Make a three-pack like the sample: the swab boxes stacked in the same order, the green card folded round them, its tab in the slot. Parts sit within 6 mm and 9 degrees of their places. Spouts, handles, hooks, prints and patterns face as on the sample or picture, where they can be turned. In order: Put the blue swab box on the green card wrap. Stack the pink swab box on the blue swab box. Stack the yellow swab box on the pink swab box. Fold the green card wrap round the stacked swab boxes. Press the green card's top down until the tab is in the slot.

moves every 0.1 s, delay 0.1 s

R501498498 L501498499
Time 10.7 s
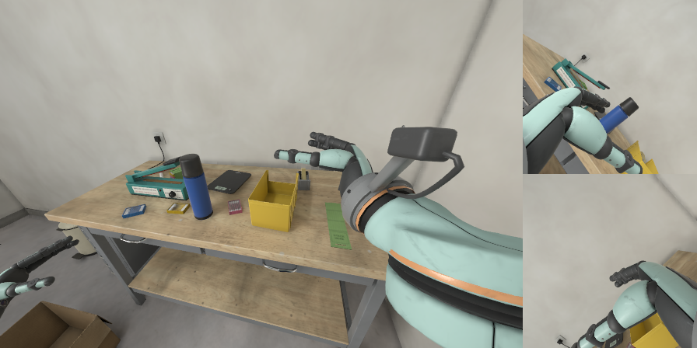C528 R518524310425490565565503576080t513490603i518589604m503590605e578587273 L406570299585484550551499414081t513510603i518411604m503411605e411620204 E518519

E510506
E535520
E569539
E598555
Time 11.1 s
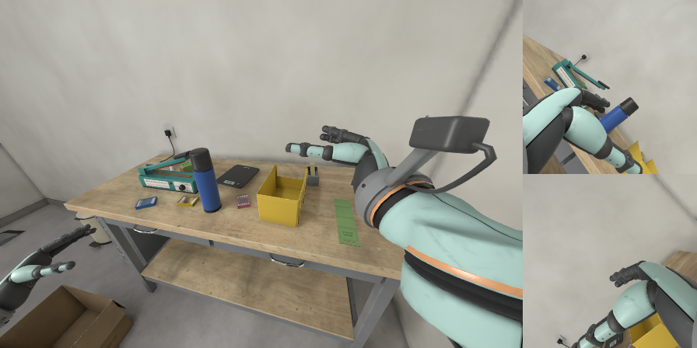C531 R525522309430490571571503570080t513490603i518589604m503590605e582586267 L412569307589484543544498410081t513510603i518411604m503411605e409619212 E523522

E614564
E610562
E588550
E553530
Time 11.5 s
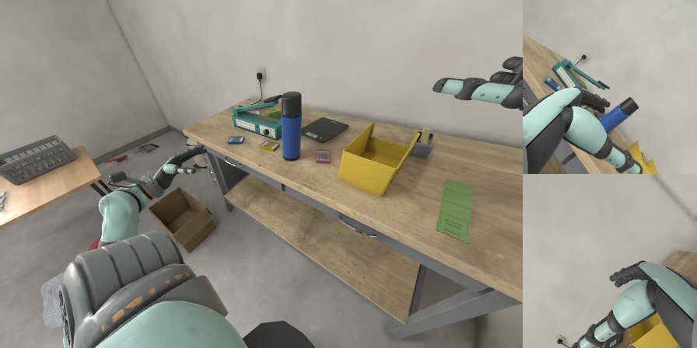C543 R562517293469490595595503531080t513490603i518589604m503590605e594580230 L460564342599484499499498400081t513510603i518411604m503411605e415613258 E550537

hold
hold
hold
hold
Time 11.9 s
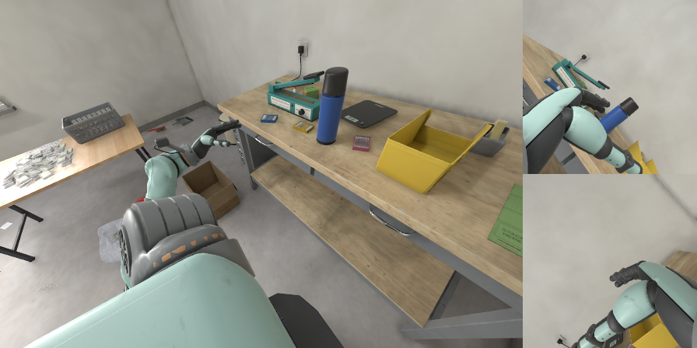C546 R571516286482490598598503519080t513490603i518589604m503590605e594579219 L476563347598484486486498401081t513510603i518411604m503411605e420612270 E557541

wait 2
B501501500
B507507503
L499499499 B516517508
B526528512
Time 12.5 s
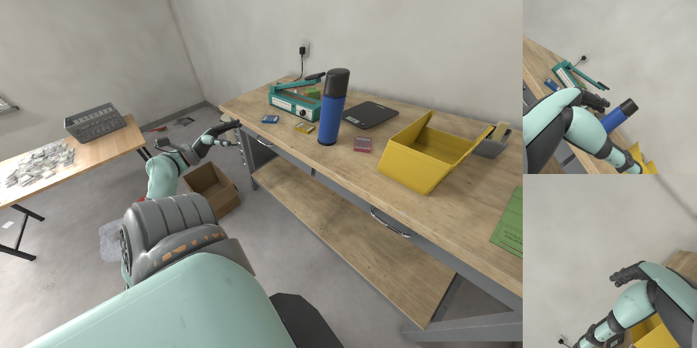C546 R571516286482489598598503519080t513490603i518589604m503590605e594579220 L476562348598484486486499401081t513510603i518411604m503411605e421612271 E557541

B533536515
R501501509 B537541517
B537541517
B534537515
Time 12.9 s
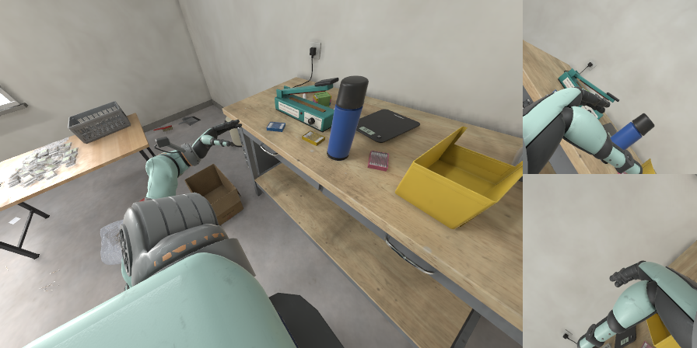C546 R571516286482490598598503519080t513490603i518589604m503590605e594579215 L476563347598484486486498401081t513510603i518411604m503411605e420612267 E557541

B528529512
B518519509
hold
hold
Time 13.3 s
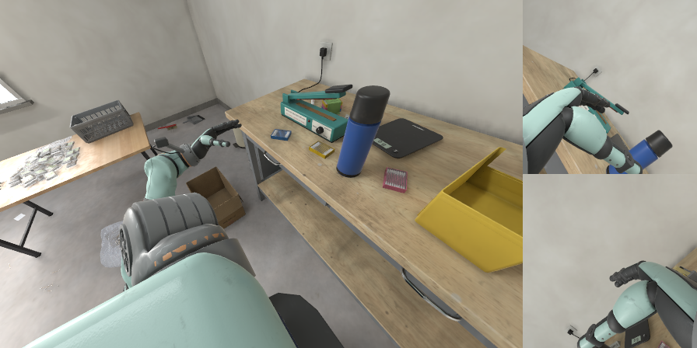C546 R570516285482491598598503519080t513490603i518589604m503590605e594579216 L475563346598484486486498401081t513510603i518411604m503411605e420612266 E557541

hold
hold
R501501505
hold
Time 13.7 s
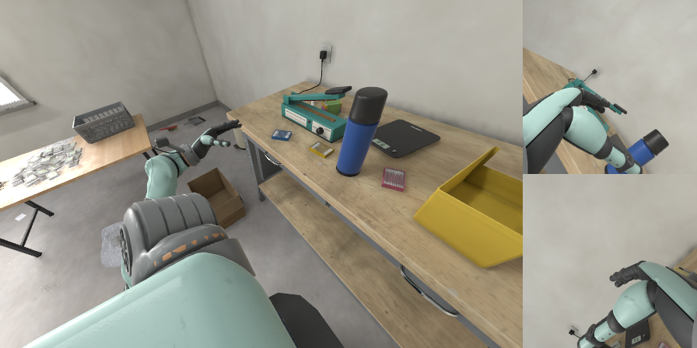C546 R571516286482490598598503519080t513490603i518589604m503590605e595579220 L476563348598484486486499401081t513510603i518411604m503411605e420612271 E557541

hold
hold
hold
hold
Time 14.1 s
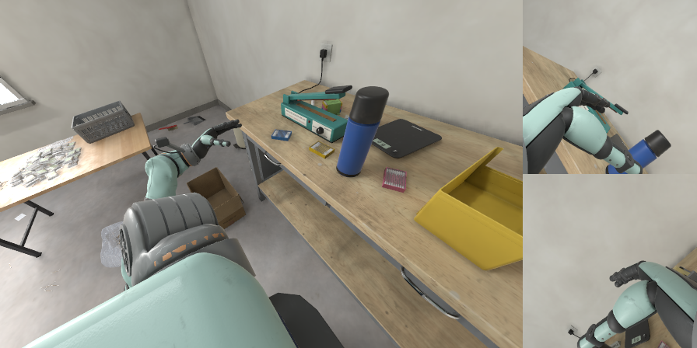C546 R571516286482490598598503519080t513490603i518589604m503590605e594579219 L476563347598484486486498401081t513510603i518411604m503411605e420612270 E557541

L502501504501501501500
L506505510501501503500
L510509518502502506500
L513513526503503509500
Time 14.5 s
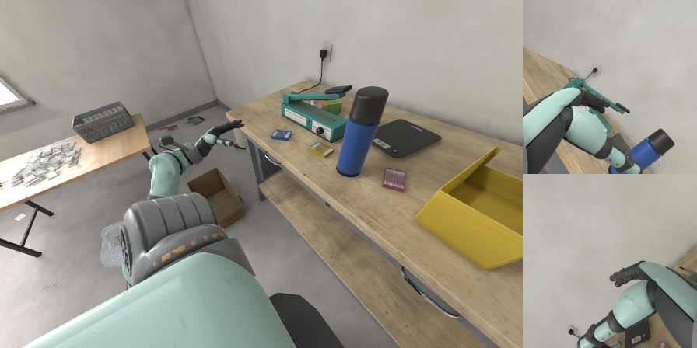C546 R571516286482490598598503519080t513490603i518589604m503590605e594579219 L477565351598487485485499401081t513510603i518411604m503411605e420612272 E557541

L517517533504504511500
L520520537505505512500e507496544
L522521539505505513500e511495545
L522520540506504513500e513492544
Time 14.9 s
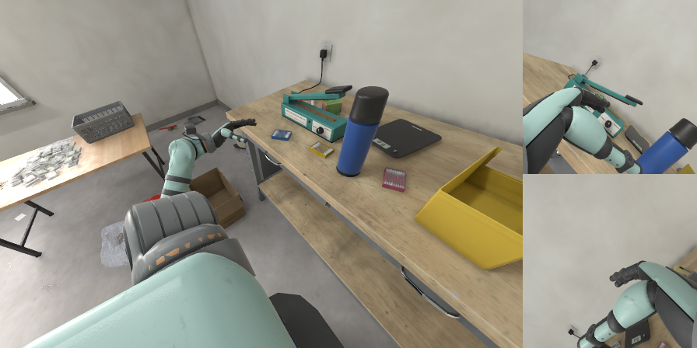C546 R571516286482490598598503519080t513490603i518589604m503590605e594579219 L485574366597504477477502403081t513510603i518411604m503411605e421610289 E557541

L521520539506504513500e515491542
L521521539506504513500
L522521539507504513500
L522520539507504513500
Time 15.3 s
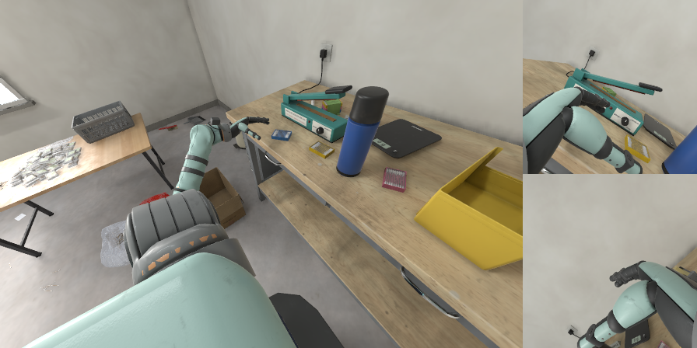C546 R571516286482490598598503519080t513490603i518589604m503590605e594579219 L495585383592524471469506405081t513510603i518411604m503411605e428607307 E557541

L522521540507504513500
L521521539508504512500
L520520537508504512500
L520518534507504511500
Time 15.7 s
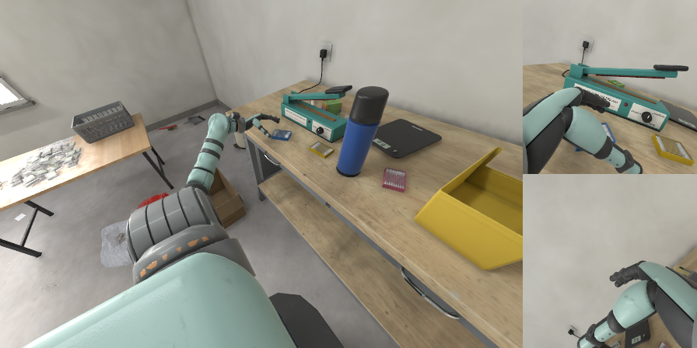C546 R571516286482490598598503519080t513490603i518589604m503590605e594579219 L504595401584544467460509409081t513510603i518411604m503411605e439600324 E557541

L516514528506503509500
L512510521505502507500
L508506513504501505500
L504502506
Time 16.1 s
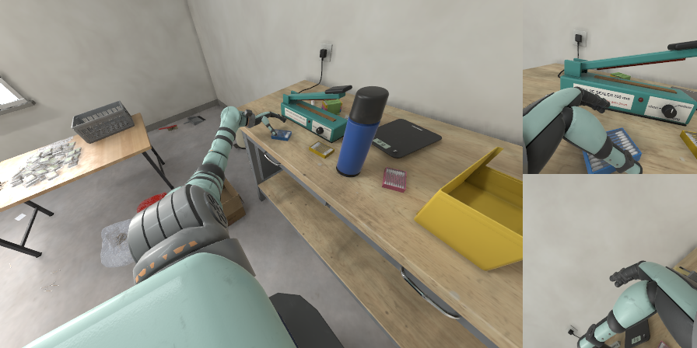C546 R570516285482490598598503519080t513490603i518589604m503590605e594579219 L510602413576556467454511412081t513510603i518411604m503411605e451592335 E557541

L502500502
L500499499501500501500
hold
hold
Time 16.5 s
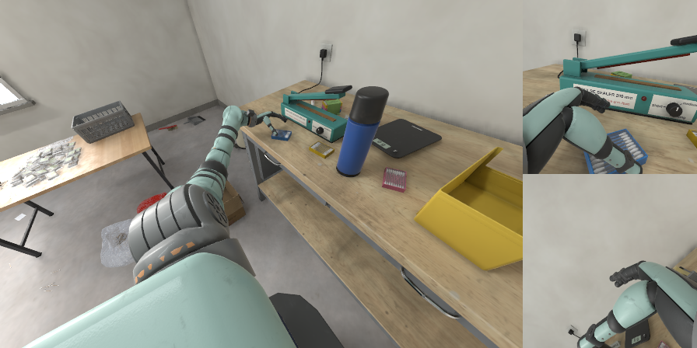C546 R570516285482490598598503519080t513490603i518589604m503590605e594579219 L510603414575558468453511412081t513510603i518411604m503411605e454591337 E557541

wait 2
L500497498
L500496498
L500496498
hold
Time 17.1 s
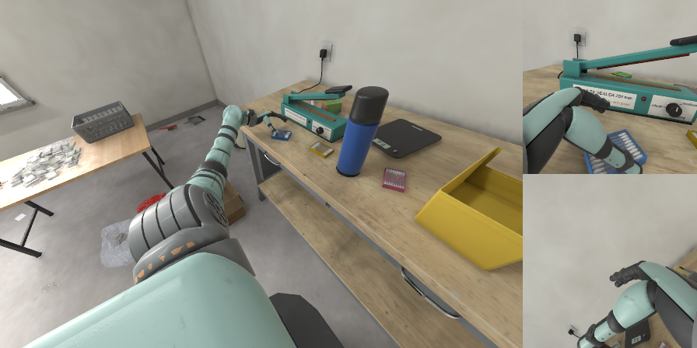C546 R570516285482490598598503519080t513490603i518589604m503590605e594579219 L511603414575558468453511412081t513510603i518411604m503411605e453591337 E557541

hold
L499503496500499500500t500499500i500501500m500501500
L498509494t500494501i500506501m500507500
L498512495t500489501i500511501m500512500
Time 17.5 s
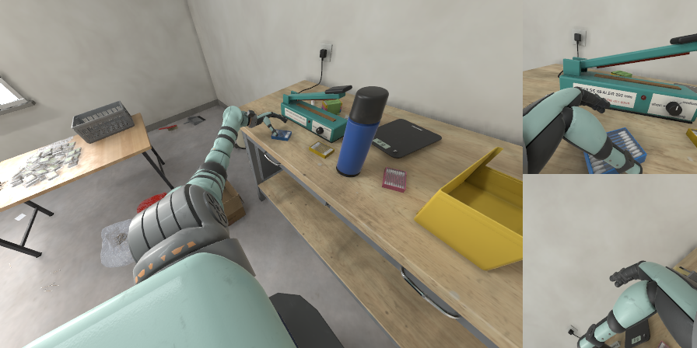C546 R570516285482490598598503519080t513490603i518589604m503590605e594579219 L510604413575558468454511412081t513509604i518412605m503411605e453592336 E557541

L499512496t500485501i500514501m500512500
L500510497t500487500i500512500m500512500
L500507498t500497500i500501500m500501500
L499503499t500493500i500504500m500504500
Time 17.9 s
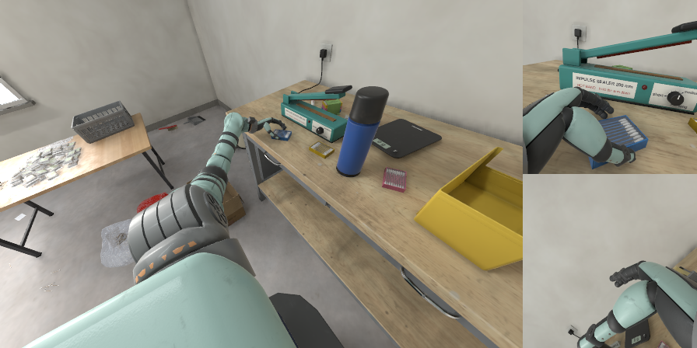C546 R570516285482490598598503519080t513490603i518589604m503590605e594579219 L510610412575558468454511412055t513494605i518427606m503426605e453594335 E557541

Lt500497500m500504500
Lt500496500i500502500m500502500
Lt500493500i500503500m500502500
Lt500489499i500504500m500503500
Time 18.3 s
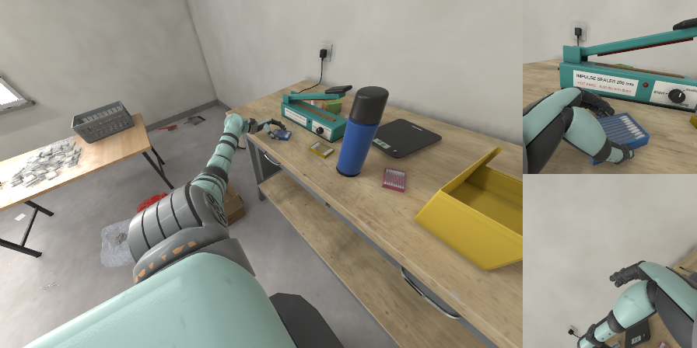C546 R570516285482490598598503519080t513490603i518589604m503590605e594579219 L510611412575558468454511412051t513492605i518429606m503427605e454595334 E557541

hold
L500496498t500490499i500505499m500507499
L500493498t500494499i500503499m500507499
L500488498t499497500i500501500m500506499
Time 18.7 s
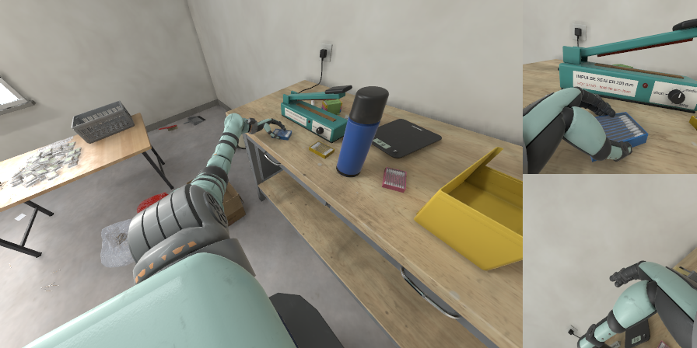C546 R570516285482490598598503519080t513490603i518589604m503590605e594579219 L510610412575558468454511412045t513488604i518434605m503425606e453594334 E557541

L500480498t499498500i500498501
L499475498t499498500i500497501
L499478498t499498500i500497500m501504500
L500483499
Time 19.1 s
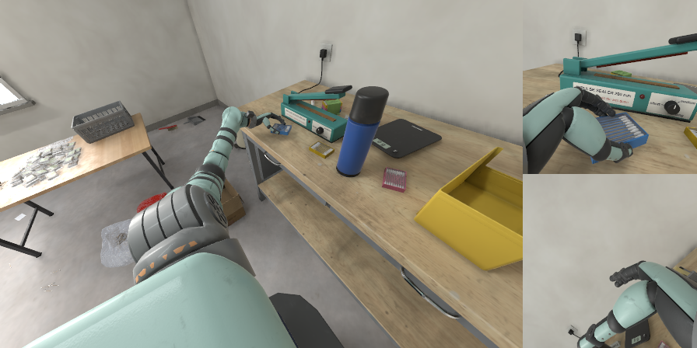C546 R570516285482490598598503519080t513490603i518589604m503590605e594579219 L510602412575558468454511412048t513490605i518433606m503426605e451593335 E557541

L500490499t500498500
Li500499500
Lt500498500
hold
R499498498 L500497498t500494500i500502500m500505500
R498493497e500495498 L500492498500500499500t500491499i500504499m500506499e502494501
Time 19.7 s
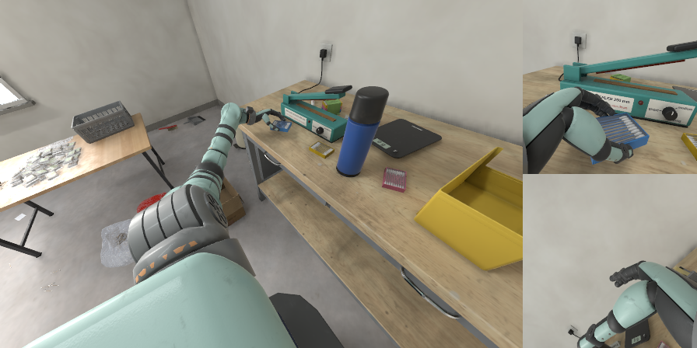C546 R570516285482490598598503519080t513490603i518589604m503590605e594579219 L510600412575558468454511412050t513491605i518431606m504427606e451591336 E557541

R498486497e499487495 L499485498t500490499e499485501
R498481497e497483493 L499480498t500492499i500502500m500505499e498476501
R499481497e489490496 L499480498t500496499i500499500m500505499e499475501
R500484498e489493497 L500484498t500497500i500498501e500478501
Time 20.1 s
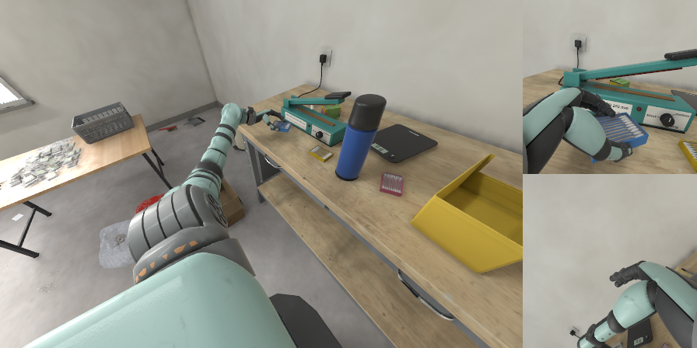C546 R572516286482490598598503519080t513490603i518589604m503590605e595579219 L512599414576557468454512412046t513489605i518434605m503426605e451590337 E557541

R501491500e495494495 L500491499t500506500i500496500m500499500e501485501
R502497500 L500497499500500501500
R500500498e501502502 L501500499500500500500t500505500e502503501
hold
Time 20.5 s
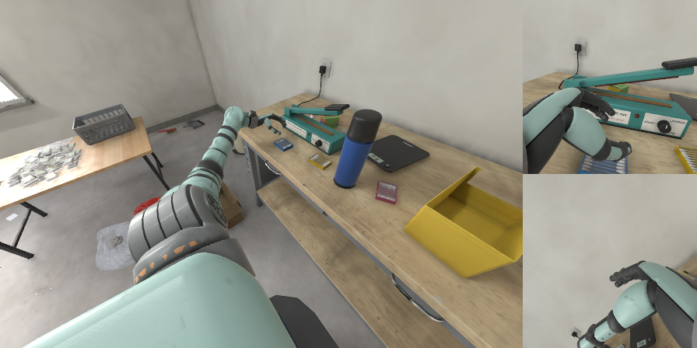C545 R575518288482490598598503518080t513490603i518589604m503590605e595582219 L515601416575557468454511412046t513489604i518431605m503430605e454589339 E557541

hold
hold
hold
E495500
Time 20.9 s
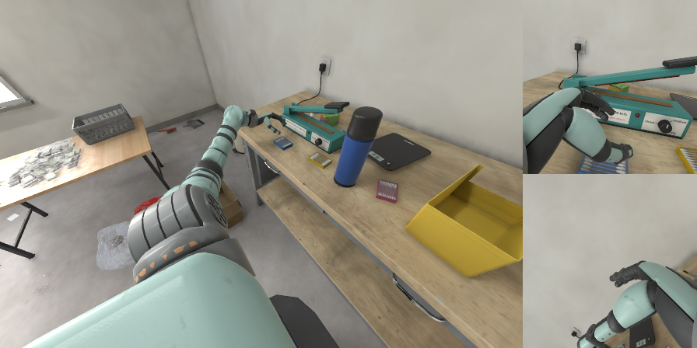C545 R574517288482490598598503518080t513490603i518589604m503590605e594581220 L515600415576557468454512412048t513491604i518430605m503430605e453589339 E557541

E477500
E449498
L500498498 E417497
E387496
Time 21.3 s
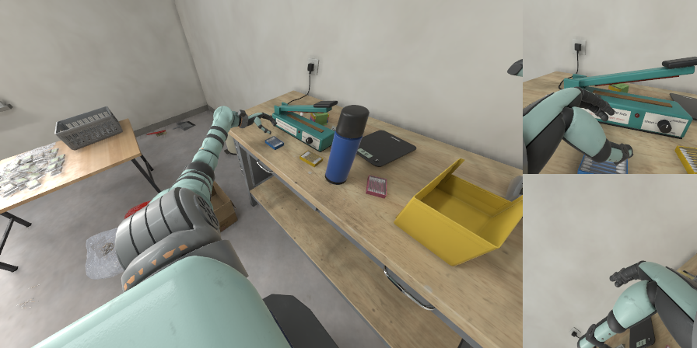C545 R569516293474490596596503527080t513490603i518589604m503590605e595581227 L499600415578557474462512408049t513491604i518430605m503430605e444589334 E552541

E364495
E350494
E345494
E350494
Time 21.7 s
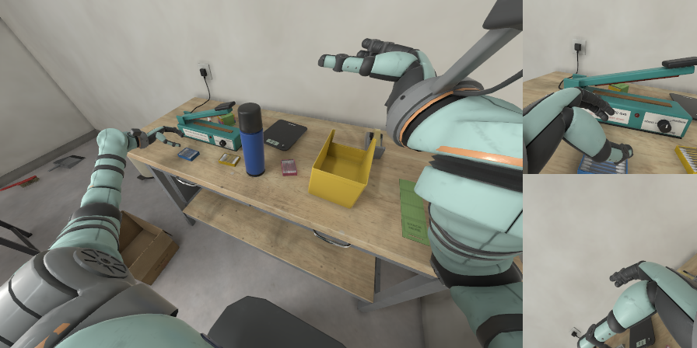C547 R524516316428490569569503573080t513490603i518589604m503590605e581581273 L401599385580557518514512402049t513491604i518430605m503430605e397589287 E521540

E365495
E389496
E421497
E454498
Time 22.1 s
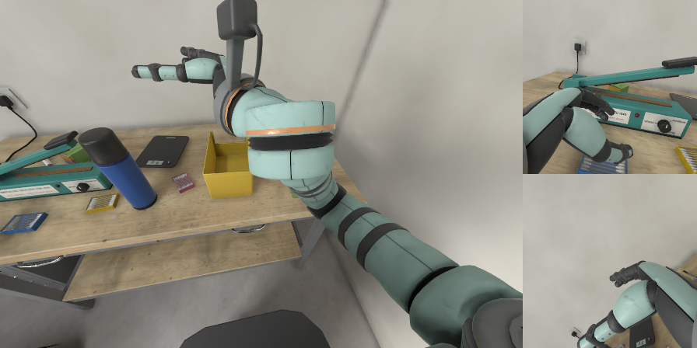C546 R469516311402490515515503599080t513490603i518589604m503590605e540581307 L329599297555557561568512427049t513491604i518430605m503430605e381589214 E486539

hold
hold
hold
hold
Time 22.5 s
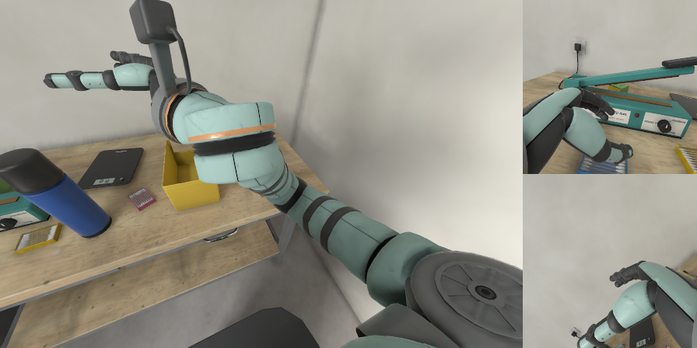C545 R456516304400490500500503600080t513490603i518589604m503590605e526581312 L320600269545557569578512439049t513491604i518430605m503430605e384589195 E477538

hold
hold
R506496501 L504492501
R512494504 L508485502500501500500
R521491507 L513476504500502500500
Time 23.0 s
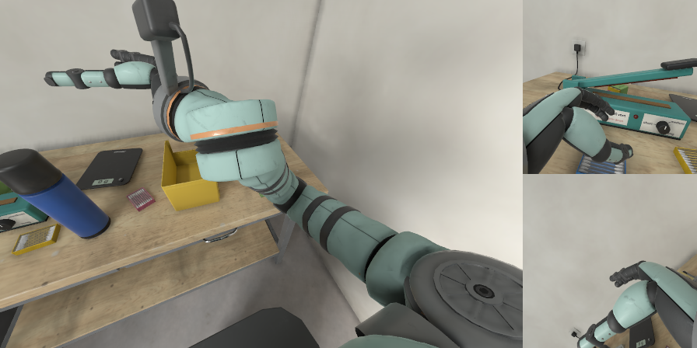C545 R457515305400490500499503600080t513490603i518589604m503590605e526581312 L321598269545557569578512439049t513491604i518430605m503430605e384589194 E477538

R530488511 L518467506500502500500
R538487514e509504502 L523460509500503500500
R543489517e511506502 L527455511500503500500
R544491517e511507502 L529455512500503500500
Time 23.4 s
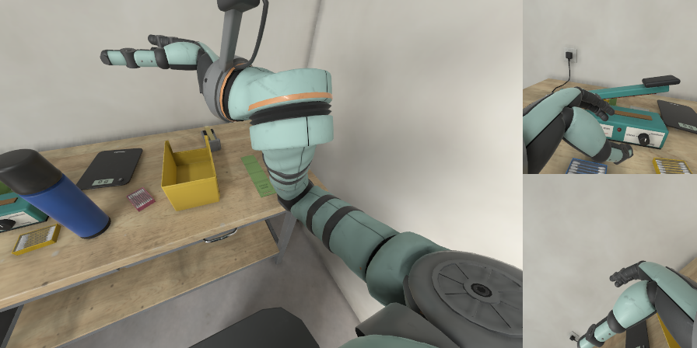C545 R470511310400490499499503600080t513490603i518589604m503590605e530581314 L328584272548557567576511436049t513491604i518430605m503430605e383586190 E477538

R545493517e510507501 L531456513501504500500
R544495517e516505503 L533458513501504500500
R540497516 L535460514500503500500
R534497513 L537461515500503500500
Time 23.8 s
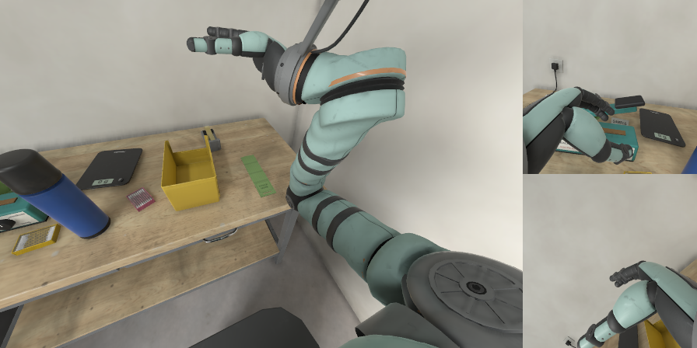C545 R489509318400490499499503600080t513490603i518589604m503590605e536584315 L342566278550557564573512433049t513491604i518430605m503430605e381580187 E477538

R528498510 L539463516501504500500
R519498506 L540466516501504500500
R510498504 L540468517500503499500
R505498501 L542471518500503499500e494481509
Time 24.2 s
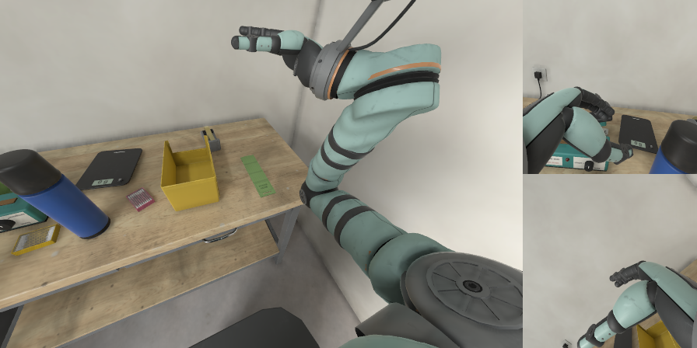C545 R498509322400490500499503600080t513490603i518589604m503590605e545584317 L359550286553558562570512429049t513491604i518430605m503430605e378571186 E477538

L543473518501504500500e495484511
L545476519501504500500e495481513
L546477519500503500500e495478514
Re495502498 L547480519500503500500e496479517
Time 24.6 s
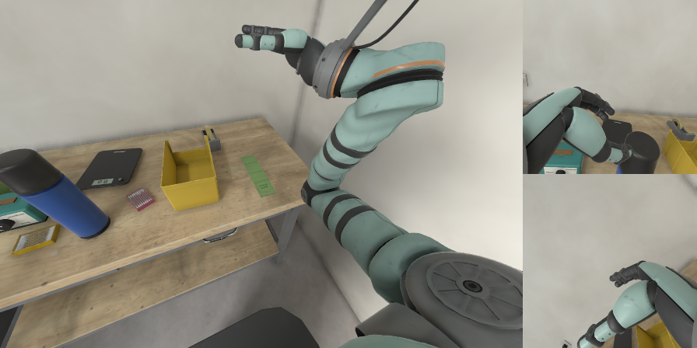C545 R499508323400490500499503600080t513490603i518589604m503590605e546584317 L378540294556557559566511426049t513491604i518430605m503429605e376562190 E477538

L548482520501504500500e497481522
R501499499 L548485521501504500500e498484527
L549489521500503500500e498490530
L550491521500503500500
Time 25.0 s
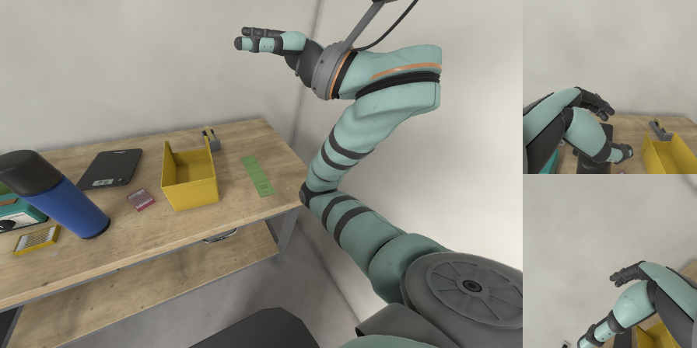C545 R499509323400490500500503600080t513490603i518589604m503590605e545585317 L398534304559558556562511423049t513491604i518430605m503429605e374554199 E477538

L550493522501504500500
L550495522501504500500
L550499521500503500500
L550502521500503500500e510504546
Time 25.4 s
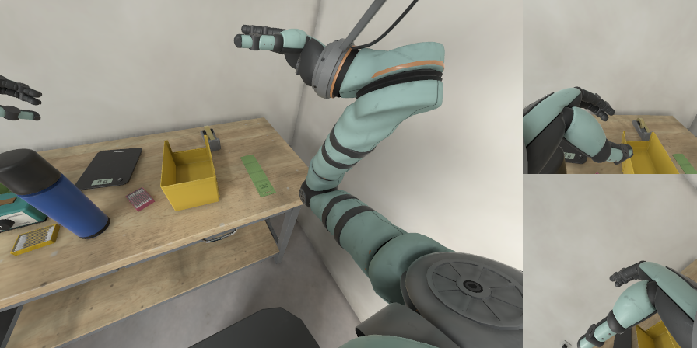C545 R499509323400490500499503600080t513490603i518589604m503590605e545584317 L419532313562558553559511420049t513491604i518430605m503429605e375550214 E477538

L550504521501504500500e514507547
L550507521501504500500e516507544
L549510521500503500500e519507543
L547514520500503500500
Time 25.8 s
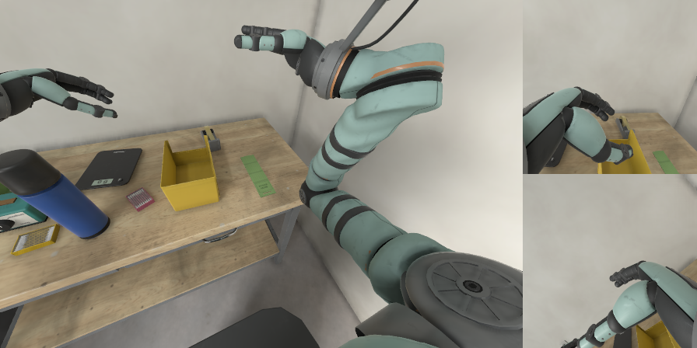C545 R499509323400490500499503600080t513490603i518589604m503590605e545584317 L441535323564558550554511417049t513491604i518430605m503429605e380552233 E477538

L546516519501503500500
L545519519501503500500
L544521518500503500500
L543524517500503500500
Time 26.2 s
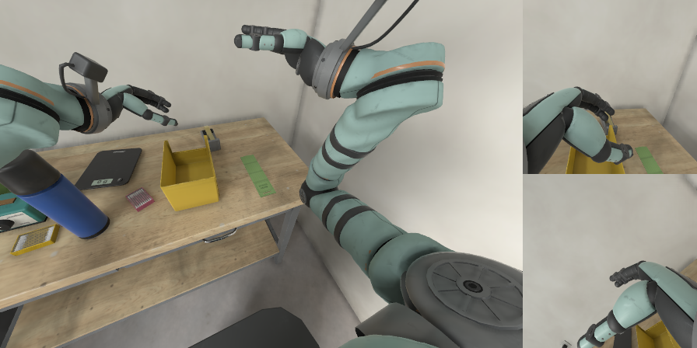C545 R499509322400490500499503600080t513490603i518589604m503590605e545584317 L461544332566558547550512414049t513491604i518430605m503429605e390556250 E477538

L541527517500503500500
L539529517500503500500
L537531516500503500500
L535534515501503500500
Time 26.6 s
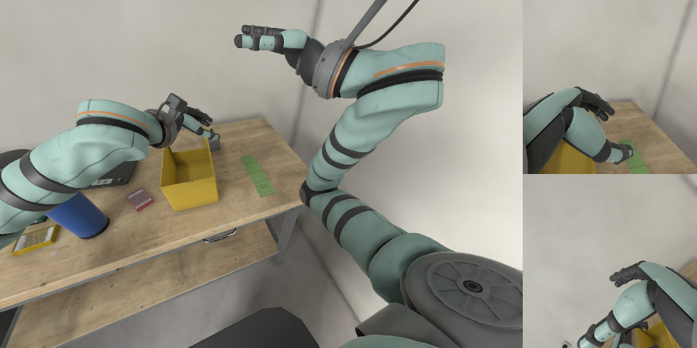C545 R499509322400490500499503600080t513490603i518589604m503590605e545584317 L479556340568558544546511412049t513491604i518430605m503429605e402564261 E477538

L534536514501503499500
L531539513500503499500
L529541513500503500500
L527542512500503500500e523520503
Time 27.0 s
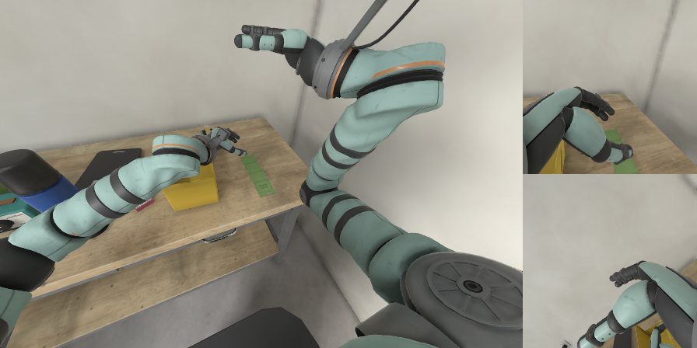C545 R499509322400490500499503600080t513490603i518589604m503590605e545584317 L494573347571558540542511410049t513491604i518430605m503429605e414574266 E477538

L524542510500503500500e521518501
L520540508500503500500e519517500
R500498498 L516536507500502500500e517515499
L512531506500501500500e515513499
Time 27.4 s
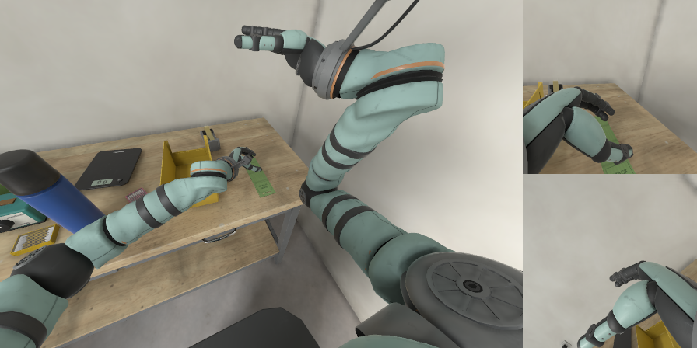C545 R499509322400490500499503600080t513490603i518589604m503590605e545584317 L504592351573558537537511408049t513491604i518430605m503429605e424582267 E477538

L509527504500501500500e512510498
L508524503500502500500
L507522503
L507520502500501500500
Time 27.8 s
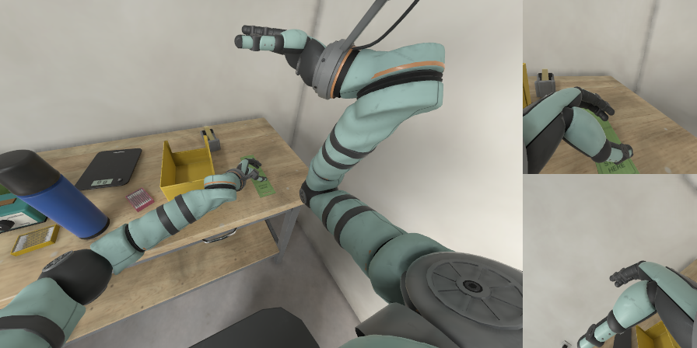C545 R499509323400490500499503600080t513490603i518589604m503590605e545584317 L509604354573558535535511407049t513491604i518430605m503429605e430587267 E477538

L506517501
L503511501501501500500
L502506500
L501502499
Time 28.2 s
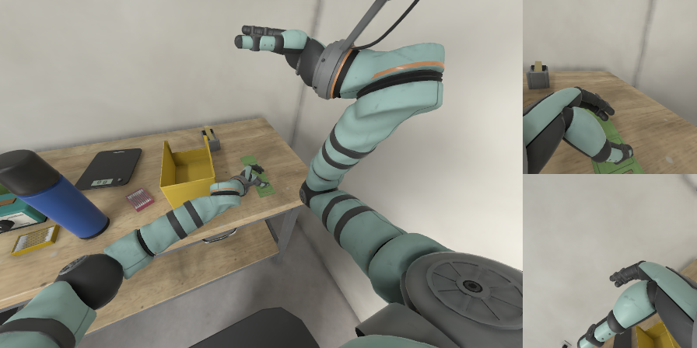C545 R499509323401490500499503600080t513490603i518589604m503590605e545584317 L511611355574558534534512407049t513491604i518430605m503429605e434590266 E477538

hold
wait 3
R499498497 L498498498
R499497496
R499497497 L498499498
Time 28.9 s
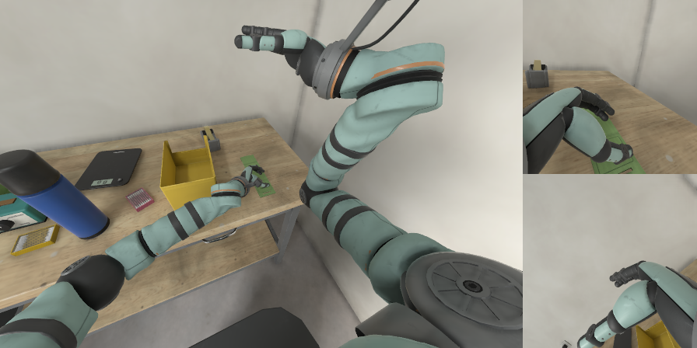C545 R499509322401490500499503600080t513490603i518589604m503590605e545584317 L511612355574558534534512407049t513491604i518430605m503429605e434591266 E477538

hold
hold
hold
E512500
E537501
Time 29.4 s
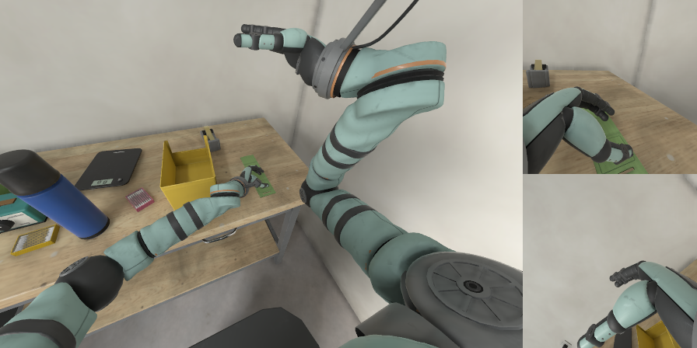C545 R499508322401490500499503600080t513490603i518589604m503590605e545584317 L511612355574558534534512407049t513491604i518430605m503429605e434591266 E477538

E571501
E601502
E620502
E624502
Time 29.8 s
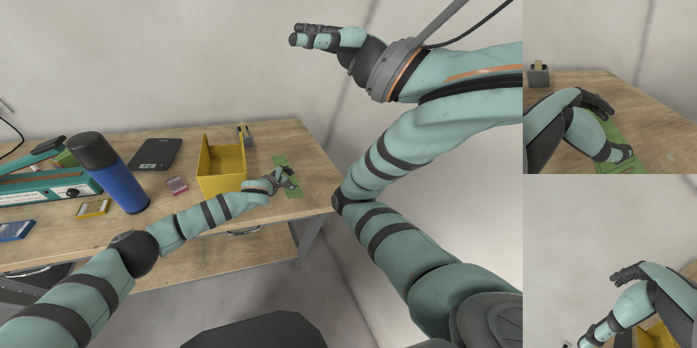C546 R523508321403490524524503597080t513490603i518589604m503590605e566583305 L542612349580558515510512401049t513491604i518430605m503429605e446591282 E491538

E612502
E585501
hold
hold
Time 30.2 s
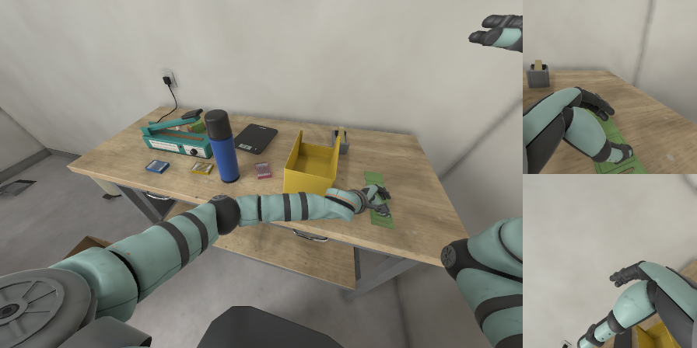C546 R566508301426490567567503574080t513490603i518589604m503590605e596584266 L597612317578558475462512408049t513491604i518430605m503429605e480591303 E520539

hold
hold
hold
hold
hold
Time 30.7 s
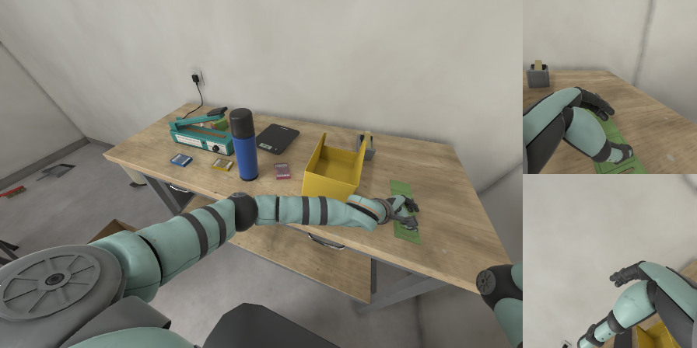C545 R572509296431490572572503569080t513490603i518589604m503590605e599584259 L604612310575558470455512411049t513491604i518430605m503429605e486591305 E524539

L499491499
L499482499
L499471499e502484511
L499461499e502478513
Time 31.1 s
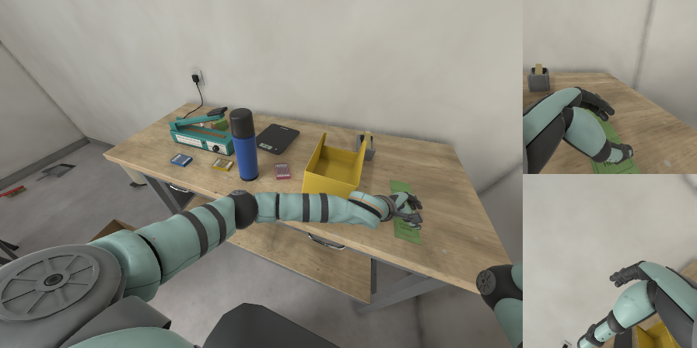C545 R572509296431490572572503569080t513490603i518589604m503590605e599584259 L604607310575558470455512411049t513491604i518430605m503429605e486590305 E524539

L498455500e503476512
L499453499e504475510
L499458499e504477509
L499464499
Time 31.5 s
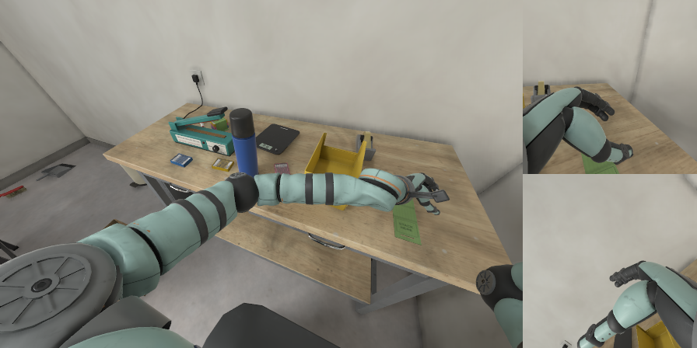C545 R572509296431490572572503569080t513490603i518589604m503590605e599584259 L604589310575558470455512411049t513491604i518430605m503429605e487580311 E524539

L499474499
L498485499
L498493500
hold
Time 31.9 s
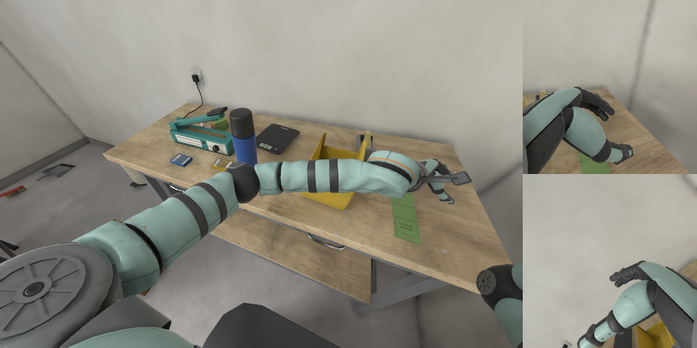C545 R572509296431490572572503569080t513490603i518589604m503590605e599584259 L604580310575558470455512411049t513491604i518430605m503429605e488574313 E524539

L499498499
hold
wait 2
B500503500
B500513500
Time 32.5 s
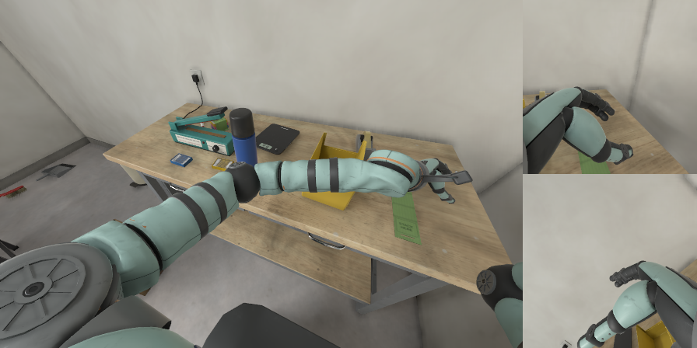C545 R572509296431490572572503569080t513490603i518589604m503590605e599584259 L604580310575558470455512411049t513491604i518430605m503429605e488574313 E524539

B501527500
B501540499
B501551499
B501558500
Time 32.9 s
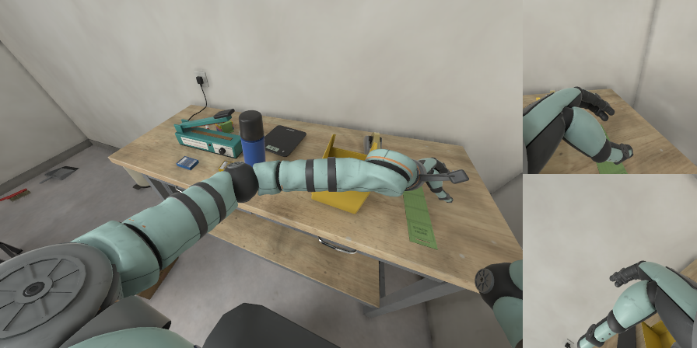C545 R570509297431490572572503569080t513490603i518589604m503590605e600583259 L602580310575558470455512411049t513491604i518430605m503429605e488574313 E524539

B502560500
B502559499
B501554499
B501546500
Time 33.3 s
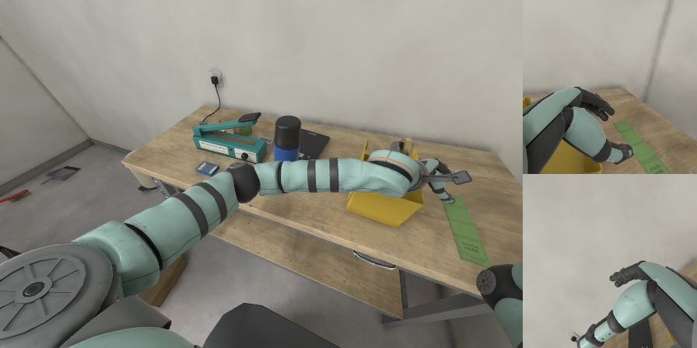C546 R572508296431490572572503569080t513490603i518589604m503590605e603584257 L604579309576558469455512411049t513491604i518430605m503429605e492574311 E524539

B501535500
B501522500
hold
hold
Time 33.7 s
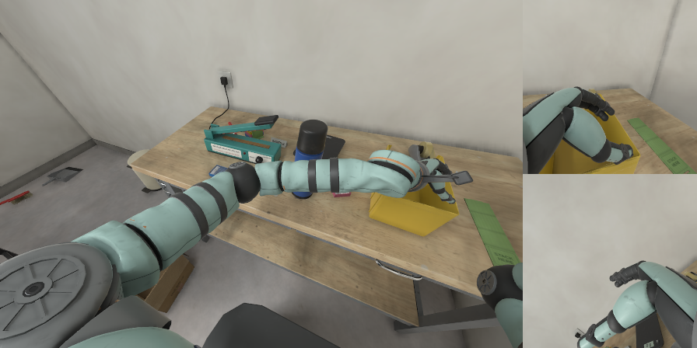C546 R572508296431491572572503569080t513490603i518589604m503590605e602584258 L605579309576558469455512411049t513491604i518430605m503429605e491574311 E524539

hold
hold
hold
hold
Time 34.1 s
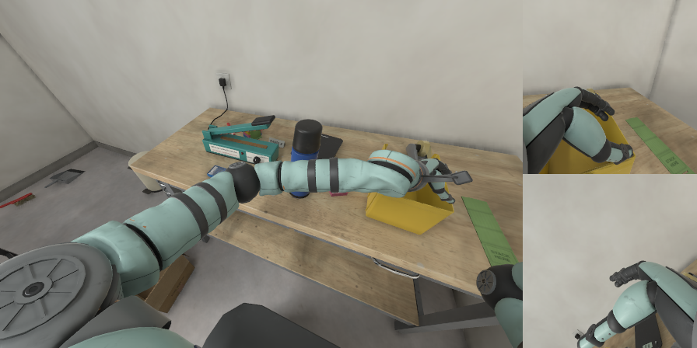C545 R572509296431490572572503569080t513490603i518589604m503590605e598584260 L604580310575559470455512411049t513491604i518430605m503429605e487574313 E524539

hold
hold
hold
hold
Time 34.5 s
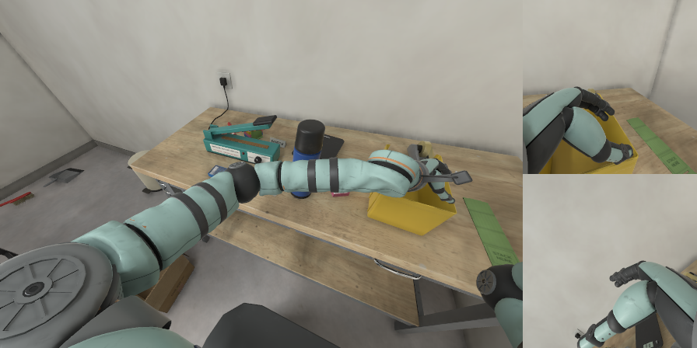C545 R572509296431490572572503569080t513490603i518589604m503590605e600584259 L604579310575558470455512411049t513491604i518430605m503429605e488574313 E524539

L496493500t500503500i500497500m500498500
L492486502t500509500i500491500m500492500
L487476504t500514500i500486500m500487500
L482468506t500517499i500485499m500483500
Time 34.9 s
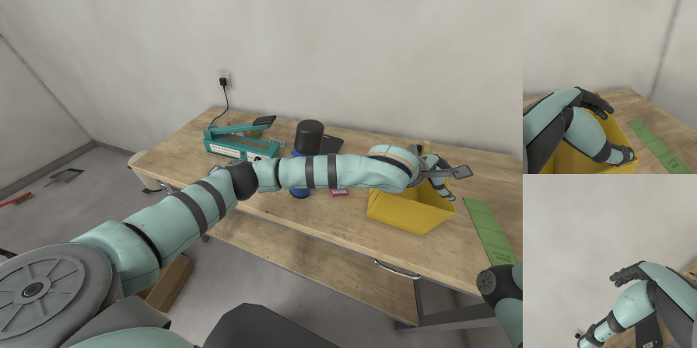C545 R572509296431490572572503569080t513490603i518589604m503590605e599584259 L602576310575558470455512411059t513496604i518424605m503425605e487573314 E524539

L477461508i500490499m500488500
L473457510i500494499e480475516
L469457511e476473516
L467458512500501500500
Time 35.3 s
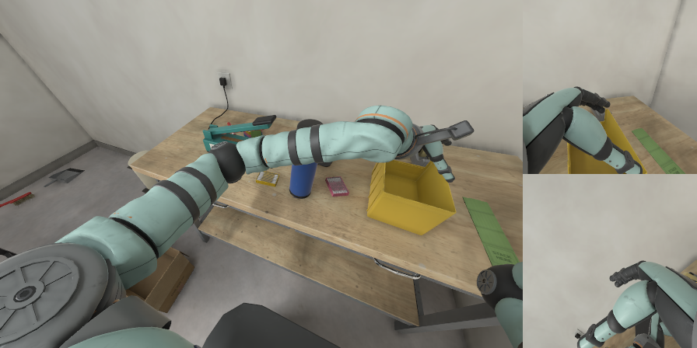C545 R572508296431490572572503569080t513490603i518589604m503590605e599583259 L592559314576558470455512411081t513511603i518411604m503411605e481564319 E524539

L465461513
L462464514
L460467515
L458469516
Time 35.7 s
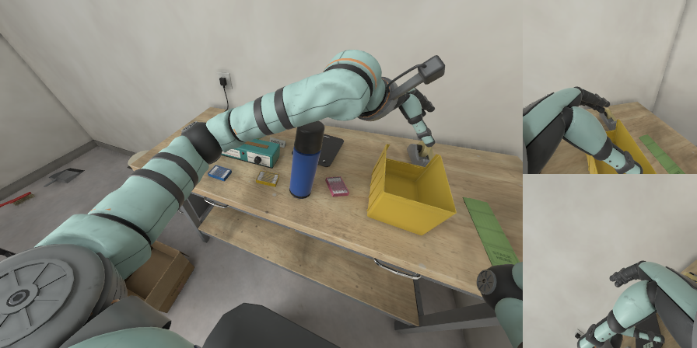C545 R572508296431490572572503569080t513490603i518589604m503590605e600584259 L576543321575558469455512412081t513511603i518410604m503410605e468554325 E524539

L456473516
L455477517
L454481518
L453485518500501500500
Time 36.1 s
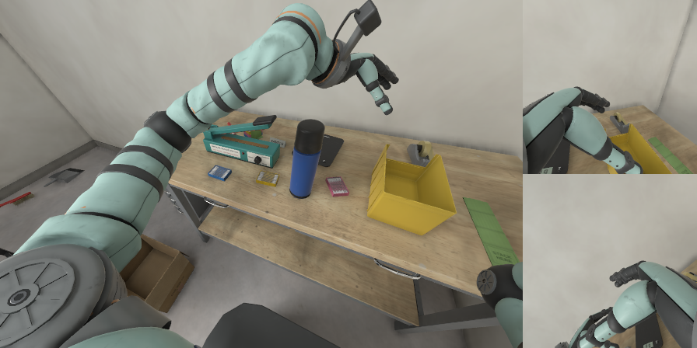C545 R572508296431490572572503569080t513490603i518589604m503590605e600584259 L557532328575558469455512412081t513511603i518410604m503410605e452548326 E524539

L452489519
L452492519
L452497519
L452501519
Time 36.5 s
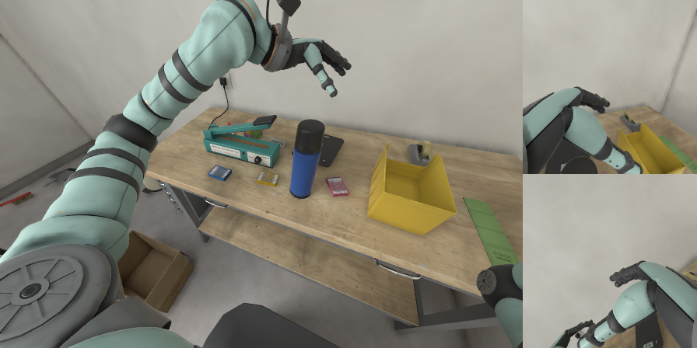C545 R572508296431490572572503569080t513490603i518589604m503590605e600584259 L536528336575558469454512412081t513511603i518410604m503410605e433547324 E524539

L452505519499501500500
L452508519e466512484
L454513518e469515483
L455517518e471516482
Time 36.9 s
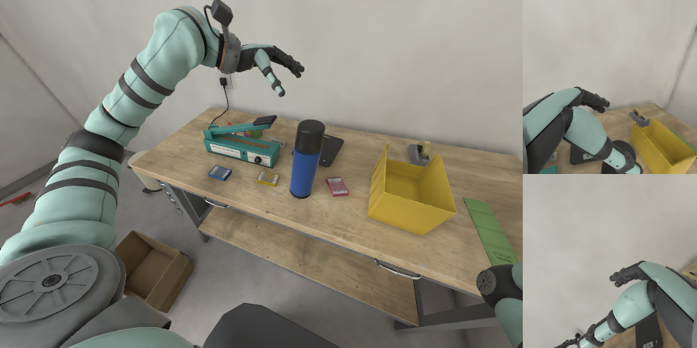C545 R572508296431490572572503569080t513490603i518589604m503590605e600584259 L515531345575557468454512412081t513511603i518410604m503410605e416551317 E524539

L456521518e473517481
L458524517e478518482
L460528516
L461531515
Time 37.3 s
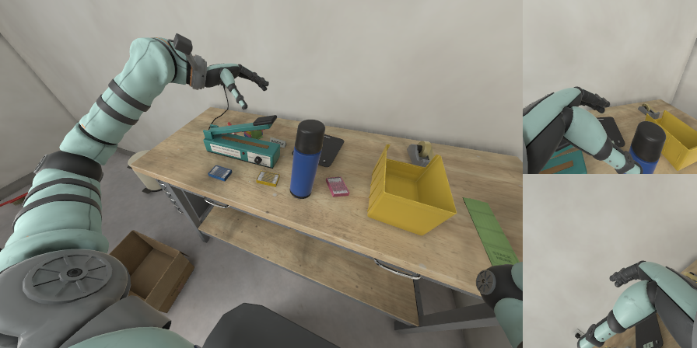C545 R572509296431490572572503569080t513490603i518589604m503590605e600584259 L496541353575557468454512412081t513511603i518410604m503410605e404558309 E524539

L463534514
L466537514
L469540513
L471542512
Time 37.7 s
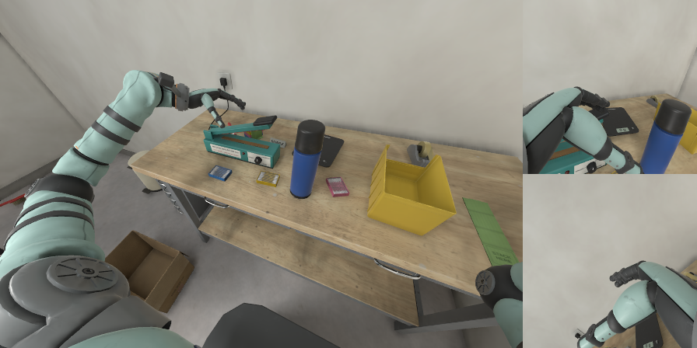C545 R572509296431490572572503569080t513490603i518589604m503590605e600584259 L480557359575557468454512412081t513511603i518410604m503410605e397567301 E524539

L473543510500501500500
L475544509
L477544508
L479544507
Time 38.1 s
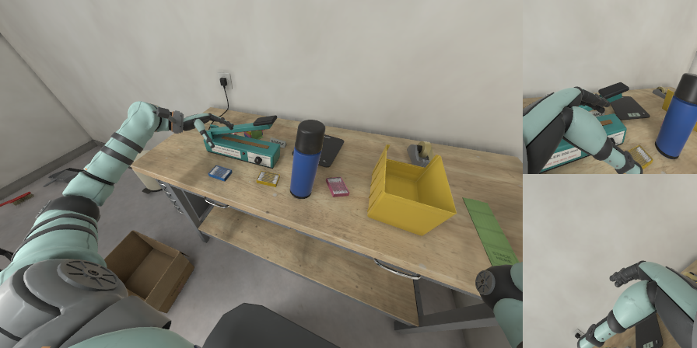C545 R572509296431490572572503569080t513490603i518589604m503590605e600584259 L468576364575557467453512413081t513511603i518410604m503410605e396578295 E524539

L483541506
L486537505
L489532503
L492527502
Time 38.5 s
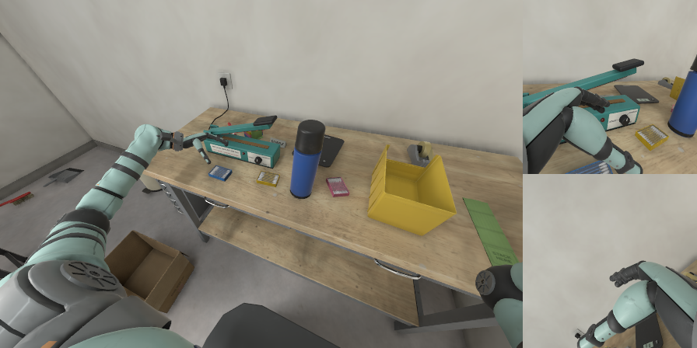C545 R572509296431490572572503569080t513490603i518589604m503590605e600584259 L460595367575557467453512413081t513511603i518410604m503410605e399587292 E524539

L494524502
L494523501
L495520501
L495516501
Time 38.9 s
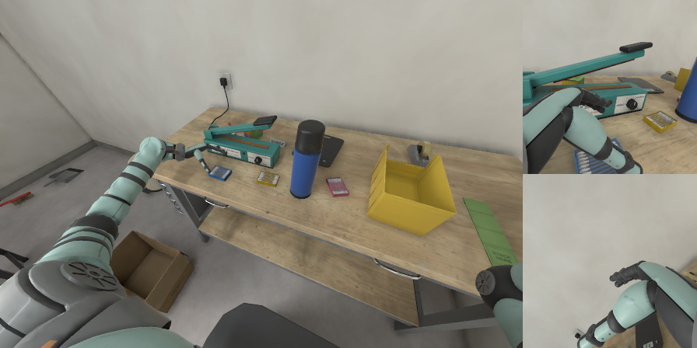C545 R572509296431490572572503569080t513490603i518589604m503590605e600584259 L457606369575557467453512413081t513511603i518410604m503410605e401592291 E524539

L497511500
L498506500
L500502499
hold
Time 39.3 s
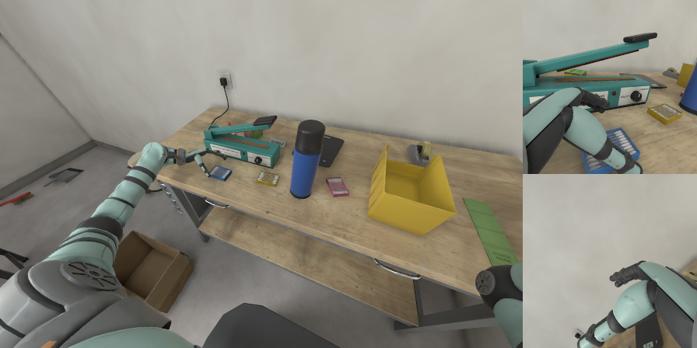C545 R572509296431490572572503569080t513490603i518589604m503590605e600584259 L456611369575557467453512413081t513511603i518410604m503410605e403594292 E524539

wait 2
L500498499
L500499499t500497501i500503501m500503500
L500504501500501500500t500492501i500508501m500509500
L501510502t500489501i500511501m500512500
L501513501t500488500i500513500m500512500
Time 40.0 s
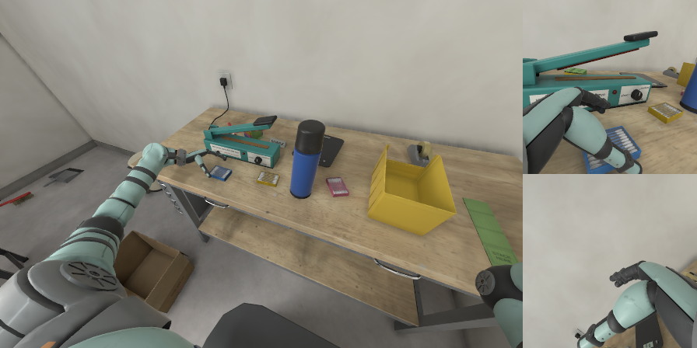C545 R572509296431490572572503569080t513490603i518589604m503590605e600584259 L455613370575557467452512413081t513508604i518414605m503414605e404594292 E524539

L500513500t500488500i500511500m500511500
L500511499t500496500i500502500m500502500
L501508499t500497500i500501500m500501500
Lt500498500i500501500m500501500
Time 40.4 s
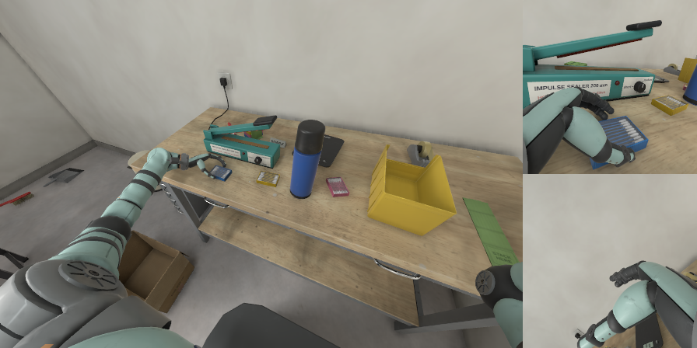C545 R572509296431490572572503569080t513490603i518589604m503590605e600584259 L455619370575557466452512413055t513495604i518427605m503427605e407596293 E524539

Lt500493500i500505500m500503500
Lt500498500i500502500m500502500
Lt500498500
Lt500495500i500502500m500502500
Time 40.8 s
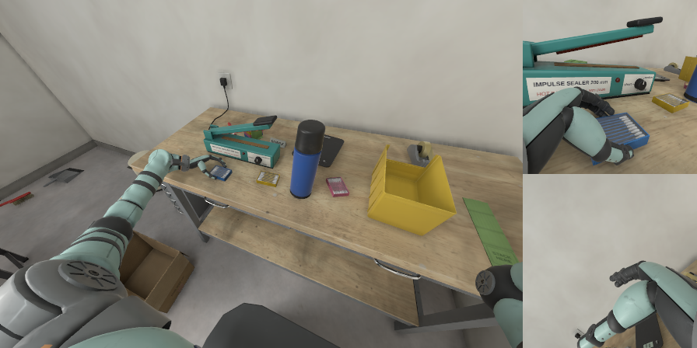C545 R572509296431490572572503569080t513490603i518589604m503590605e600584259 L456620370575557466452512413051t513492604i518429605m503427605e407597293 E524539

Lt500490500i500505500m500504500
L501498498t500490500i500506500
Lt500490499i500505499m500507499
L501498498t500494499i500502499m500506499
Lt500496499i500499500
Lt499497500i500497501m501505500
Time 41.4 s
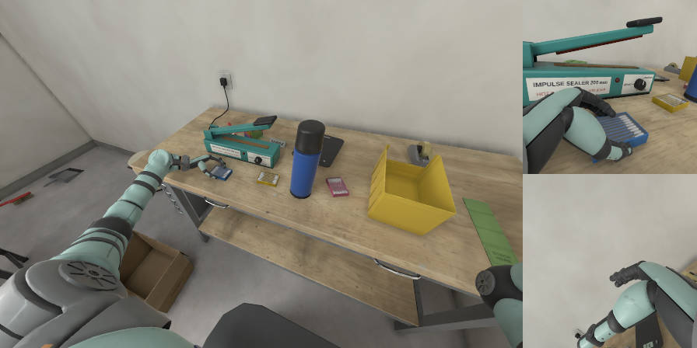C545 R572509296431490572572503569080t513490603i518589604m503590605e600584259 L456620370575557466452512413046t513489604i518435605m503426605e407597293 E524539

Lt499498500i500496501
Lt499499500i500498500m501504500
hold
L501495499
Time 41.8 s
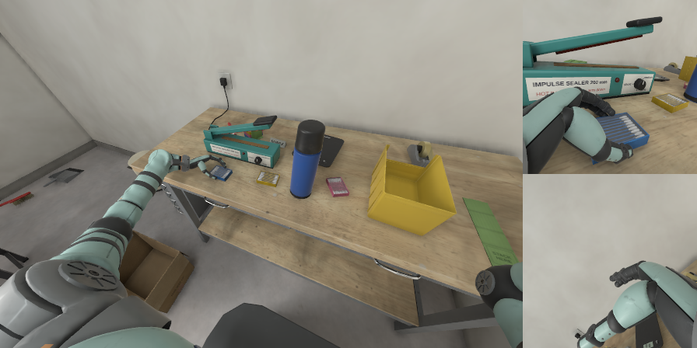C545 R572509296431490572572503569080t513490603i518589604m503590605e600584259 L456620370575557466452512413049t513491605i518432605m504427606e407597293 E524539

L501490499t500498500
L501484498
L500477498
L500476498i500499500
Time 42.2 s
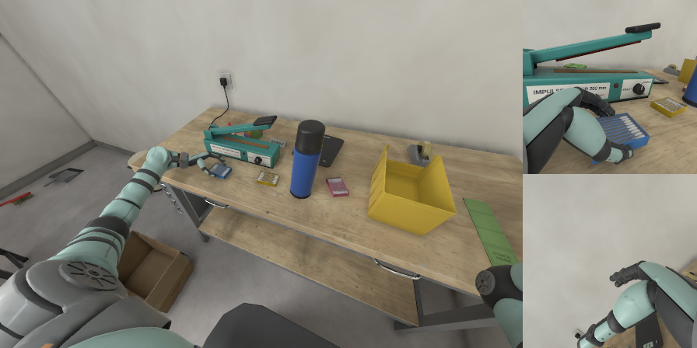C545 R572509296431490572572503569080t513490603i518589604m503590605e600584259 L456615370575557466452512413050t512492605i518432605m504427606e406596293 E524539

L500481499
L501488499i499500500
L501493499t501495500i500501500
Lt501494500i500502500m500504499
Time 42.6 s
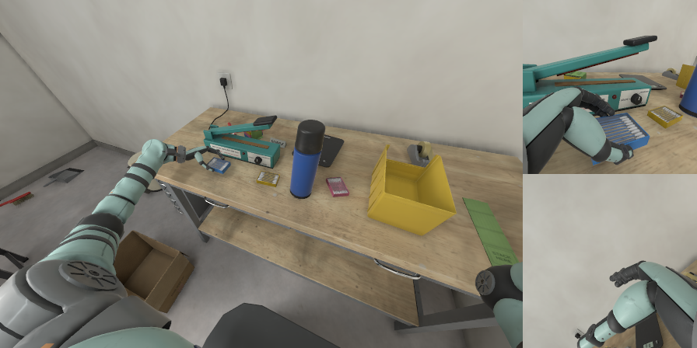C545 R572509296431490572572503569080t513490603i518589604m503590605e600584259 L456609370575557466452512413050t513492605i518431605m504427606e403593293 E524539

hold
Lt500496500
R500501499 Lt499497500i500499500m500503500
R500507502499501499500 Lt499498500
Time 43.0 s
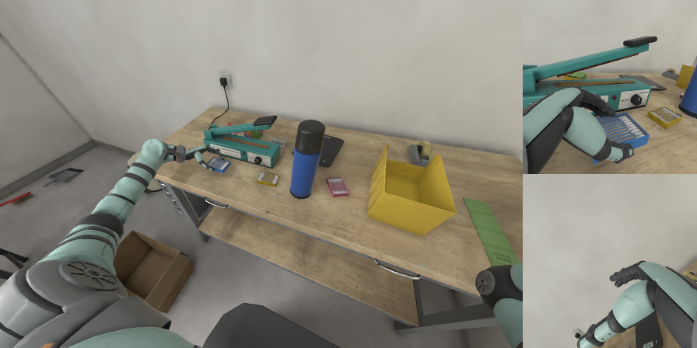C545 R572509296431490572572503569080t513490603i518589604m503590605e600584259 L456609370575557466452512413048t513491605i518433605m504427605e403592293 E524539

R499516507498503497500
R499525512497505495500 Lt500498500
R498534517495507494500 Lt500496500i500501500m500504500
R497541520494508493500 Lt500495500i500502500
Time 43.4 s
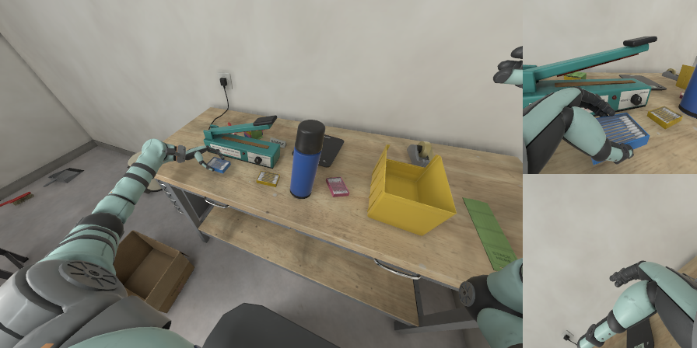C545 R571518301435497576576502565080t513490603i518589604m503590605e596591257 L456609370575557466452512413049t513491605i518432605m504427605e403592293 E524539

R497545522493509493500 Lt500494499m500505499
R497547523493509493500 Lm500504499
R497546523493509493500 Lt500496500i500499500
R497546523493508493500 Lt500497500m500503500
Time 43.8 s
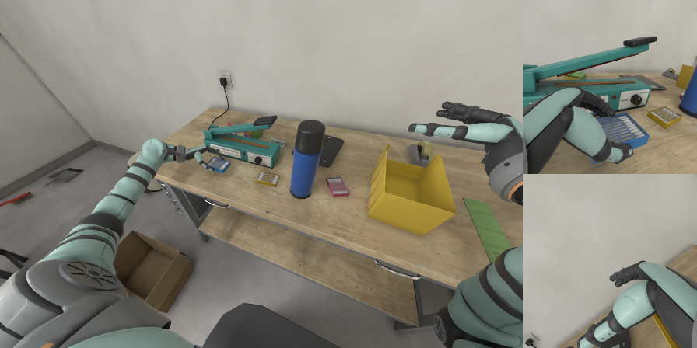C545 R570539312446511584584499554080t513490603i518589604m503590605e589605249 L456609370575557466452512413048t513490604i518433605m503427605e404592293 E524539

R497546523492508494500 Lt500498500
R497546523492509494500e496512486 Li500499500
R496546524492509494500e497509489 Lt500498500
R497546524492509494500e495507493 Li500499500
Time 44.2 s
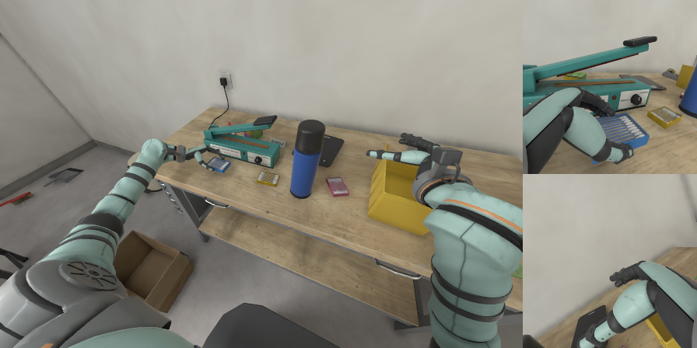C545 R568560323460526588590496543080t513490603i518589604m503590605e586612240 L456609370575557466452512413049t513491604i518432605m503427606e403592293 E524539

R497546523492509495500e493505496 Lt500498500
R496546523491509495500e499500501
R496545524491508495500e503495506
R498545524491508495500e496496508
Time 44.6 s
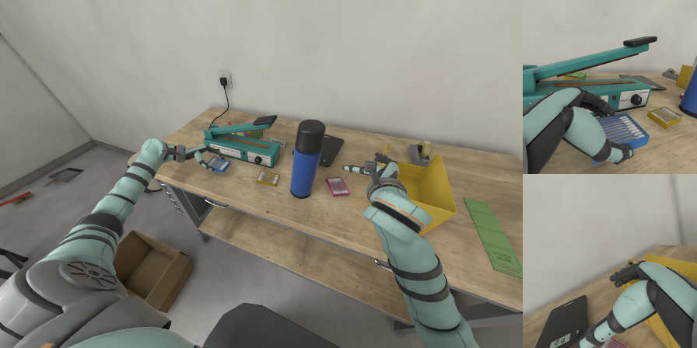C545 R567582334474540588595493531080t513490603i518589604m503590605e584614238 L456608370575557466452512413049t513491604i518431605m503427606e403592293 E524539

R498544523491508496500e488498510
R496541521492508496500e485497512
R496536518493507497500e486496513
R498529514494506498500e488496512
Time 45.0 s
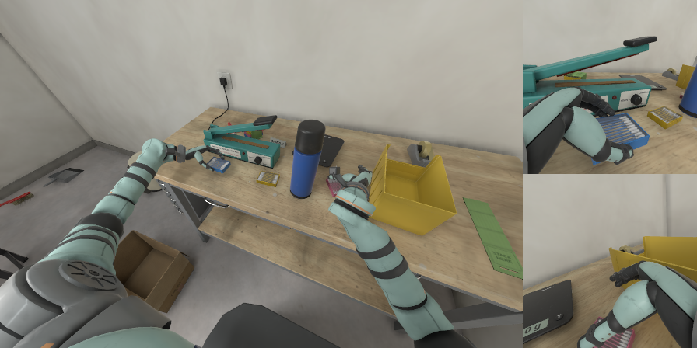C545 R566602345488552585597489520080t513490603i518589604m503590605e580613242 L456609370575557466452512413049t513491604i518431605m503427606e403592293 E524539

R499519510495504499500
R500511505497502499500
R500505502
hold
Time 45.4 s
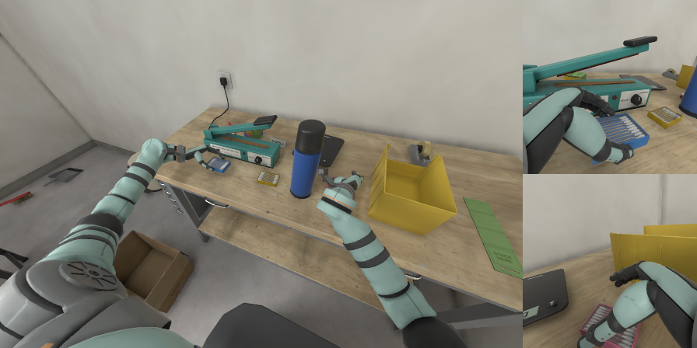C546 R565611349494557582598488516080t513490603i518589604m503590605e576612246 L456609370575557466452512413049t513491604i518431605m503427606e403592293 E524539

hold
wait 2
R501498498
R503498498
hold
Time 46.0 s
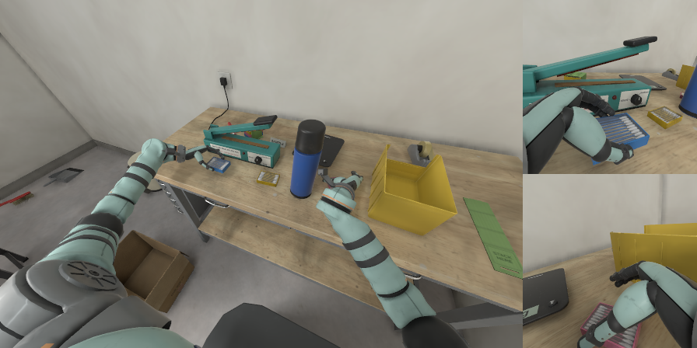C546 R565611349494557582598488516080t513490603i518589604m503590605e576612246 L456609370575557466452512413049t513491604i518431605m503427606e403592293 E524539

hold
hold
R501505497500501500500t500505501i500495501m500495500
R501511496t500510501i500490501m500489500
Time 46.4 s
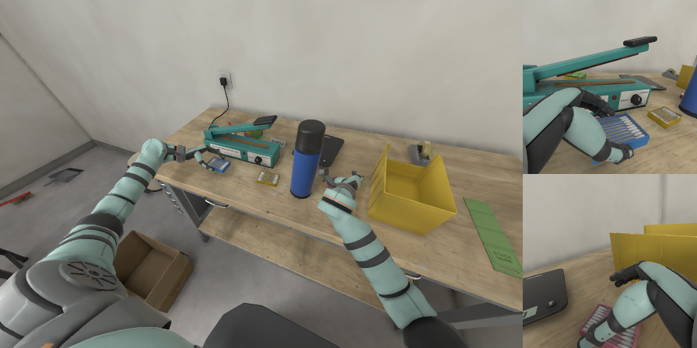C545 R566611349494557582598488516080t513490603i518589604m503590605e577612246 L456609370575557466452512413049t513491604i518431605m503427606e403592293 E524539

R501514496t500511501i500488501m500488500
R502514497t500512500i500488500m500488500
R501512498t500501500i500500499m500499500
R500509498t500506500i500497500m500498500
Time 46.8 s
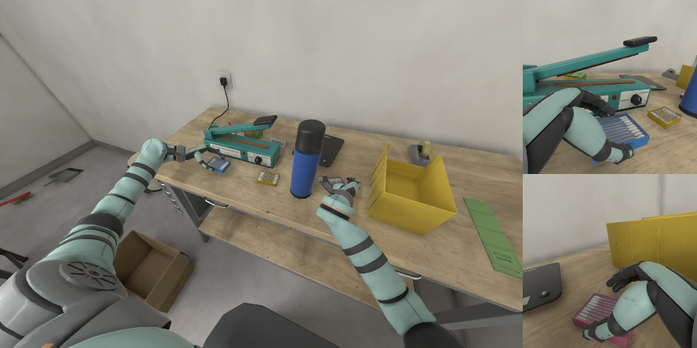C545 R566618348494557582598488515059t513503605i518574606m503576605e577614244 L456609370575557466452512413049t513491604i518431605m503427606e403592293 E524539

R500504498t500504500i500497500m500496500
Ri500494500m500495500
Rt500503500m500495500
Rt500504500m500499500
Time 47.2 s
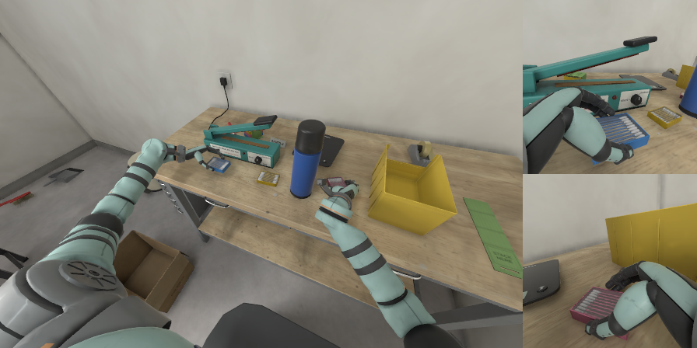C545 R566620348494557582598488515052t513507605i518571605m503572605e576614243 L456609370575557466452512413049t513491604i518431605m503427606e403592293 E524539

Rt500508500i500496500m500498500 L500497498
Rt500511499i500494500m500497499 L499491495
R501497499500501500500m500496499 L497482491
R501493499t500509499i500494500m500493499e501497504 L494471483
R500488498t500506500i500496500m500495500e502496504 L490462476
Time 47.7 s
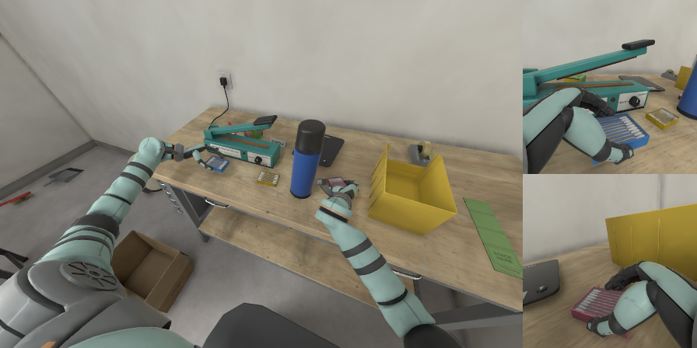C546 R566619348495557582598488515048t513510604i518568605m503573605e576614243 L455605368575557466452512413049t513492604i518431605m503427606e401591291 E524539

R500478498t500504500i500498500m500496500e500496505 L486461467t499498500
R500468499t500503500i500499500e498495508 L483465460500501500500e474487471
R500459499t500503500m500497500e496493512 L482472456e476491466
R501452499t500502500i500501500e494490515 L481478455t500496500i500501500e479493462
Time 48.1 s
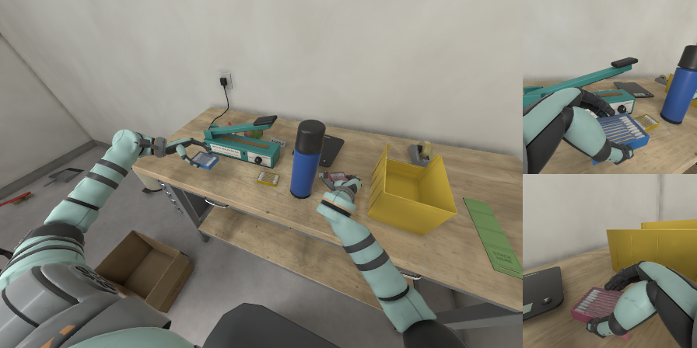C545 R566611348495557582598488514048t513509605i518568606m503572605e576612245 L449590355575558467452512413050t513492605i518431605m503428606e390585281 E524539

R501447499e492488518 L481485457t500495500m500504499
R500447499t500502500e491486520 L484491462t500494500i500502500
R500452499e491485519 L489495473t500495500i500501500
R501459499e492485517 L494497484t500496500m500503500
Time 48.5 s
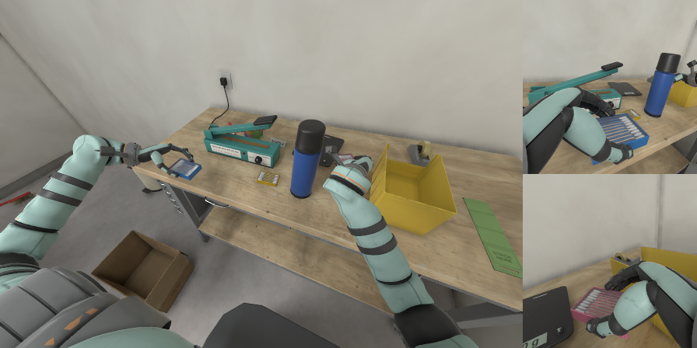C545 R566589348495558582598488514049t513508605i518568606m503572606e573607253 L442584338575558467452512413049t512491605i518432605m503428605e382583264 E524539

R501471499t500504500i500499500 L497498492t500497500i500499500
R501483499t500505500i500498500m500496500 Lt500498500
R500491499
Rt500504500 Li500499500
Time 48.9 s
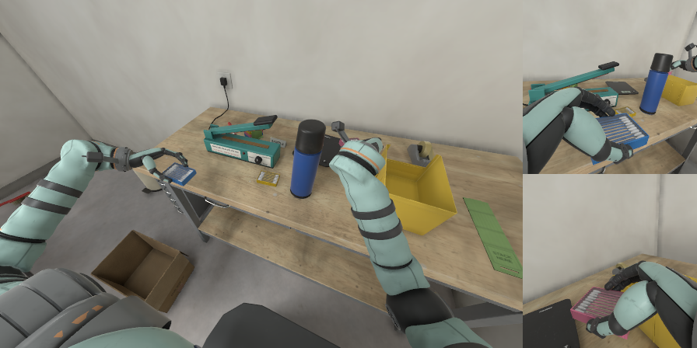C545 R567576348495558582598488514049t513509605i518568606m503572606e570603258 L440583334575557466452512413049t512491605i518432605m503427605e381583260 E524539

Rt500503500i500501500m500497499
Rt500502500 Lt500497500
Lt500495500i500501500
Rt499501500i500501500 Lt500494500i500502500m501504500 B501495500
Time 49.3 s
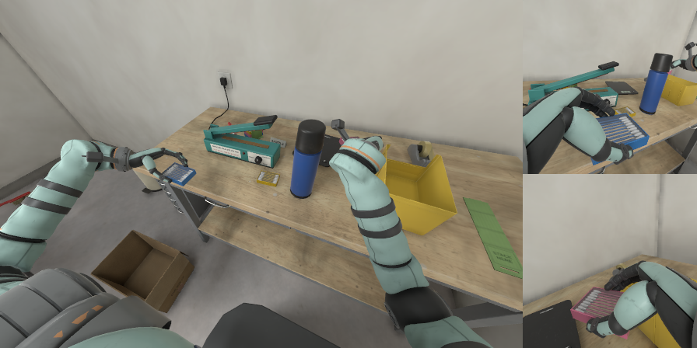C545 R566576348495557582598488514048t513509605i518567606m503572605e570603258 L440583334575557466452512413049t512491605i518432605m503428605e381583260 E524539

B503485500
Rt500503500i500499500m501497500 Lt500496499i500501500 B505474500
Rt500507500i500497500m501496500 Lt500497499i500499500m500504499 B507465500
Rt500510499i500496499m501495499 Lt500498500 B509456500
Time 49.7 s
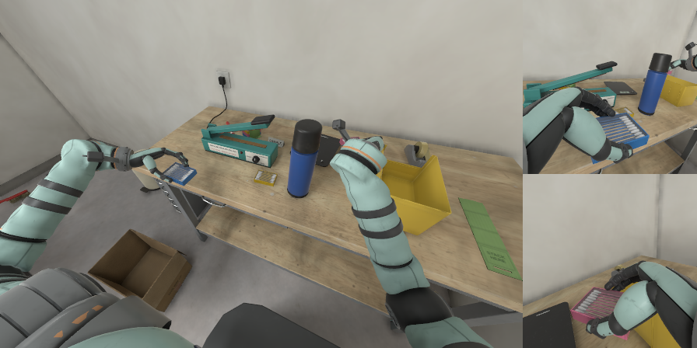C546 R568576348495558582598488514049t512508605i518568606m503572605e573603257 L441584333575557466452512413048t513490605i518433605m504427606e384583260 E524539

Rt500509499 L503498498m500503499 B510448501
Rt500506500i500498500m500496500 Lt500498500i500499500 B511443501
Rt500504500i500499500m500497500 B512439500
Rt500503500 Li500499500 B513436500
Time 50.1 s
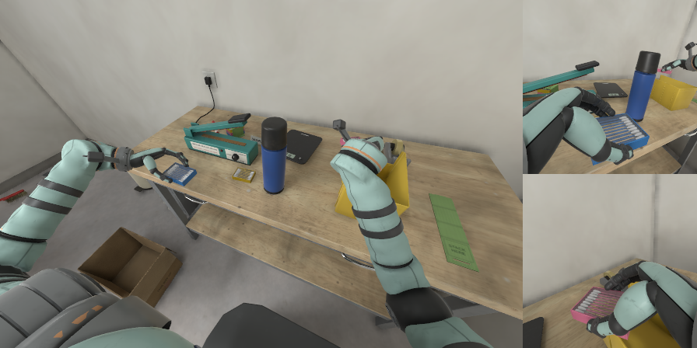C546 R567576348495557582598488514048t513509605i518568605m504572605e571603258 L441583333575557466452512413049t512492605i518432605m503428605e382583260 E524539

Ri499500500m500497500 B513435500
Rt500502500i500501500 B512436500
Rm500498500 B512439500
Ri500501500 B511443501
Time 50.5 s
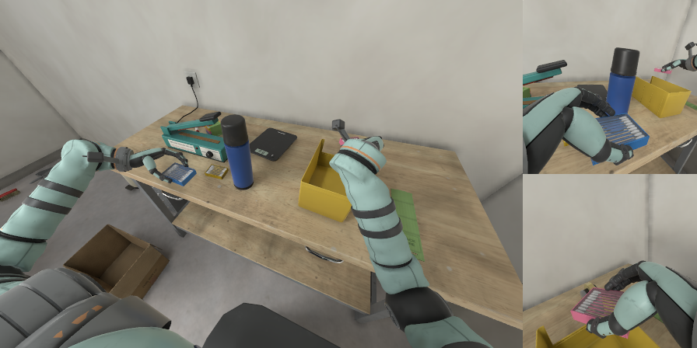C545 R566576348495557582598488514049t513508605i518567605m504572606e570603258 L440583334574557466451511413050t512492604i518431605m503428605e381583260 E524539

Rm500497500 B510449501
Rt501504500i500499500m500496499 B508457500
Rt501505500i500498500 B507466500
B505476500
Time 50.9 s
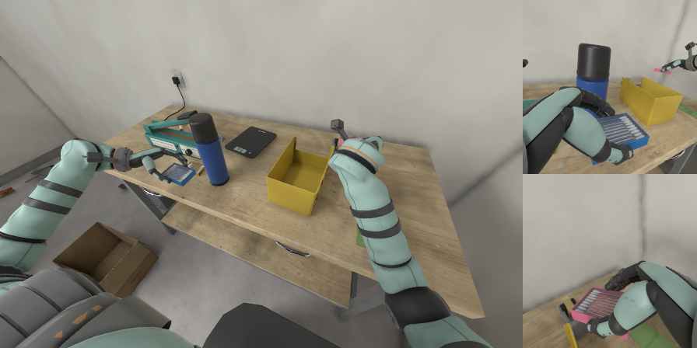C545 R566576348495557582598489514049t513508605i518568605m504572606e569603258 L439583334574557466452511413050t512492604i518431605m503428605e380583260 E524539

R497498500500500500500t500505500 B503486500
Rt499504500i500499500m500497500
Rt499503500i500501500m500498500
hold
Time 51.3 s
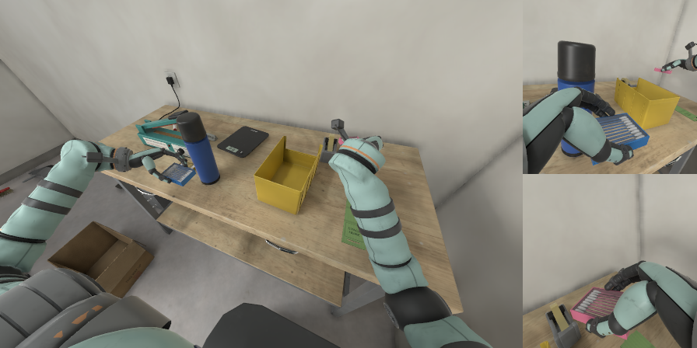C545 R566576348495557582598489514049t513508605i518567605m503572605e569603258 L439583334574558466452511413050t512492604i518431605m503428605e380583260 E524539

Ri500499500m500497500
Rt500505500m500496500
Rt500506500i500498500
Ri500499500
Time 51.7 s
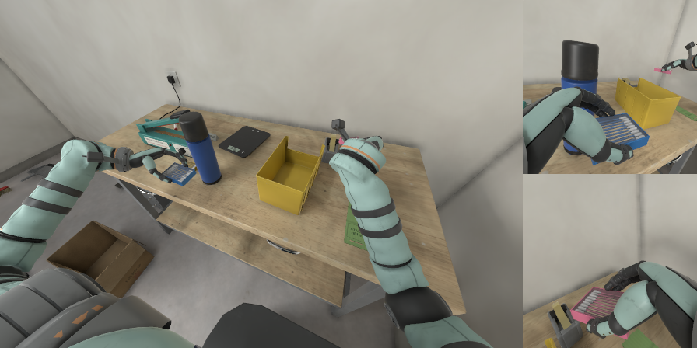C545 R567576348495557582598488514049t513508605i518567605m503572606e570603258 L440584334575557466452512413050t512492604i518431605m503428605e382583260 E524539

Rt500503499i500501500m500497499
hold
Rt500502500
R503498498t500502500i500501500 L503496498
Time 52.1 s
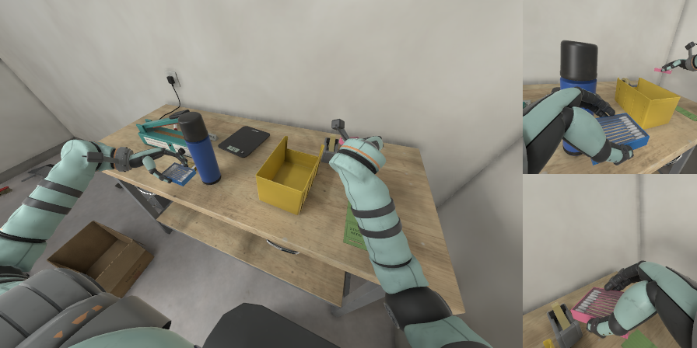C545 R566576348495557582598489514048t513509604i518567605m503572605e570603258 L440583334575557466452512413050t512492604i518431605m503428605e381583260 E524539

R507495496t500502500i500501500 L507493497
R513492492t500502500 L513488496
R522490488i500501500m501498500 L522481493
R531489485e526498495 L532476491
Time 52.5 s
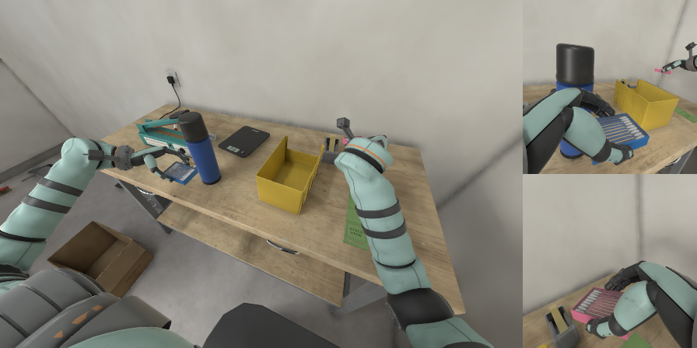C545 R569574347495557582598489514049t513508604i518568605m503572605e571603258 L443581333575557466452511413050t512492604i518431605m503428605e381582261 E524539

R538488482e542494492 L540474490
R542489480t500504500i500499500m500497500e541495488 L546475489
R544491479t500505500e528501485 L548478488
R543493480m500496500 L549482487501499499500
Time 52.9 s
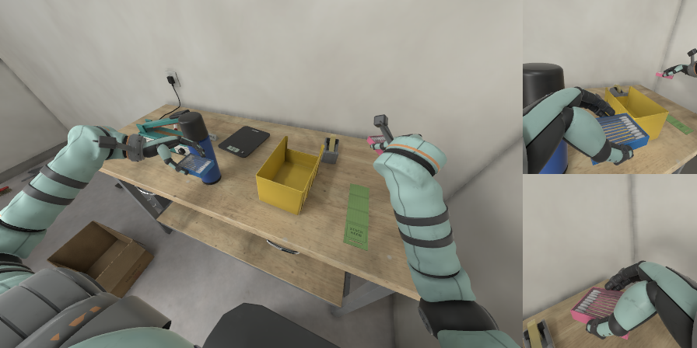C545 R585570340495557582598489514050t513508604i518568605m504572605e586602254 L459571330574558466451511413050t512492604i518431605m503428605e380577266 E524539

R540495481t500503500m500497500 L550486487
R537497482 L551490488
R531498484t500502500e519500485 L552493488
R523498488i500501500 L553496487e513459535
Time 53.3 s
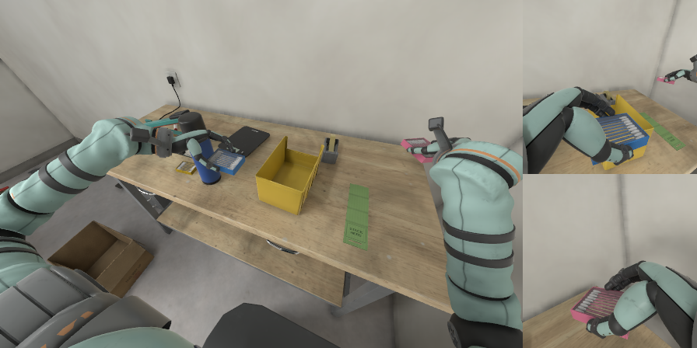C545 R602569333495557582598489515049t513509605i518568605m504573605e594603247 L481566325575558467452512413050t512492604i518431605m503428605e381567277 E524539

R515498492t500501500e507499495 L552499487500499500500e520461538
R508499495m500498500e505500496 L550502488e528489542
R503499498t500502500m500497500e503499497 L550505489e537525546
Rt500505500i500498500 L551508488
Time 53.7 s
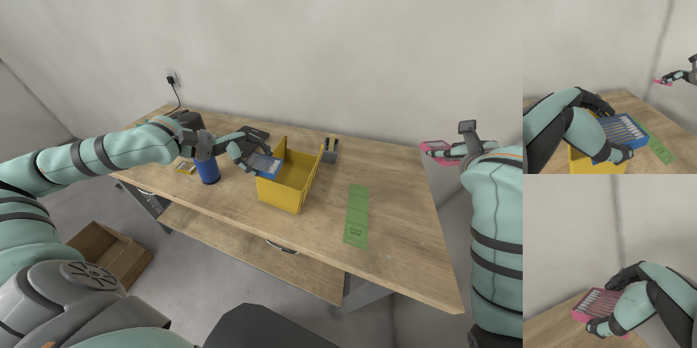C545 R609568329495557582598489514050t513508605i518568605m504572606e599603243 L504566320575558467452512413050t512492604i518431605m503428605e389554294 E524539

Rt500507500i500497500m500496499 L551512488
Rt500506500i500498500 L551515488501499500500
Rt500504500 L550518488
Rt500502500i500501500m500497500 L548522488
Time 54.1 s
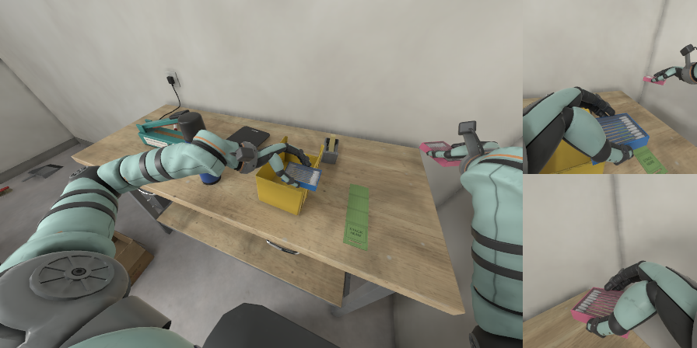C545 R610569329495558582598489514048t513509605i518566605m503572605e599603242 L526571315575557467453512413050t513492604i518431605m504428605e411572311 E524539

L545527488
Rt500502500i500502500 L542531489501499500500
Rt500501500 L539534490
L536537491500499500500
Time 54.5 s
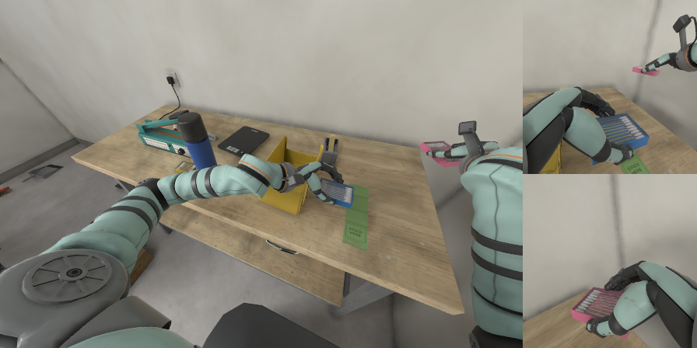C545 R609569329495557582598489514049t513509605i518567605m503573606e598603243 L545583311575557468453513413050t513492604i518431605m504428605e432588314 E524539

Rt500502500 L532538492
Rt500506500i500498500m500496500 L527537493
Rt500508499i500497500m500495499 L521535495
L515530496
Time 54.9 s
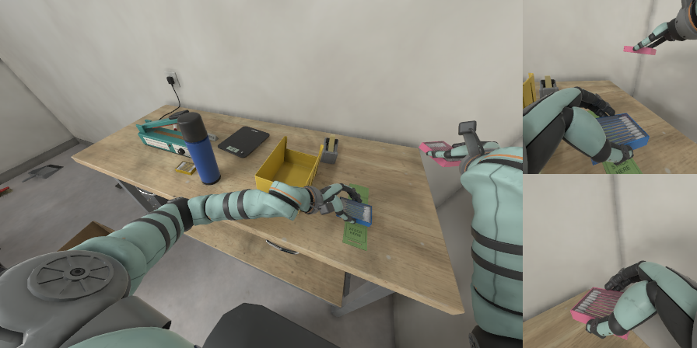C545 R609569329495557582598489514049t513508605i518568605m503572606e598603243 L559599308576557468454513412050t513492604i518431605m504428605e445601308 E524539

Rt500505500i500499500m500496500 L510523496
Rt499503500i500501500m501496500 L507517497
Rt499502500 L504511498e504504497
Rt499502500i500502500m501497499 L502505499e502501499
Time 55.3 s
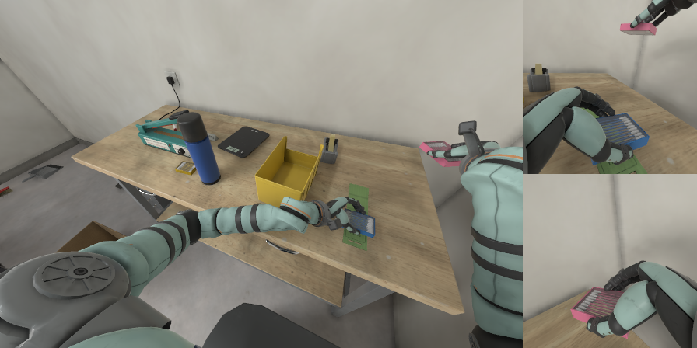C545 R609569329495557582598489514047t513509605i518566605m503573606e598603243 L565610307576557468454513412050t513492604i518431605m504428605e449607302 E524539

Rt500501500 Le501500500
L500499499
Ri500501500
hold
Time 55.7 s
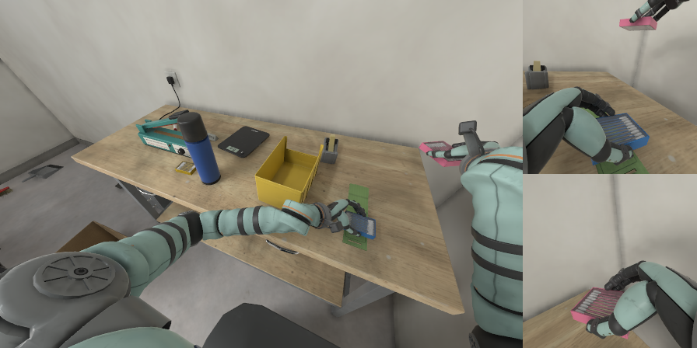C545 R609569329495557582598489514049t513508605i518568605m504572605e598603243 L566612307576557469454513412050t513492604i518431605m504428605e449607302 E524539

Rt500503500
Rt500504500i500499500m500497500
R498498499t500505500m500496500 L498499500
hold
Rt500504500m500497500
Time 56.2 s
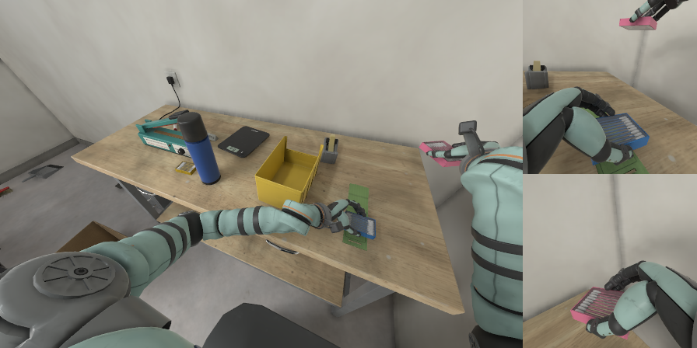C545 R609569329495557582598489514049t513508605i518568605m504572605e598603243 L566612307576557469454513412050t513492604i518431605m504428605e449607302 E524539

Rt500503500
Rt500502500i500501500
hold
L500503498500500499500
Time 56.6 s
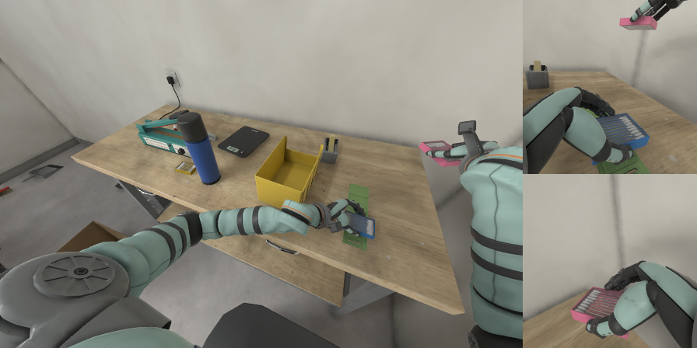C545 R609568329495557582598489514049t513508605i518568605m504572605e598603243 L565612307576557469454513412050t513492604i518431605m504428605e449607302 E524539

Rt500503500i500499500 L500508496
Rt500505500i500498500m500496500 L500512496500500499500
Rt500506500 L500513496499500498500
Rt500505500 L500510497
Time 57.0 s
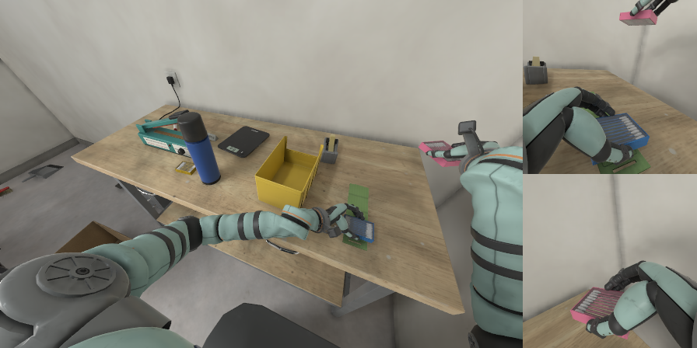C545 R609568329495557582598489514048t513509605i518567605m504572606e598603243 L566616306577556468454513412050t513492604i518431605m504428605e449609300 E524539

Rt500503500i500501500m500497499 L500506498
Rt500502500 L499503499
hold
Rt500502500i500501500
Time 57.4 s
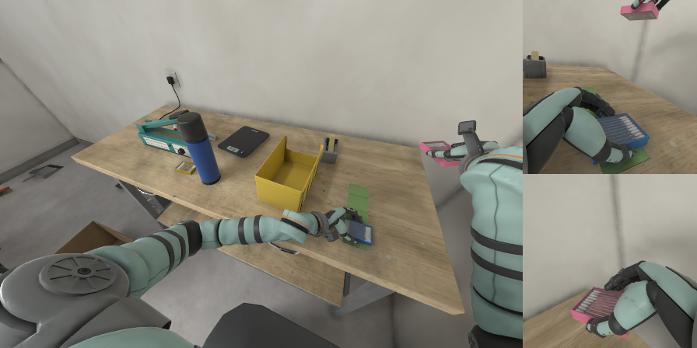C545 R609568329495557582598489514049t513509605i518567605m504572605e598603243 L566619306577555468454513412050t513492604i518431605m504428605e448611297 E524539

hold
Rt500504500i500499500m500496500 Lt500498500m500502500
Rt500506500i500498500 Lt500499500m500501500
Lt500501500m500499500
Li500499500m500499500
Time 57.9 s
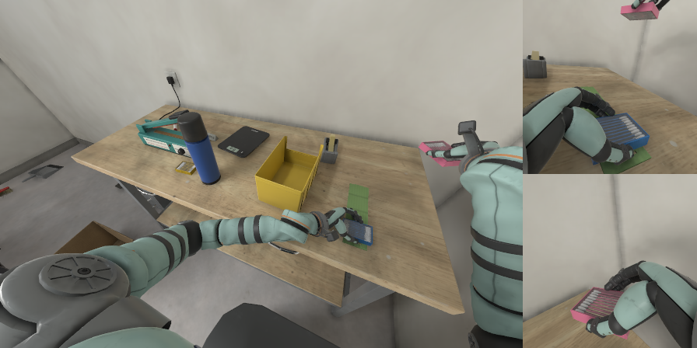C545 R609568329495557582598489514048t513509605i518567605m503572605e598603243 L566619306577555468454513412050t513492604i518431605m503427605e448611297 E524539

Rt500503500i500501500 Lt500502500i500497500m500498500
Rm500497500 Lt500503500i500496500m500497500
Rt500502500 Lt500505500i500494500m500495500
Ri500501500 Lt500510500i500489500m500491500
Lt500508500i500491500m500494500
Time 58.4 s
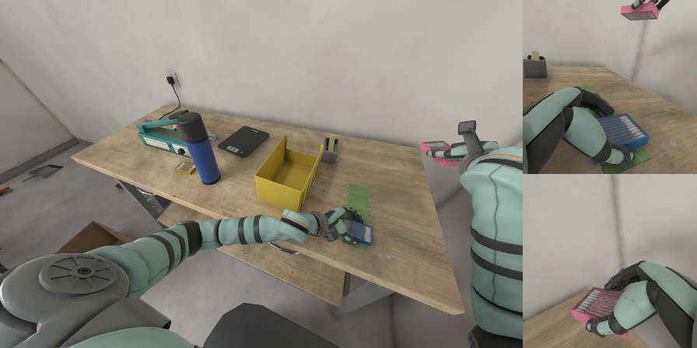C545 R609568329495557582598489514048t513509605i518567605m503573606e598603243 L566619306577555468454513412057t513495604i518427605m503424605e448611297 E524539

Rt500503499m500496499 Lm500497500
Rt500505499i500499500m500495499
Ri500498500 L500498499
Rt500504500i500499500m500497500 L500497499
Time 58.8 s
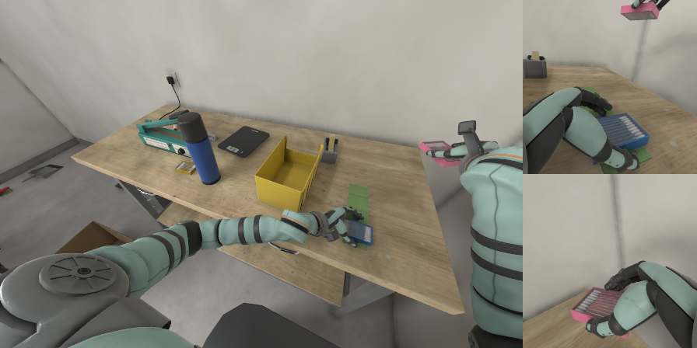C545 R609568329495557582598489514048t513509604i518568605m503572605e598603243 L566619306577555468454513412072t513503604i518419605m503418605e448611297 E524539

Rt499503500i500501500 L499492499e501495506
Rt499502500 L499486499
L500477499
Ri500501500m501497500 L500468499
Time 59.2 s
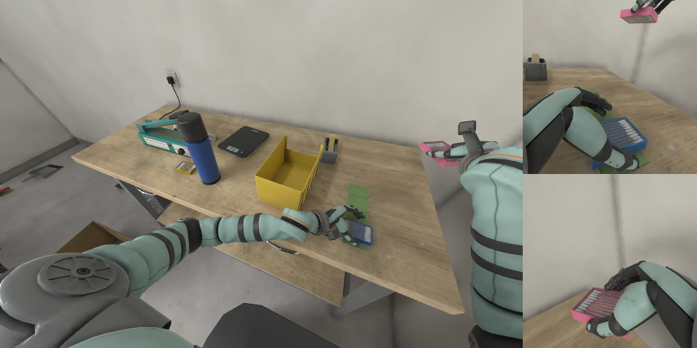C545 R609568329495557582598489514049t513509604i518567605m503572606e598603243 L566616306577555468454513412072t513503604i518418605m503418605e448610299 E524539

Rt500502500 L499459499
Ri500501500 L499452499e509480520
L499449499e512476522
Rt500502500 L500447500e514474521
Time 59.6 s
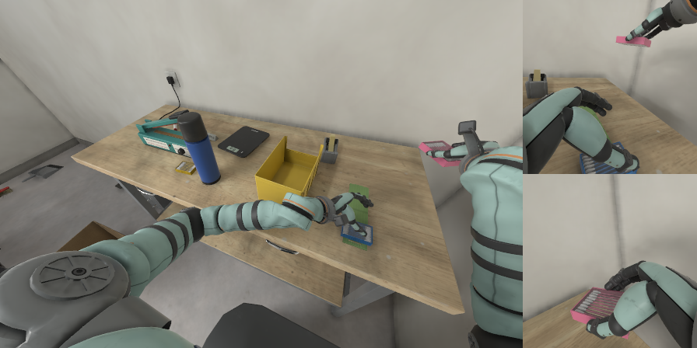C545 R609568329495557582598489514049t513508604i518568605m504572606e598603243 L566600305577555468454513412072t513503604i518418605m503418605e452604305 E524539

L500446499e515472520
Rm500498499 L499446498
L499447498
L500448499
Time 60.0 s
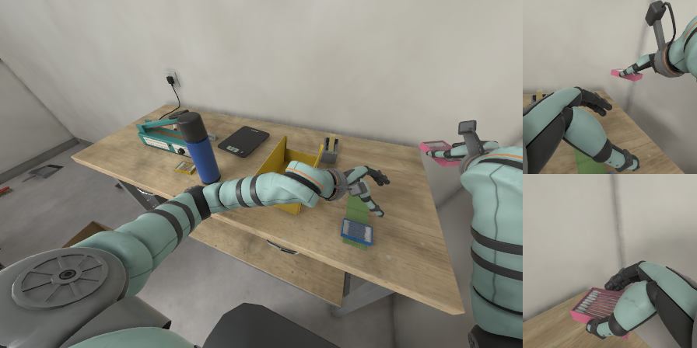C545 R609568329495557582598489514050t513508604i518568605m504572606e598603243 L566577305577555468454513412072t513503604i518418605m503418605e458592314 E524539

Rm500497500 L499452499
Rt500503500i500499500 L499458499
L499469499
L499481499
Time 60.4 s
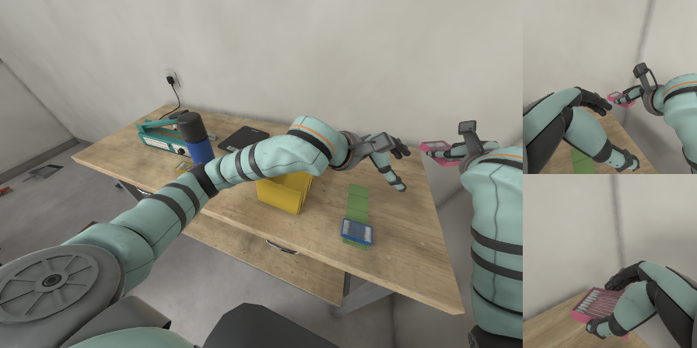C545 R609568329495557582598489514050t513508604i518568605m504572605e598603243 L566556305577555468454513412072t513503604i518418605m503418605e464578320 E524539

L499490499
Rt500502500i500501500
hold
Rm500498500
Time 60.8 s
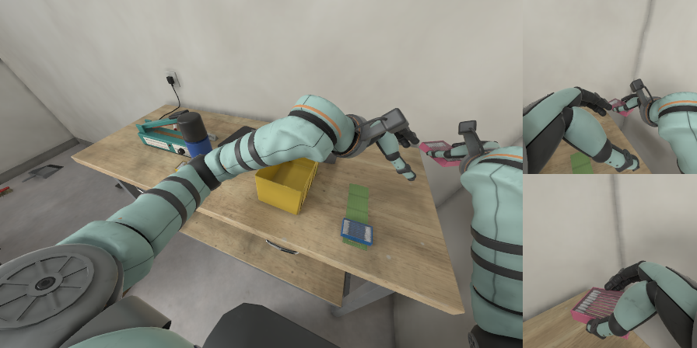C545 R609568329495557582598489514050t513508604i518568605m504572605e598603243 L566552305577555468454513412072t513503604i518418605m503418605e465574321 E524539

R499499499
R499504499e501504500 L499504500e499503502
R499513500t501503500i500499500m500497499e501514502 L500513500e500511505
R500521501499500500500t501504500e501523505 L500521501e502520507
R500524501e501527506 L500524501e503525507
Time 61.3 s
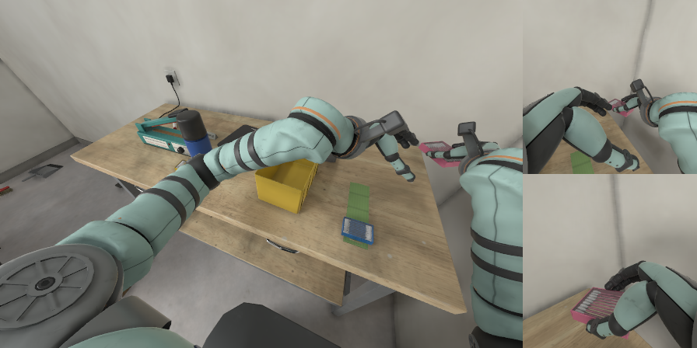C546 R609569328495557582598489514050t513508604i518568605m504572605e598604242 L566552305577555468454513412072t513503604i518418605m503418605e464574321 E524539

R499522500t500503500e500527505 L500523500500500500500e503524507
R499517498m500498500e500525506 L499518498e504519508
R498508497501500500500t499502500i500501500e501521511 L498509496e505513510
R498499497e501511510 L497500496e504504507
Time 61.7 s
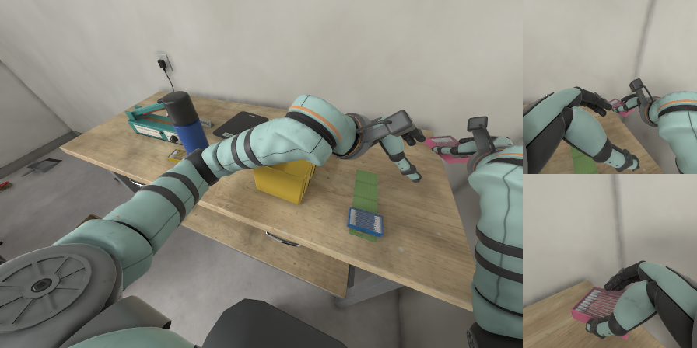C548 R606569323494558581598489515049t513508604i518568605m504572605e595605238 L563552300577555468455512412072t513503604i518418605m503418605e463572319 E524539

hold
R499496498t500502500
Rt500504500i500499500m500497500
Rm500496500
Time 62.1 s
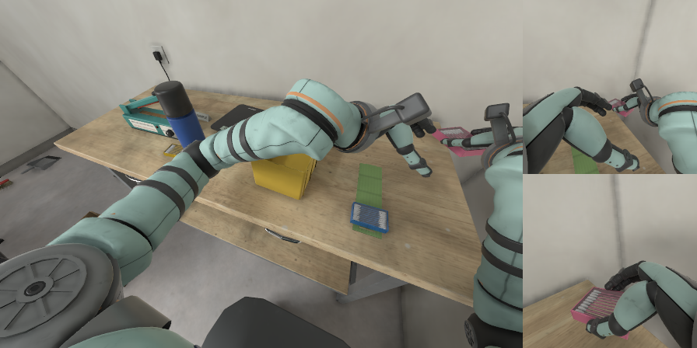C549 R605565321494558582598489515050t513508604i518569605m503572605e595603240 L562548297577555468455513412072t513503604i518418605m503418605e463569319 E524539

Rt500505500i500498500
Rt500504500i500499500m500497500e519491492
Rt500503500e536481486
Rt500502500i500501500e540475485
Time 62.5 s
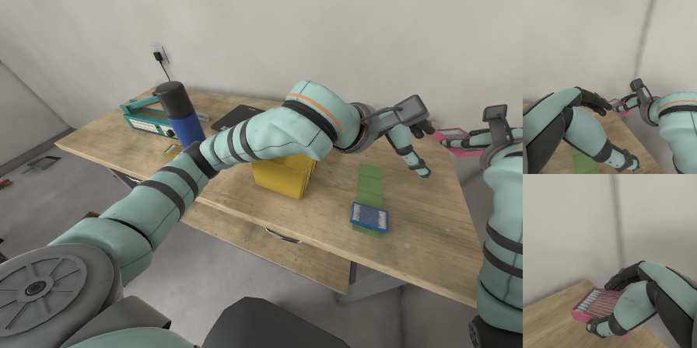C549 R605565321494558582598489515048t513509605i518567605m503572605e598602238 L562549297577555468455513412072t513503604i518418605m503418605e463569319 E524539

Re538472486
R499498499e535468486
Rt500502500i500501500e532465487
R499498499m500498500e521474491
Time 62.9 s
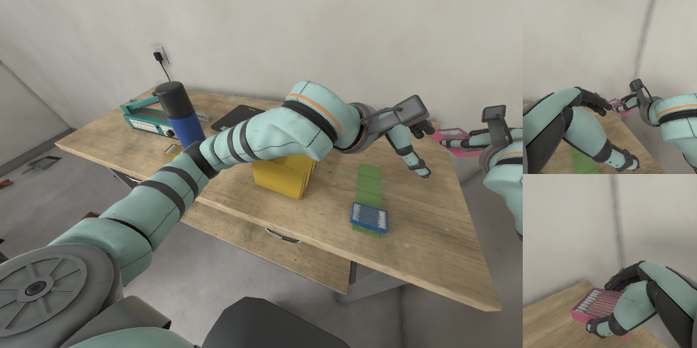C549 R605565321495557582598489514049t513508605i518568605m503572606e614590233 L562549297577555468455513412072t513503604i518418605m503418605e463569319 E524539

R500499499500500500500e509489496
R499498499m500497500
Rt500504500i500499500m500496499
hold
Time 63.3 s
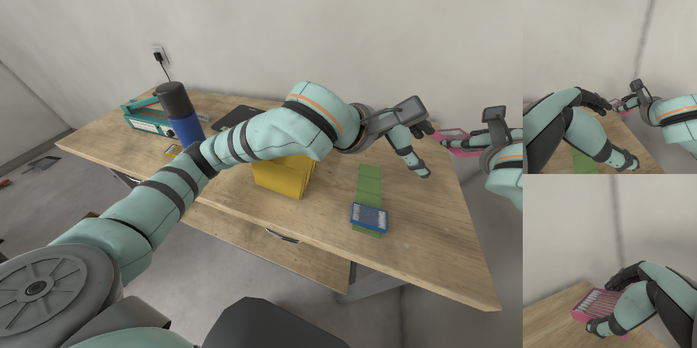C549 R605565321495557582598489514049t513508605i518568605m503572606e620583230 L562549297577555468455513412072t513503604i518418605m503418605e463569319 E524539

R499497499500499500500
R498493499500498500500m501497500 L495496501
R497486498500497500500t500503500m501498500 L489493504
R496474497500495500500i500501500 L479490508
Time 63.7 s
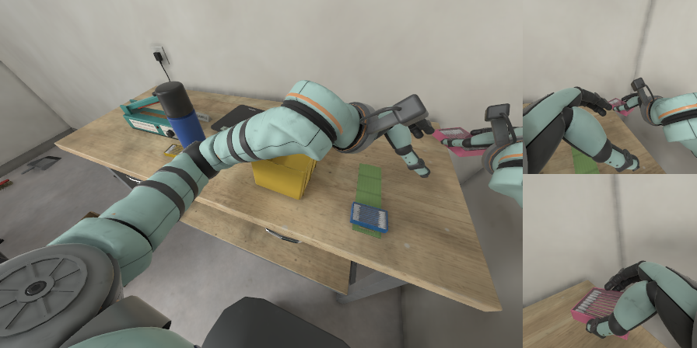C549 R605564321493558582598489516049t513508605i518568605m503572605e620583230 L561548298577555468455513412072t513503604i518418605m503418605e462569319 E524539

R494464496500493499500t499502500 L471489511
R492455495501491499500e506475509 L463488515
R491449495501490500500e507470510 L458489517
R489447494500490500500t500505500i500499500m500496500 L456491518
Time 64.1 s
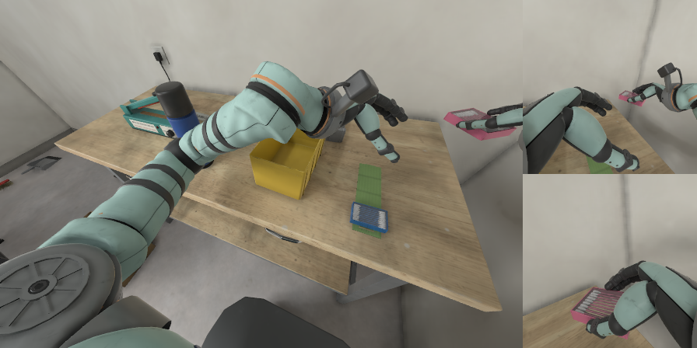C549 R603550320486557581596488526050t512508605i518568605m504572605e622575233 L550544303577555468455513412072t513503604i518418605m503418605e450567321 E524539

R488448492500489500500t501507500i500497500 L456493518
R486449491501489499500 L458495517
R483450489501489499500t501505500 L460496517e460506487
R479456487500489500500t500503500i500501500m500496499 L467497514
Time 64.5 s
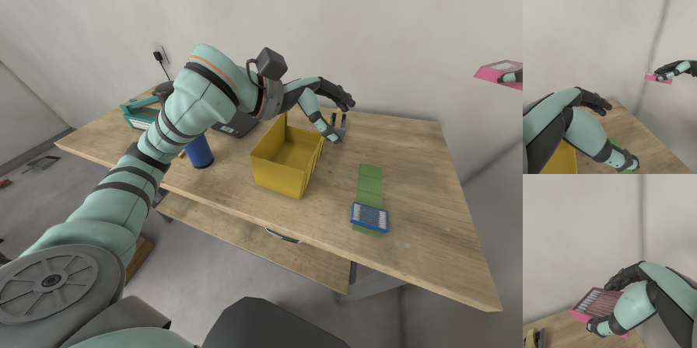C549 R598528317473557577590488541047t513509605i518566605m504573606e624560237 L531541311577555468455513412072t513503604i518418605m503418605e429566318 E524539

R475463485500489500500t499502500 L474498510
R471477482501490500500i500502500 L483499506
R468492480501489500500t499502500m500497500e499495502 L491499504
R470511481500489500500e500512500 L497499501
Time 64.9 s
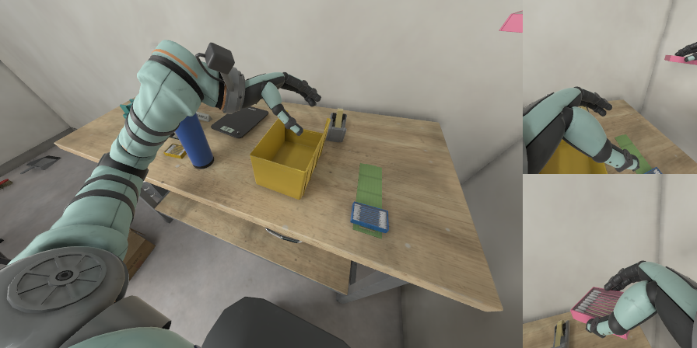C549 R587513310461557572583487555048t513508605i518567605m504572605e624548239 L519541316577555468455513412072t513503604i518418605m503418605e418568313 E524539

R473527484500489500500t500504500m500497500e500525497
R477539487500489500500t500506499i500498500m500496499e499540495
R481545489500489500500t500507499m500495499e496551494
R485549491500489500500e492558492
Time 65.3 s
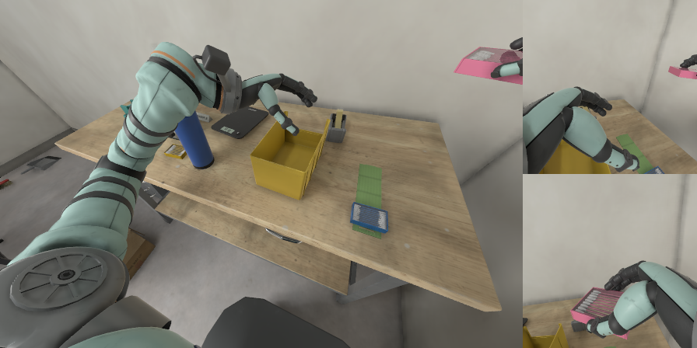C549 R574523304450557565573486567048t513509605i518567605m503572605e624557238 L519541317577555468455513412072t513503604i518418605m503418605e417568312 E524539

R488549492500489500500t500504500m500496500e487562488
R490549493500489500500t500503500i500501500e481563483
R491549494500489500500t500502500i500502500m500497500e476562477
R492550495500489500500t500502500e472559473 L499498498
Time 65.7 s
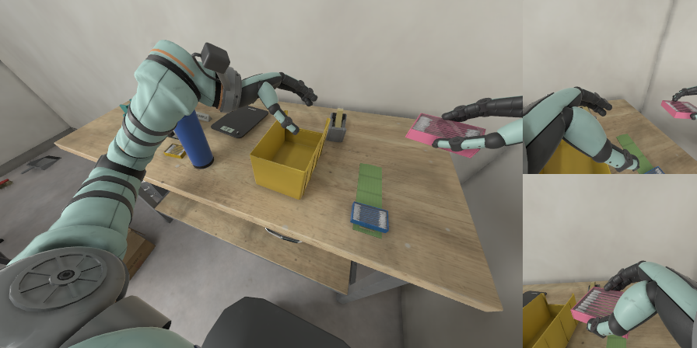C549 R568545300440557557560486578047t513509604i518566605m503573605e619583232 L519541316577555468455513412072t513503604i518418605m503418605e417568312 E524539

R493549496500490500500e470553469
R494546497500491500500t500501500i500501500e471543469
R496542497500491500500e474533471
R497536498500492499500i500501500e479524475
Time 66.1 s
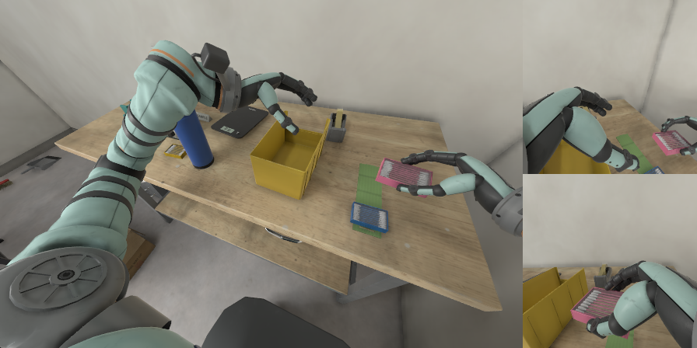C549 R565567298432556547548486587049t513508604i518568605m503573606e606606219 L519541316577555468455513412072t513503604i518418605m503418605e417568313 E524539

R497530498500493499500e482517479
R498526498500494500500e485512483
R498524498500495500500e487510485
R498521498500496500500t500503500e490508488
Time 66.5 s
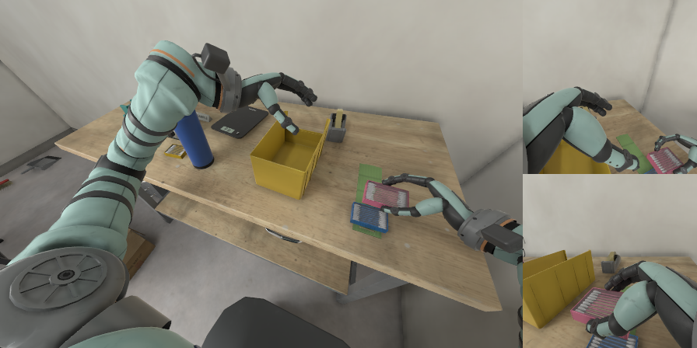C549 R564582298427556539538485591050t513508604i518568605m503572606e598615209 L519541316577555468455513412072t513503604i518418605m503418605e417568313 E524539

R499518499500496500500e492506490
R500513499500497500500e495503494
R500507499e497501497
R499502499500499499500e498500500
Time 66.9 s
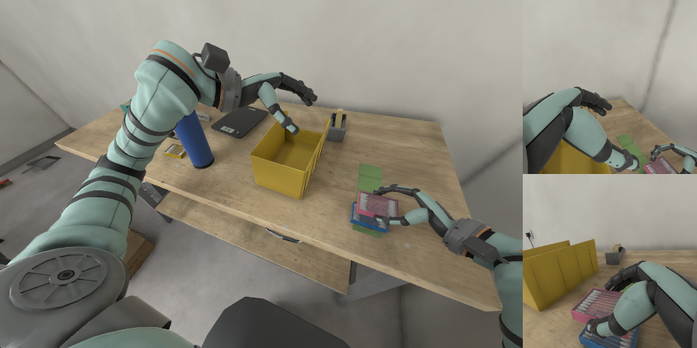C549 R563590297425556535533485593050t513508604i518568605m503572606e594618204 L519541316577555468455513412072t513503604i518418605m503418605e417568313 E524539

hold
hold
R500499499 L500499499
hold
Rt499502500
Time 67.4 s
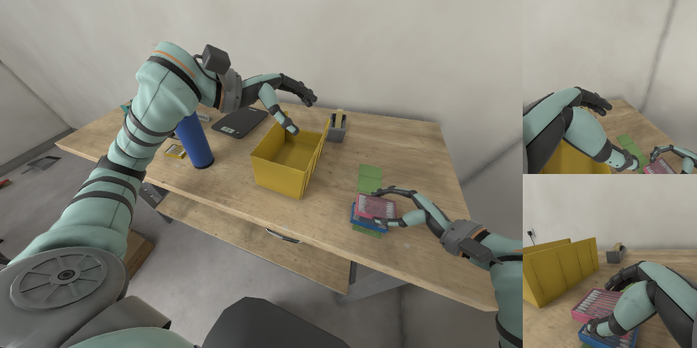C549 R563591297425557534532485594050t513508604i518568605m503572606e594618204 L519541317577555468455513412072t513503604i518418605m503418605e417568313 E524539

R500501499500500501500
R501506498499501501500
R501510498499501501500t500504500i500499500
R501512499500501501500t500505500m501496499
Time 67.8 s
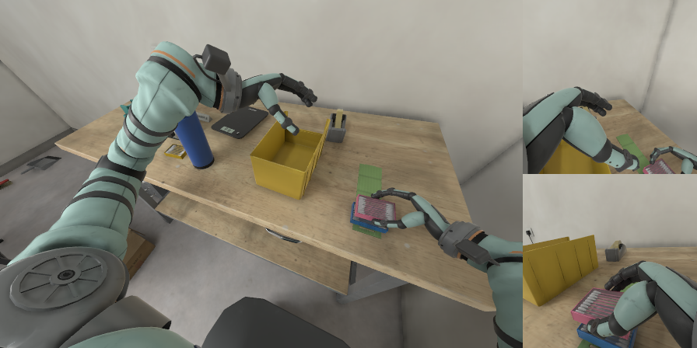C549 R563593297425556534533486594050t512508604i518568605m503572606e593619203 L519541317577555468455513412072t513503604i518418605m503418605e417568313 E524539

R501511499i500498500
R500507499t500504500i500499500m500497500
R500504499t500503500
Ri500501500
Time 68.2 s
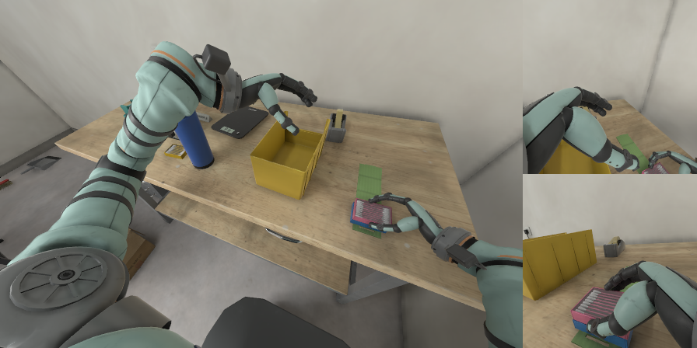C549 R564598297425556535533486593048t513508605i518567605m503572605e590620200 L519541317577555468455513412072t513503604i518418605m503418605e417568313 E524539

Rt499502500
hold
Rm500497500
Rt500501500m500499500
Rt500501500m500501500
Rt500499500i500501500
Rt500498500i500502500m500502500
Rt500497500i500503500m500502500
Rt500497500i500503500m500503500
Rt500492500i500511500m500508500
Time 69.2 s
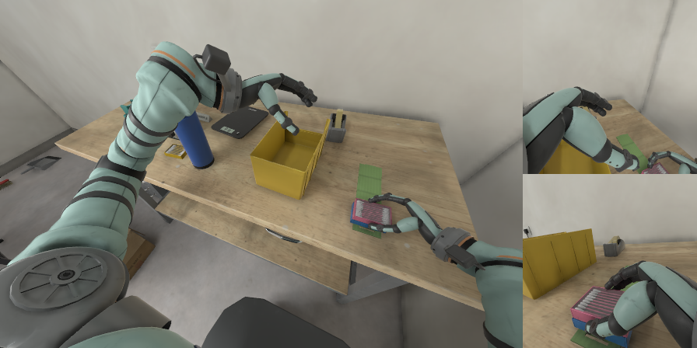C549 R564598297425556535533486593053t513506605i518570605m503575606e590620200 L519541317577555468455513412072t513503604i518418605m503418605e417568313 E524539

Rt500491500i500511500
Rm500504500
hold
R499498499
R499497499
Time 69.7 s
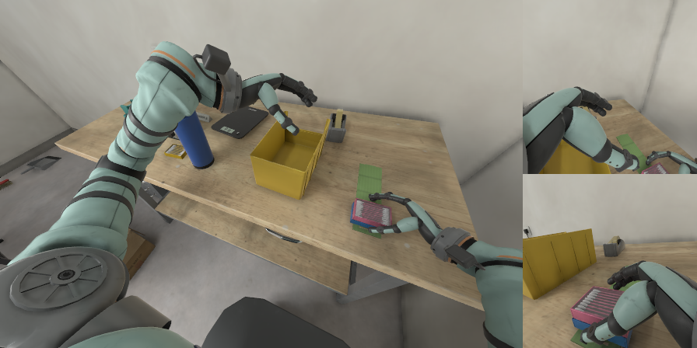C549 R564598297425556535533486593072t513497605i518581605m503582606e590620200 L519541317577555468455513412072t513503604i518418605m503418605e417568313 E524539

R500494499
R500488499
R500480499
R500470499e515491518
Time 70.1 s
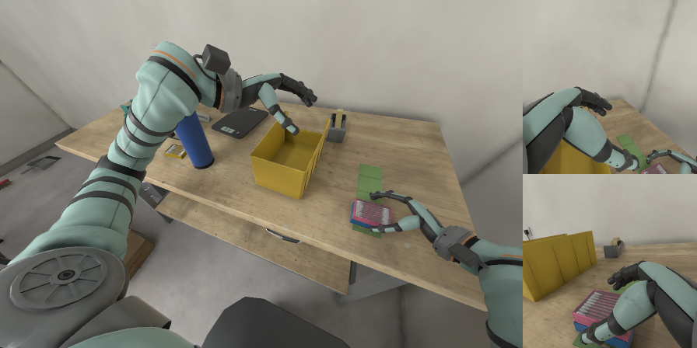C549 R564596297425556535533486593072t513497605i518581605m503582606e591620201 L519541317577555468455513412072t513503604i518418605m503418605e417568313 E524539

R500461499e521486524
R500454499e528479528
R500450499e531472530
R500447499e532466531
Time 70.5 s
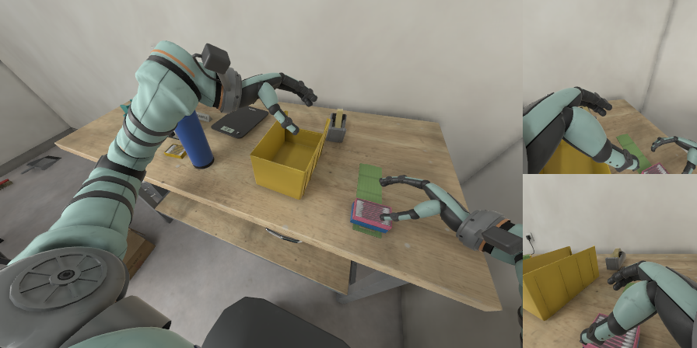C549 R564580297425556535533487593072t513497605i518581605m503582606e601613210 L519541316577555468455513412072t513503604i518418605m503418605e417568313 E524539

R500450499e529464529
R499455499e523465524
R499465499e516472518
R500478499
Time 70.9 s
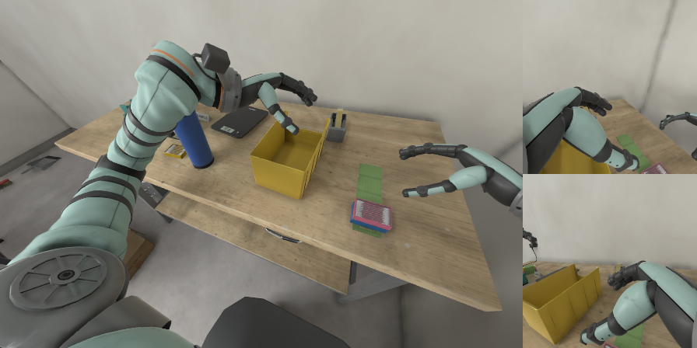C549 R564559297425556535533487593072t513497605i518581605m503582606e614597222 L519541316577555468455513412072t513503604i518418605m503418605e417568312 E524539

R500489499
R500494499
hold
hold
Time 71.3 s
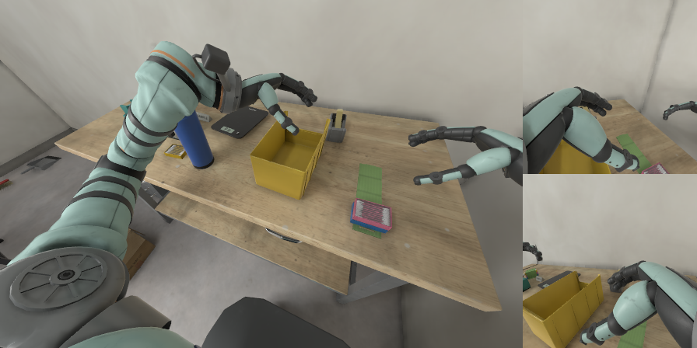C549 R564553297425556535533486593072t513497605i518581605m503582606e617592225 L519541316577555468455513412072t513503604i518418605m503418605e417568312 E524539

R499499498
B500501502
B499505505
B499506506
hold
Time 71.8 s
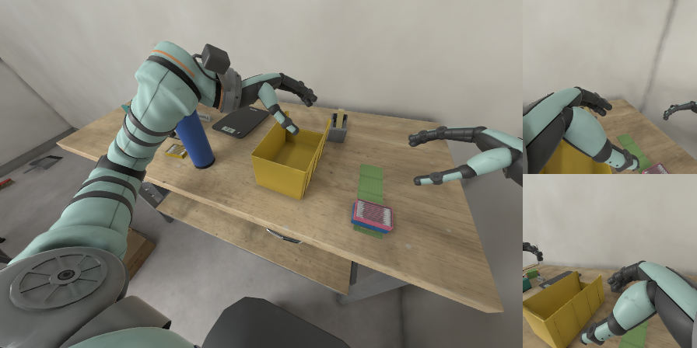C549 R563553297424555535533486593072t513497605i518581605m503582606e616592225 L519541316577555468455513412072t513503604i518418605m503418605e416568313 E524539

B500501502
B500502502
B500503502
B499503503
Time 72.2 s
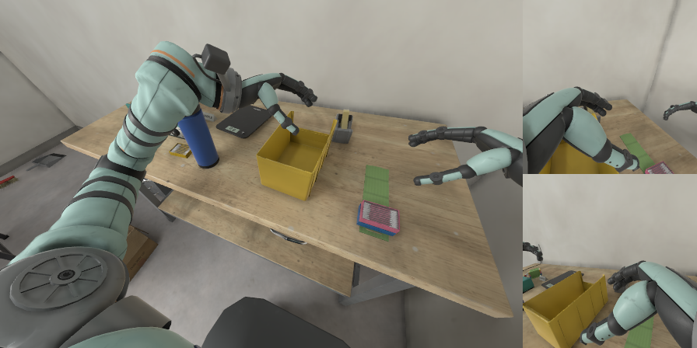C549 R564553297425556535533486593072t513497605i518581605m503582606e617592225 L519541316577555468455513412072t513503604i518418605m503418605e417568313 E524539

B499504504
B499505506
B499506506
B499507507
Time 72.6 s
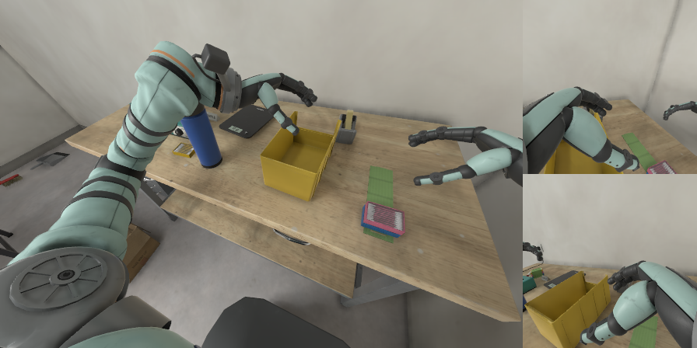C549 R564553297425556535533486593072t513497605i518581605m503582606e617592225 L519541316577555468455513412072t513503604i518418605m503418605e417568313 E524539

B499507508
B499508509
B499508509
B499509509
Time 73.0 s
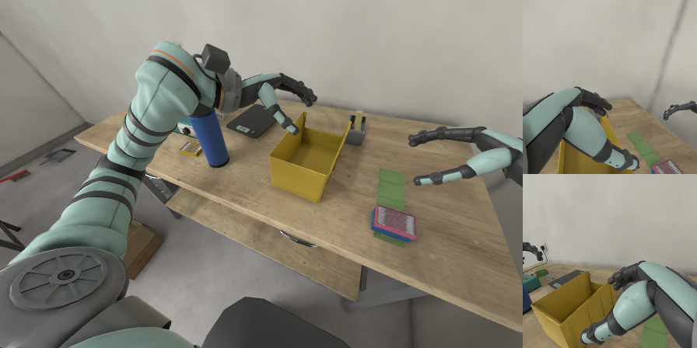C549 R564553297425555535533486593072t513497605i518581605m503582606e616592225 L519541316577555468455513412072t513503604i518418605m503418605e417568313 E524539

B499510510
B499510511
B498510511
B498510511
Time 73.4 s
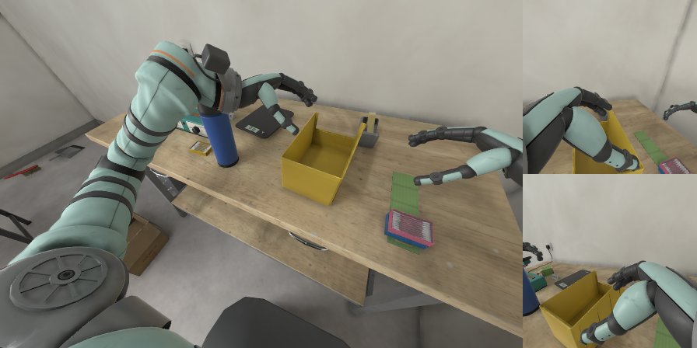C549 R564553297425556535533486593072t513497605i518581605m503582606e617592225 L519541316577555468455513412072t513503604i518418605m503418605e417568313 E524539

B498510511
B499511511
B499511511
B498510511
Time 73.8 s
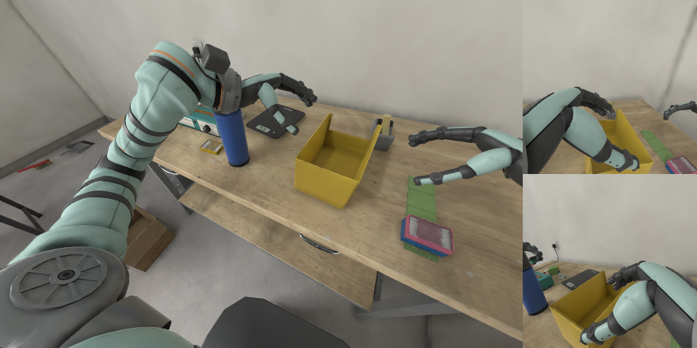C549 R564553297425555535533486593072t513497605i518581605m503582606e617592225 L519541316577555468455513412072t513503604i518418605m503418605e417568313 E524539

B498510511
B499510511
B499510511
B498509510
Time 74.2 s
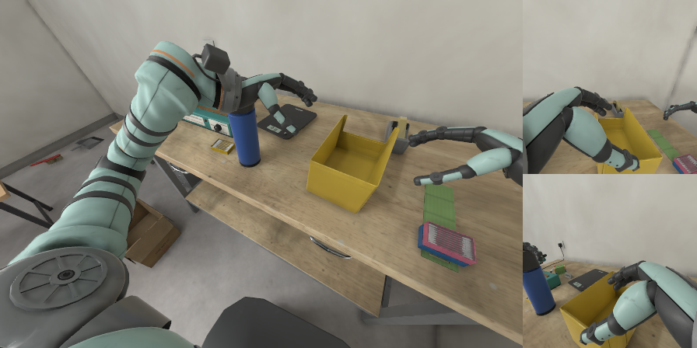C549 R564553297425556535533486593072t513497605i518581605m503582606e617592225 L519541316577555468455513412072t513503604i518418605m503418605e417568313 E524539

B498509509
B499508508
B499507508
B499507508
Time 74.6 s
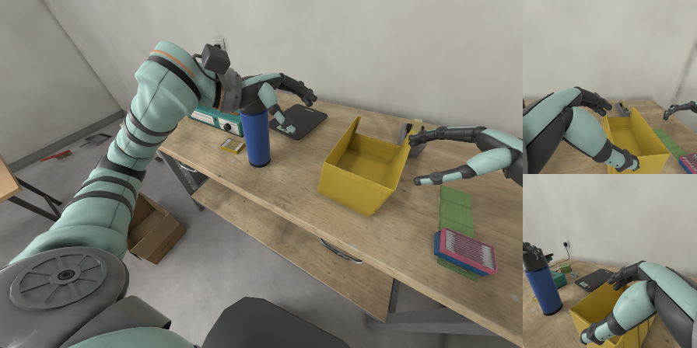C549 R564553297425556535533486593072t513497605i518581605m503582606e617592225 L519541316577555468455513412072t513503604i518418605m503418605e417568313 E524539

B499506507
B500505505
B500505504
B499504504
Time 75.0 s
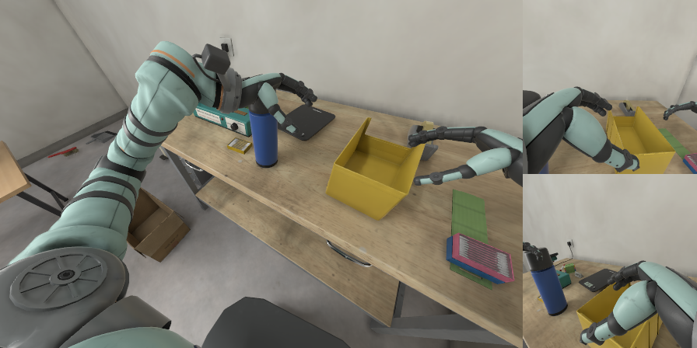C549 R564553297425556535533486593072t513497605i518581605m503582606e617592225 L519541316577555468455513412072t513503604i518418605m503418605e417568313 E524539

B499503503
B500502502
hold
hold
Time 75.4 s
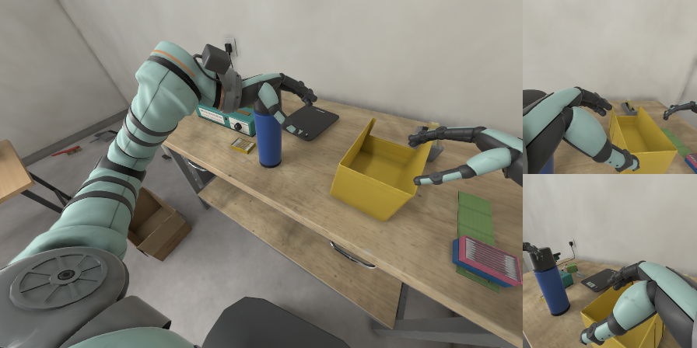C549 R564553297425556535533486593072t513497605i518581605m503582606e617592225 L519541317577555468455513412072t513503604i518418605m503418605e417568313 E524539

hold
hold
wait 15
Le491488498
Le482476496
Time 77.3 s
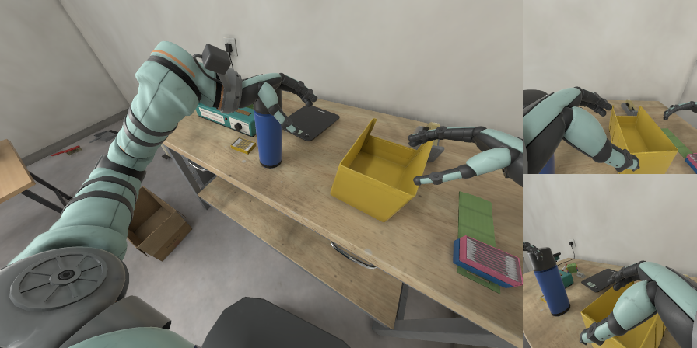C549 R564553297425556535533486593072t513497605i518581605m503582606e617592225 L519541317577555468455513412072t513503604i518418605m503418605e418568313 E524539

Le481472495
L499499497t500504500i500496500m500496500e483477494
L495501494t500507499i500492499m500492500e486488493
L489504488
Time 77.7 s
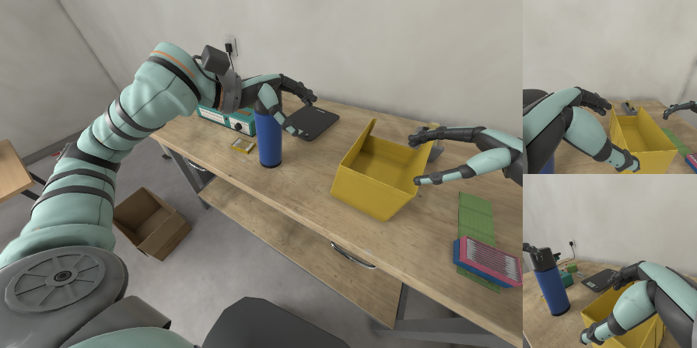C549 R564553297425556535533486593072t513497605i518581605m503582606e617592225 L518541316577555468455513412077t513506604i518416605m503416605e410558310 E524539

L480508482500501500500
L476510480
L478512484500502501500
L480511488
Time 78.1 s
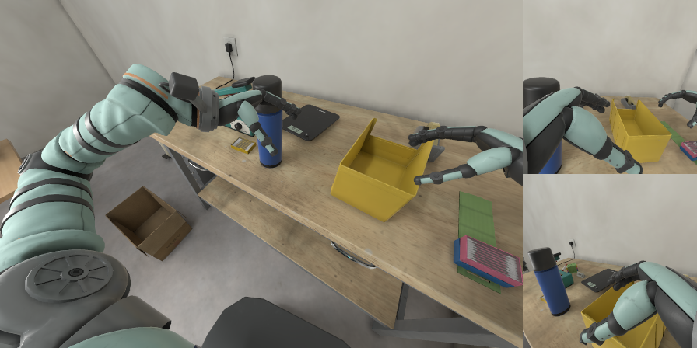C549 R564553297425556535533486593072t513497605i518581605m503582606e617592225 L509545309577555468454513412081t513510603i518410604m503410605e399556303 E524539

L479510491e472489469
L478512492e464459456
L473519495500502501500e471490458
L466527502500503501500e482543466
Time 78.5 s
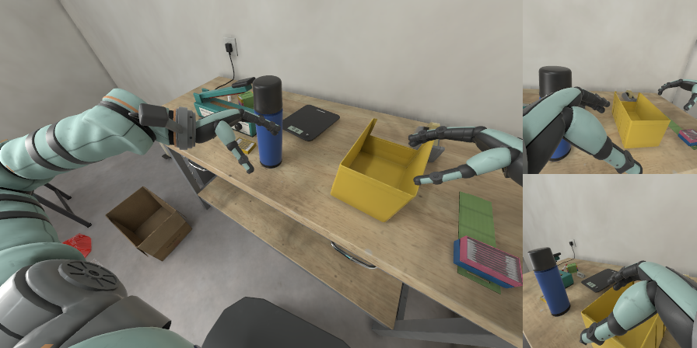C549 R564553297425556535533486593072t513497605i518581605m503582606e617592225 L499551306576556467453513413081t513510603i518410604m503410605e386550287 E524539

L462531514
L514488497500499500500e505475512
Le510451527
hold
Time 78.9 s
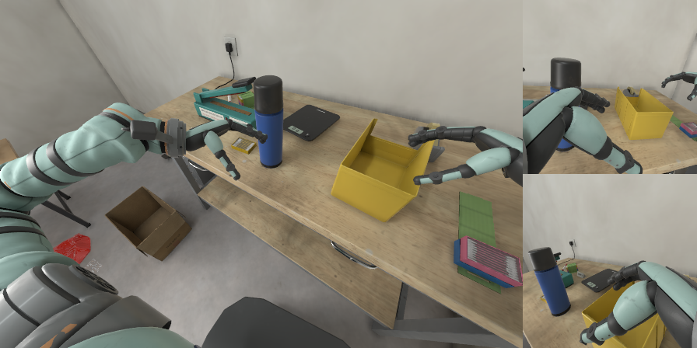C549 R564553297425556535533486593072t513497605i518581605m503582606e618592225 L497554306576556466452513414081t513510603i518410604m503410605e383557280 E524539

hold
hold
R500496499e508490493 L500497499e499491498
R499488498501500500500e523464478 L499489498e497476494
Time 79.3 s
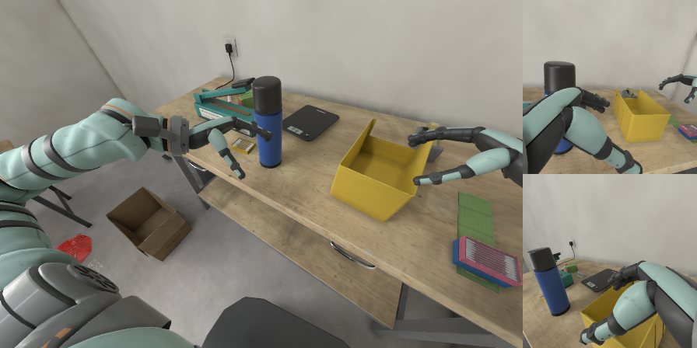C549 R564553297424555535533486593072t513497605i518581605m503582606e617592225 L497553306576556466452513413081t513510603i518410604m503410605e383552283 E524539

R500479496e529441468 L499480496501500500500e497464492
R500474496e524433469 L499474495e498460493
R500473497e516436475 L499473497e500459494
R501478500e509447480 L499478500e500461495
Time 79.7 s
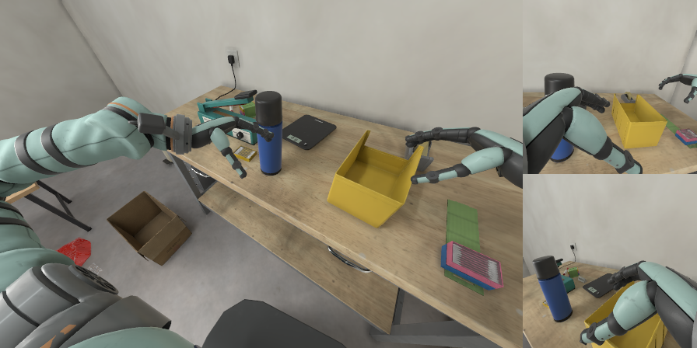C547 R565552301425555536533485593072t513497605i518581605m503582606e629578218 L498553309576556466452514414081t513510603i518410604m503410605e384547284 E524539

R502483502e505455483 L500483502e501462495
R501489502e502461485 L500489502e501464496
R501497500499500500500e502475490 L500496501499500500500e501478498
Re502490496 Le501493500
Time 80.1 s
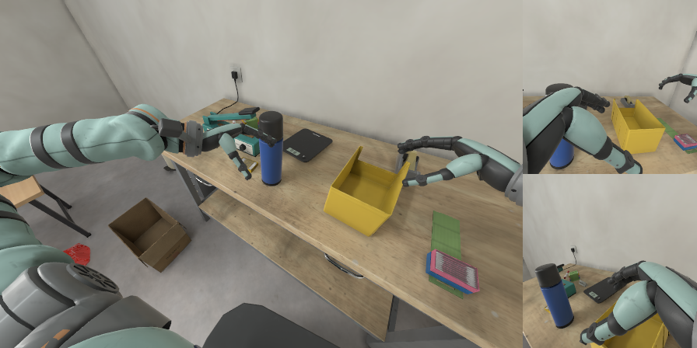C545 R568556306425555536534486593072t513497605i518581605m503582606e634567215 L501557314576556466451513414081t513510603i518410604m503410605e386541287 E524539

L500500499
hold
hold
B501502502
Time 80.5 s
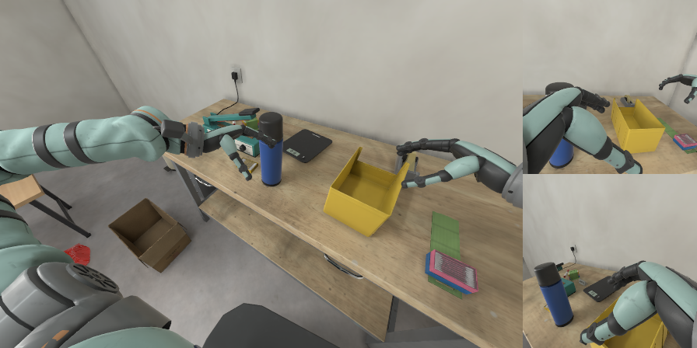C545 R568557306425556535534487593072t513497605i518581605m503582606e634564213 L501557314576555466451512413081t513510603i518410604m503410605e386539286 E524539

B506511512
B513525528
R495499505 L495500504500500500500 B518537541
B520541546
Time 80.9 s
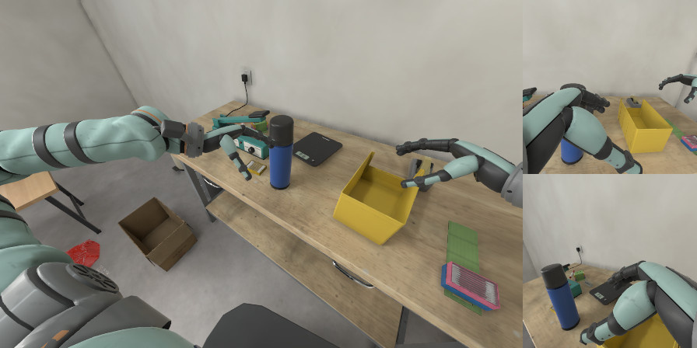C545 R567557307424555536534486593072t513497605i518581605m503582606e633564213 L500556315575556466451513414081t513510603i518410604m503410605e386540290 E524539

B519538542
B514528531
B507513515
hold
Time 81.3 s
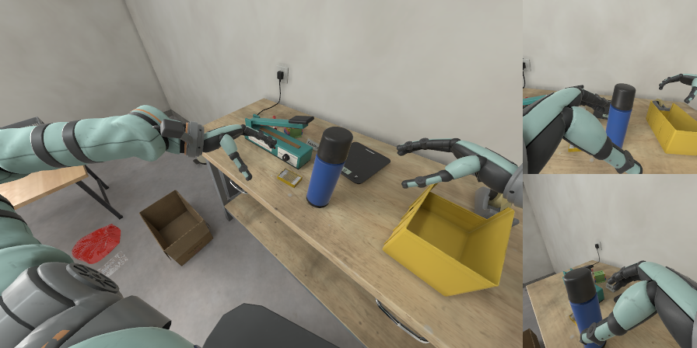C546 R568556305425556535533487593072t513497605i518581605m503582606e638563208 L501557313576555465452512413081t513510603i518410604m503410605e390538283 E524539

hold
hold
hold
hold
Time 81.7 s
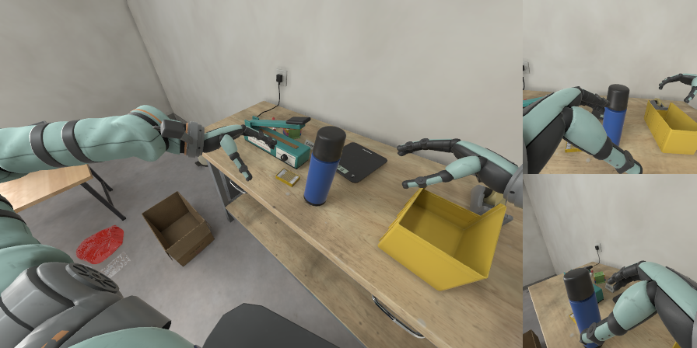C545 R567556306424555535534486593072t513497605i518581605m503582606e633564215 L501556315575557466451513414081t513510603i518410604m503410605e385538288 E524539

hold
hold
hold
hold
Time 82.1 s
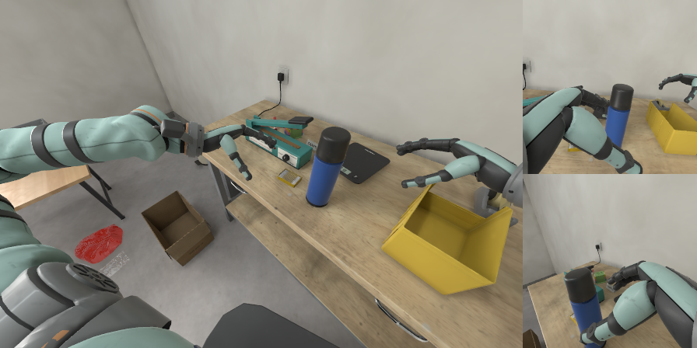C545 R568556306425556535534486593072t513497605i518581605m503582606e635564213 L501557314576556466451513414081t513510603i518410604m503410605e387539286 E524539

L502503503
L503509510500501500500
L505516517500502500500
L509523522500504500500
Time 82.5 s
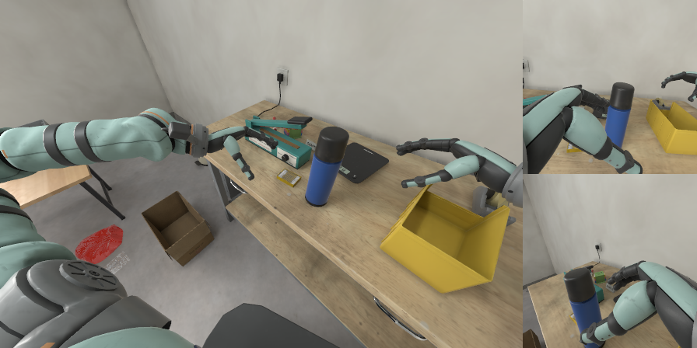C545 R568556306425556535534486593072t513497605i518581605m503582606e634564214 L502560317575556465450513414081t513510603i518410604m503410605e387538289 E524539

L514530528500505500500
L516534532500505501500
L517536533501505501500
L516537533501505501500
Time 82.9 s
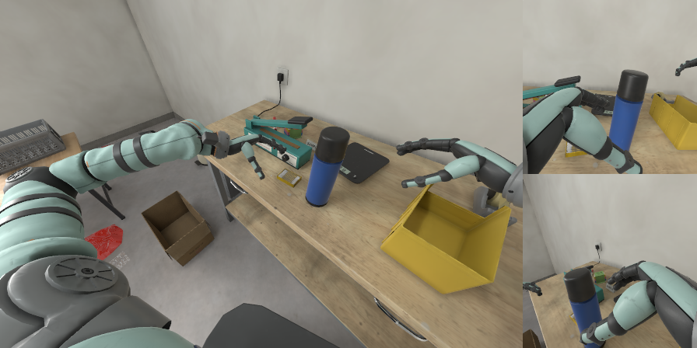C545 R568556306425556535534487593072t513497605i518581605m503582606e634564213 L508574330572556459444512418081t513510603i518410604m503410605e395561300 E524539

L516536534500504501500
L516536534500504501500
L516536535501504500500
L515536535501504500500
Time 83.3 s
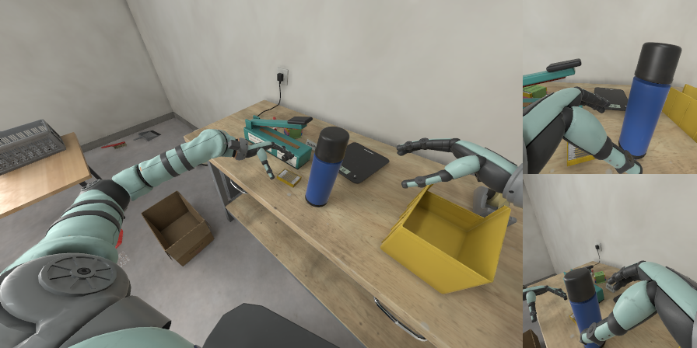C545 R568556306425556535534486593072t513497605i518581605m503582606e634564213 L516591345567557453437511423081t513510603i518410604m503410605e408578307 E524539

L514535534501504501500
L513532531501503501500
L511526525500502501500
L508520520500502500500
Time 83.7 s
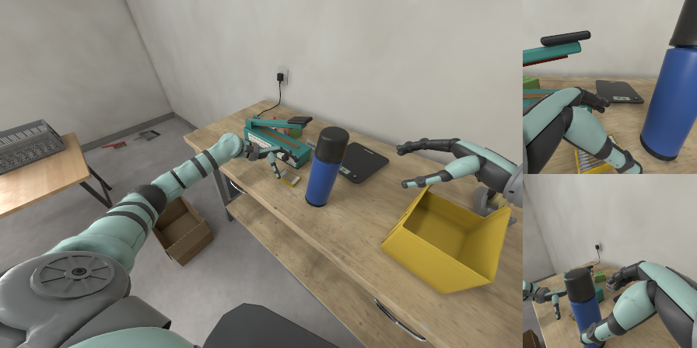C545 R568556306425556535534486593072t513497605i518581605m503582606e634564213 L522606358563557448431511429081t513510603i518410604m503410605e426588311 E524539

L504513513501501500500
L501507507
L500502503
hold
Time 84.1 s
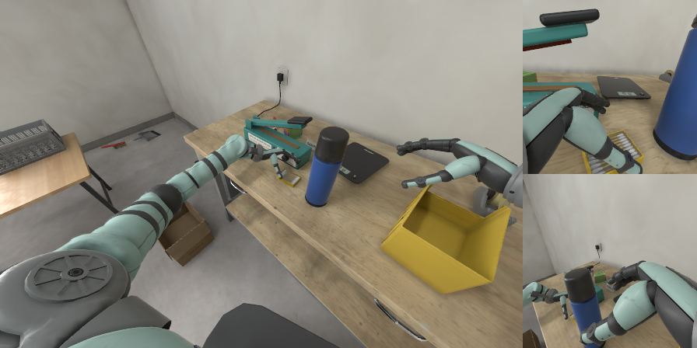C545 R568556306425556535534486593072t513497605i518581605m503582606e634564213 L524612364562557447429512430081t513510603i518410604m504413606e435590314 E524539

Lm499496499
Lm499495499
L499499501t500498501i500503501m499500499
L498505500t500492501i500508501m499506499
L498511499t500488501i500511501m499510499
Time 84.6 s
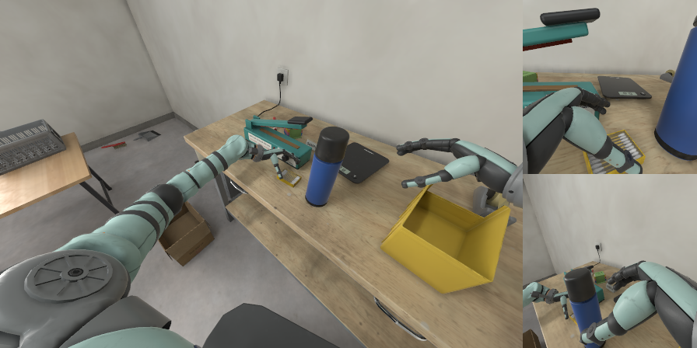C545 R568556306425556535534486593072t513497605i518581605m503582606e634564214 L524612364562558447430512430081t513509604i518412605m504415606e436591314 E524539

L498513498t500489501i500513500m500512500
L497513498t500491500i500511500m500507500
L498511498t500495499i500505500m500505500
L499508498t500497498i500504500m500504500
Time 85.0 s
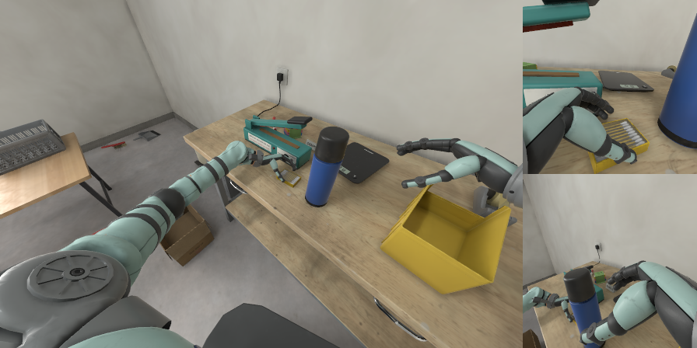C545 R568556306425556535534486593072t513497605i518581605m503582606e634564213 L524619363563557447430511430056t513496606i518428605m504426605e436593312 E524539

L499504499t500503500m500502500
Lt500497500i500506500m500504500
Lt500492500i500507500m500505500
Lt500490500i500507500
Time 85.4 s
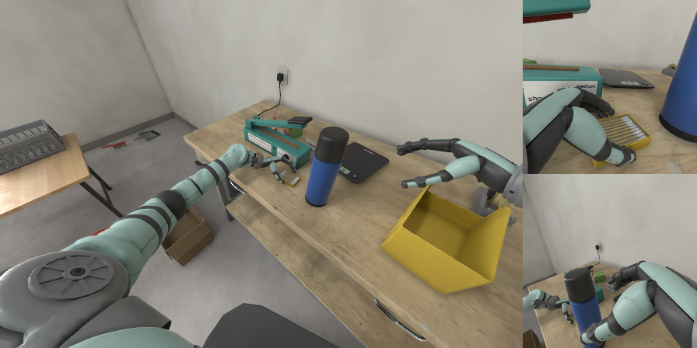C545 R568556306425556535534486593072t513497605i518581605m503582606e634564213 L524621363563557447430511430052t513495605i518432605m504430605e437594311 E524539

Lt500490499i500507499m500506499
Lt500492500i500507499m500508499
L500497499t500494500i500505499m500506499
L500493499t500495500i500503500m500504500
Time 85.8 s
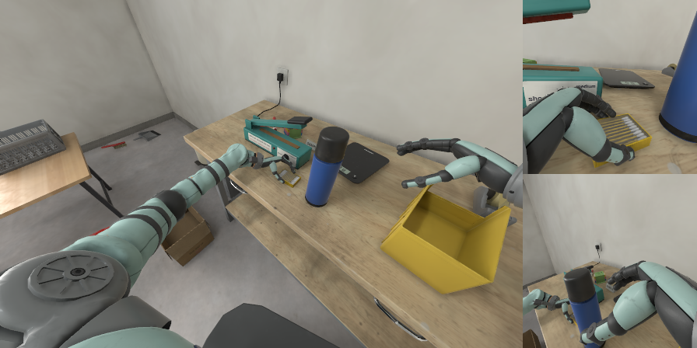C545 R568556306425556535534486593072t513497605i518581605m503582606e634564213 L524621363563557447430511430048t513494605i518435605m503431605e437594311 E524539

L499488499t500496500i500501500
L499480499t500497500
L499471497t500498500m500503499
L497464493t500499500i500499500
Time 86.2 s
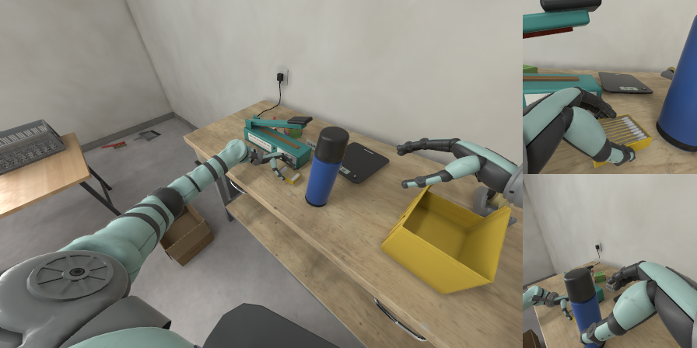C545 R568556306425556535534486593072t513497605i518581605m503582606e634564213 L524614363563557447430511429048t513495605i518437605m503431606e436593312 E524539

L494459487499500500500
L491458479
L488461472500500500500i500499500
L485466466t499498500
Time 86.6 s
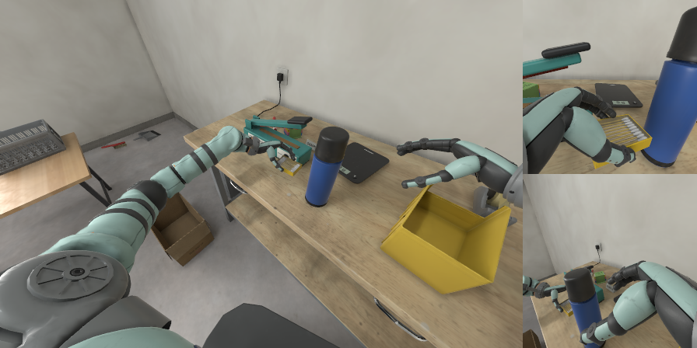C545 R568556305425556535534486593072t513497605i518581605m503582606e634564213 L521597356563558447430511429049t513496605i518436605m503431605e426586313 E524539

L483471462
L482477459t499496500i500501500
L481483458t500495500e466484484
L482489461
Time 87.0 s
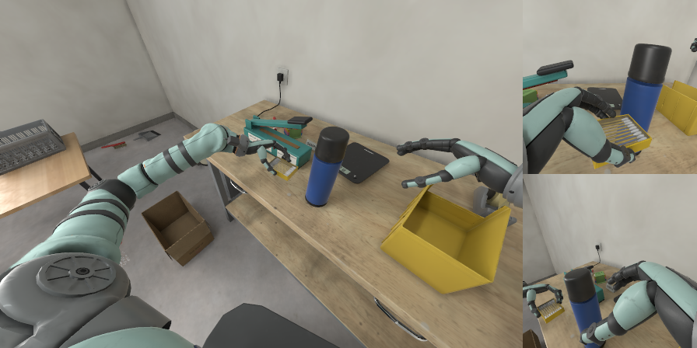C545 R568556306425556535534486593072t513497605i518581605m503582606e634564213 L514586340563558448431511429049t512495605i518436605m503431605e411579308 E524539

L485493466t500496500
L490496476t500497500
L495498486t500498500
L498499494i500499500
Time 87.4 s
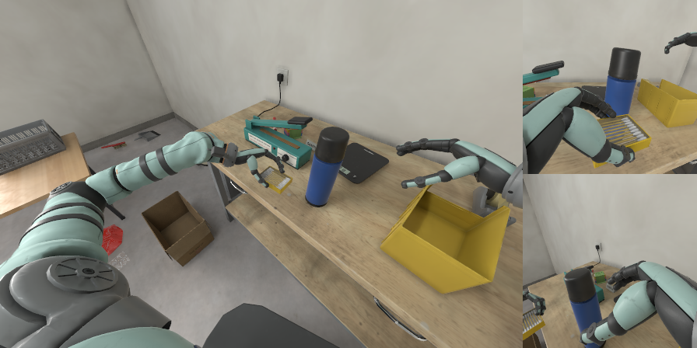C545 R568556306425556535534486593072t513497605i518581605m503582606e634564214 L509584328563558448431511429049t513495605i518436605m503431605e400574302 E524539

Lt500499500
hold
hold
B499496500
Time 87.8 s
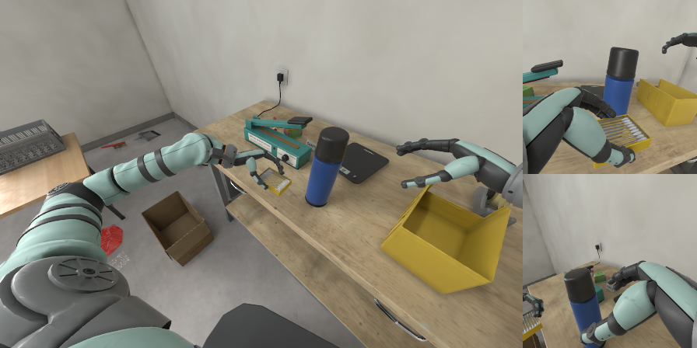C545 R568557306425556535534486593072t513497605i518581605m503582606e634564213 L508584327563558447430511429050t512496604i518436605m503431605e399574301 E524539

B495485500
B489471500
B485459500
B483452500
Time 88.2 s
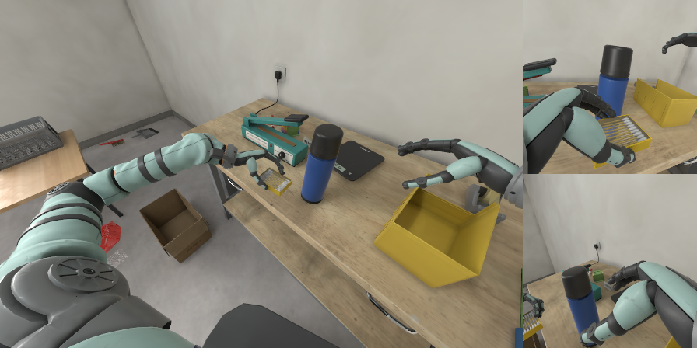C546 R568556305425556535533487593072t513497605i518581605m503582606e635564212 L509585326563557447430511429050t512496604i518435605m503431605e400573301 E524539

B482450500
B484456500
B488467500
B494482500
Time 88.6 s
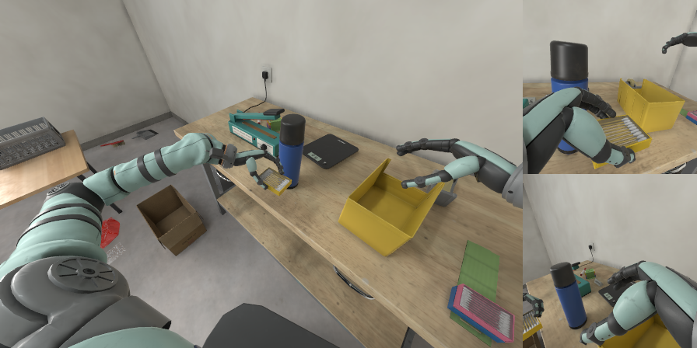C545 R567557306424555536534486593072t513497605i518581605m503582606e631564217 L508584328562558448430511429050t512496604i518435605m503431605e396574304 E524539

hold
hold
hold
hold
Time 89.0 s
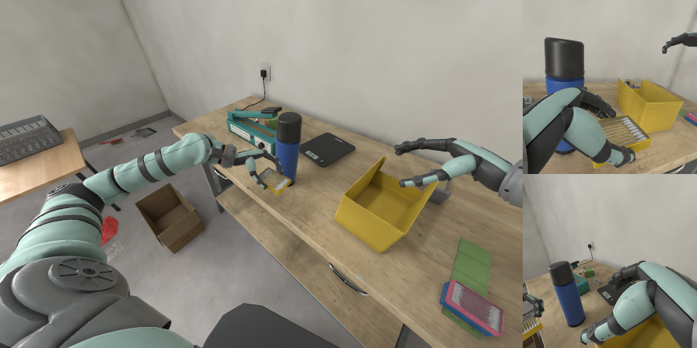C545 R567557306425556535534487593072t513497605i518581605m503582606e635564214 L508585327563557447430511429050t512496604i518435605m503431605e400574300 E524539

hold
hold
hold
hold
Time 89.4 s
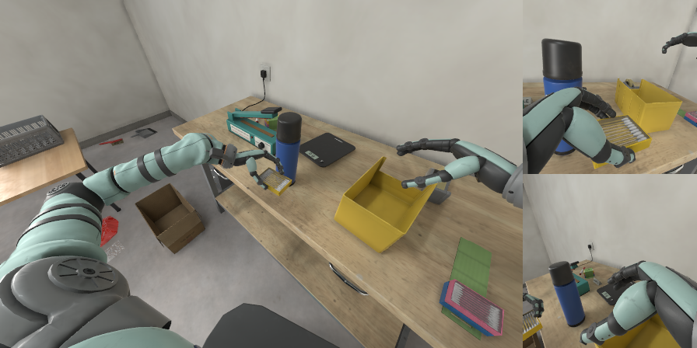C545 R568557306425555535534486593072t513497605i518581605m503582606e634564214 L508584327562558447430511429050t513496604i518435605m503431605e399574302 E524539

hold
hold
E493501
E473502
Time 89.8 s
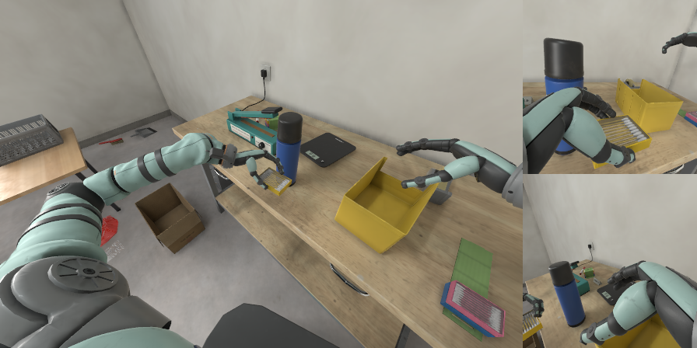C545 R568557306425556535533486593072t513497605i518581605m503582606e634564213 L508584327563557447430511429050t513496604i518435605m503431605e399574301 E524539

E442505
E409507
E381509
E363510
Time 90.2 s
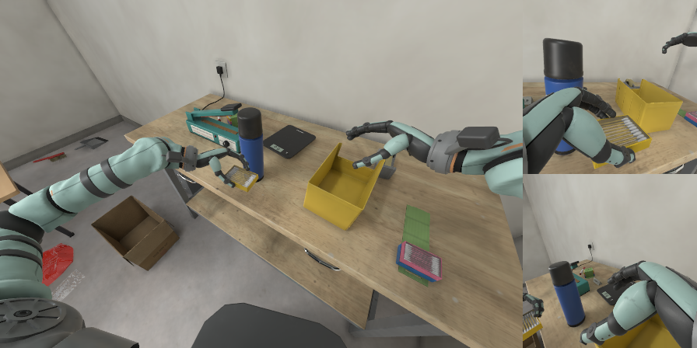C547 R544556320418556514508486599072t513497605i518581605m503582606e633563248 L481583325574557465451511413050t513496604i518435605m503431605e383573271 E509540

E356510
E363510
E381509
E409507
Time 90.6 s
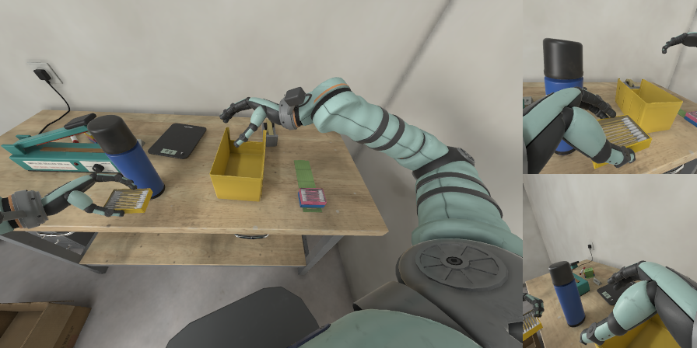C549 R483555326425556465450486586072t513497605i518581605m503582606e597562317 L429582294581557514509511401050t513496604i518435605m503431605e378572194 E474543

E444504
hold
hold
hold
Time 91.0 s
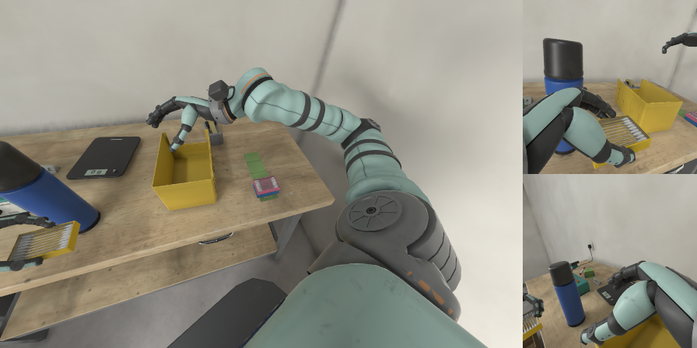C549 R459554318436556448431486571072t513497605i518581605m503582606e571562337 L414582273575557533533511406050t513496604i518435605m503431605e390572164 E459544

hold
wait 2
R505496502 L506497502
R510493506 L513496507
R517491513 L523494513
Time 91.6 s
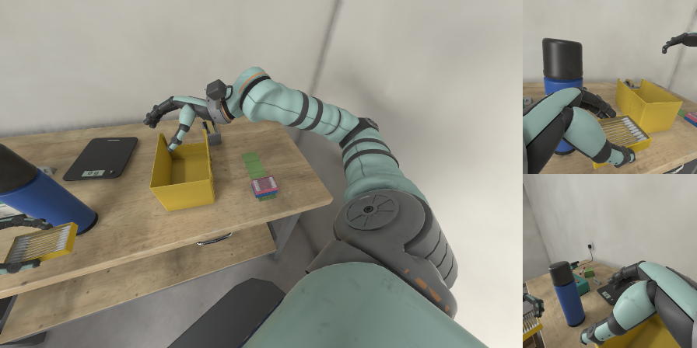C549 R459554318436556447430486570072t513497605i518581605m503582606e571561338 L415582273575557534534511407050t513496604i518435605m503431605e390571164 E459544

R524489520 L532492519500501500500
R530488525 L540492524
R534489529e530492485 L545493527501501500500
R536491530e527500484 L547494528e500515547
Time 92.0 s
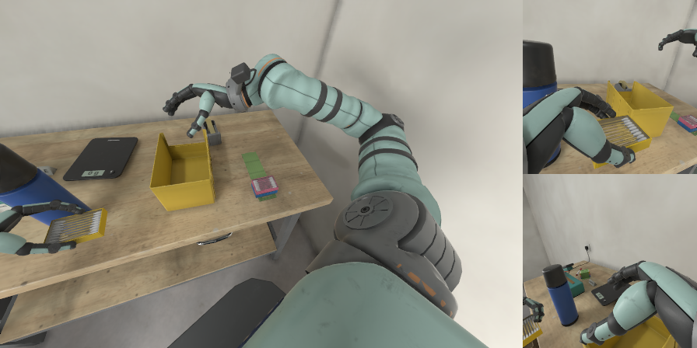C549 R469550326436556447430486570072t513497605i518581605m503582606e583556334 L427580282575557533533511406050t512496604i518435605m503431605e387571174 E459544

R537493530e522506485 L547496528501501500500e505520551
R535495529 L547498528e510521553
R532497527 L547499528500501500500e515520554
R527498522 L547500528
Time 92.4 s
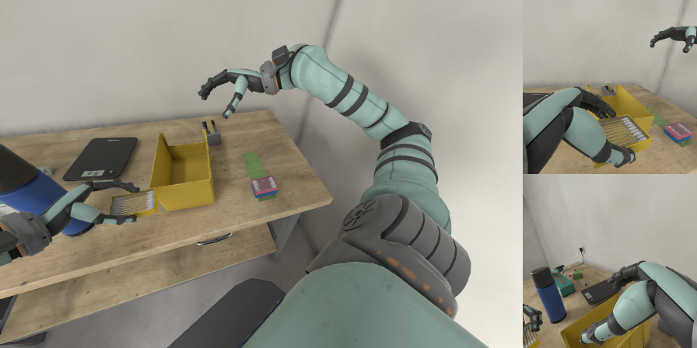C549 R484547340436555447430486570072t513497605i518581605m503582606e593557327 L448579294576557532531512406050t513496604i518435605m503431605e388578195 E459544

R522498516 L547502528501501500500
R514498510 L547504528501501500500
R507498505 L546506527
R503499501 L545507527501501500500
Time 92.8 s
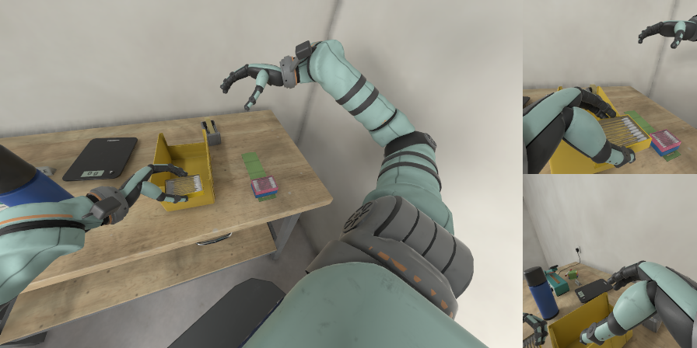C549 R493547348436555447430486570072t513497605i518581605m503582606e596560324 L468580307576557531529512405050t513496604i518435605m503431605e398586218 E459544

L545509527
L545512527
L544515526500500500500
L542518526500501500500
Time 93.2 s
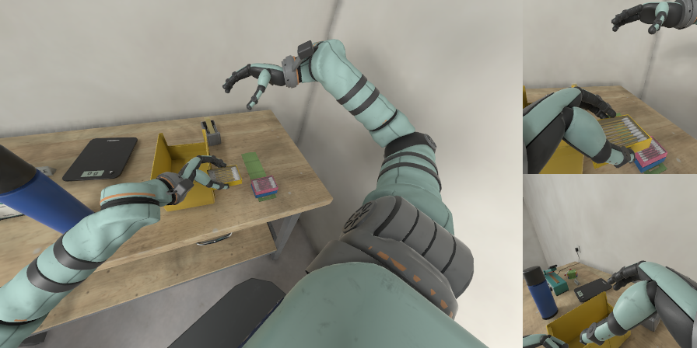C549 R494547349436556447430486570072t513497605i518581605m503582606e596561324 L489584320577557530528513405050t513496604i518435605m503431605e414591234 E459544

L540521525501501500500
L536523522
L531524518500500500500e528499515
L524522514500500500500e517492514
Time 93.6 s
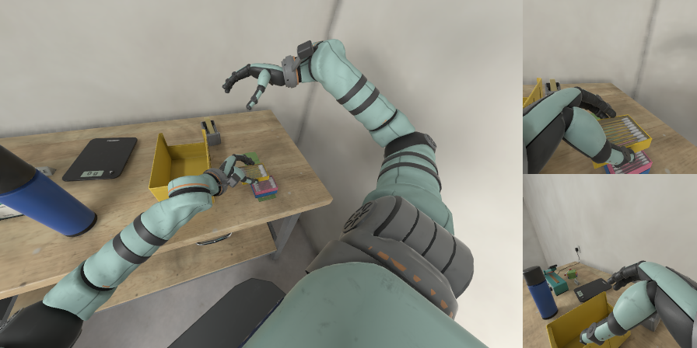C549 R494547349436556447430486570072t513497605i518581605m503582606e595561324 L506594331577557529526513404050t513496604i518435605m503431605e431594243 E459544

L516518510e512492511
L509512505500500500500e507494507
L504506502e503495504
L501502500e501497503
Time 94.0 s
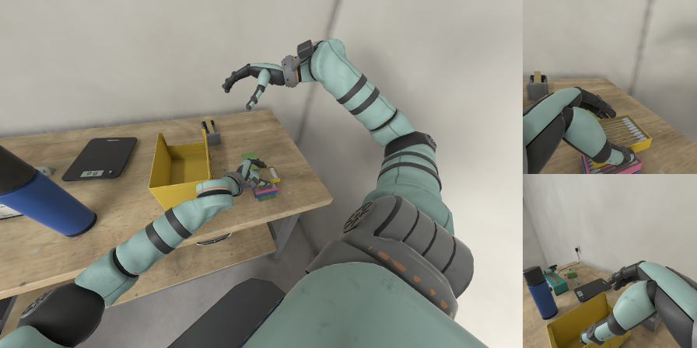C549 R494547349436556447430486570072t513497605i518581605m503582606e595560324 L515602336577557529526513404050t513496604i518435605m503431605e436591248 E459544

R500498498 Le501498501
hold
hold
hold
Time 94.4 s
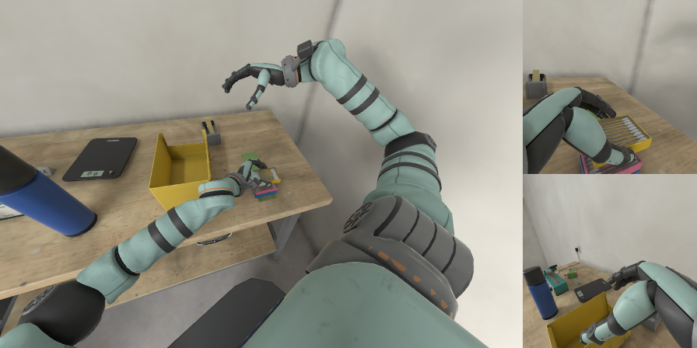C549 R494547349436556447430486570072t513497605i518581605m503582606e595561324 L515603337577557529526513404050t513496604i518435605m503431605e436590248 E459544

hold
L500504499
L499510498501500499500e499501499
L499512498501499498500e497500500
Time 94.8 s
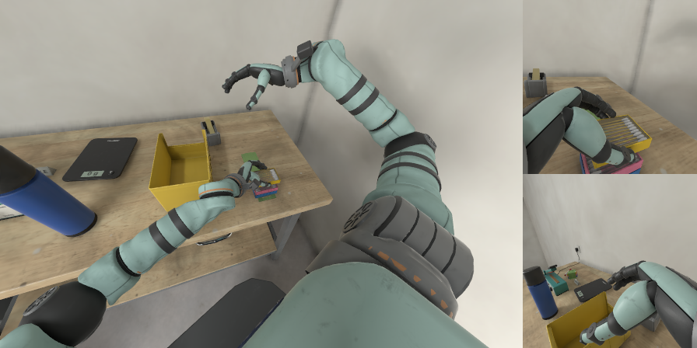C549 R494547349436556447430486570072t513497605i518581605m503582606e595561324 L515605337577556529526513404050t513496604i518435605m503431605e436591248 E459544

L499513498e498499501
L499510498e499498501
L499505499e499496502
L500502498e500497502
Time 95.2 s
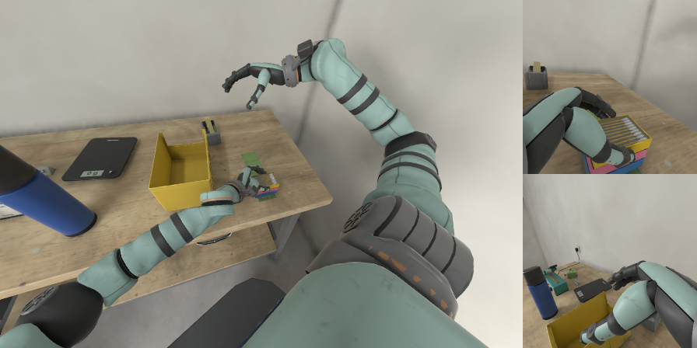C549 R494547349436556447430486570072t513497605i518581605m503582606e596560324 L515610337578555530527513405050t513496604i518435605m503431605e435591248 E459544

L500499498e501498501
Le501499501
hold
hold
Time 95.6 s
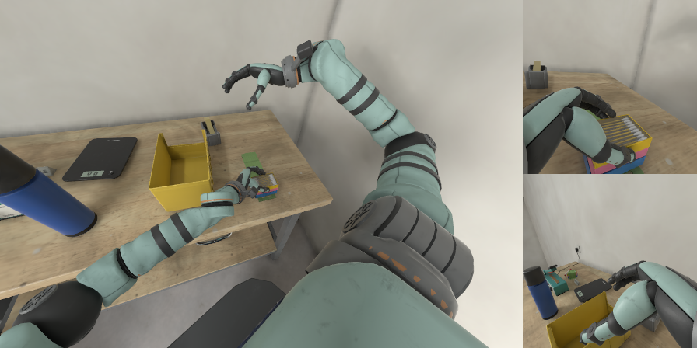C549 R494547349436556447430486570072t513497605i518581605m503582606e595560324 L514610337578555530527513405050t513496604i518435605m503431605e435590248 E459544

Ri499502500m500495499
Rt499497500i497504500m500479493
Rt500495499i496506499m501461477
Rt500494499i496505499m502463464
Rm502478468
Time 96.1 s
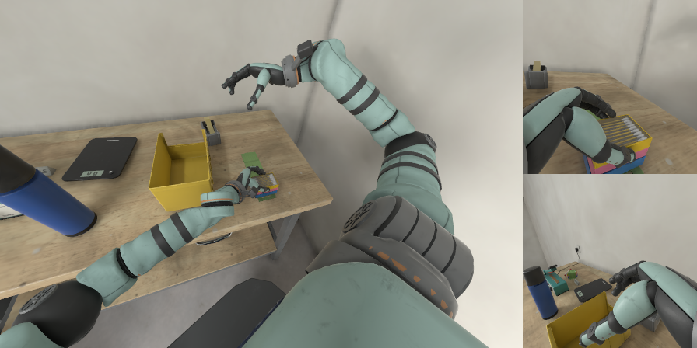C549 R494547349436556447430486570066t513494604i516586605m503559598e595560324 L514610337578555530527513405050t513496604i518435605m503432605e435590248 E459544

Rt500497499
Rm500498494
Rm500499495
hold
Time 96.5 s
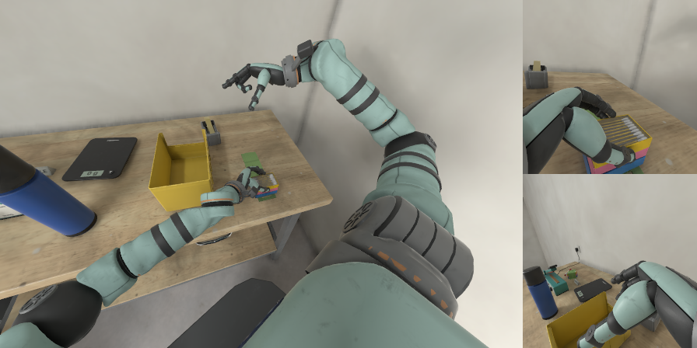C549 R494547349436556447430486570060t513490603i513587605m505537566e595560324 L514610337578555530527513405050t513496604i518435605m503432605e435590248 E459544

hold
hold
hold
R500501499501498499500t500506501i500498500 Lt500499500m500502500
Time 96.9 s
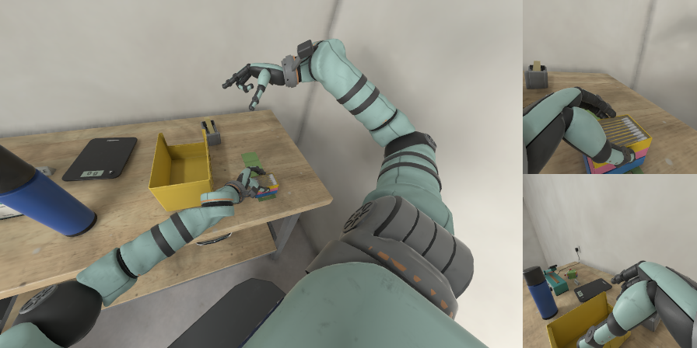C549 R494547349436556447430486570060t513489603i513587605m505536563e595560324 L514610337578555530527513405050t513496604i518435605m503432605e435590248 E459544

R500506501502497498500t500510499i500493500 Lm500501500
R501512504504494496500t500509498 Lt500501500m500499500
R501517506505491494500t500507495 L500497499t500501500i500499500e499494503
R501522508507489492500t500503498i500497497 L500493498500500499500t500502500i500497500m500498500e497491505
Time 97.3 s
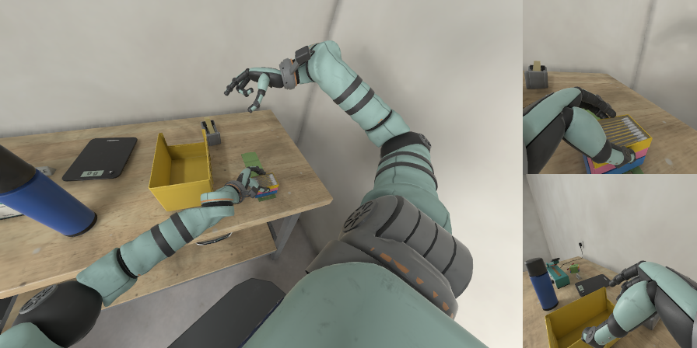C549 R494552350442561445425487565046t513499602i513580605m505536563e594562325 L514610337578555530527513405051t513497604i518435605m503431605e435590248 E459544

R501525510508488492500t500510501i500489500m500500499 L499489497500499498500t500503500i500496500m500497500e496492503
R501527510509488492500t499500499i499499497m500501500 L498487496500497497500t500505500i500494500m500495500e498501499
R501527509510487492500t500507499i500495501m500500499 L498487494499495494500t500509500i500485500m500489500
R502526509510487492500t501515497i501486500m500500498 L498491491499492490500t500506500
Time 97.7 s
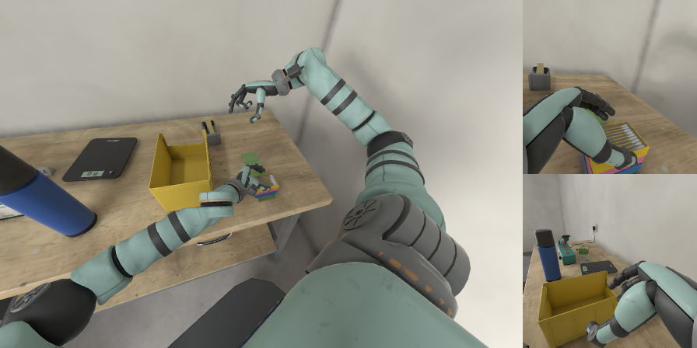C549 R495564355460573444413489548038t513505601i513574603m505537562e588564328 L514606336579552532530512405060t513501604i518430605m503427605e433588248 E459544

R502526509510488493500t500497499i500503498m500500501 L497493490499490488500t500501500e506524484
R502527508511488494500t500499500i500501499m500500501 L496495490499490488500e505519486
R502527509511487494500t500505500i500494499m500500498 L497497491499491489500t500498500e504515488
R502527509511487495500t498494499i499505497m500500501 L498498493499493492500e503510492
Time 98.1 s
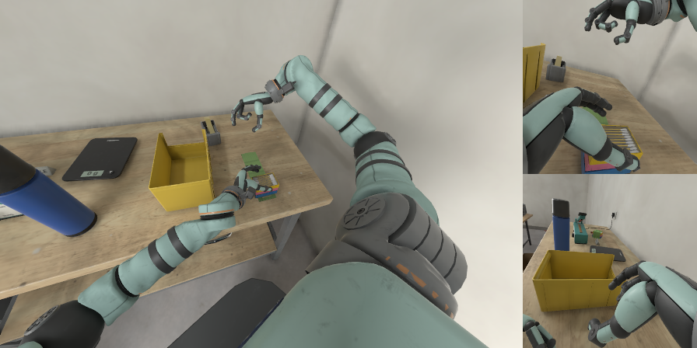C549 R497577360478584451405492529033t513508600i513572603m505537562e582567331 L513603333582539543545503411073t513504605i518418605m503419605e435597242 E459544

R502527509511488495500t498492499m500500501 L499498495500496495500e502505496
R502527509512488496500
R502527508512487497500i500504499 L500499498
R502527508512487497500
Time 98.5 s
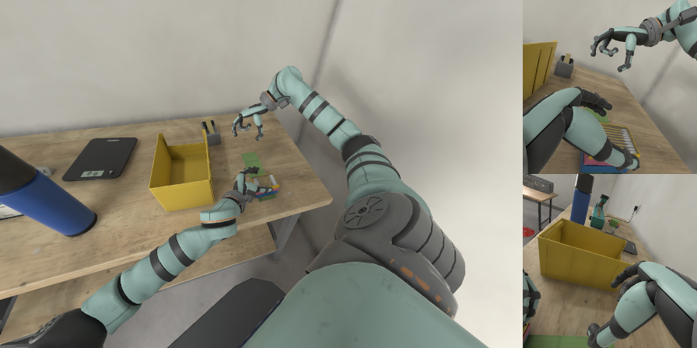C549 R498590365492592463400495508041t511503600i512576600m505537563e576571333 L512603332582534547550500413072t513503605i518418605m503419605e436600240 E459544

R502527508512487497500
R502527508512487498500t501499500
R503527508512488499500t502499500
R503527508513488500500
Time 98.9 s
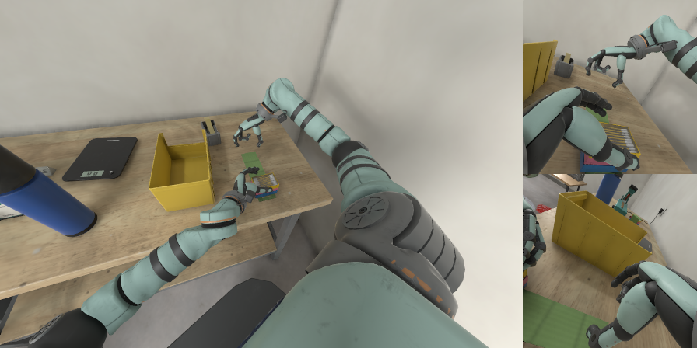C549 R499603370501598479401498488042t511502599i513577600m505537563e571576333 L513603332582534547550500413072t513503605i518418605m503419605e436601240 E459544

R503527508512488500500t501500500
R503523507510489500500
R502518505509491501500
R501512503507494501500
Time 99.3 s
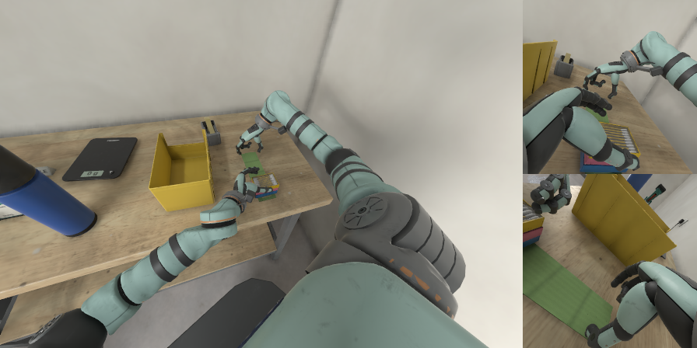C549 R501615374502600495404501471042t513502599i513577600m505537563e567582331 L513603332582534547550500413072t513503605i518418605m503419605e436601240 E459544

R501507501504496500500
hold
R500499499
hold
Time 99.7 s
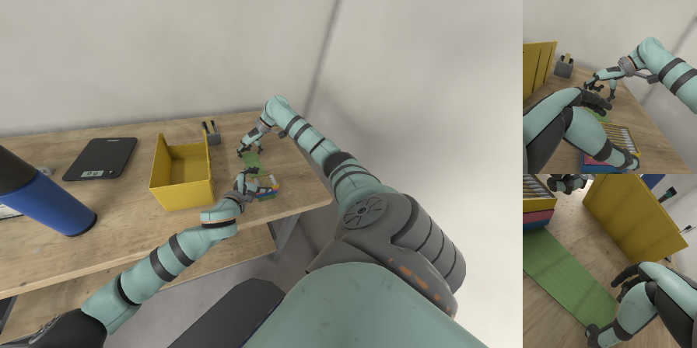C549 R501619376502600500406502466042t513502599i513577600m505537563e567585331 L513603332582534547550500413072t513503605i518418605m503419605e436601240 E459544

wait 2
Lt514493501i500493498m500497500
Lt538470496i502480492m500488499
Lt548447481i503471485m500472495
Lt532431466i503473482m501459483
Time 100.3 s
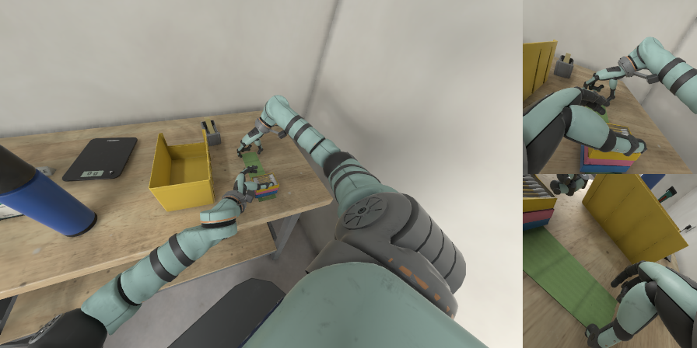C549 R501618376502600500406502466042t513502599i513577600m505537563e567584331 L513603332582534547550500413067t539488605i519405601m503411605e436601240 E459544

Lt500435461i502483487m501471487
Lt485458474m500485489
Lt483480488i501494494m500493493
Lt492496499i498505505m500502501
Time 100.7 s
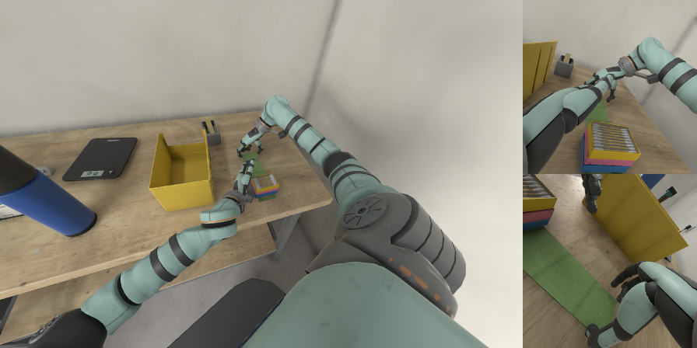C549 R501618376502600500406502466042t513502599i513577600m505537563e567584331 L513603332582534547550500413025t554418565i522383586m504376591e436601240 E459544

Lt495510507i493530520m499537516
Lt491523511i492559523m500576504
Lt482533507i495567513m502580472
Lt474538498i499546502m502550461
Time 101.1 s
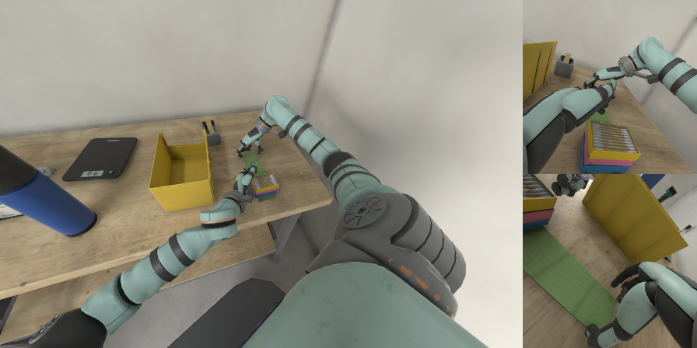C549 R501618376502600500406502466042t513502599i513577600m505537563e567584331 L513603332582534547550500413000t542429573i514422607m503431602e436601240 E459544

Li501522498
Lt489515496
Lt495505497i500503499m500501494
Lt497503498i500505499
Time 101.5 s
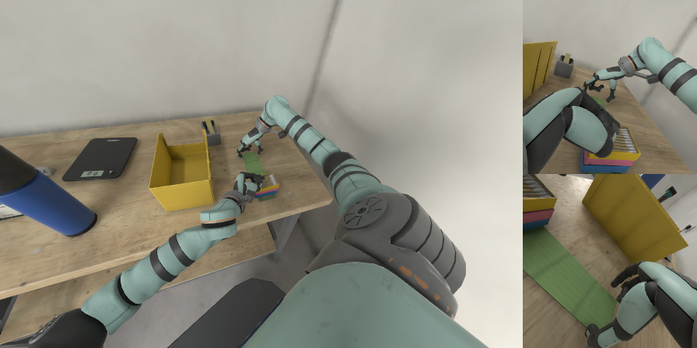C549 R501618376502600500406502466042t513502599i513577600m505537563e567584331 L513603332582534547550500413000t520460570i514455606m505463566e436601240 E459544

R500500499 L500501499
R500502500 L500504499i500503499
R501504501501501500500 L499507499
R501505500 L499508499
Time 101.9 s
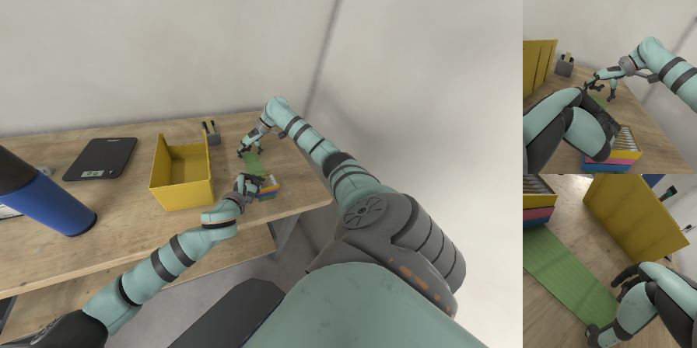C549 R501620376502600501406502466042t513502599i513577600m505537563e566585331 L512605332582534547550500413000t518462568i514460605m505463562e437601239 E459544

R500505499e495507498 L500507499500501500500
R500504499 L500505500
R500504499 L499502500
R500505499i500501501
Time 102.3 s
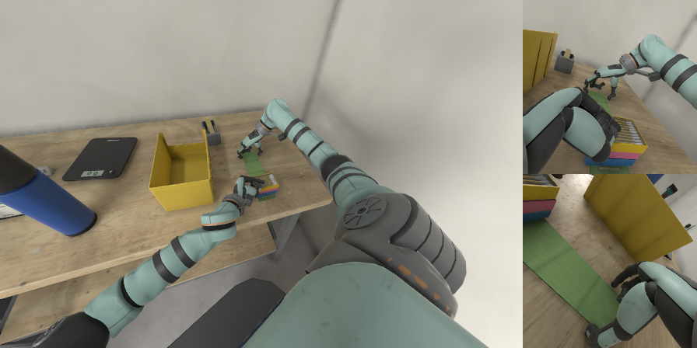C549 R501621377501600501406502467042t513502599i512576599m505537563e565587330 L512608332582534546549500413000t518463568i515460604m505463562e437602239 E459544

hold
Ri500502502
hold
hold
Ri501503501
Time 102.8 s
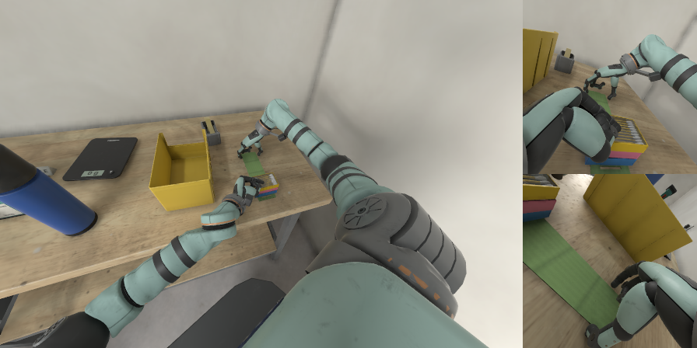C549 R501621377501600501406501467042t513501599i512576600m505537563e565587330 L512608333582534546549500413000t518463568i515460604m505463562e437602239 E459544

hold
L499499500
hold
R500506499500500498500i501504501
hold
Ri500504501
Rt500502497i500500497
Rt500507492i500493492
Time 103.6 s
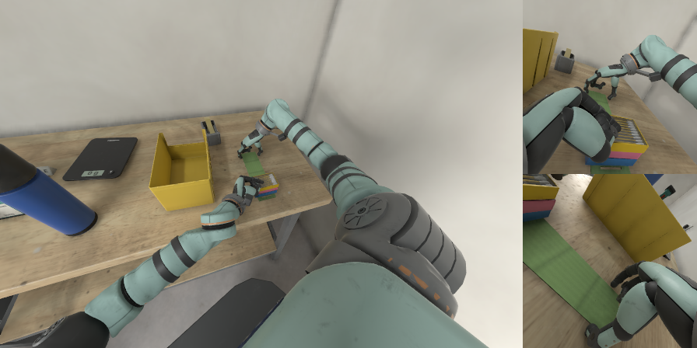C549 R501621377500600501406500467042t513502599i513576600m505537563e565587331 L512608333582534546549500413000t518463568i515460604m505463562e437602239 E459544

R500507498t500510495i500492496
Rt500506500i500493500m500500499
Rt500508500i501491500m500500497
R501502499t500511499i501489499
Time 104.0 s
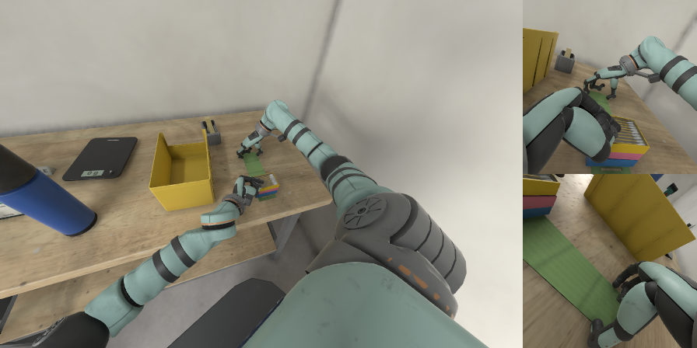C549 R501622377501600501406501467035t513507594i513572594m505537562e565587330 L512608333582534546549500413000t518463568i515460604m505463562e437602239 E459544

Rm500500497
Rm500500497
hold
Rm500500497
R501500499501500499500
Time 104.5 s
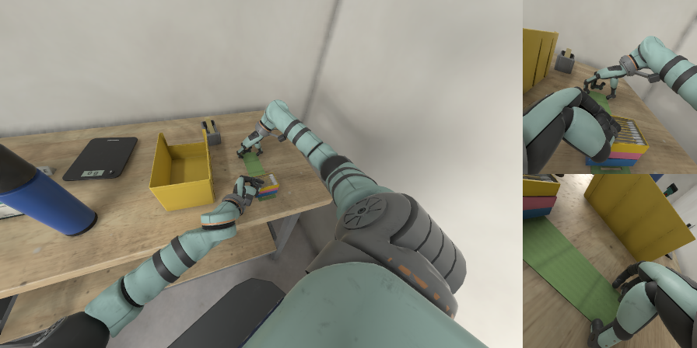C549 R501622377501600501406501467035t513507594i513572595m505537557e565587330 L512608333582534546549500413000t518463568i515460604m505463562e437602239 E459544

R501496498502500500500 L500500499
R501492498504500501500m500500498 L500502499
R501487497507500502500 L500502499
R501484495509500502500 L499501498i500501500
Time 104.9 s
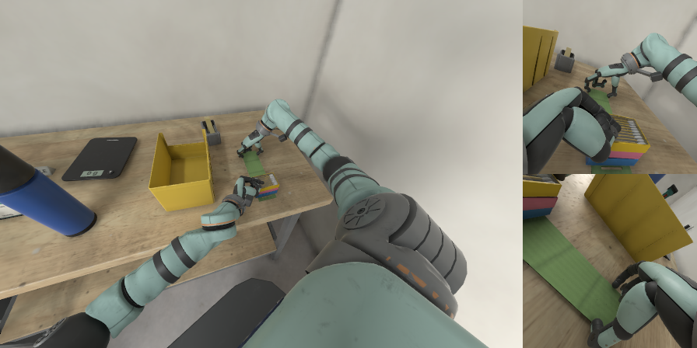C549 R501621376500600505406502467035t513507595i513572595m505537555e567587329 L512609332582534546549500413000t518463568i515461604m505463562e437602238 E459544

R501483494511500503500m500501498 L499502498
R502480493514500505500 Li500501500
R503477490516499505500 Li500498501
R504475488517499505500
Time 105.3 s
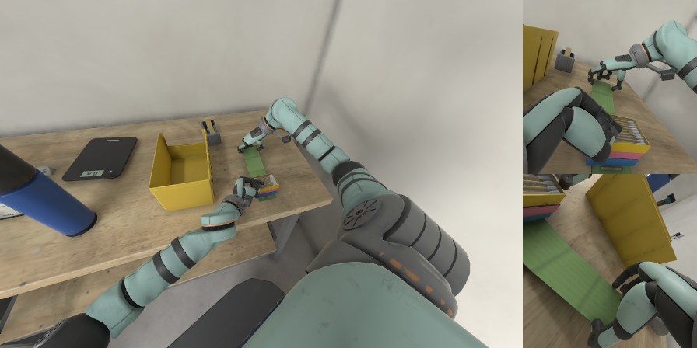C549 R502613375494597524405502467035t513507595i512572595m505538553e574588326 L512609332582534546549500413000t518463568i515462604m505463562e437603238 E459544

R504476486518499506500 Li499497501
R504478484518500506500e515513481 Li499497501
R505480484518500506500e513515480 Li499496501
R505482483518499506500e512516479 Li499496501
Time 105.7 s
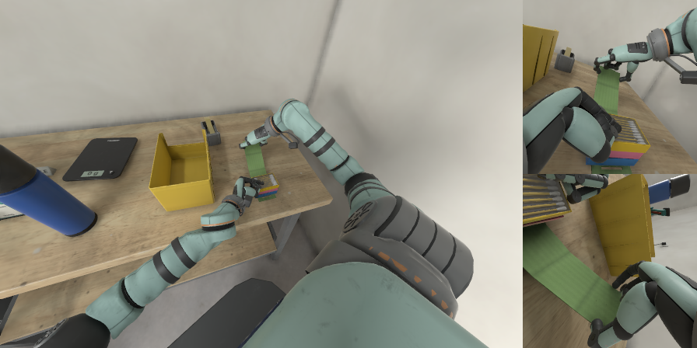C549 R503603370485586549405502468035t513507595i512572595m505538553e582592319 L512610333582534546549500413000t518463568i515461604m505463562e437603238 E459544

R505484483518499505500e510518477
R505486483518499505500e507520474
R505488483517500506500
R505491485514500505500
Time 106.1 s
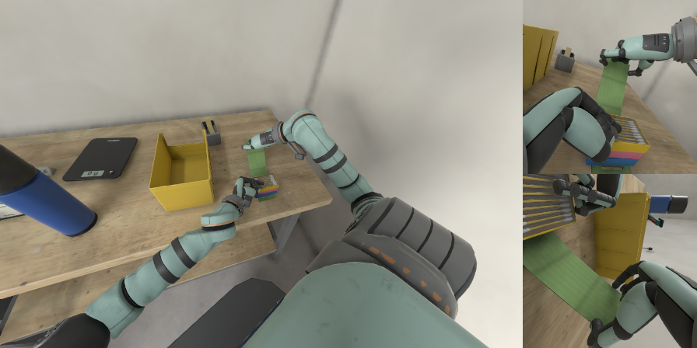C549 R506596364477567570406502467035t513507595i512572595m505538553e587600309 L512610333582534546549500413000t518463568i515462604m505463562e437603238 E459544

R503494489510499503500
R501497494 Li498495502
R500499498501500500500
R500499499 Li498494502
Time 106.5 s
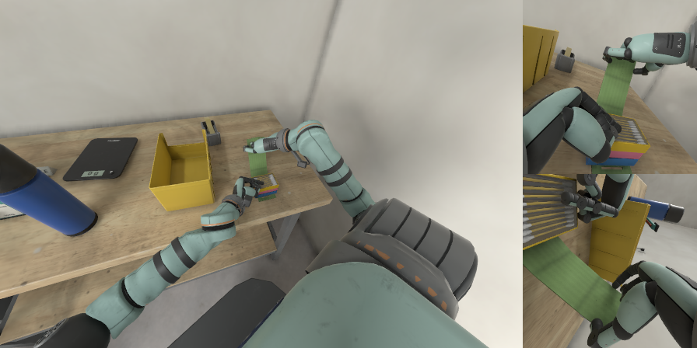C549 R507593361474557578406502467035t513507595i512572595m505538553e588605301 L512609333582534546549500413000t518463568i515461604m505463562e437603239 E459544

Li498495502
Ri502490499 Li498494502
Rt501508501i501495502m500499503 L500502500i498495502
Rt501502506i502502508m500498518
Rt499492510i502514509m499513542
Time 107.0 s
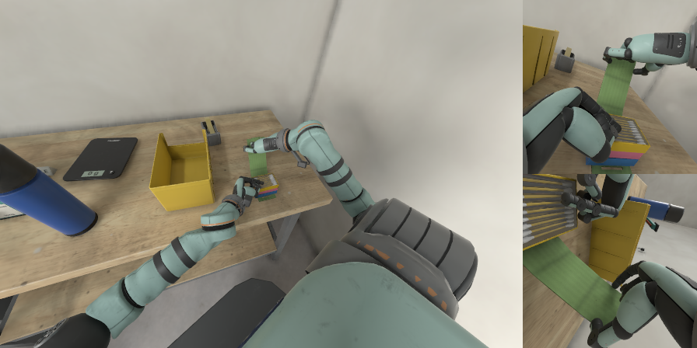C549 R507593361474557578406502467034t513508596i512572596m505537555e588605301 L512609333582534546549500413000t518463568i515461604m505463562e437603239 E459544

Rt499483507i504516506m498540547 Li499496501
Rt500483502i504512501m499553533 Li498495502
Rt500490499m500542512
Rt500495499m500519502 Li498494502
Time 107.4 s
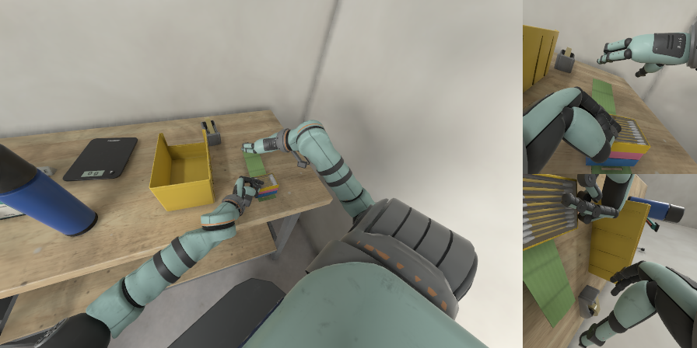C549 R507593361474557578406502467077t513493604i517588604m504577606e588605301 L512609333582533546549500413000t518463568i515461604m505463562e437602239 E459544

Rm500507499 Li498495502
hold
Li498494502
Li498493502
hold
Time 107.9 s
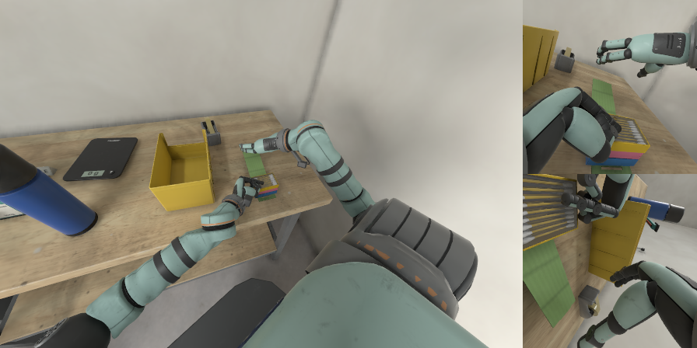C549 R507593361474557578406502467080t513490603i517589604m504589605e588605301 L512609333582533546549500413000t518463568i515461604m505463562e437603239 E459544

Li498492502
hold
hold
hold
Li498492502
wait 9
Li498493502
hold
hold
hold
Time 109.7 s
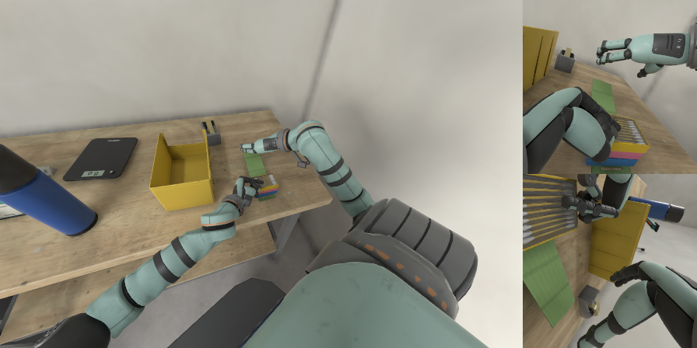C549 R507593361474557578406502467080t513489603i517589604m504589605e588605301 L512609333582533546549500413000t518463568i514459605m505463562e437602239 E459544

hold
Li498495501
hold
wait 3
Li499496501
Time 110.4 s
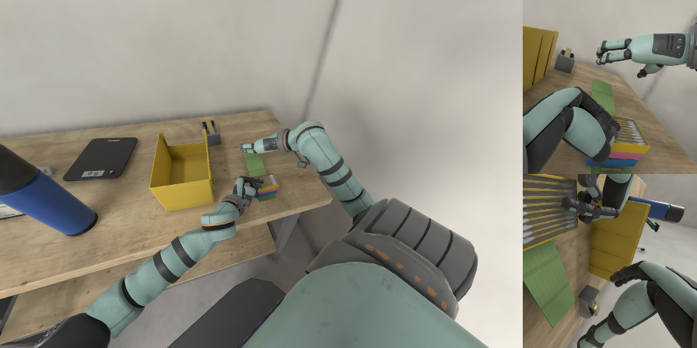C549 R507593361474557578406502467080t513489603i517589604m504589605e588605301 L512609333582533546549500413000t518463568i514458605m505463562e437602239 E459544

Li499497501
hold
hold
Li499497501
hold
Li499498500
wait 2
R499498501498501501500 L500502499
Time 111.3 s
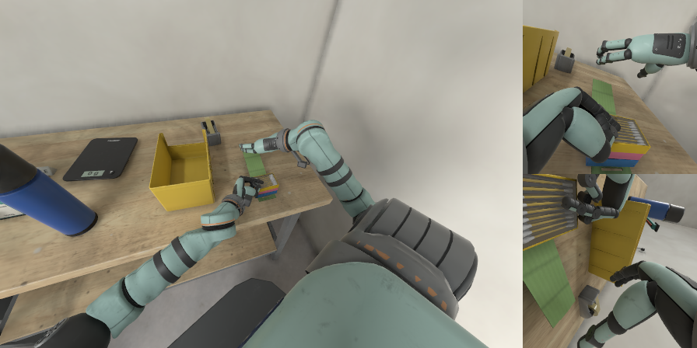C549 R507593361474557578406502467080t513489603i517589604m504589605e588605301 L512609333582533546549500413000t518463568i514459604m505463562e437602239 E459544

R499497503494503503500 Li499499500
R499496506490504505500 L500501499i499500500
R499495508486506506500 Li500501500
R499494509484507506500e494494513 Li500503499
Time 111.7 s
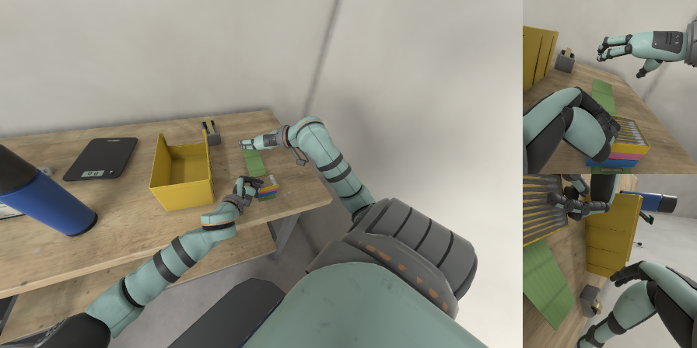C549 R506593363475565572404493472080t513489603i517589604m504589605e588604303 L512609333582534546549500413000t518463568i514459604m505463562e437602239 E459544

R498494509484507507500 L500501498i500503499
R499495509484507507500 Li500504499
R500495510485507507500 Li500503499
R500497510485507507500 Li500504499
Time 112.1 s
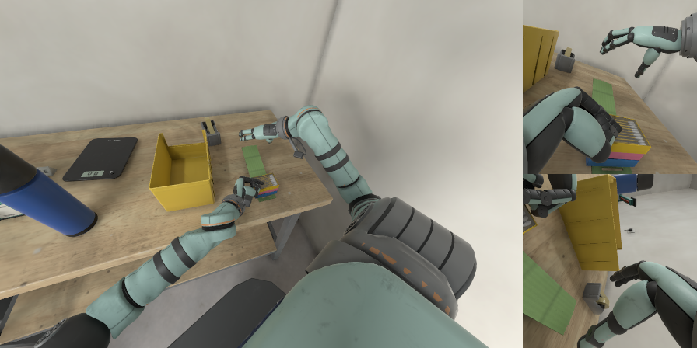C549 R506592367474579556403478486080t513489603i517589604m504589605e586601308 L512610333582534546549500413000t518463568i515463603m505463562e437602238 E459544

R500498510484507507500 Li501504498
R501498510484507507500
R501498510484507507500 Li500501499
R501499510484507507500e494499506
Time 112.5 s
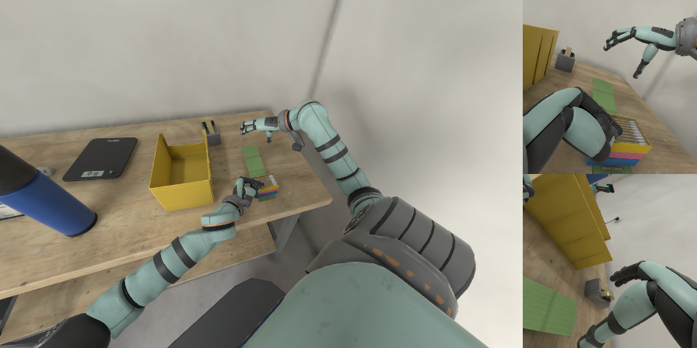C549 R506592371471587539406467503080t513489603i517589604m504590605e585598312 L512610333582534546549500413000t518463568i516467602m505463562e437603238 E459544

R501501510485507507500
R501502510485507507500
R502503510484507507500 Lm501500500
R502504510484507507500
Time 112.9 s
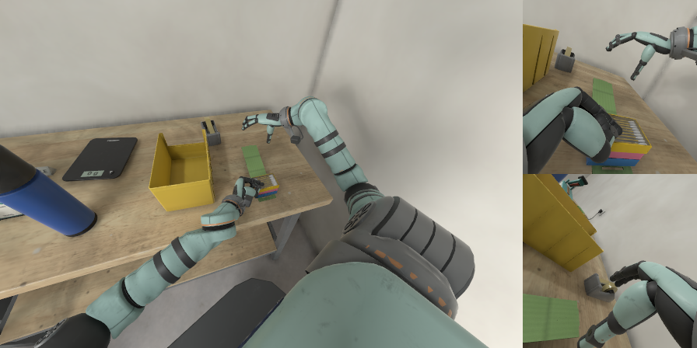C549 R506593375464591520411460522080t513489603i517589604m504590605e583597314 L512610333582534546549500413000t518463568i516466602m505463562e437603238 E459544

R502505510485507507500
R502506510485507507500
R502508510484507507500
R502511510484507507500 Lm499500500
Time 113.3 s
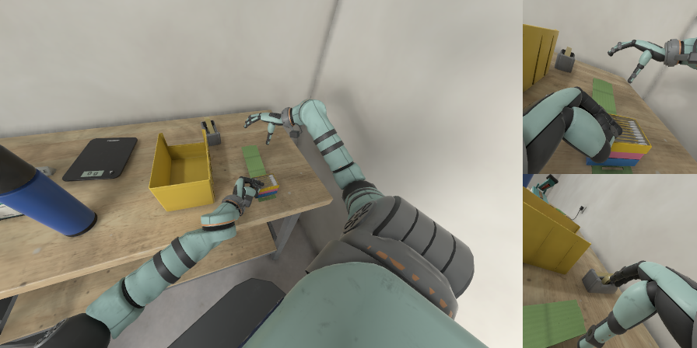C549 R507596380455589501419459541080t513489603i517589604m504590605e582597316 L512610333582534546549500413000t518463568i516466602m506463562e437603238 E459544

R501513510485507507500
R501514510485507507500
R501515510484507507500
R501517509484507506500 Li500501500
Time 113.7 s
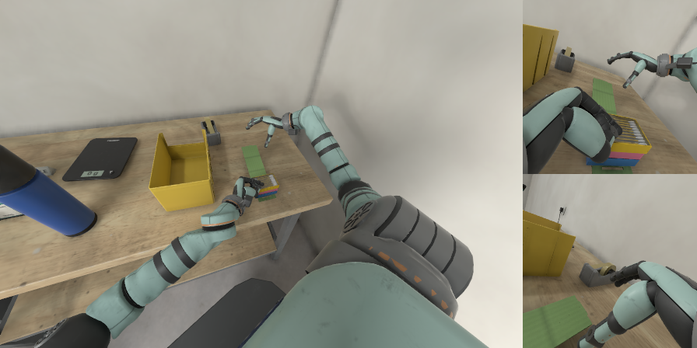C549 R507603385445582485428463559080t513489603i517589604m504590605e579598316 L512610333582534546549500413000t518463568i516466602m505463562e437603238 E459544

R500519508485507506500
R499521507485507507500
R497521506484507507500
R494518504484507507500
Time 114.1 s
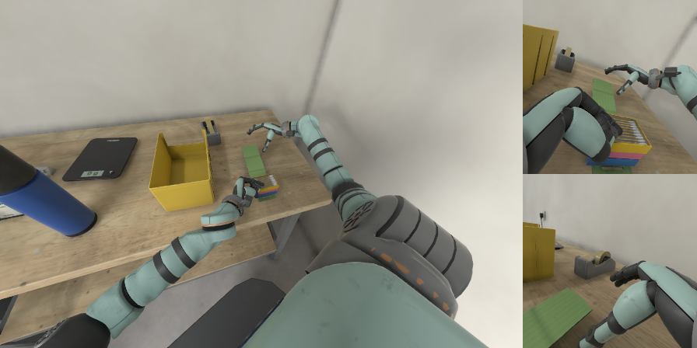C549 R507612388435571472438473574080t513489603i517589604m504590605e575600317 L512610333582534546549500413000t518463568i516467602m505463562e437603238 E459544

R491513501484507506500e487507499 Li500499500
R489505498485507505500
R489497494485506504500 Li499498501
R494484491486504502500
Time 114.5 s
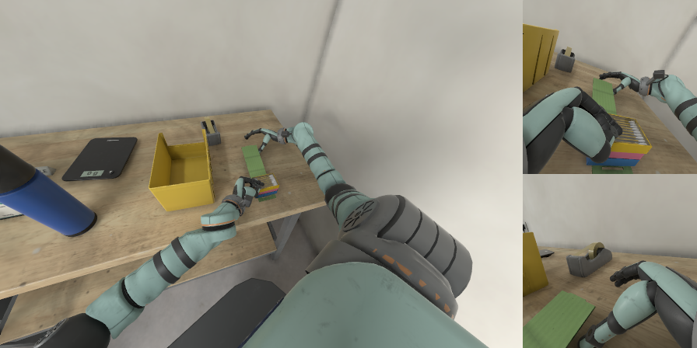C549 R502616388426557463448487585080t513489603i517589604m504590605e571602316 L512610332582534546549500413000t518463568i516467601m505463562e437602238 E459544

R499474489488502499500
R502468486492503499500
R505468485494505500500 Li499498500
R508471483495510502500
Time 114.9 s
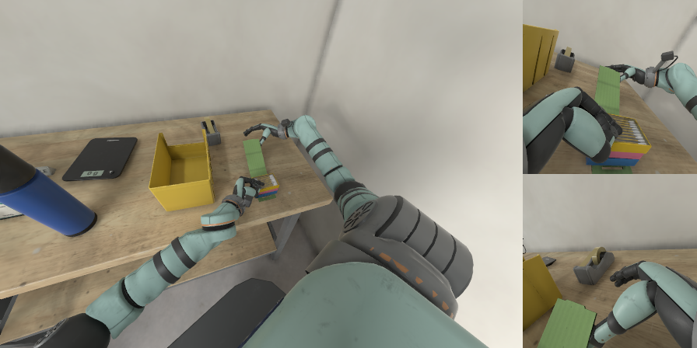C549 R502605384424551459453501588080t512489603i517589604m504590605e577599317 L512610332582534546549500413000t518463568i516466602m505463562e437603238 E459544

R510475481495514502500 Li499497501
R512479478494516501500
R513483475493517501500e528498476 Li499498501
R514486471493517502500e526499474 Li499499501
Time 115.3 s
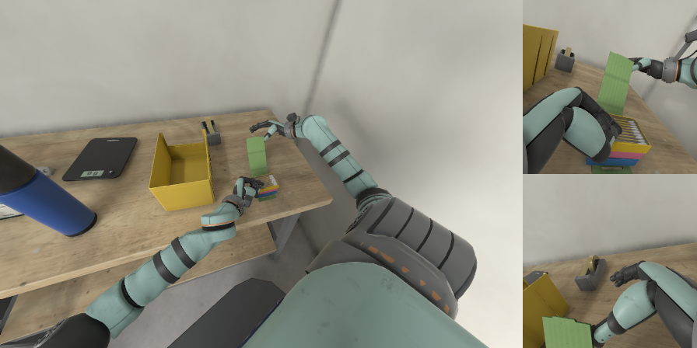C549 R507596376416547473474509596080t512490603i517589604m504590605e590597310 L512610332582534546549500413000t518463568i515465602m505463562e437603238 E459544

R514489468492515501500e525498474
R513493466490512501500
R512497464488510500500
R512502464487506500500 Li499498500
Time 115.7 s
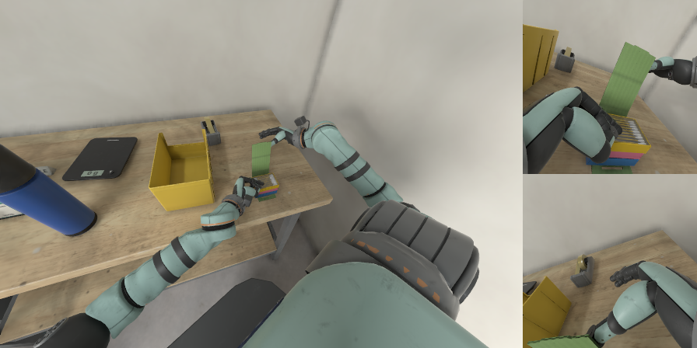C549 R513592363411543486495521598080t512490603i517589604m504590605e601596298 L512609333582534546549500413000t518463568i515465603m505463562e437602239 E459544

R511506465487501500500
R509511466489497500500 Li499496501
R508515468491494500500e510499477
R506519471496492500500e505506475
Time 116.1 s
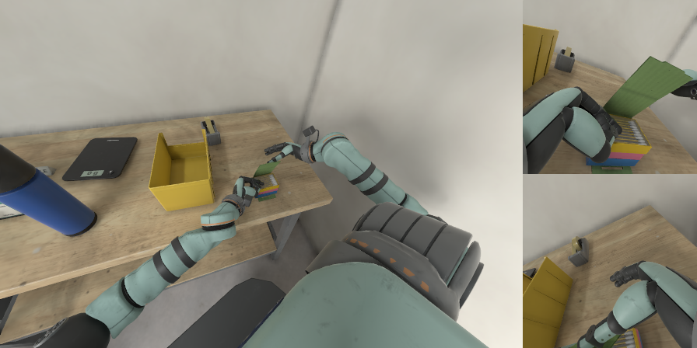C549 R517596348411540480496538593080t513490603i517589604m504590605e609592288 L512609333582534546549500413000t518463568i515465602m505463562e437602239 E459544

R505522475502492500500e501511472
R503521481507494500500e496516471 Li499497501
R502518486510497501500
R500516492512501501500 Li499498501
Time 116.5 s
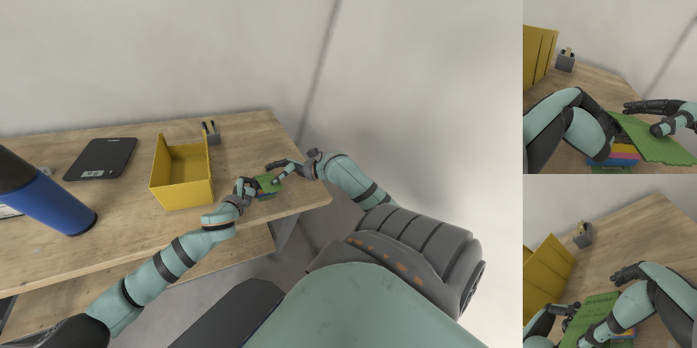C549 R519605338413541474487533594080t515490603i517589604m504590605e610597276 L512610333582534546549500413000t518463568i515464602m505463562e437603239 E459544

R499515496512503501500
R499511499509504501500t497500500
R500507501506503500500t496501500 Li500499500
Li499500500
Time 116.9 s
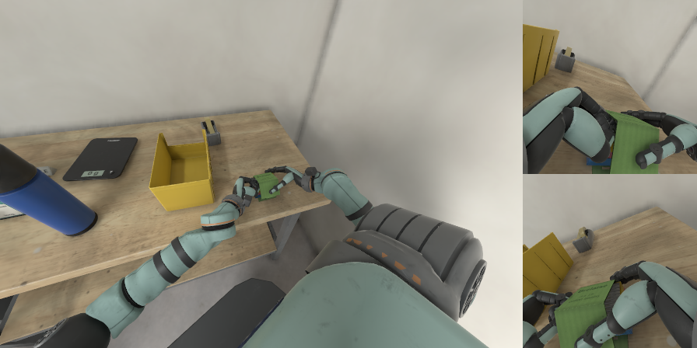C549 R519612337411543484491519598080t515487602i517589604m504590605e604605264 L512610333582534546549500413000t518462567i515465602m505463562e437603239 E459544

Rt496503500 Lt500501500i499500500
R499499499t497503501 Li500499500
Rt497504501 Li499500500
Li499500500
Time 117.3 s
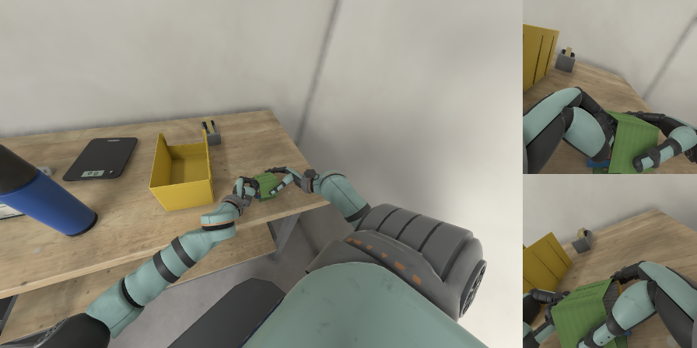C549 R519612338411543485492517598080t512488602i517589604m504590605e603606263 L512610333582534546549500413000t518462567i516466601m505463562e437602239 E459544

Rt498504501 Li500500501
Li500501500m501500500
Lt500501501
Rt500503500
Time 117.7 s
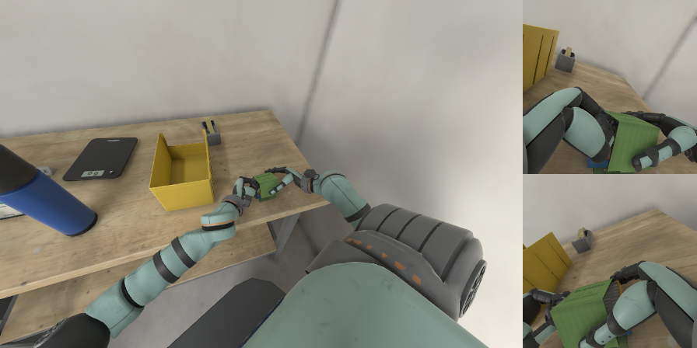C549 R519612338411543485492517598080t511490603i517589604m504590605e603606263 L512610333582534546549500413000t518463567i516468601m505463562e437602239 E459544

Li500499500
Li500498500m499500500
Li499498501
hold
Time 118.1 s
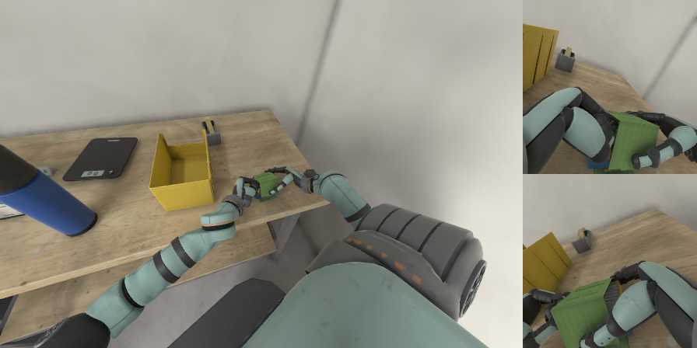C549 R519612338411543485492517598080t512491603i517589604m504590605e603606263 L512610333582534546549500413000t518463567i516468601m505463562e437602239 E459544

Rt500502500
Rt501503500
hold
Rt501503501 Li499498501
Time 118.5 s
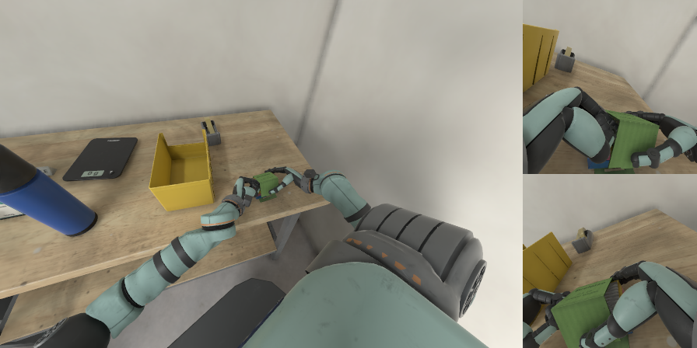C549 R519612338411543485492517598080t512493603i517589604m504590605e603606263 L512610333582534546549500413000t518463568i516467601m505463562e437602239 E459544

Rt501501500
Li499497501
hold
hold
hold
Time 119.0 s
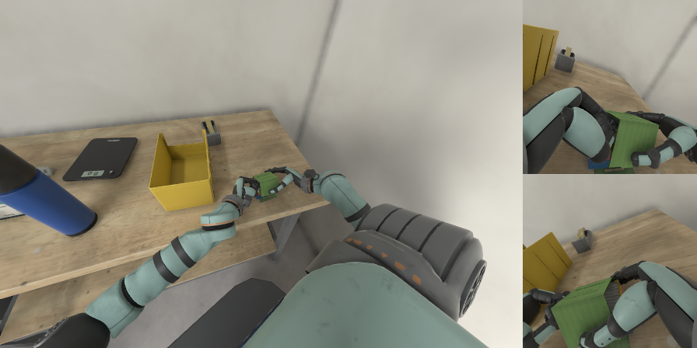C549 R519612338411543485492517598080t513493603i517589604m504590605e603606263 L512610333582534546549500413000t518463568i516466601m505463562e437602239 E459544

hold
hold
Li500499500
hold
Lt501501500
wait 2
Li500500501
hold
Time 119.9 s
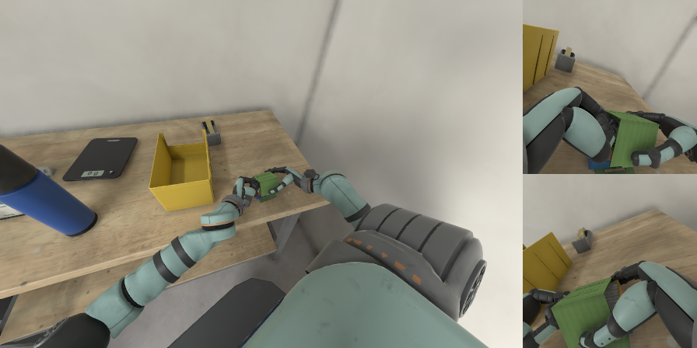C549 R519612338411543485492517598080t513493603i517589604m504590605e603606263 L512610333582534546549500413000t518463567i516466601m505463562e437602239 E459544

Lt500501500i500501500
Li500501499
Lt499500500
hold
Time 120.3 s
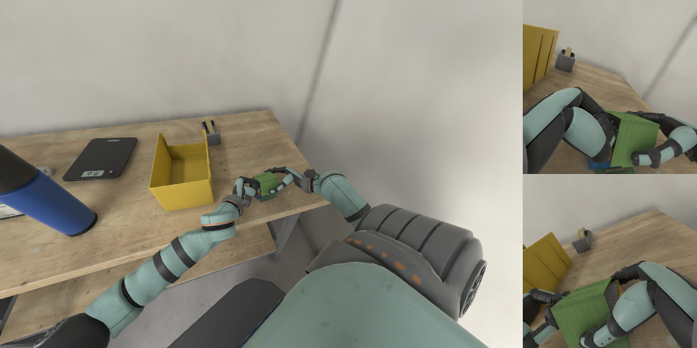C549 R519612338411543485492517598080t513493603i517589604m504590605e603606263 L512610333582534546549500413000t518463568i516467601m505463562e437602239 E459544

hold
hold
hold
hold
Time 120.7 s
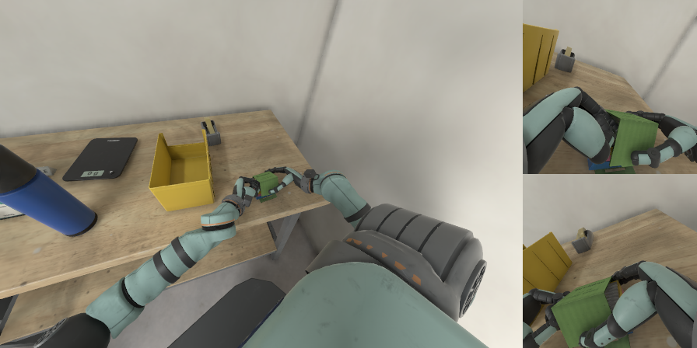C549 R519612338411543485492517598080t513494603i517589604m504590605e603606263 L512610333582534546549500413000t517463567i516468600m505463562e437602239 E459544

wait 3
R499498499503497499500t499506502i500493501m500495500
R498498498506493497500 Lt501500500
R498499498508491496500t499505501m500494500 L500498499i500501500
R498499498507492497500t500501500
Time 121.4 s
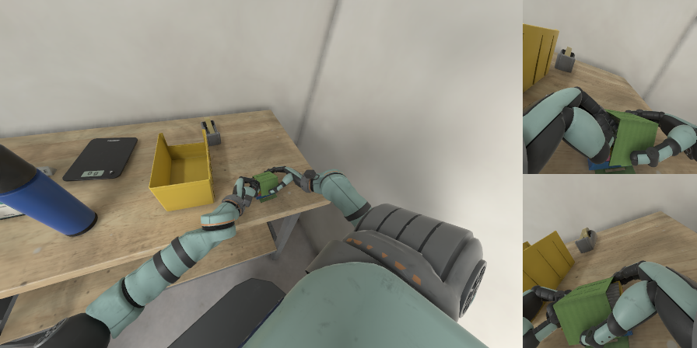C549 R519612337413546482487513598076t513496604i517584605m504586605e604605265 L512610333582534546549500413000t517463567i516468600m505463562e437602239 E459544

R498499498504495498500t499500500 L499496497500498500500t500499500
R499498498i501499501 L496495494500497500500
R500498498501500500500t499501501 L489495489500495500500i500499500e495506491
Rt499500501 L484493486500494500500i499496502
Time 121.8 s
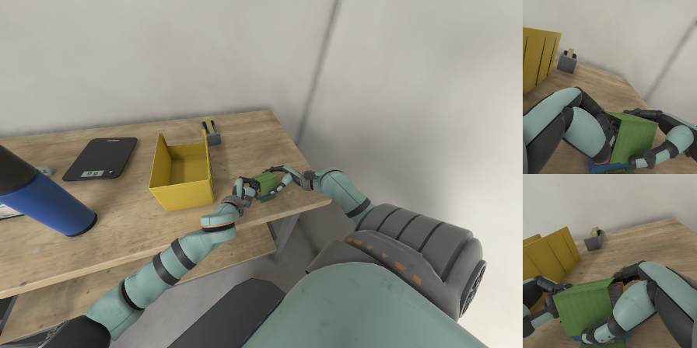C549 R518613337416550478479507598073t513497604i517583605m504583605e605604267 L511609332581534548551500414000t518463567i516468601m505463562e437604237 E459544

L483487489500496500500i498493504
Ri500498500 L487482495i499493503
Ri500499500m500499500 L501481505498500503500t500501500
Rt500504500i500498500m500498500 L515485513496500506500e510480526
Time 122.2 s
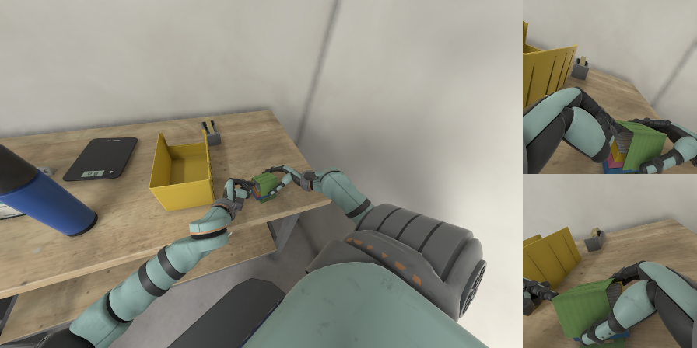C549 R518613337416550479480507598074t512496605i518582605m504583605e605604267 L504604328578534552556500417000t518462567i515461604m505463562e433605234 E459544

L522491515495500508500e513475530
R500498499 L520496512495500508500e511475527
Ri500498500m500498500 L511497506i499496501e507484516
L503498500
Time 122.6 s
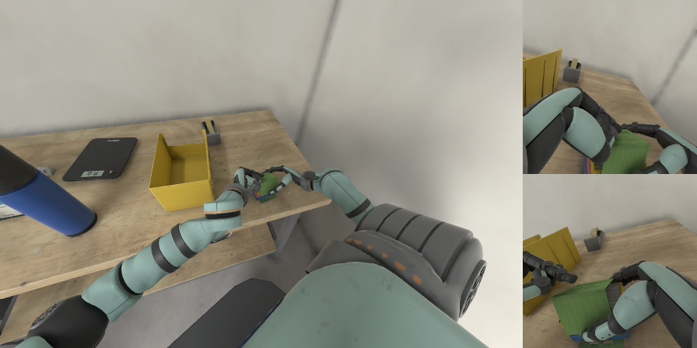C549 R518613337416550479480507598070t513498605i518581605m504581605e605604266 L512601334574546549556500417000t518464568i515462604m505463562e437595245 E459544

hold
Li500499501
L500498499
hold
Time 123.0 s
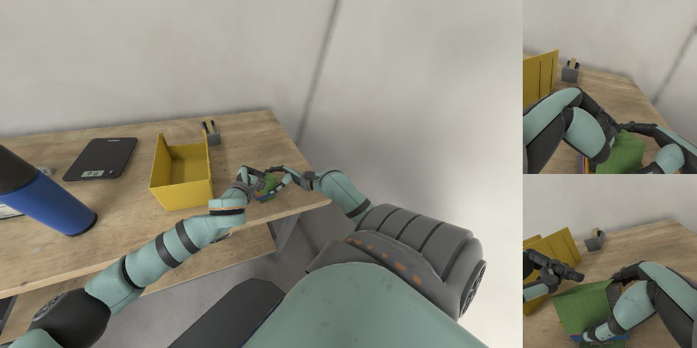C549 R518612337416550479480507598069t513499605i518579605m504580605e605604267 L513601335573547549556500417000t518464568i515461604m505463562e438594247 E459544

Li500499500
L500498499
Rt499500500
Li500501500
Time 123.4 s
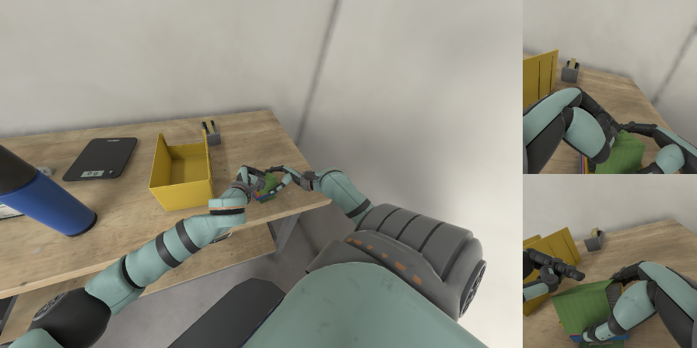C549 R518612337416550479480507598068t513499605i518579605m504580605e605604267 L513601335573547549556500417000t518463568i515460604m505463562e438594247 E459544

hold
Rt500501500 Li500501500
L499500498500499500500i500499500
L498504499500497500500e501500501
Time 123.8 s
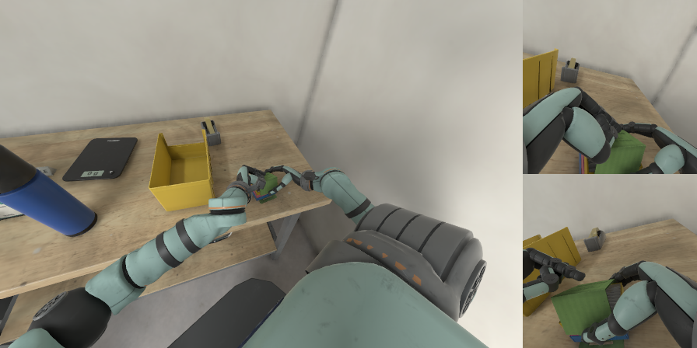C549 R518612337416550479480507598069t512498605i518579605m504580605e605604266 L513601335573547549556500417000t518463568i515461604m505463562e438594247 E459544

R500499499 L498507499500496500500e500499501
R500501499501499500500i500501500 L497508499500496500500i500499501e501500500
R500502499502497501500 L498507498500497500500e501500500
R500503499502496501500 L499504497t500499500e499498501
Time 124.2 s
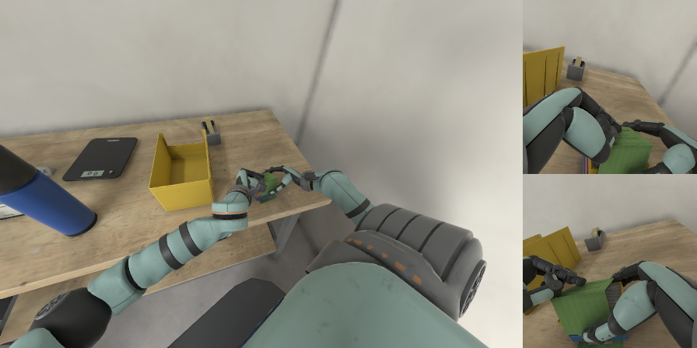C549 R518613337416550478478506597069t512498605i518580605m504580605e605604266 L511605335571547553560500420000t518463568i515461604m505463562e438594247 E459544

R501505500503496500500 L500502497i499498501e498496503
R501505500503496501500i500499500 L501502497i499499500e498495503
R501505500503496501500 L501502497e498495503
R500505499503495501500 L501502497e498495503
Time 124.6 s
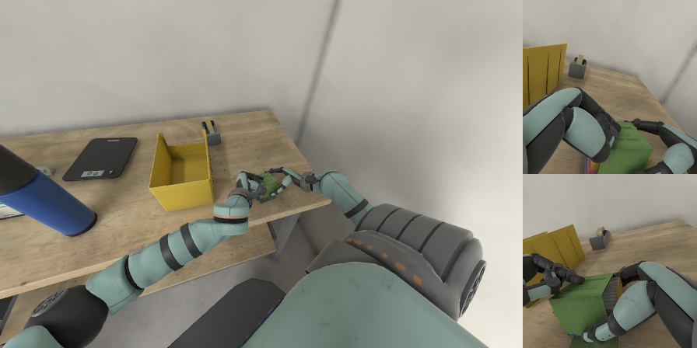C549 R519616337417550475472502596069t513498605i518580605m504580605e605604267 L512606335570547554561499421000t518463568i515461604m505463562e437593247 E459544

R500504499503496500500t500498500i500503500m500503500 L501502497i500499500e498495504
R500502499502497500500i500503500 Li500499500e498494504
R501501499t500498500 L500500498
hold
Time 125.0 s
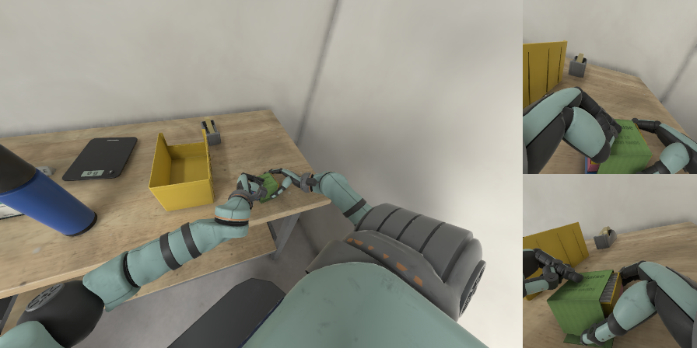C549 R519618337418550472467498594073t513496604i518582605m504582605e604605267 L512607334570547554561500421000t518463567i515462604m505463562e436590248 E459544

R500499499 Li500499500
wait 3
Rt501501500
hold
Rt500502500 L499498498i499498501
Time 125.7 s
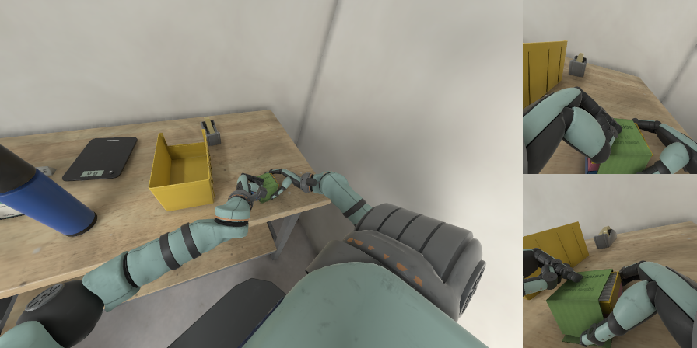C549 R519618337418550472467498594074t513495604i518582605m504582605e604605267 L512608334570547553561499421000t518463567i515462604m505463562e436590248 E459544

hold
L500499498i499496501
Li499496501
Li499496501
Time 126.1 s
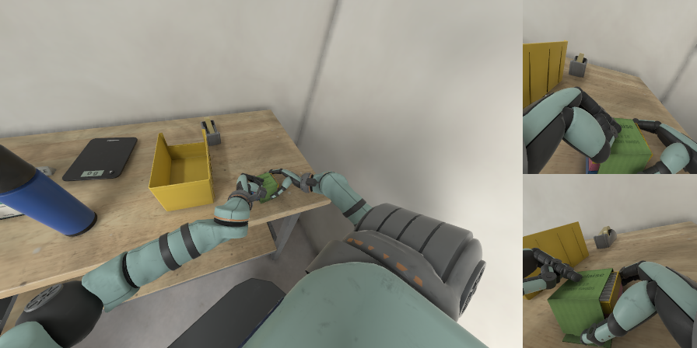C549 R519618337418550472467498594073t513497604i518582605m504582605e604605267 L512607334570547553561499421000t518463567i515461604m505463562e436590248 E459544

Li499496501
Li499495501
L500500499e499495503
L499501500i499495501e499493504
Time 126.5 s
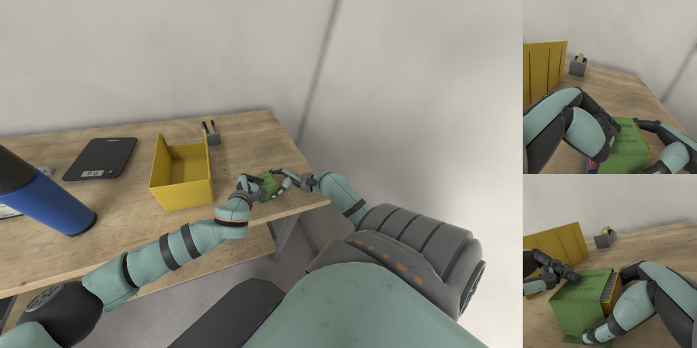C549 R519618337418550472467498594073t513497604i518582605m504582605e604605267 L512608334570547553561499421000t518463567i514460604m505463562e436590248 E459544

Rt500499500 L499501499e500495503
L500501499
Li499495501
hold
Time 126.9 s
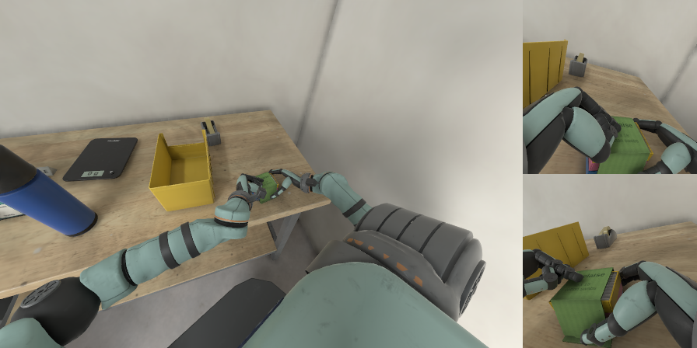C549 R519618338418550472467498594074t513496604i518582605m504582605e604605268 L512608334570547554561500421000t518463567i515460604m505463562e435588250 E459544

Rt500504500i500497500m500497500 Li499494501
Rt500506500i500495500m500495500 L501501498e500498502
R499498500i500495500m500495500 L501501497e500496503
Rt500502500i500499500m500499500 Li498494501e500497502
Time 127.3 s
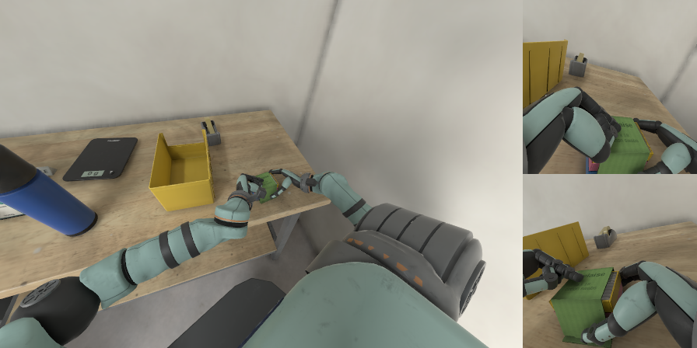C549 R519618338418550472467498594069t513498604i518580605m504580605e604605268 L512608334570547554561500421000t518463567i515459605m505463562e435588250 E459544

Rt500509501i500497500m500499500
Rt501516501i500494501m500497500
Rt501520501i499490501m500495500
Rm500496500 L500503499i499496501
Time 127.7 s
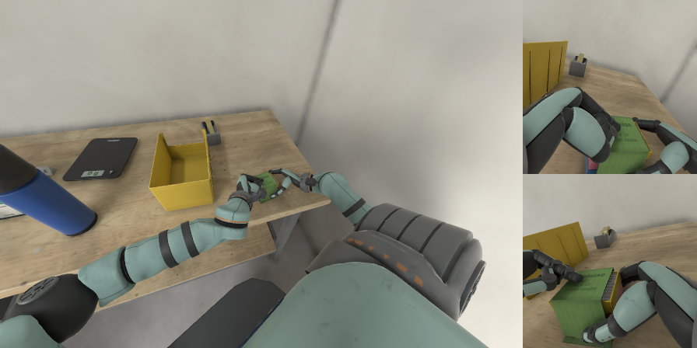C549 R519618338418550472467498594065t513500604i518577605m504577605e604605268 L512608334570546554561500421000t518463568i514459605m505463562e434587251 E459544

Rt501516499i500489500m500493500 L500504499e501496502
Ri500490500 Le500496503
Rt502516499 Li498495501
hold
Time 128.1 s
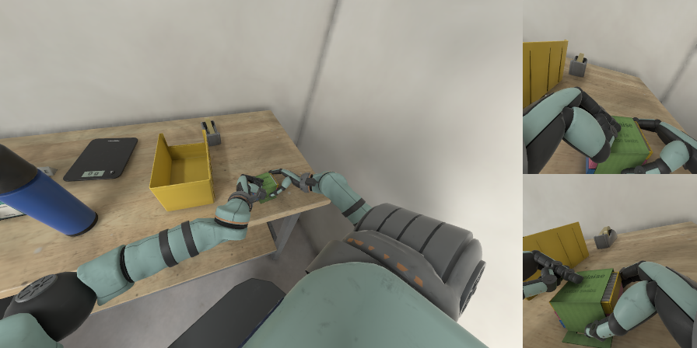C549 R519618338418550472467498594058t512504605i518574606m504575605e604605268 L512608334570546554561500421000t518463568i515459605m505463562e434586251 E459544

hold
Rt501511500i500494500m500497500 Li498496500
Rt500504500i500498500m500499500 Li499495500
Rt500499500i500501500m500501500 Li498495500
Rt500499500i500501500m500501500
Rt500498500i500502500m500502500 Li498494501
Rt500498500i500502500m500503500
Rt500495500i500506500m500507500 Li498493501
Rt501490499i500509500m500511500 Li498493501
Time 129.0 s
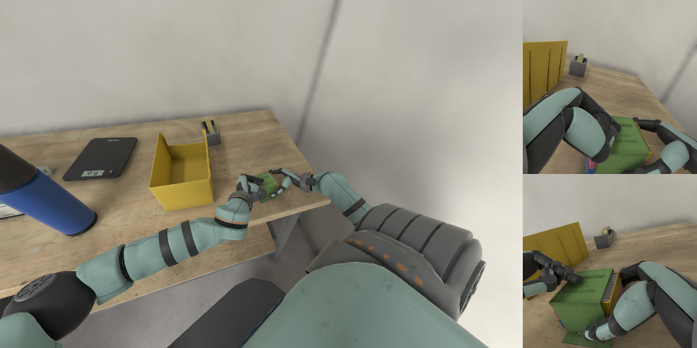C549 R519618338418550472467498594064t512501605i518577606m504578605e604605268 L512608334570546554561500421000t518463567i514460605m505463562e434586251 E459544

Rt501490499i500509499m500510500 Li498492501
Ri500506499 Li498492501
Ri500503499 Li498492501
Li498492501
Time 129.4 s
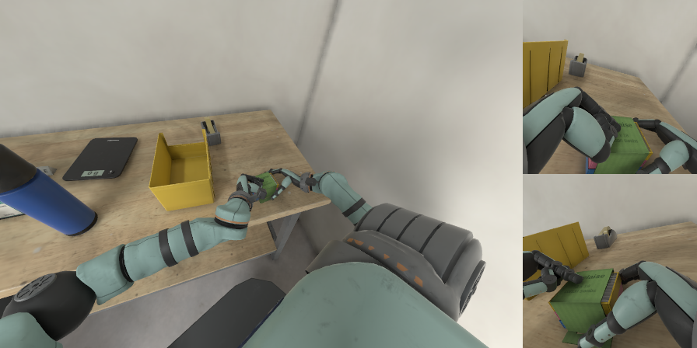C549 R519618338418550472467498594080t513490603i518587605m504589606e604605268 L512608334570546554561500421000t518463567i514459605m505463562e434586251 E459544

Li498492501
Li498491501
Li498491501
Li497491501
Li497491501
Li497491501
Li497490501
R502497500 Li497490501
R505493500 L500503499i497489502
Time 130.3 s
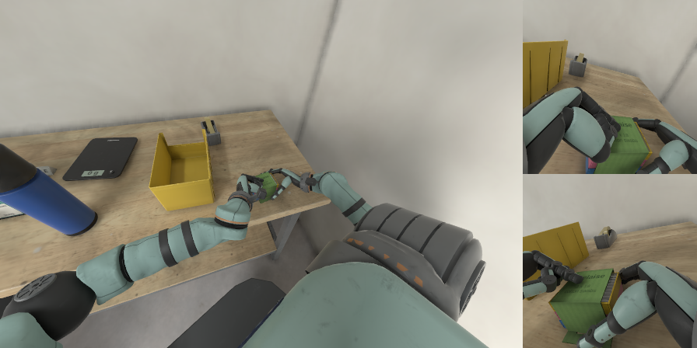C549 R519618338418550472467498594080t513490603i518589604m504589605e604605268 L512608334571546554561500421000t518463568i514459605m505463562e434586251 E459544

R510485502499500500500 L500501499
R514477504 L498498498e500505497
R516469506499501499500e514482507 L493490495i497490501e495508493
R517464507 L488482489500501500500i498492501e489510489
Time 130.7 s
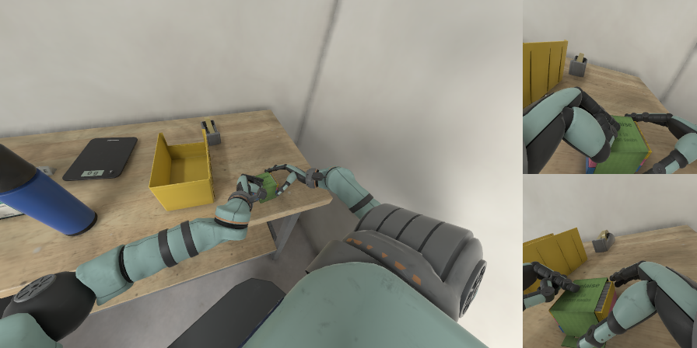C549 R523612339418550472467499594080t513490603i518589604m504589605e608601269 L512608333570547554561500421000t518463568i514456606m505463562e434586251 E459544

R513467505 L479479481i500503499e481510484
R509475502 L473479475i501507498e474506482
R505486500 L476483477e475500485
L483488483i500502499e482498490
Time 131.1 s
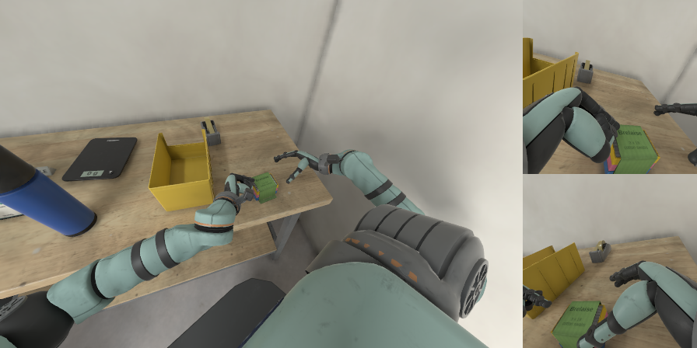C549 R529599342418551472468500595080t513490603i518589604m504589605e614593272 L503600326571547553560500420000t518463568i514458605m505463562e425590244 E459544

R500499500 L491493491i500499501
hold
hold
hold
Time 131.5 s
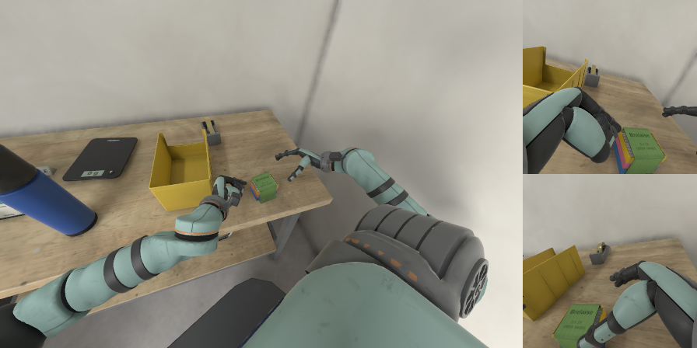C549 R530599342418550472468500595080t513490603i518589604m504589605e614592273 L499597322571547553560499420000t518463568i515460604m505463562e420590241 E459544

L499499498
hold
hold
hold
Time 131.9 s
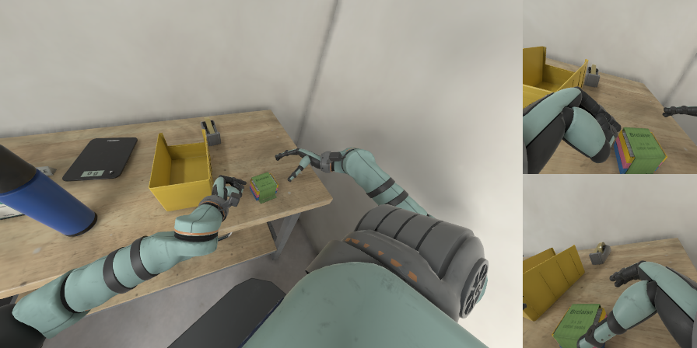C549 R529599342418550472468500595080t513490603i518589604m504589605e614592273 L499597322571547553560500420000t518463568i515459605m505463562e420590241 E459544

hold
hold
hold
hold
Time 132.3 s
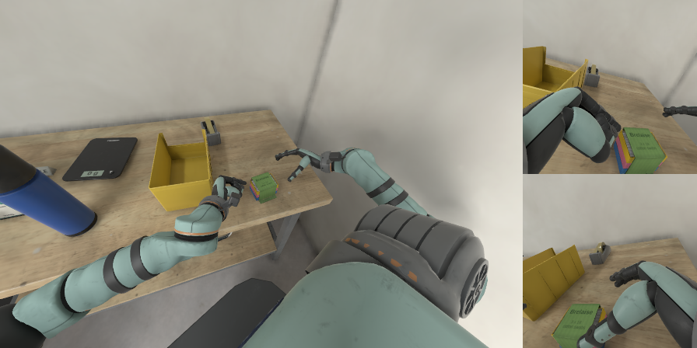C549 R529599342418550472468500595080t513490603i518589604m504589605e614592273 L499597322571547553560500420000t518463568i515459605m505463562e420590241 E459544

hold
hold
hold
hold
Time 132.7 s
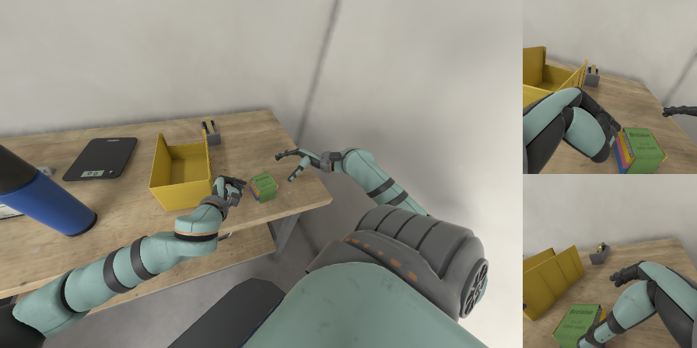C549 R529599342418550472468500595080t513490603i518589604m504589605e614592273 L499597322571547553560500420000t518463568i515459605m505463562e420590241 E459544

done
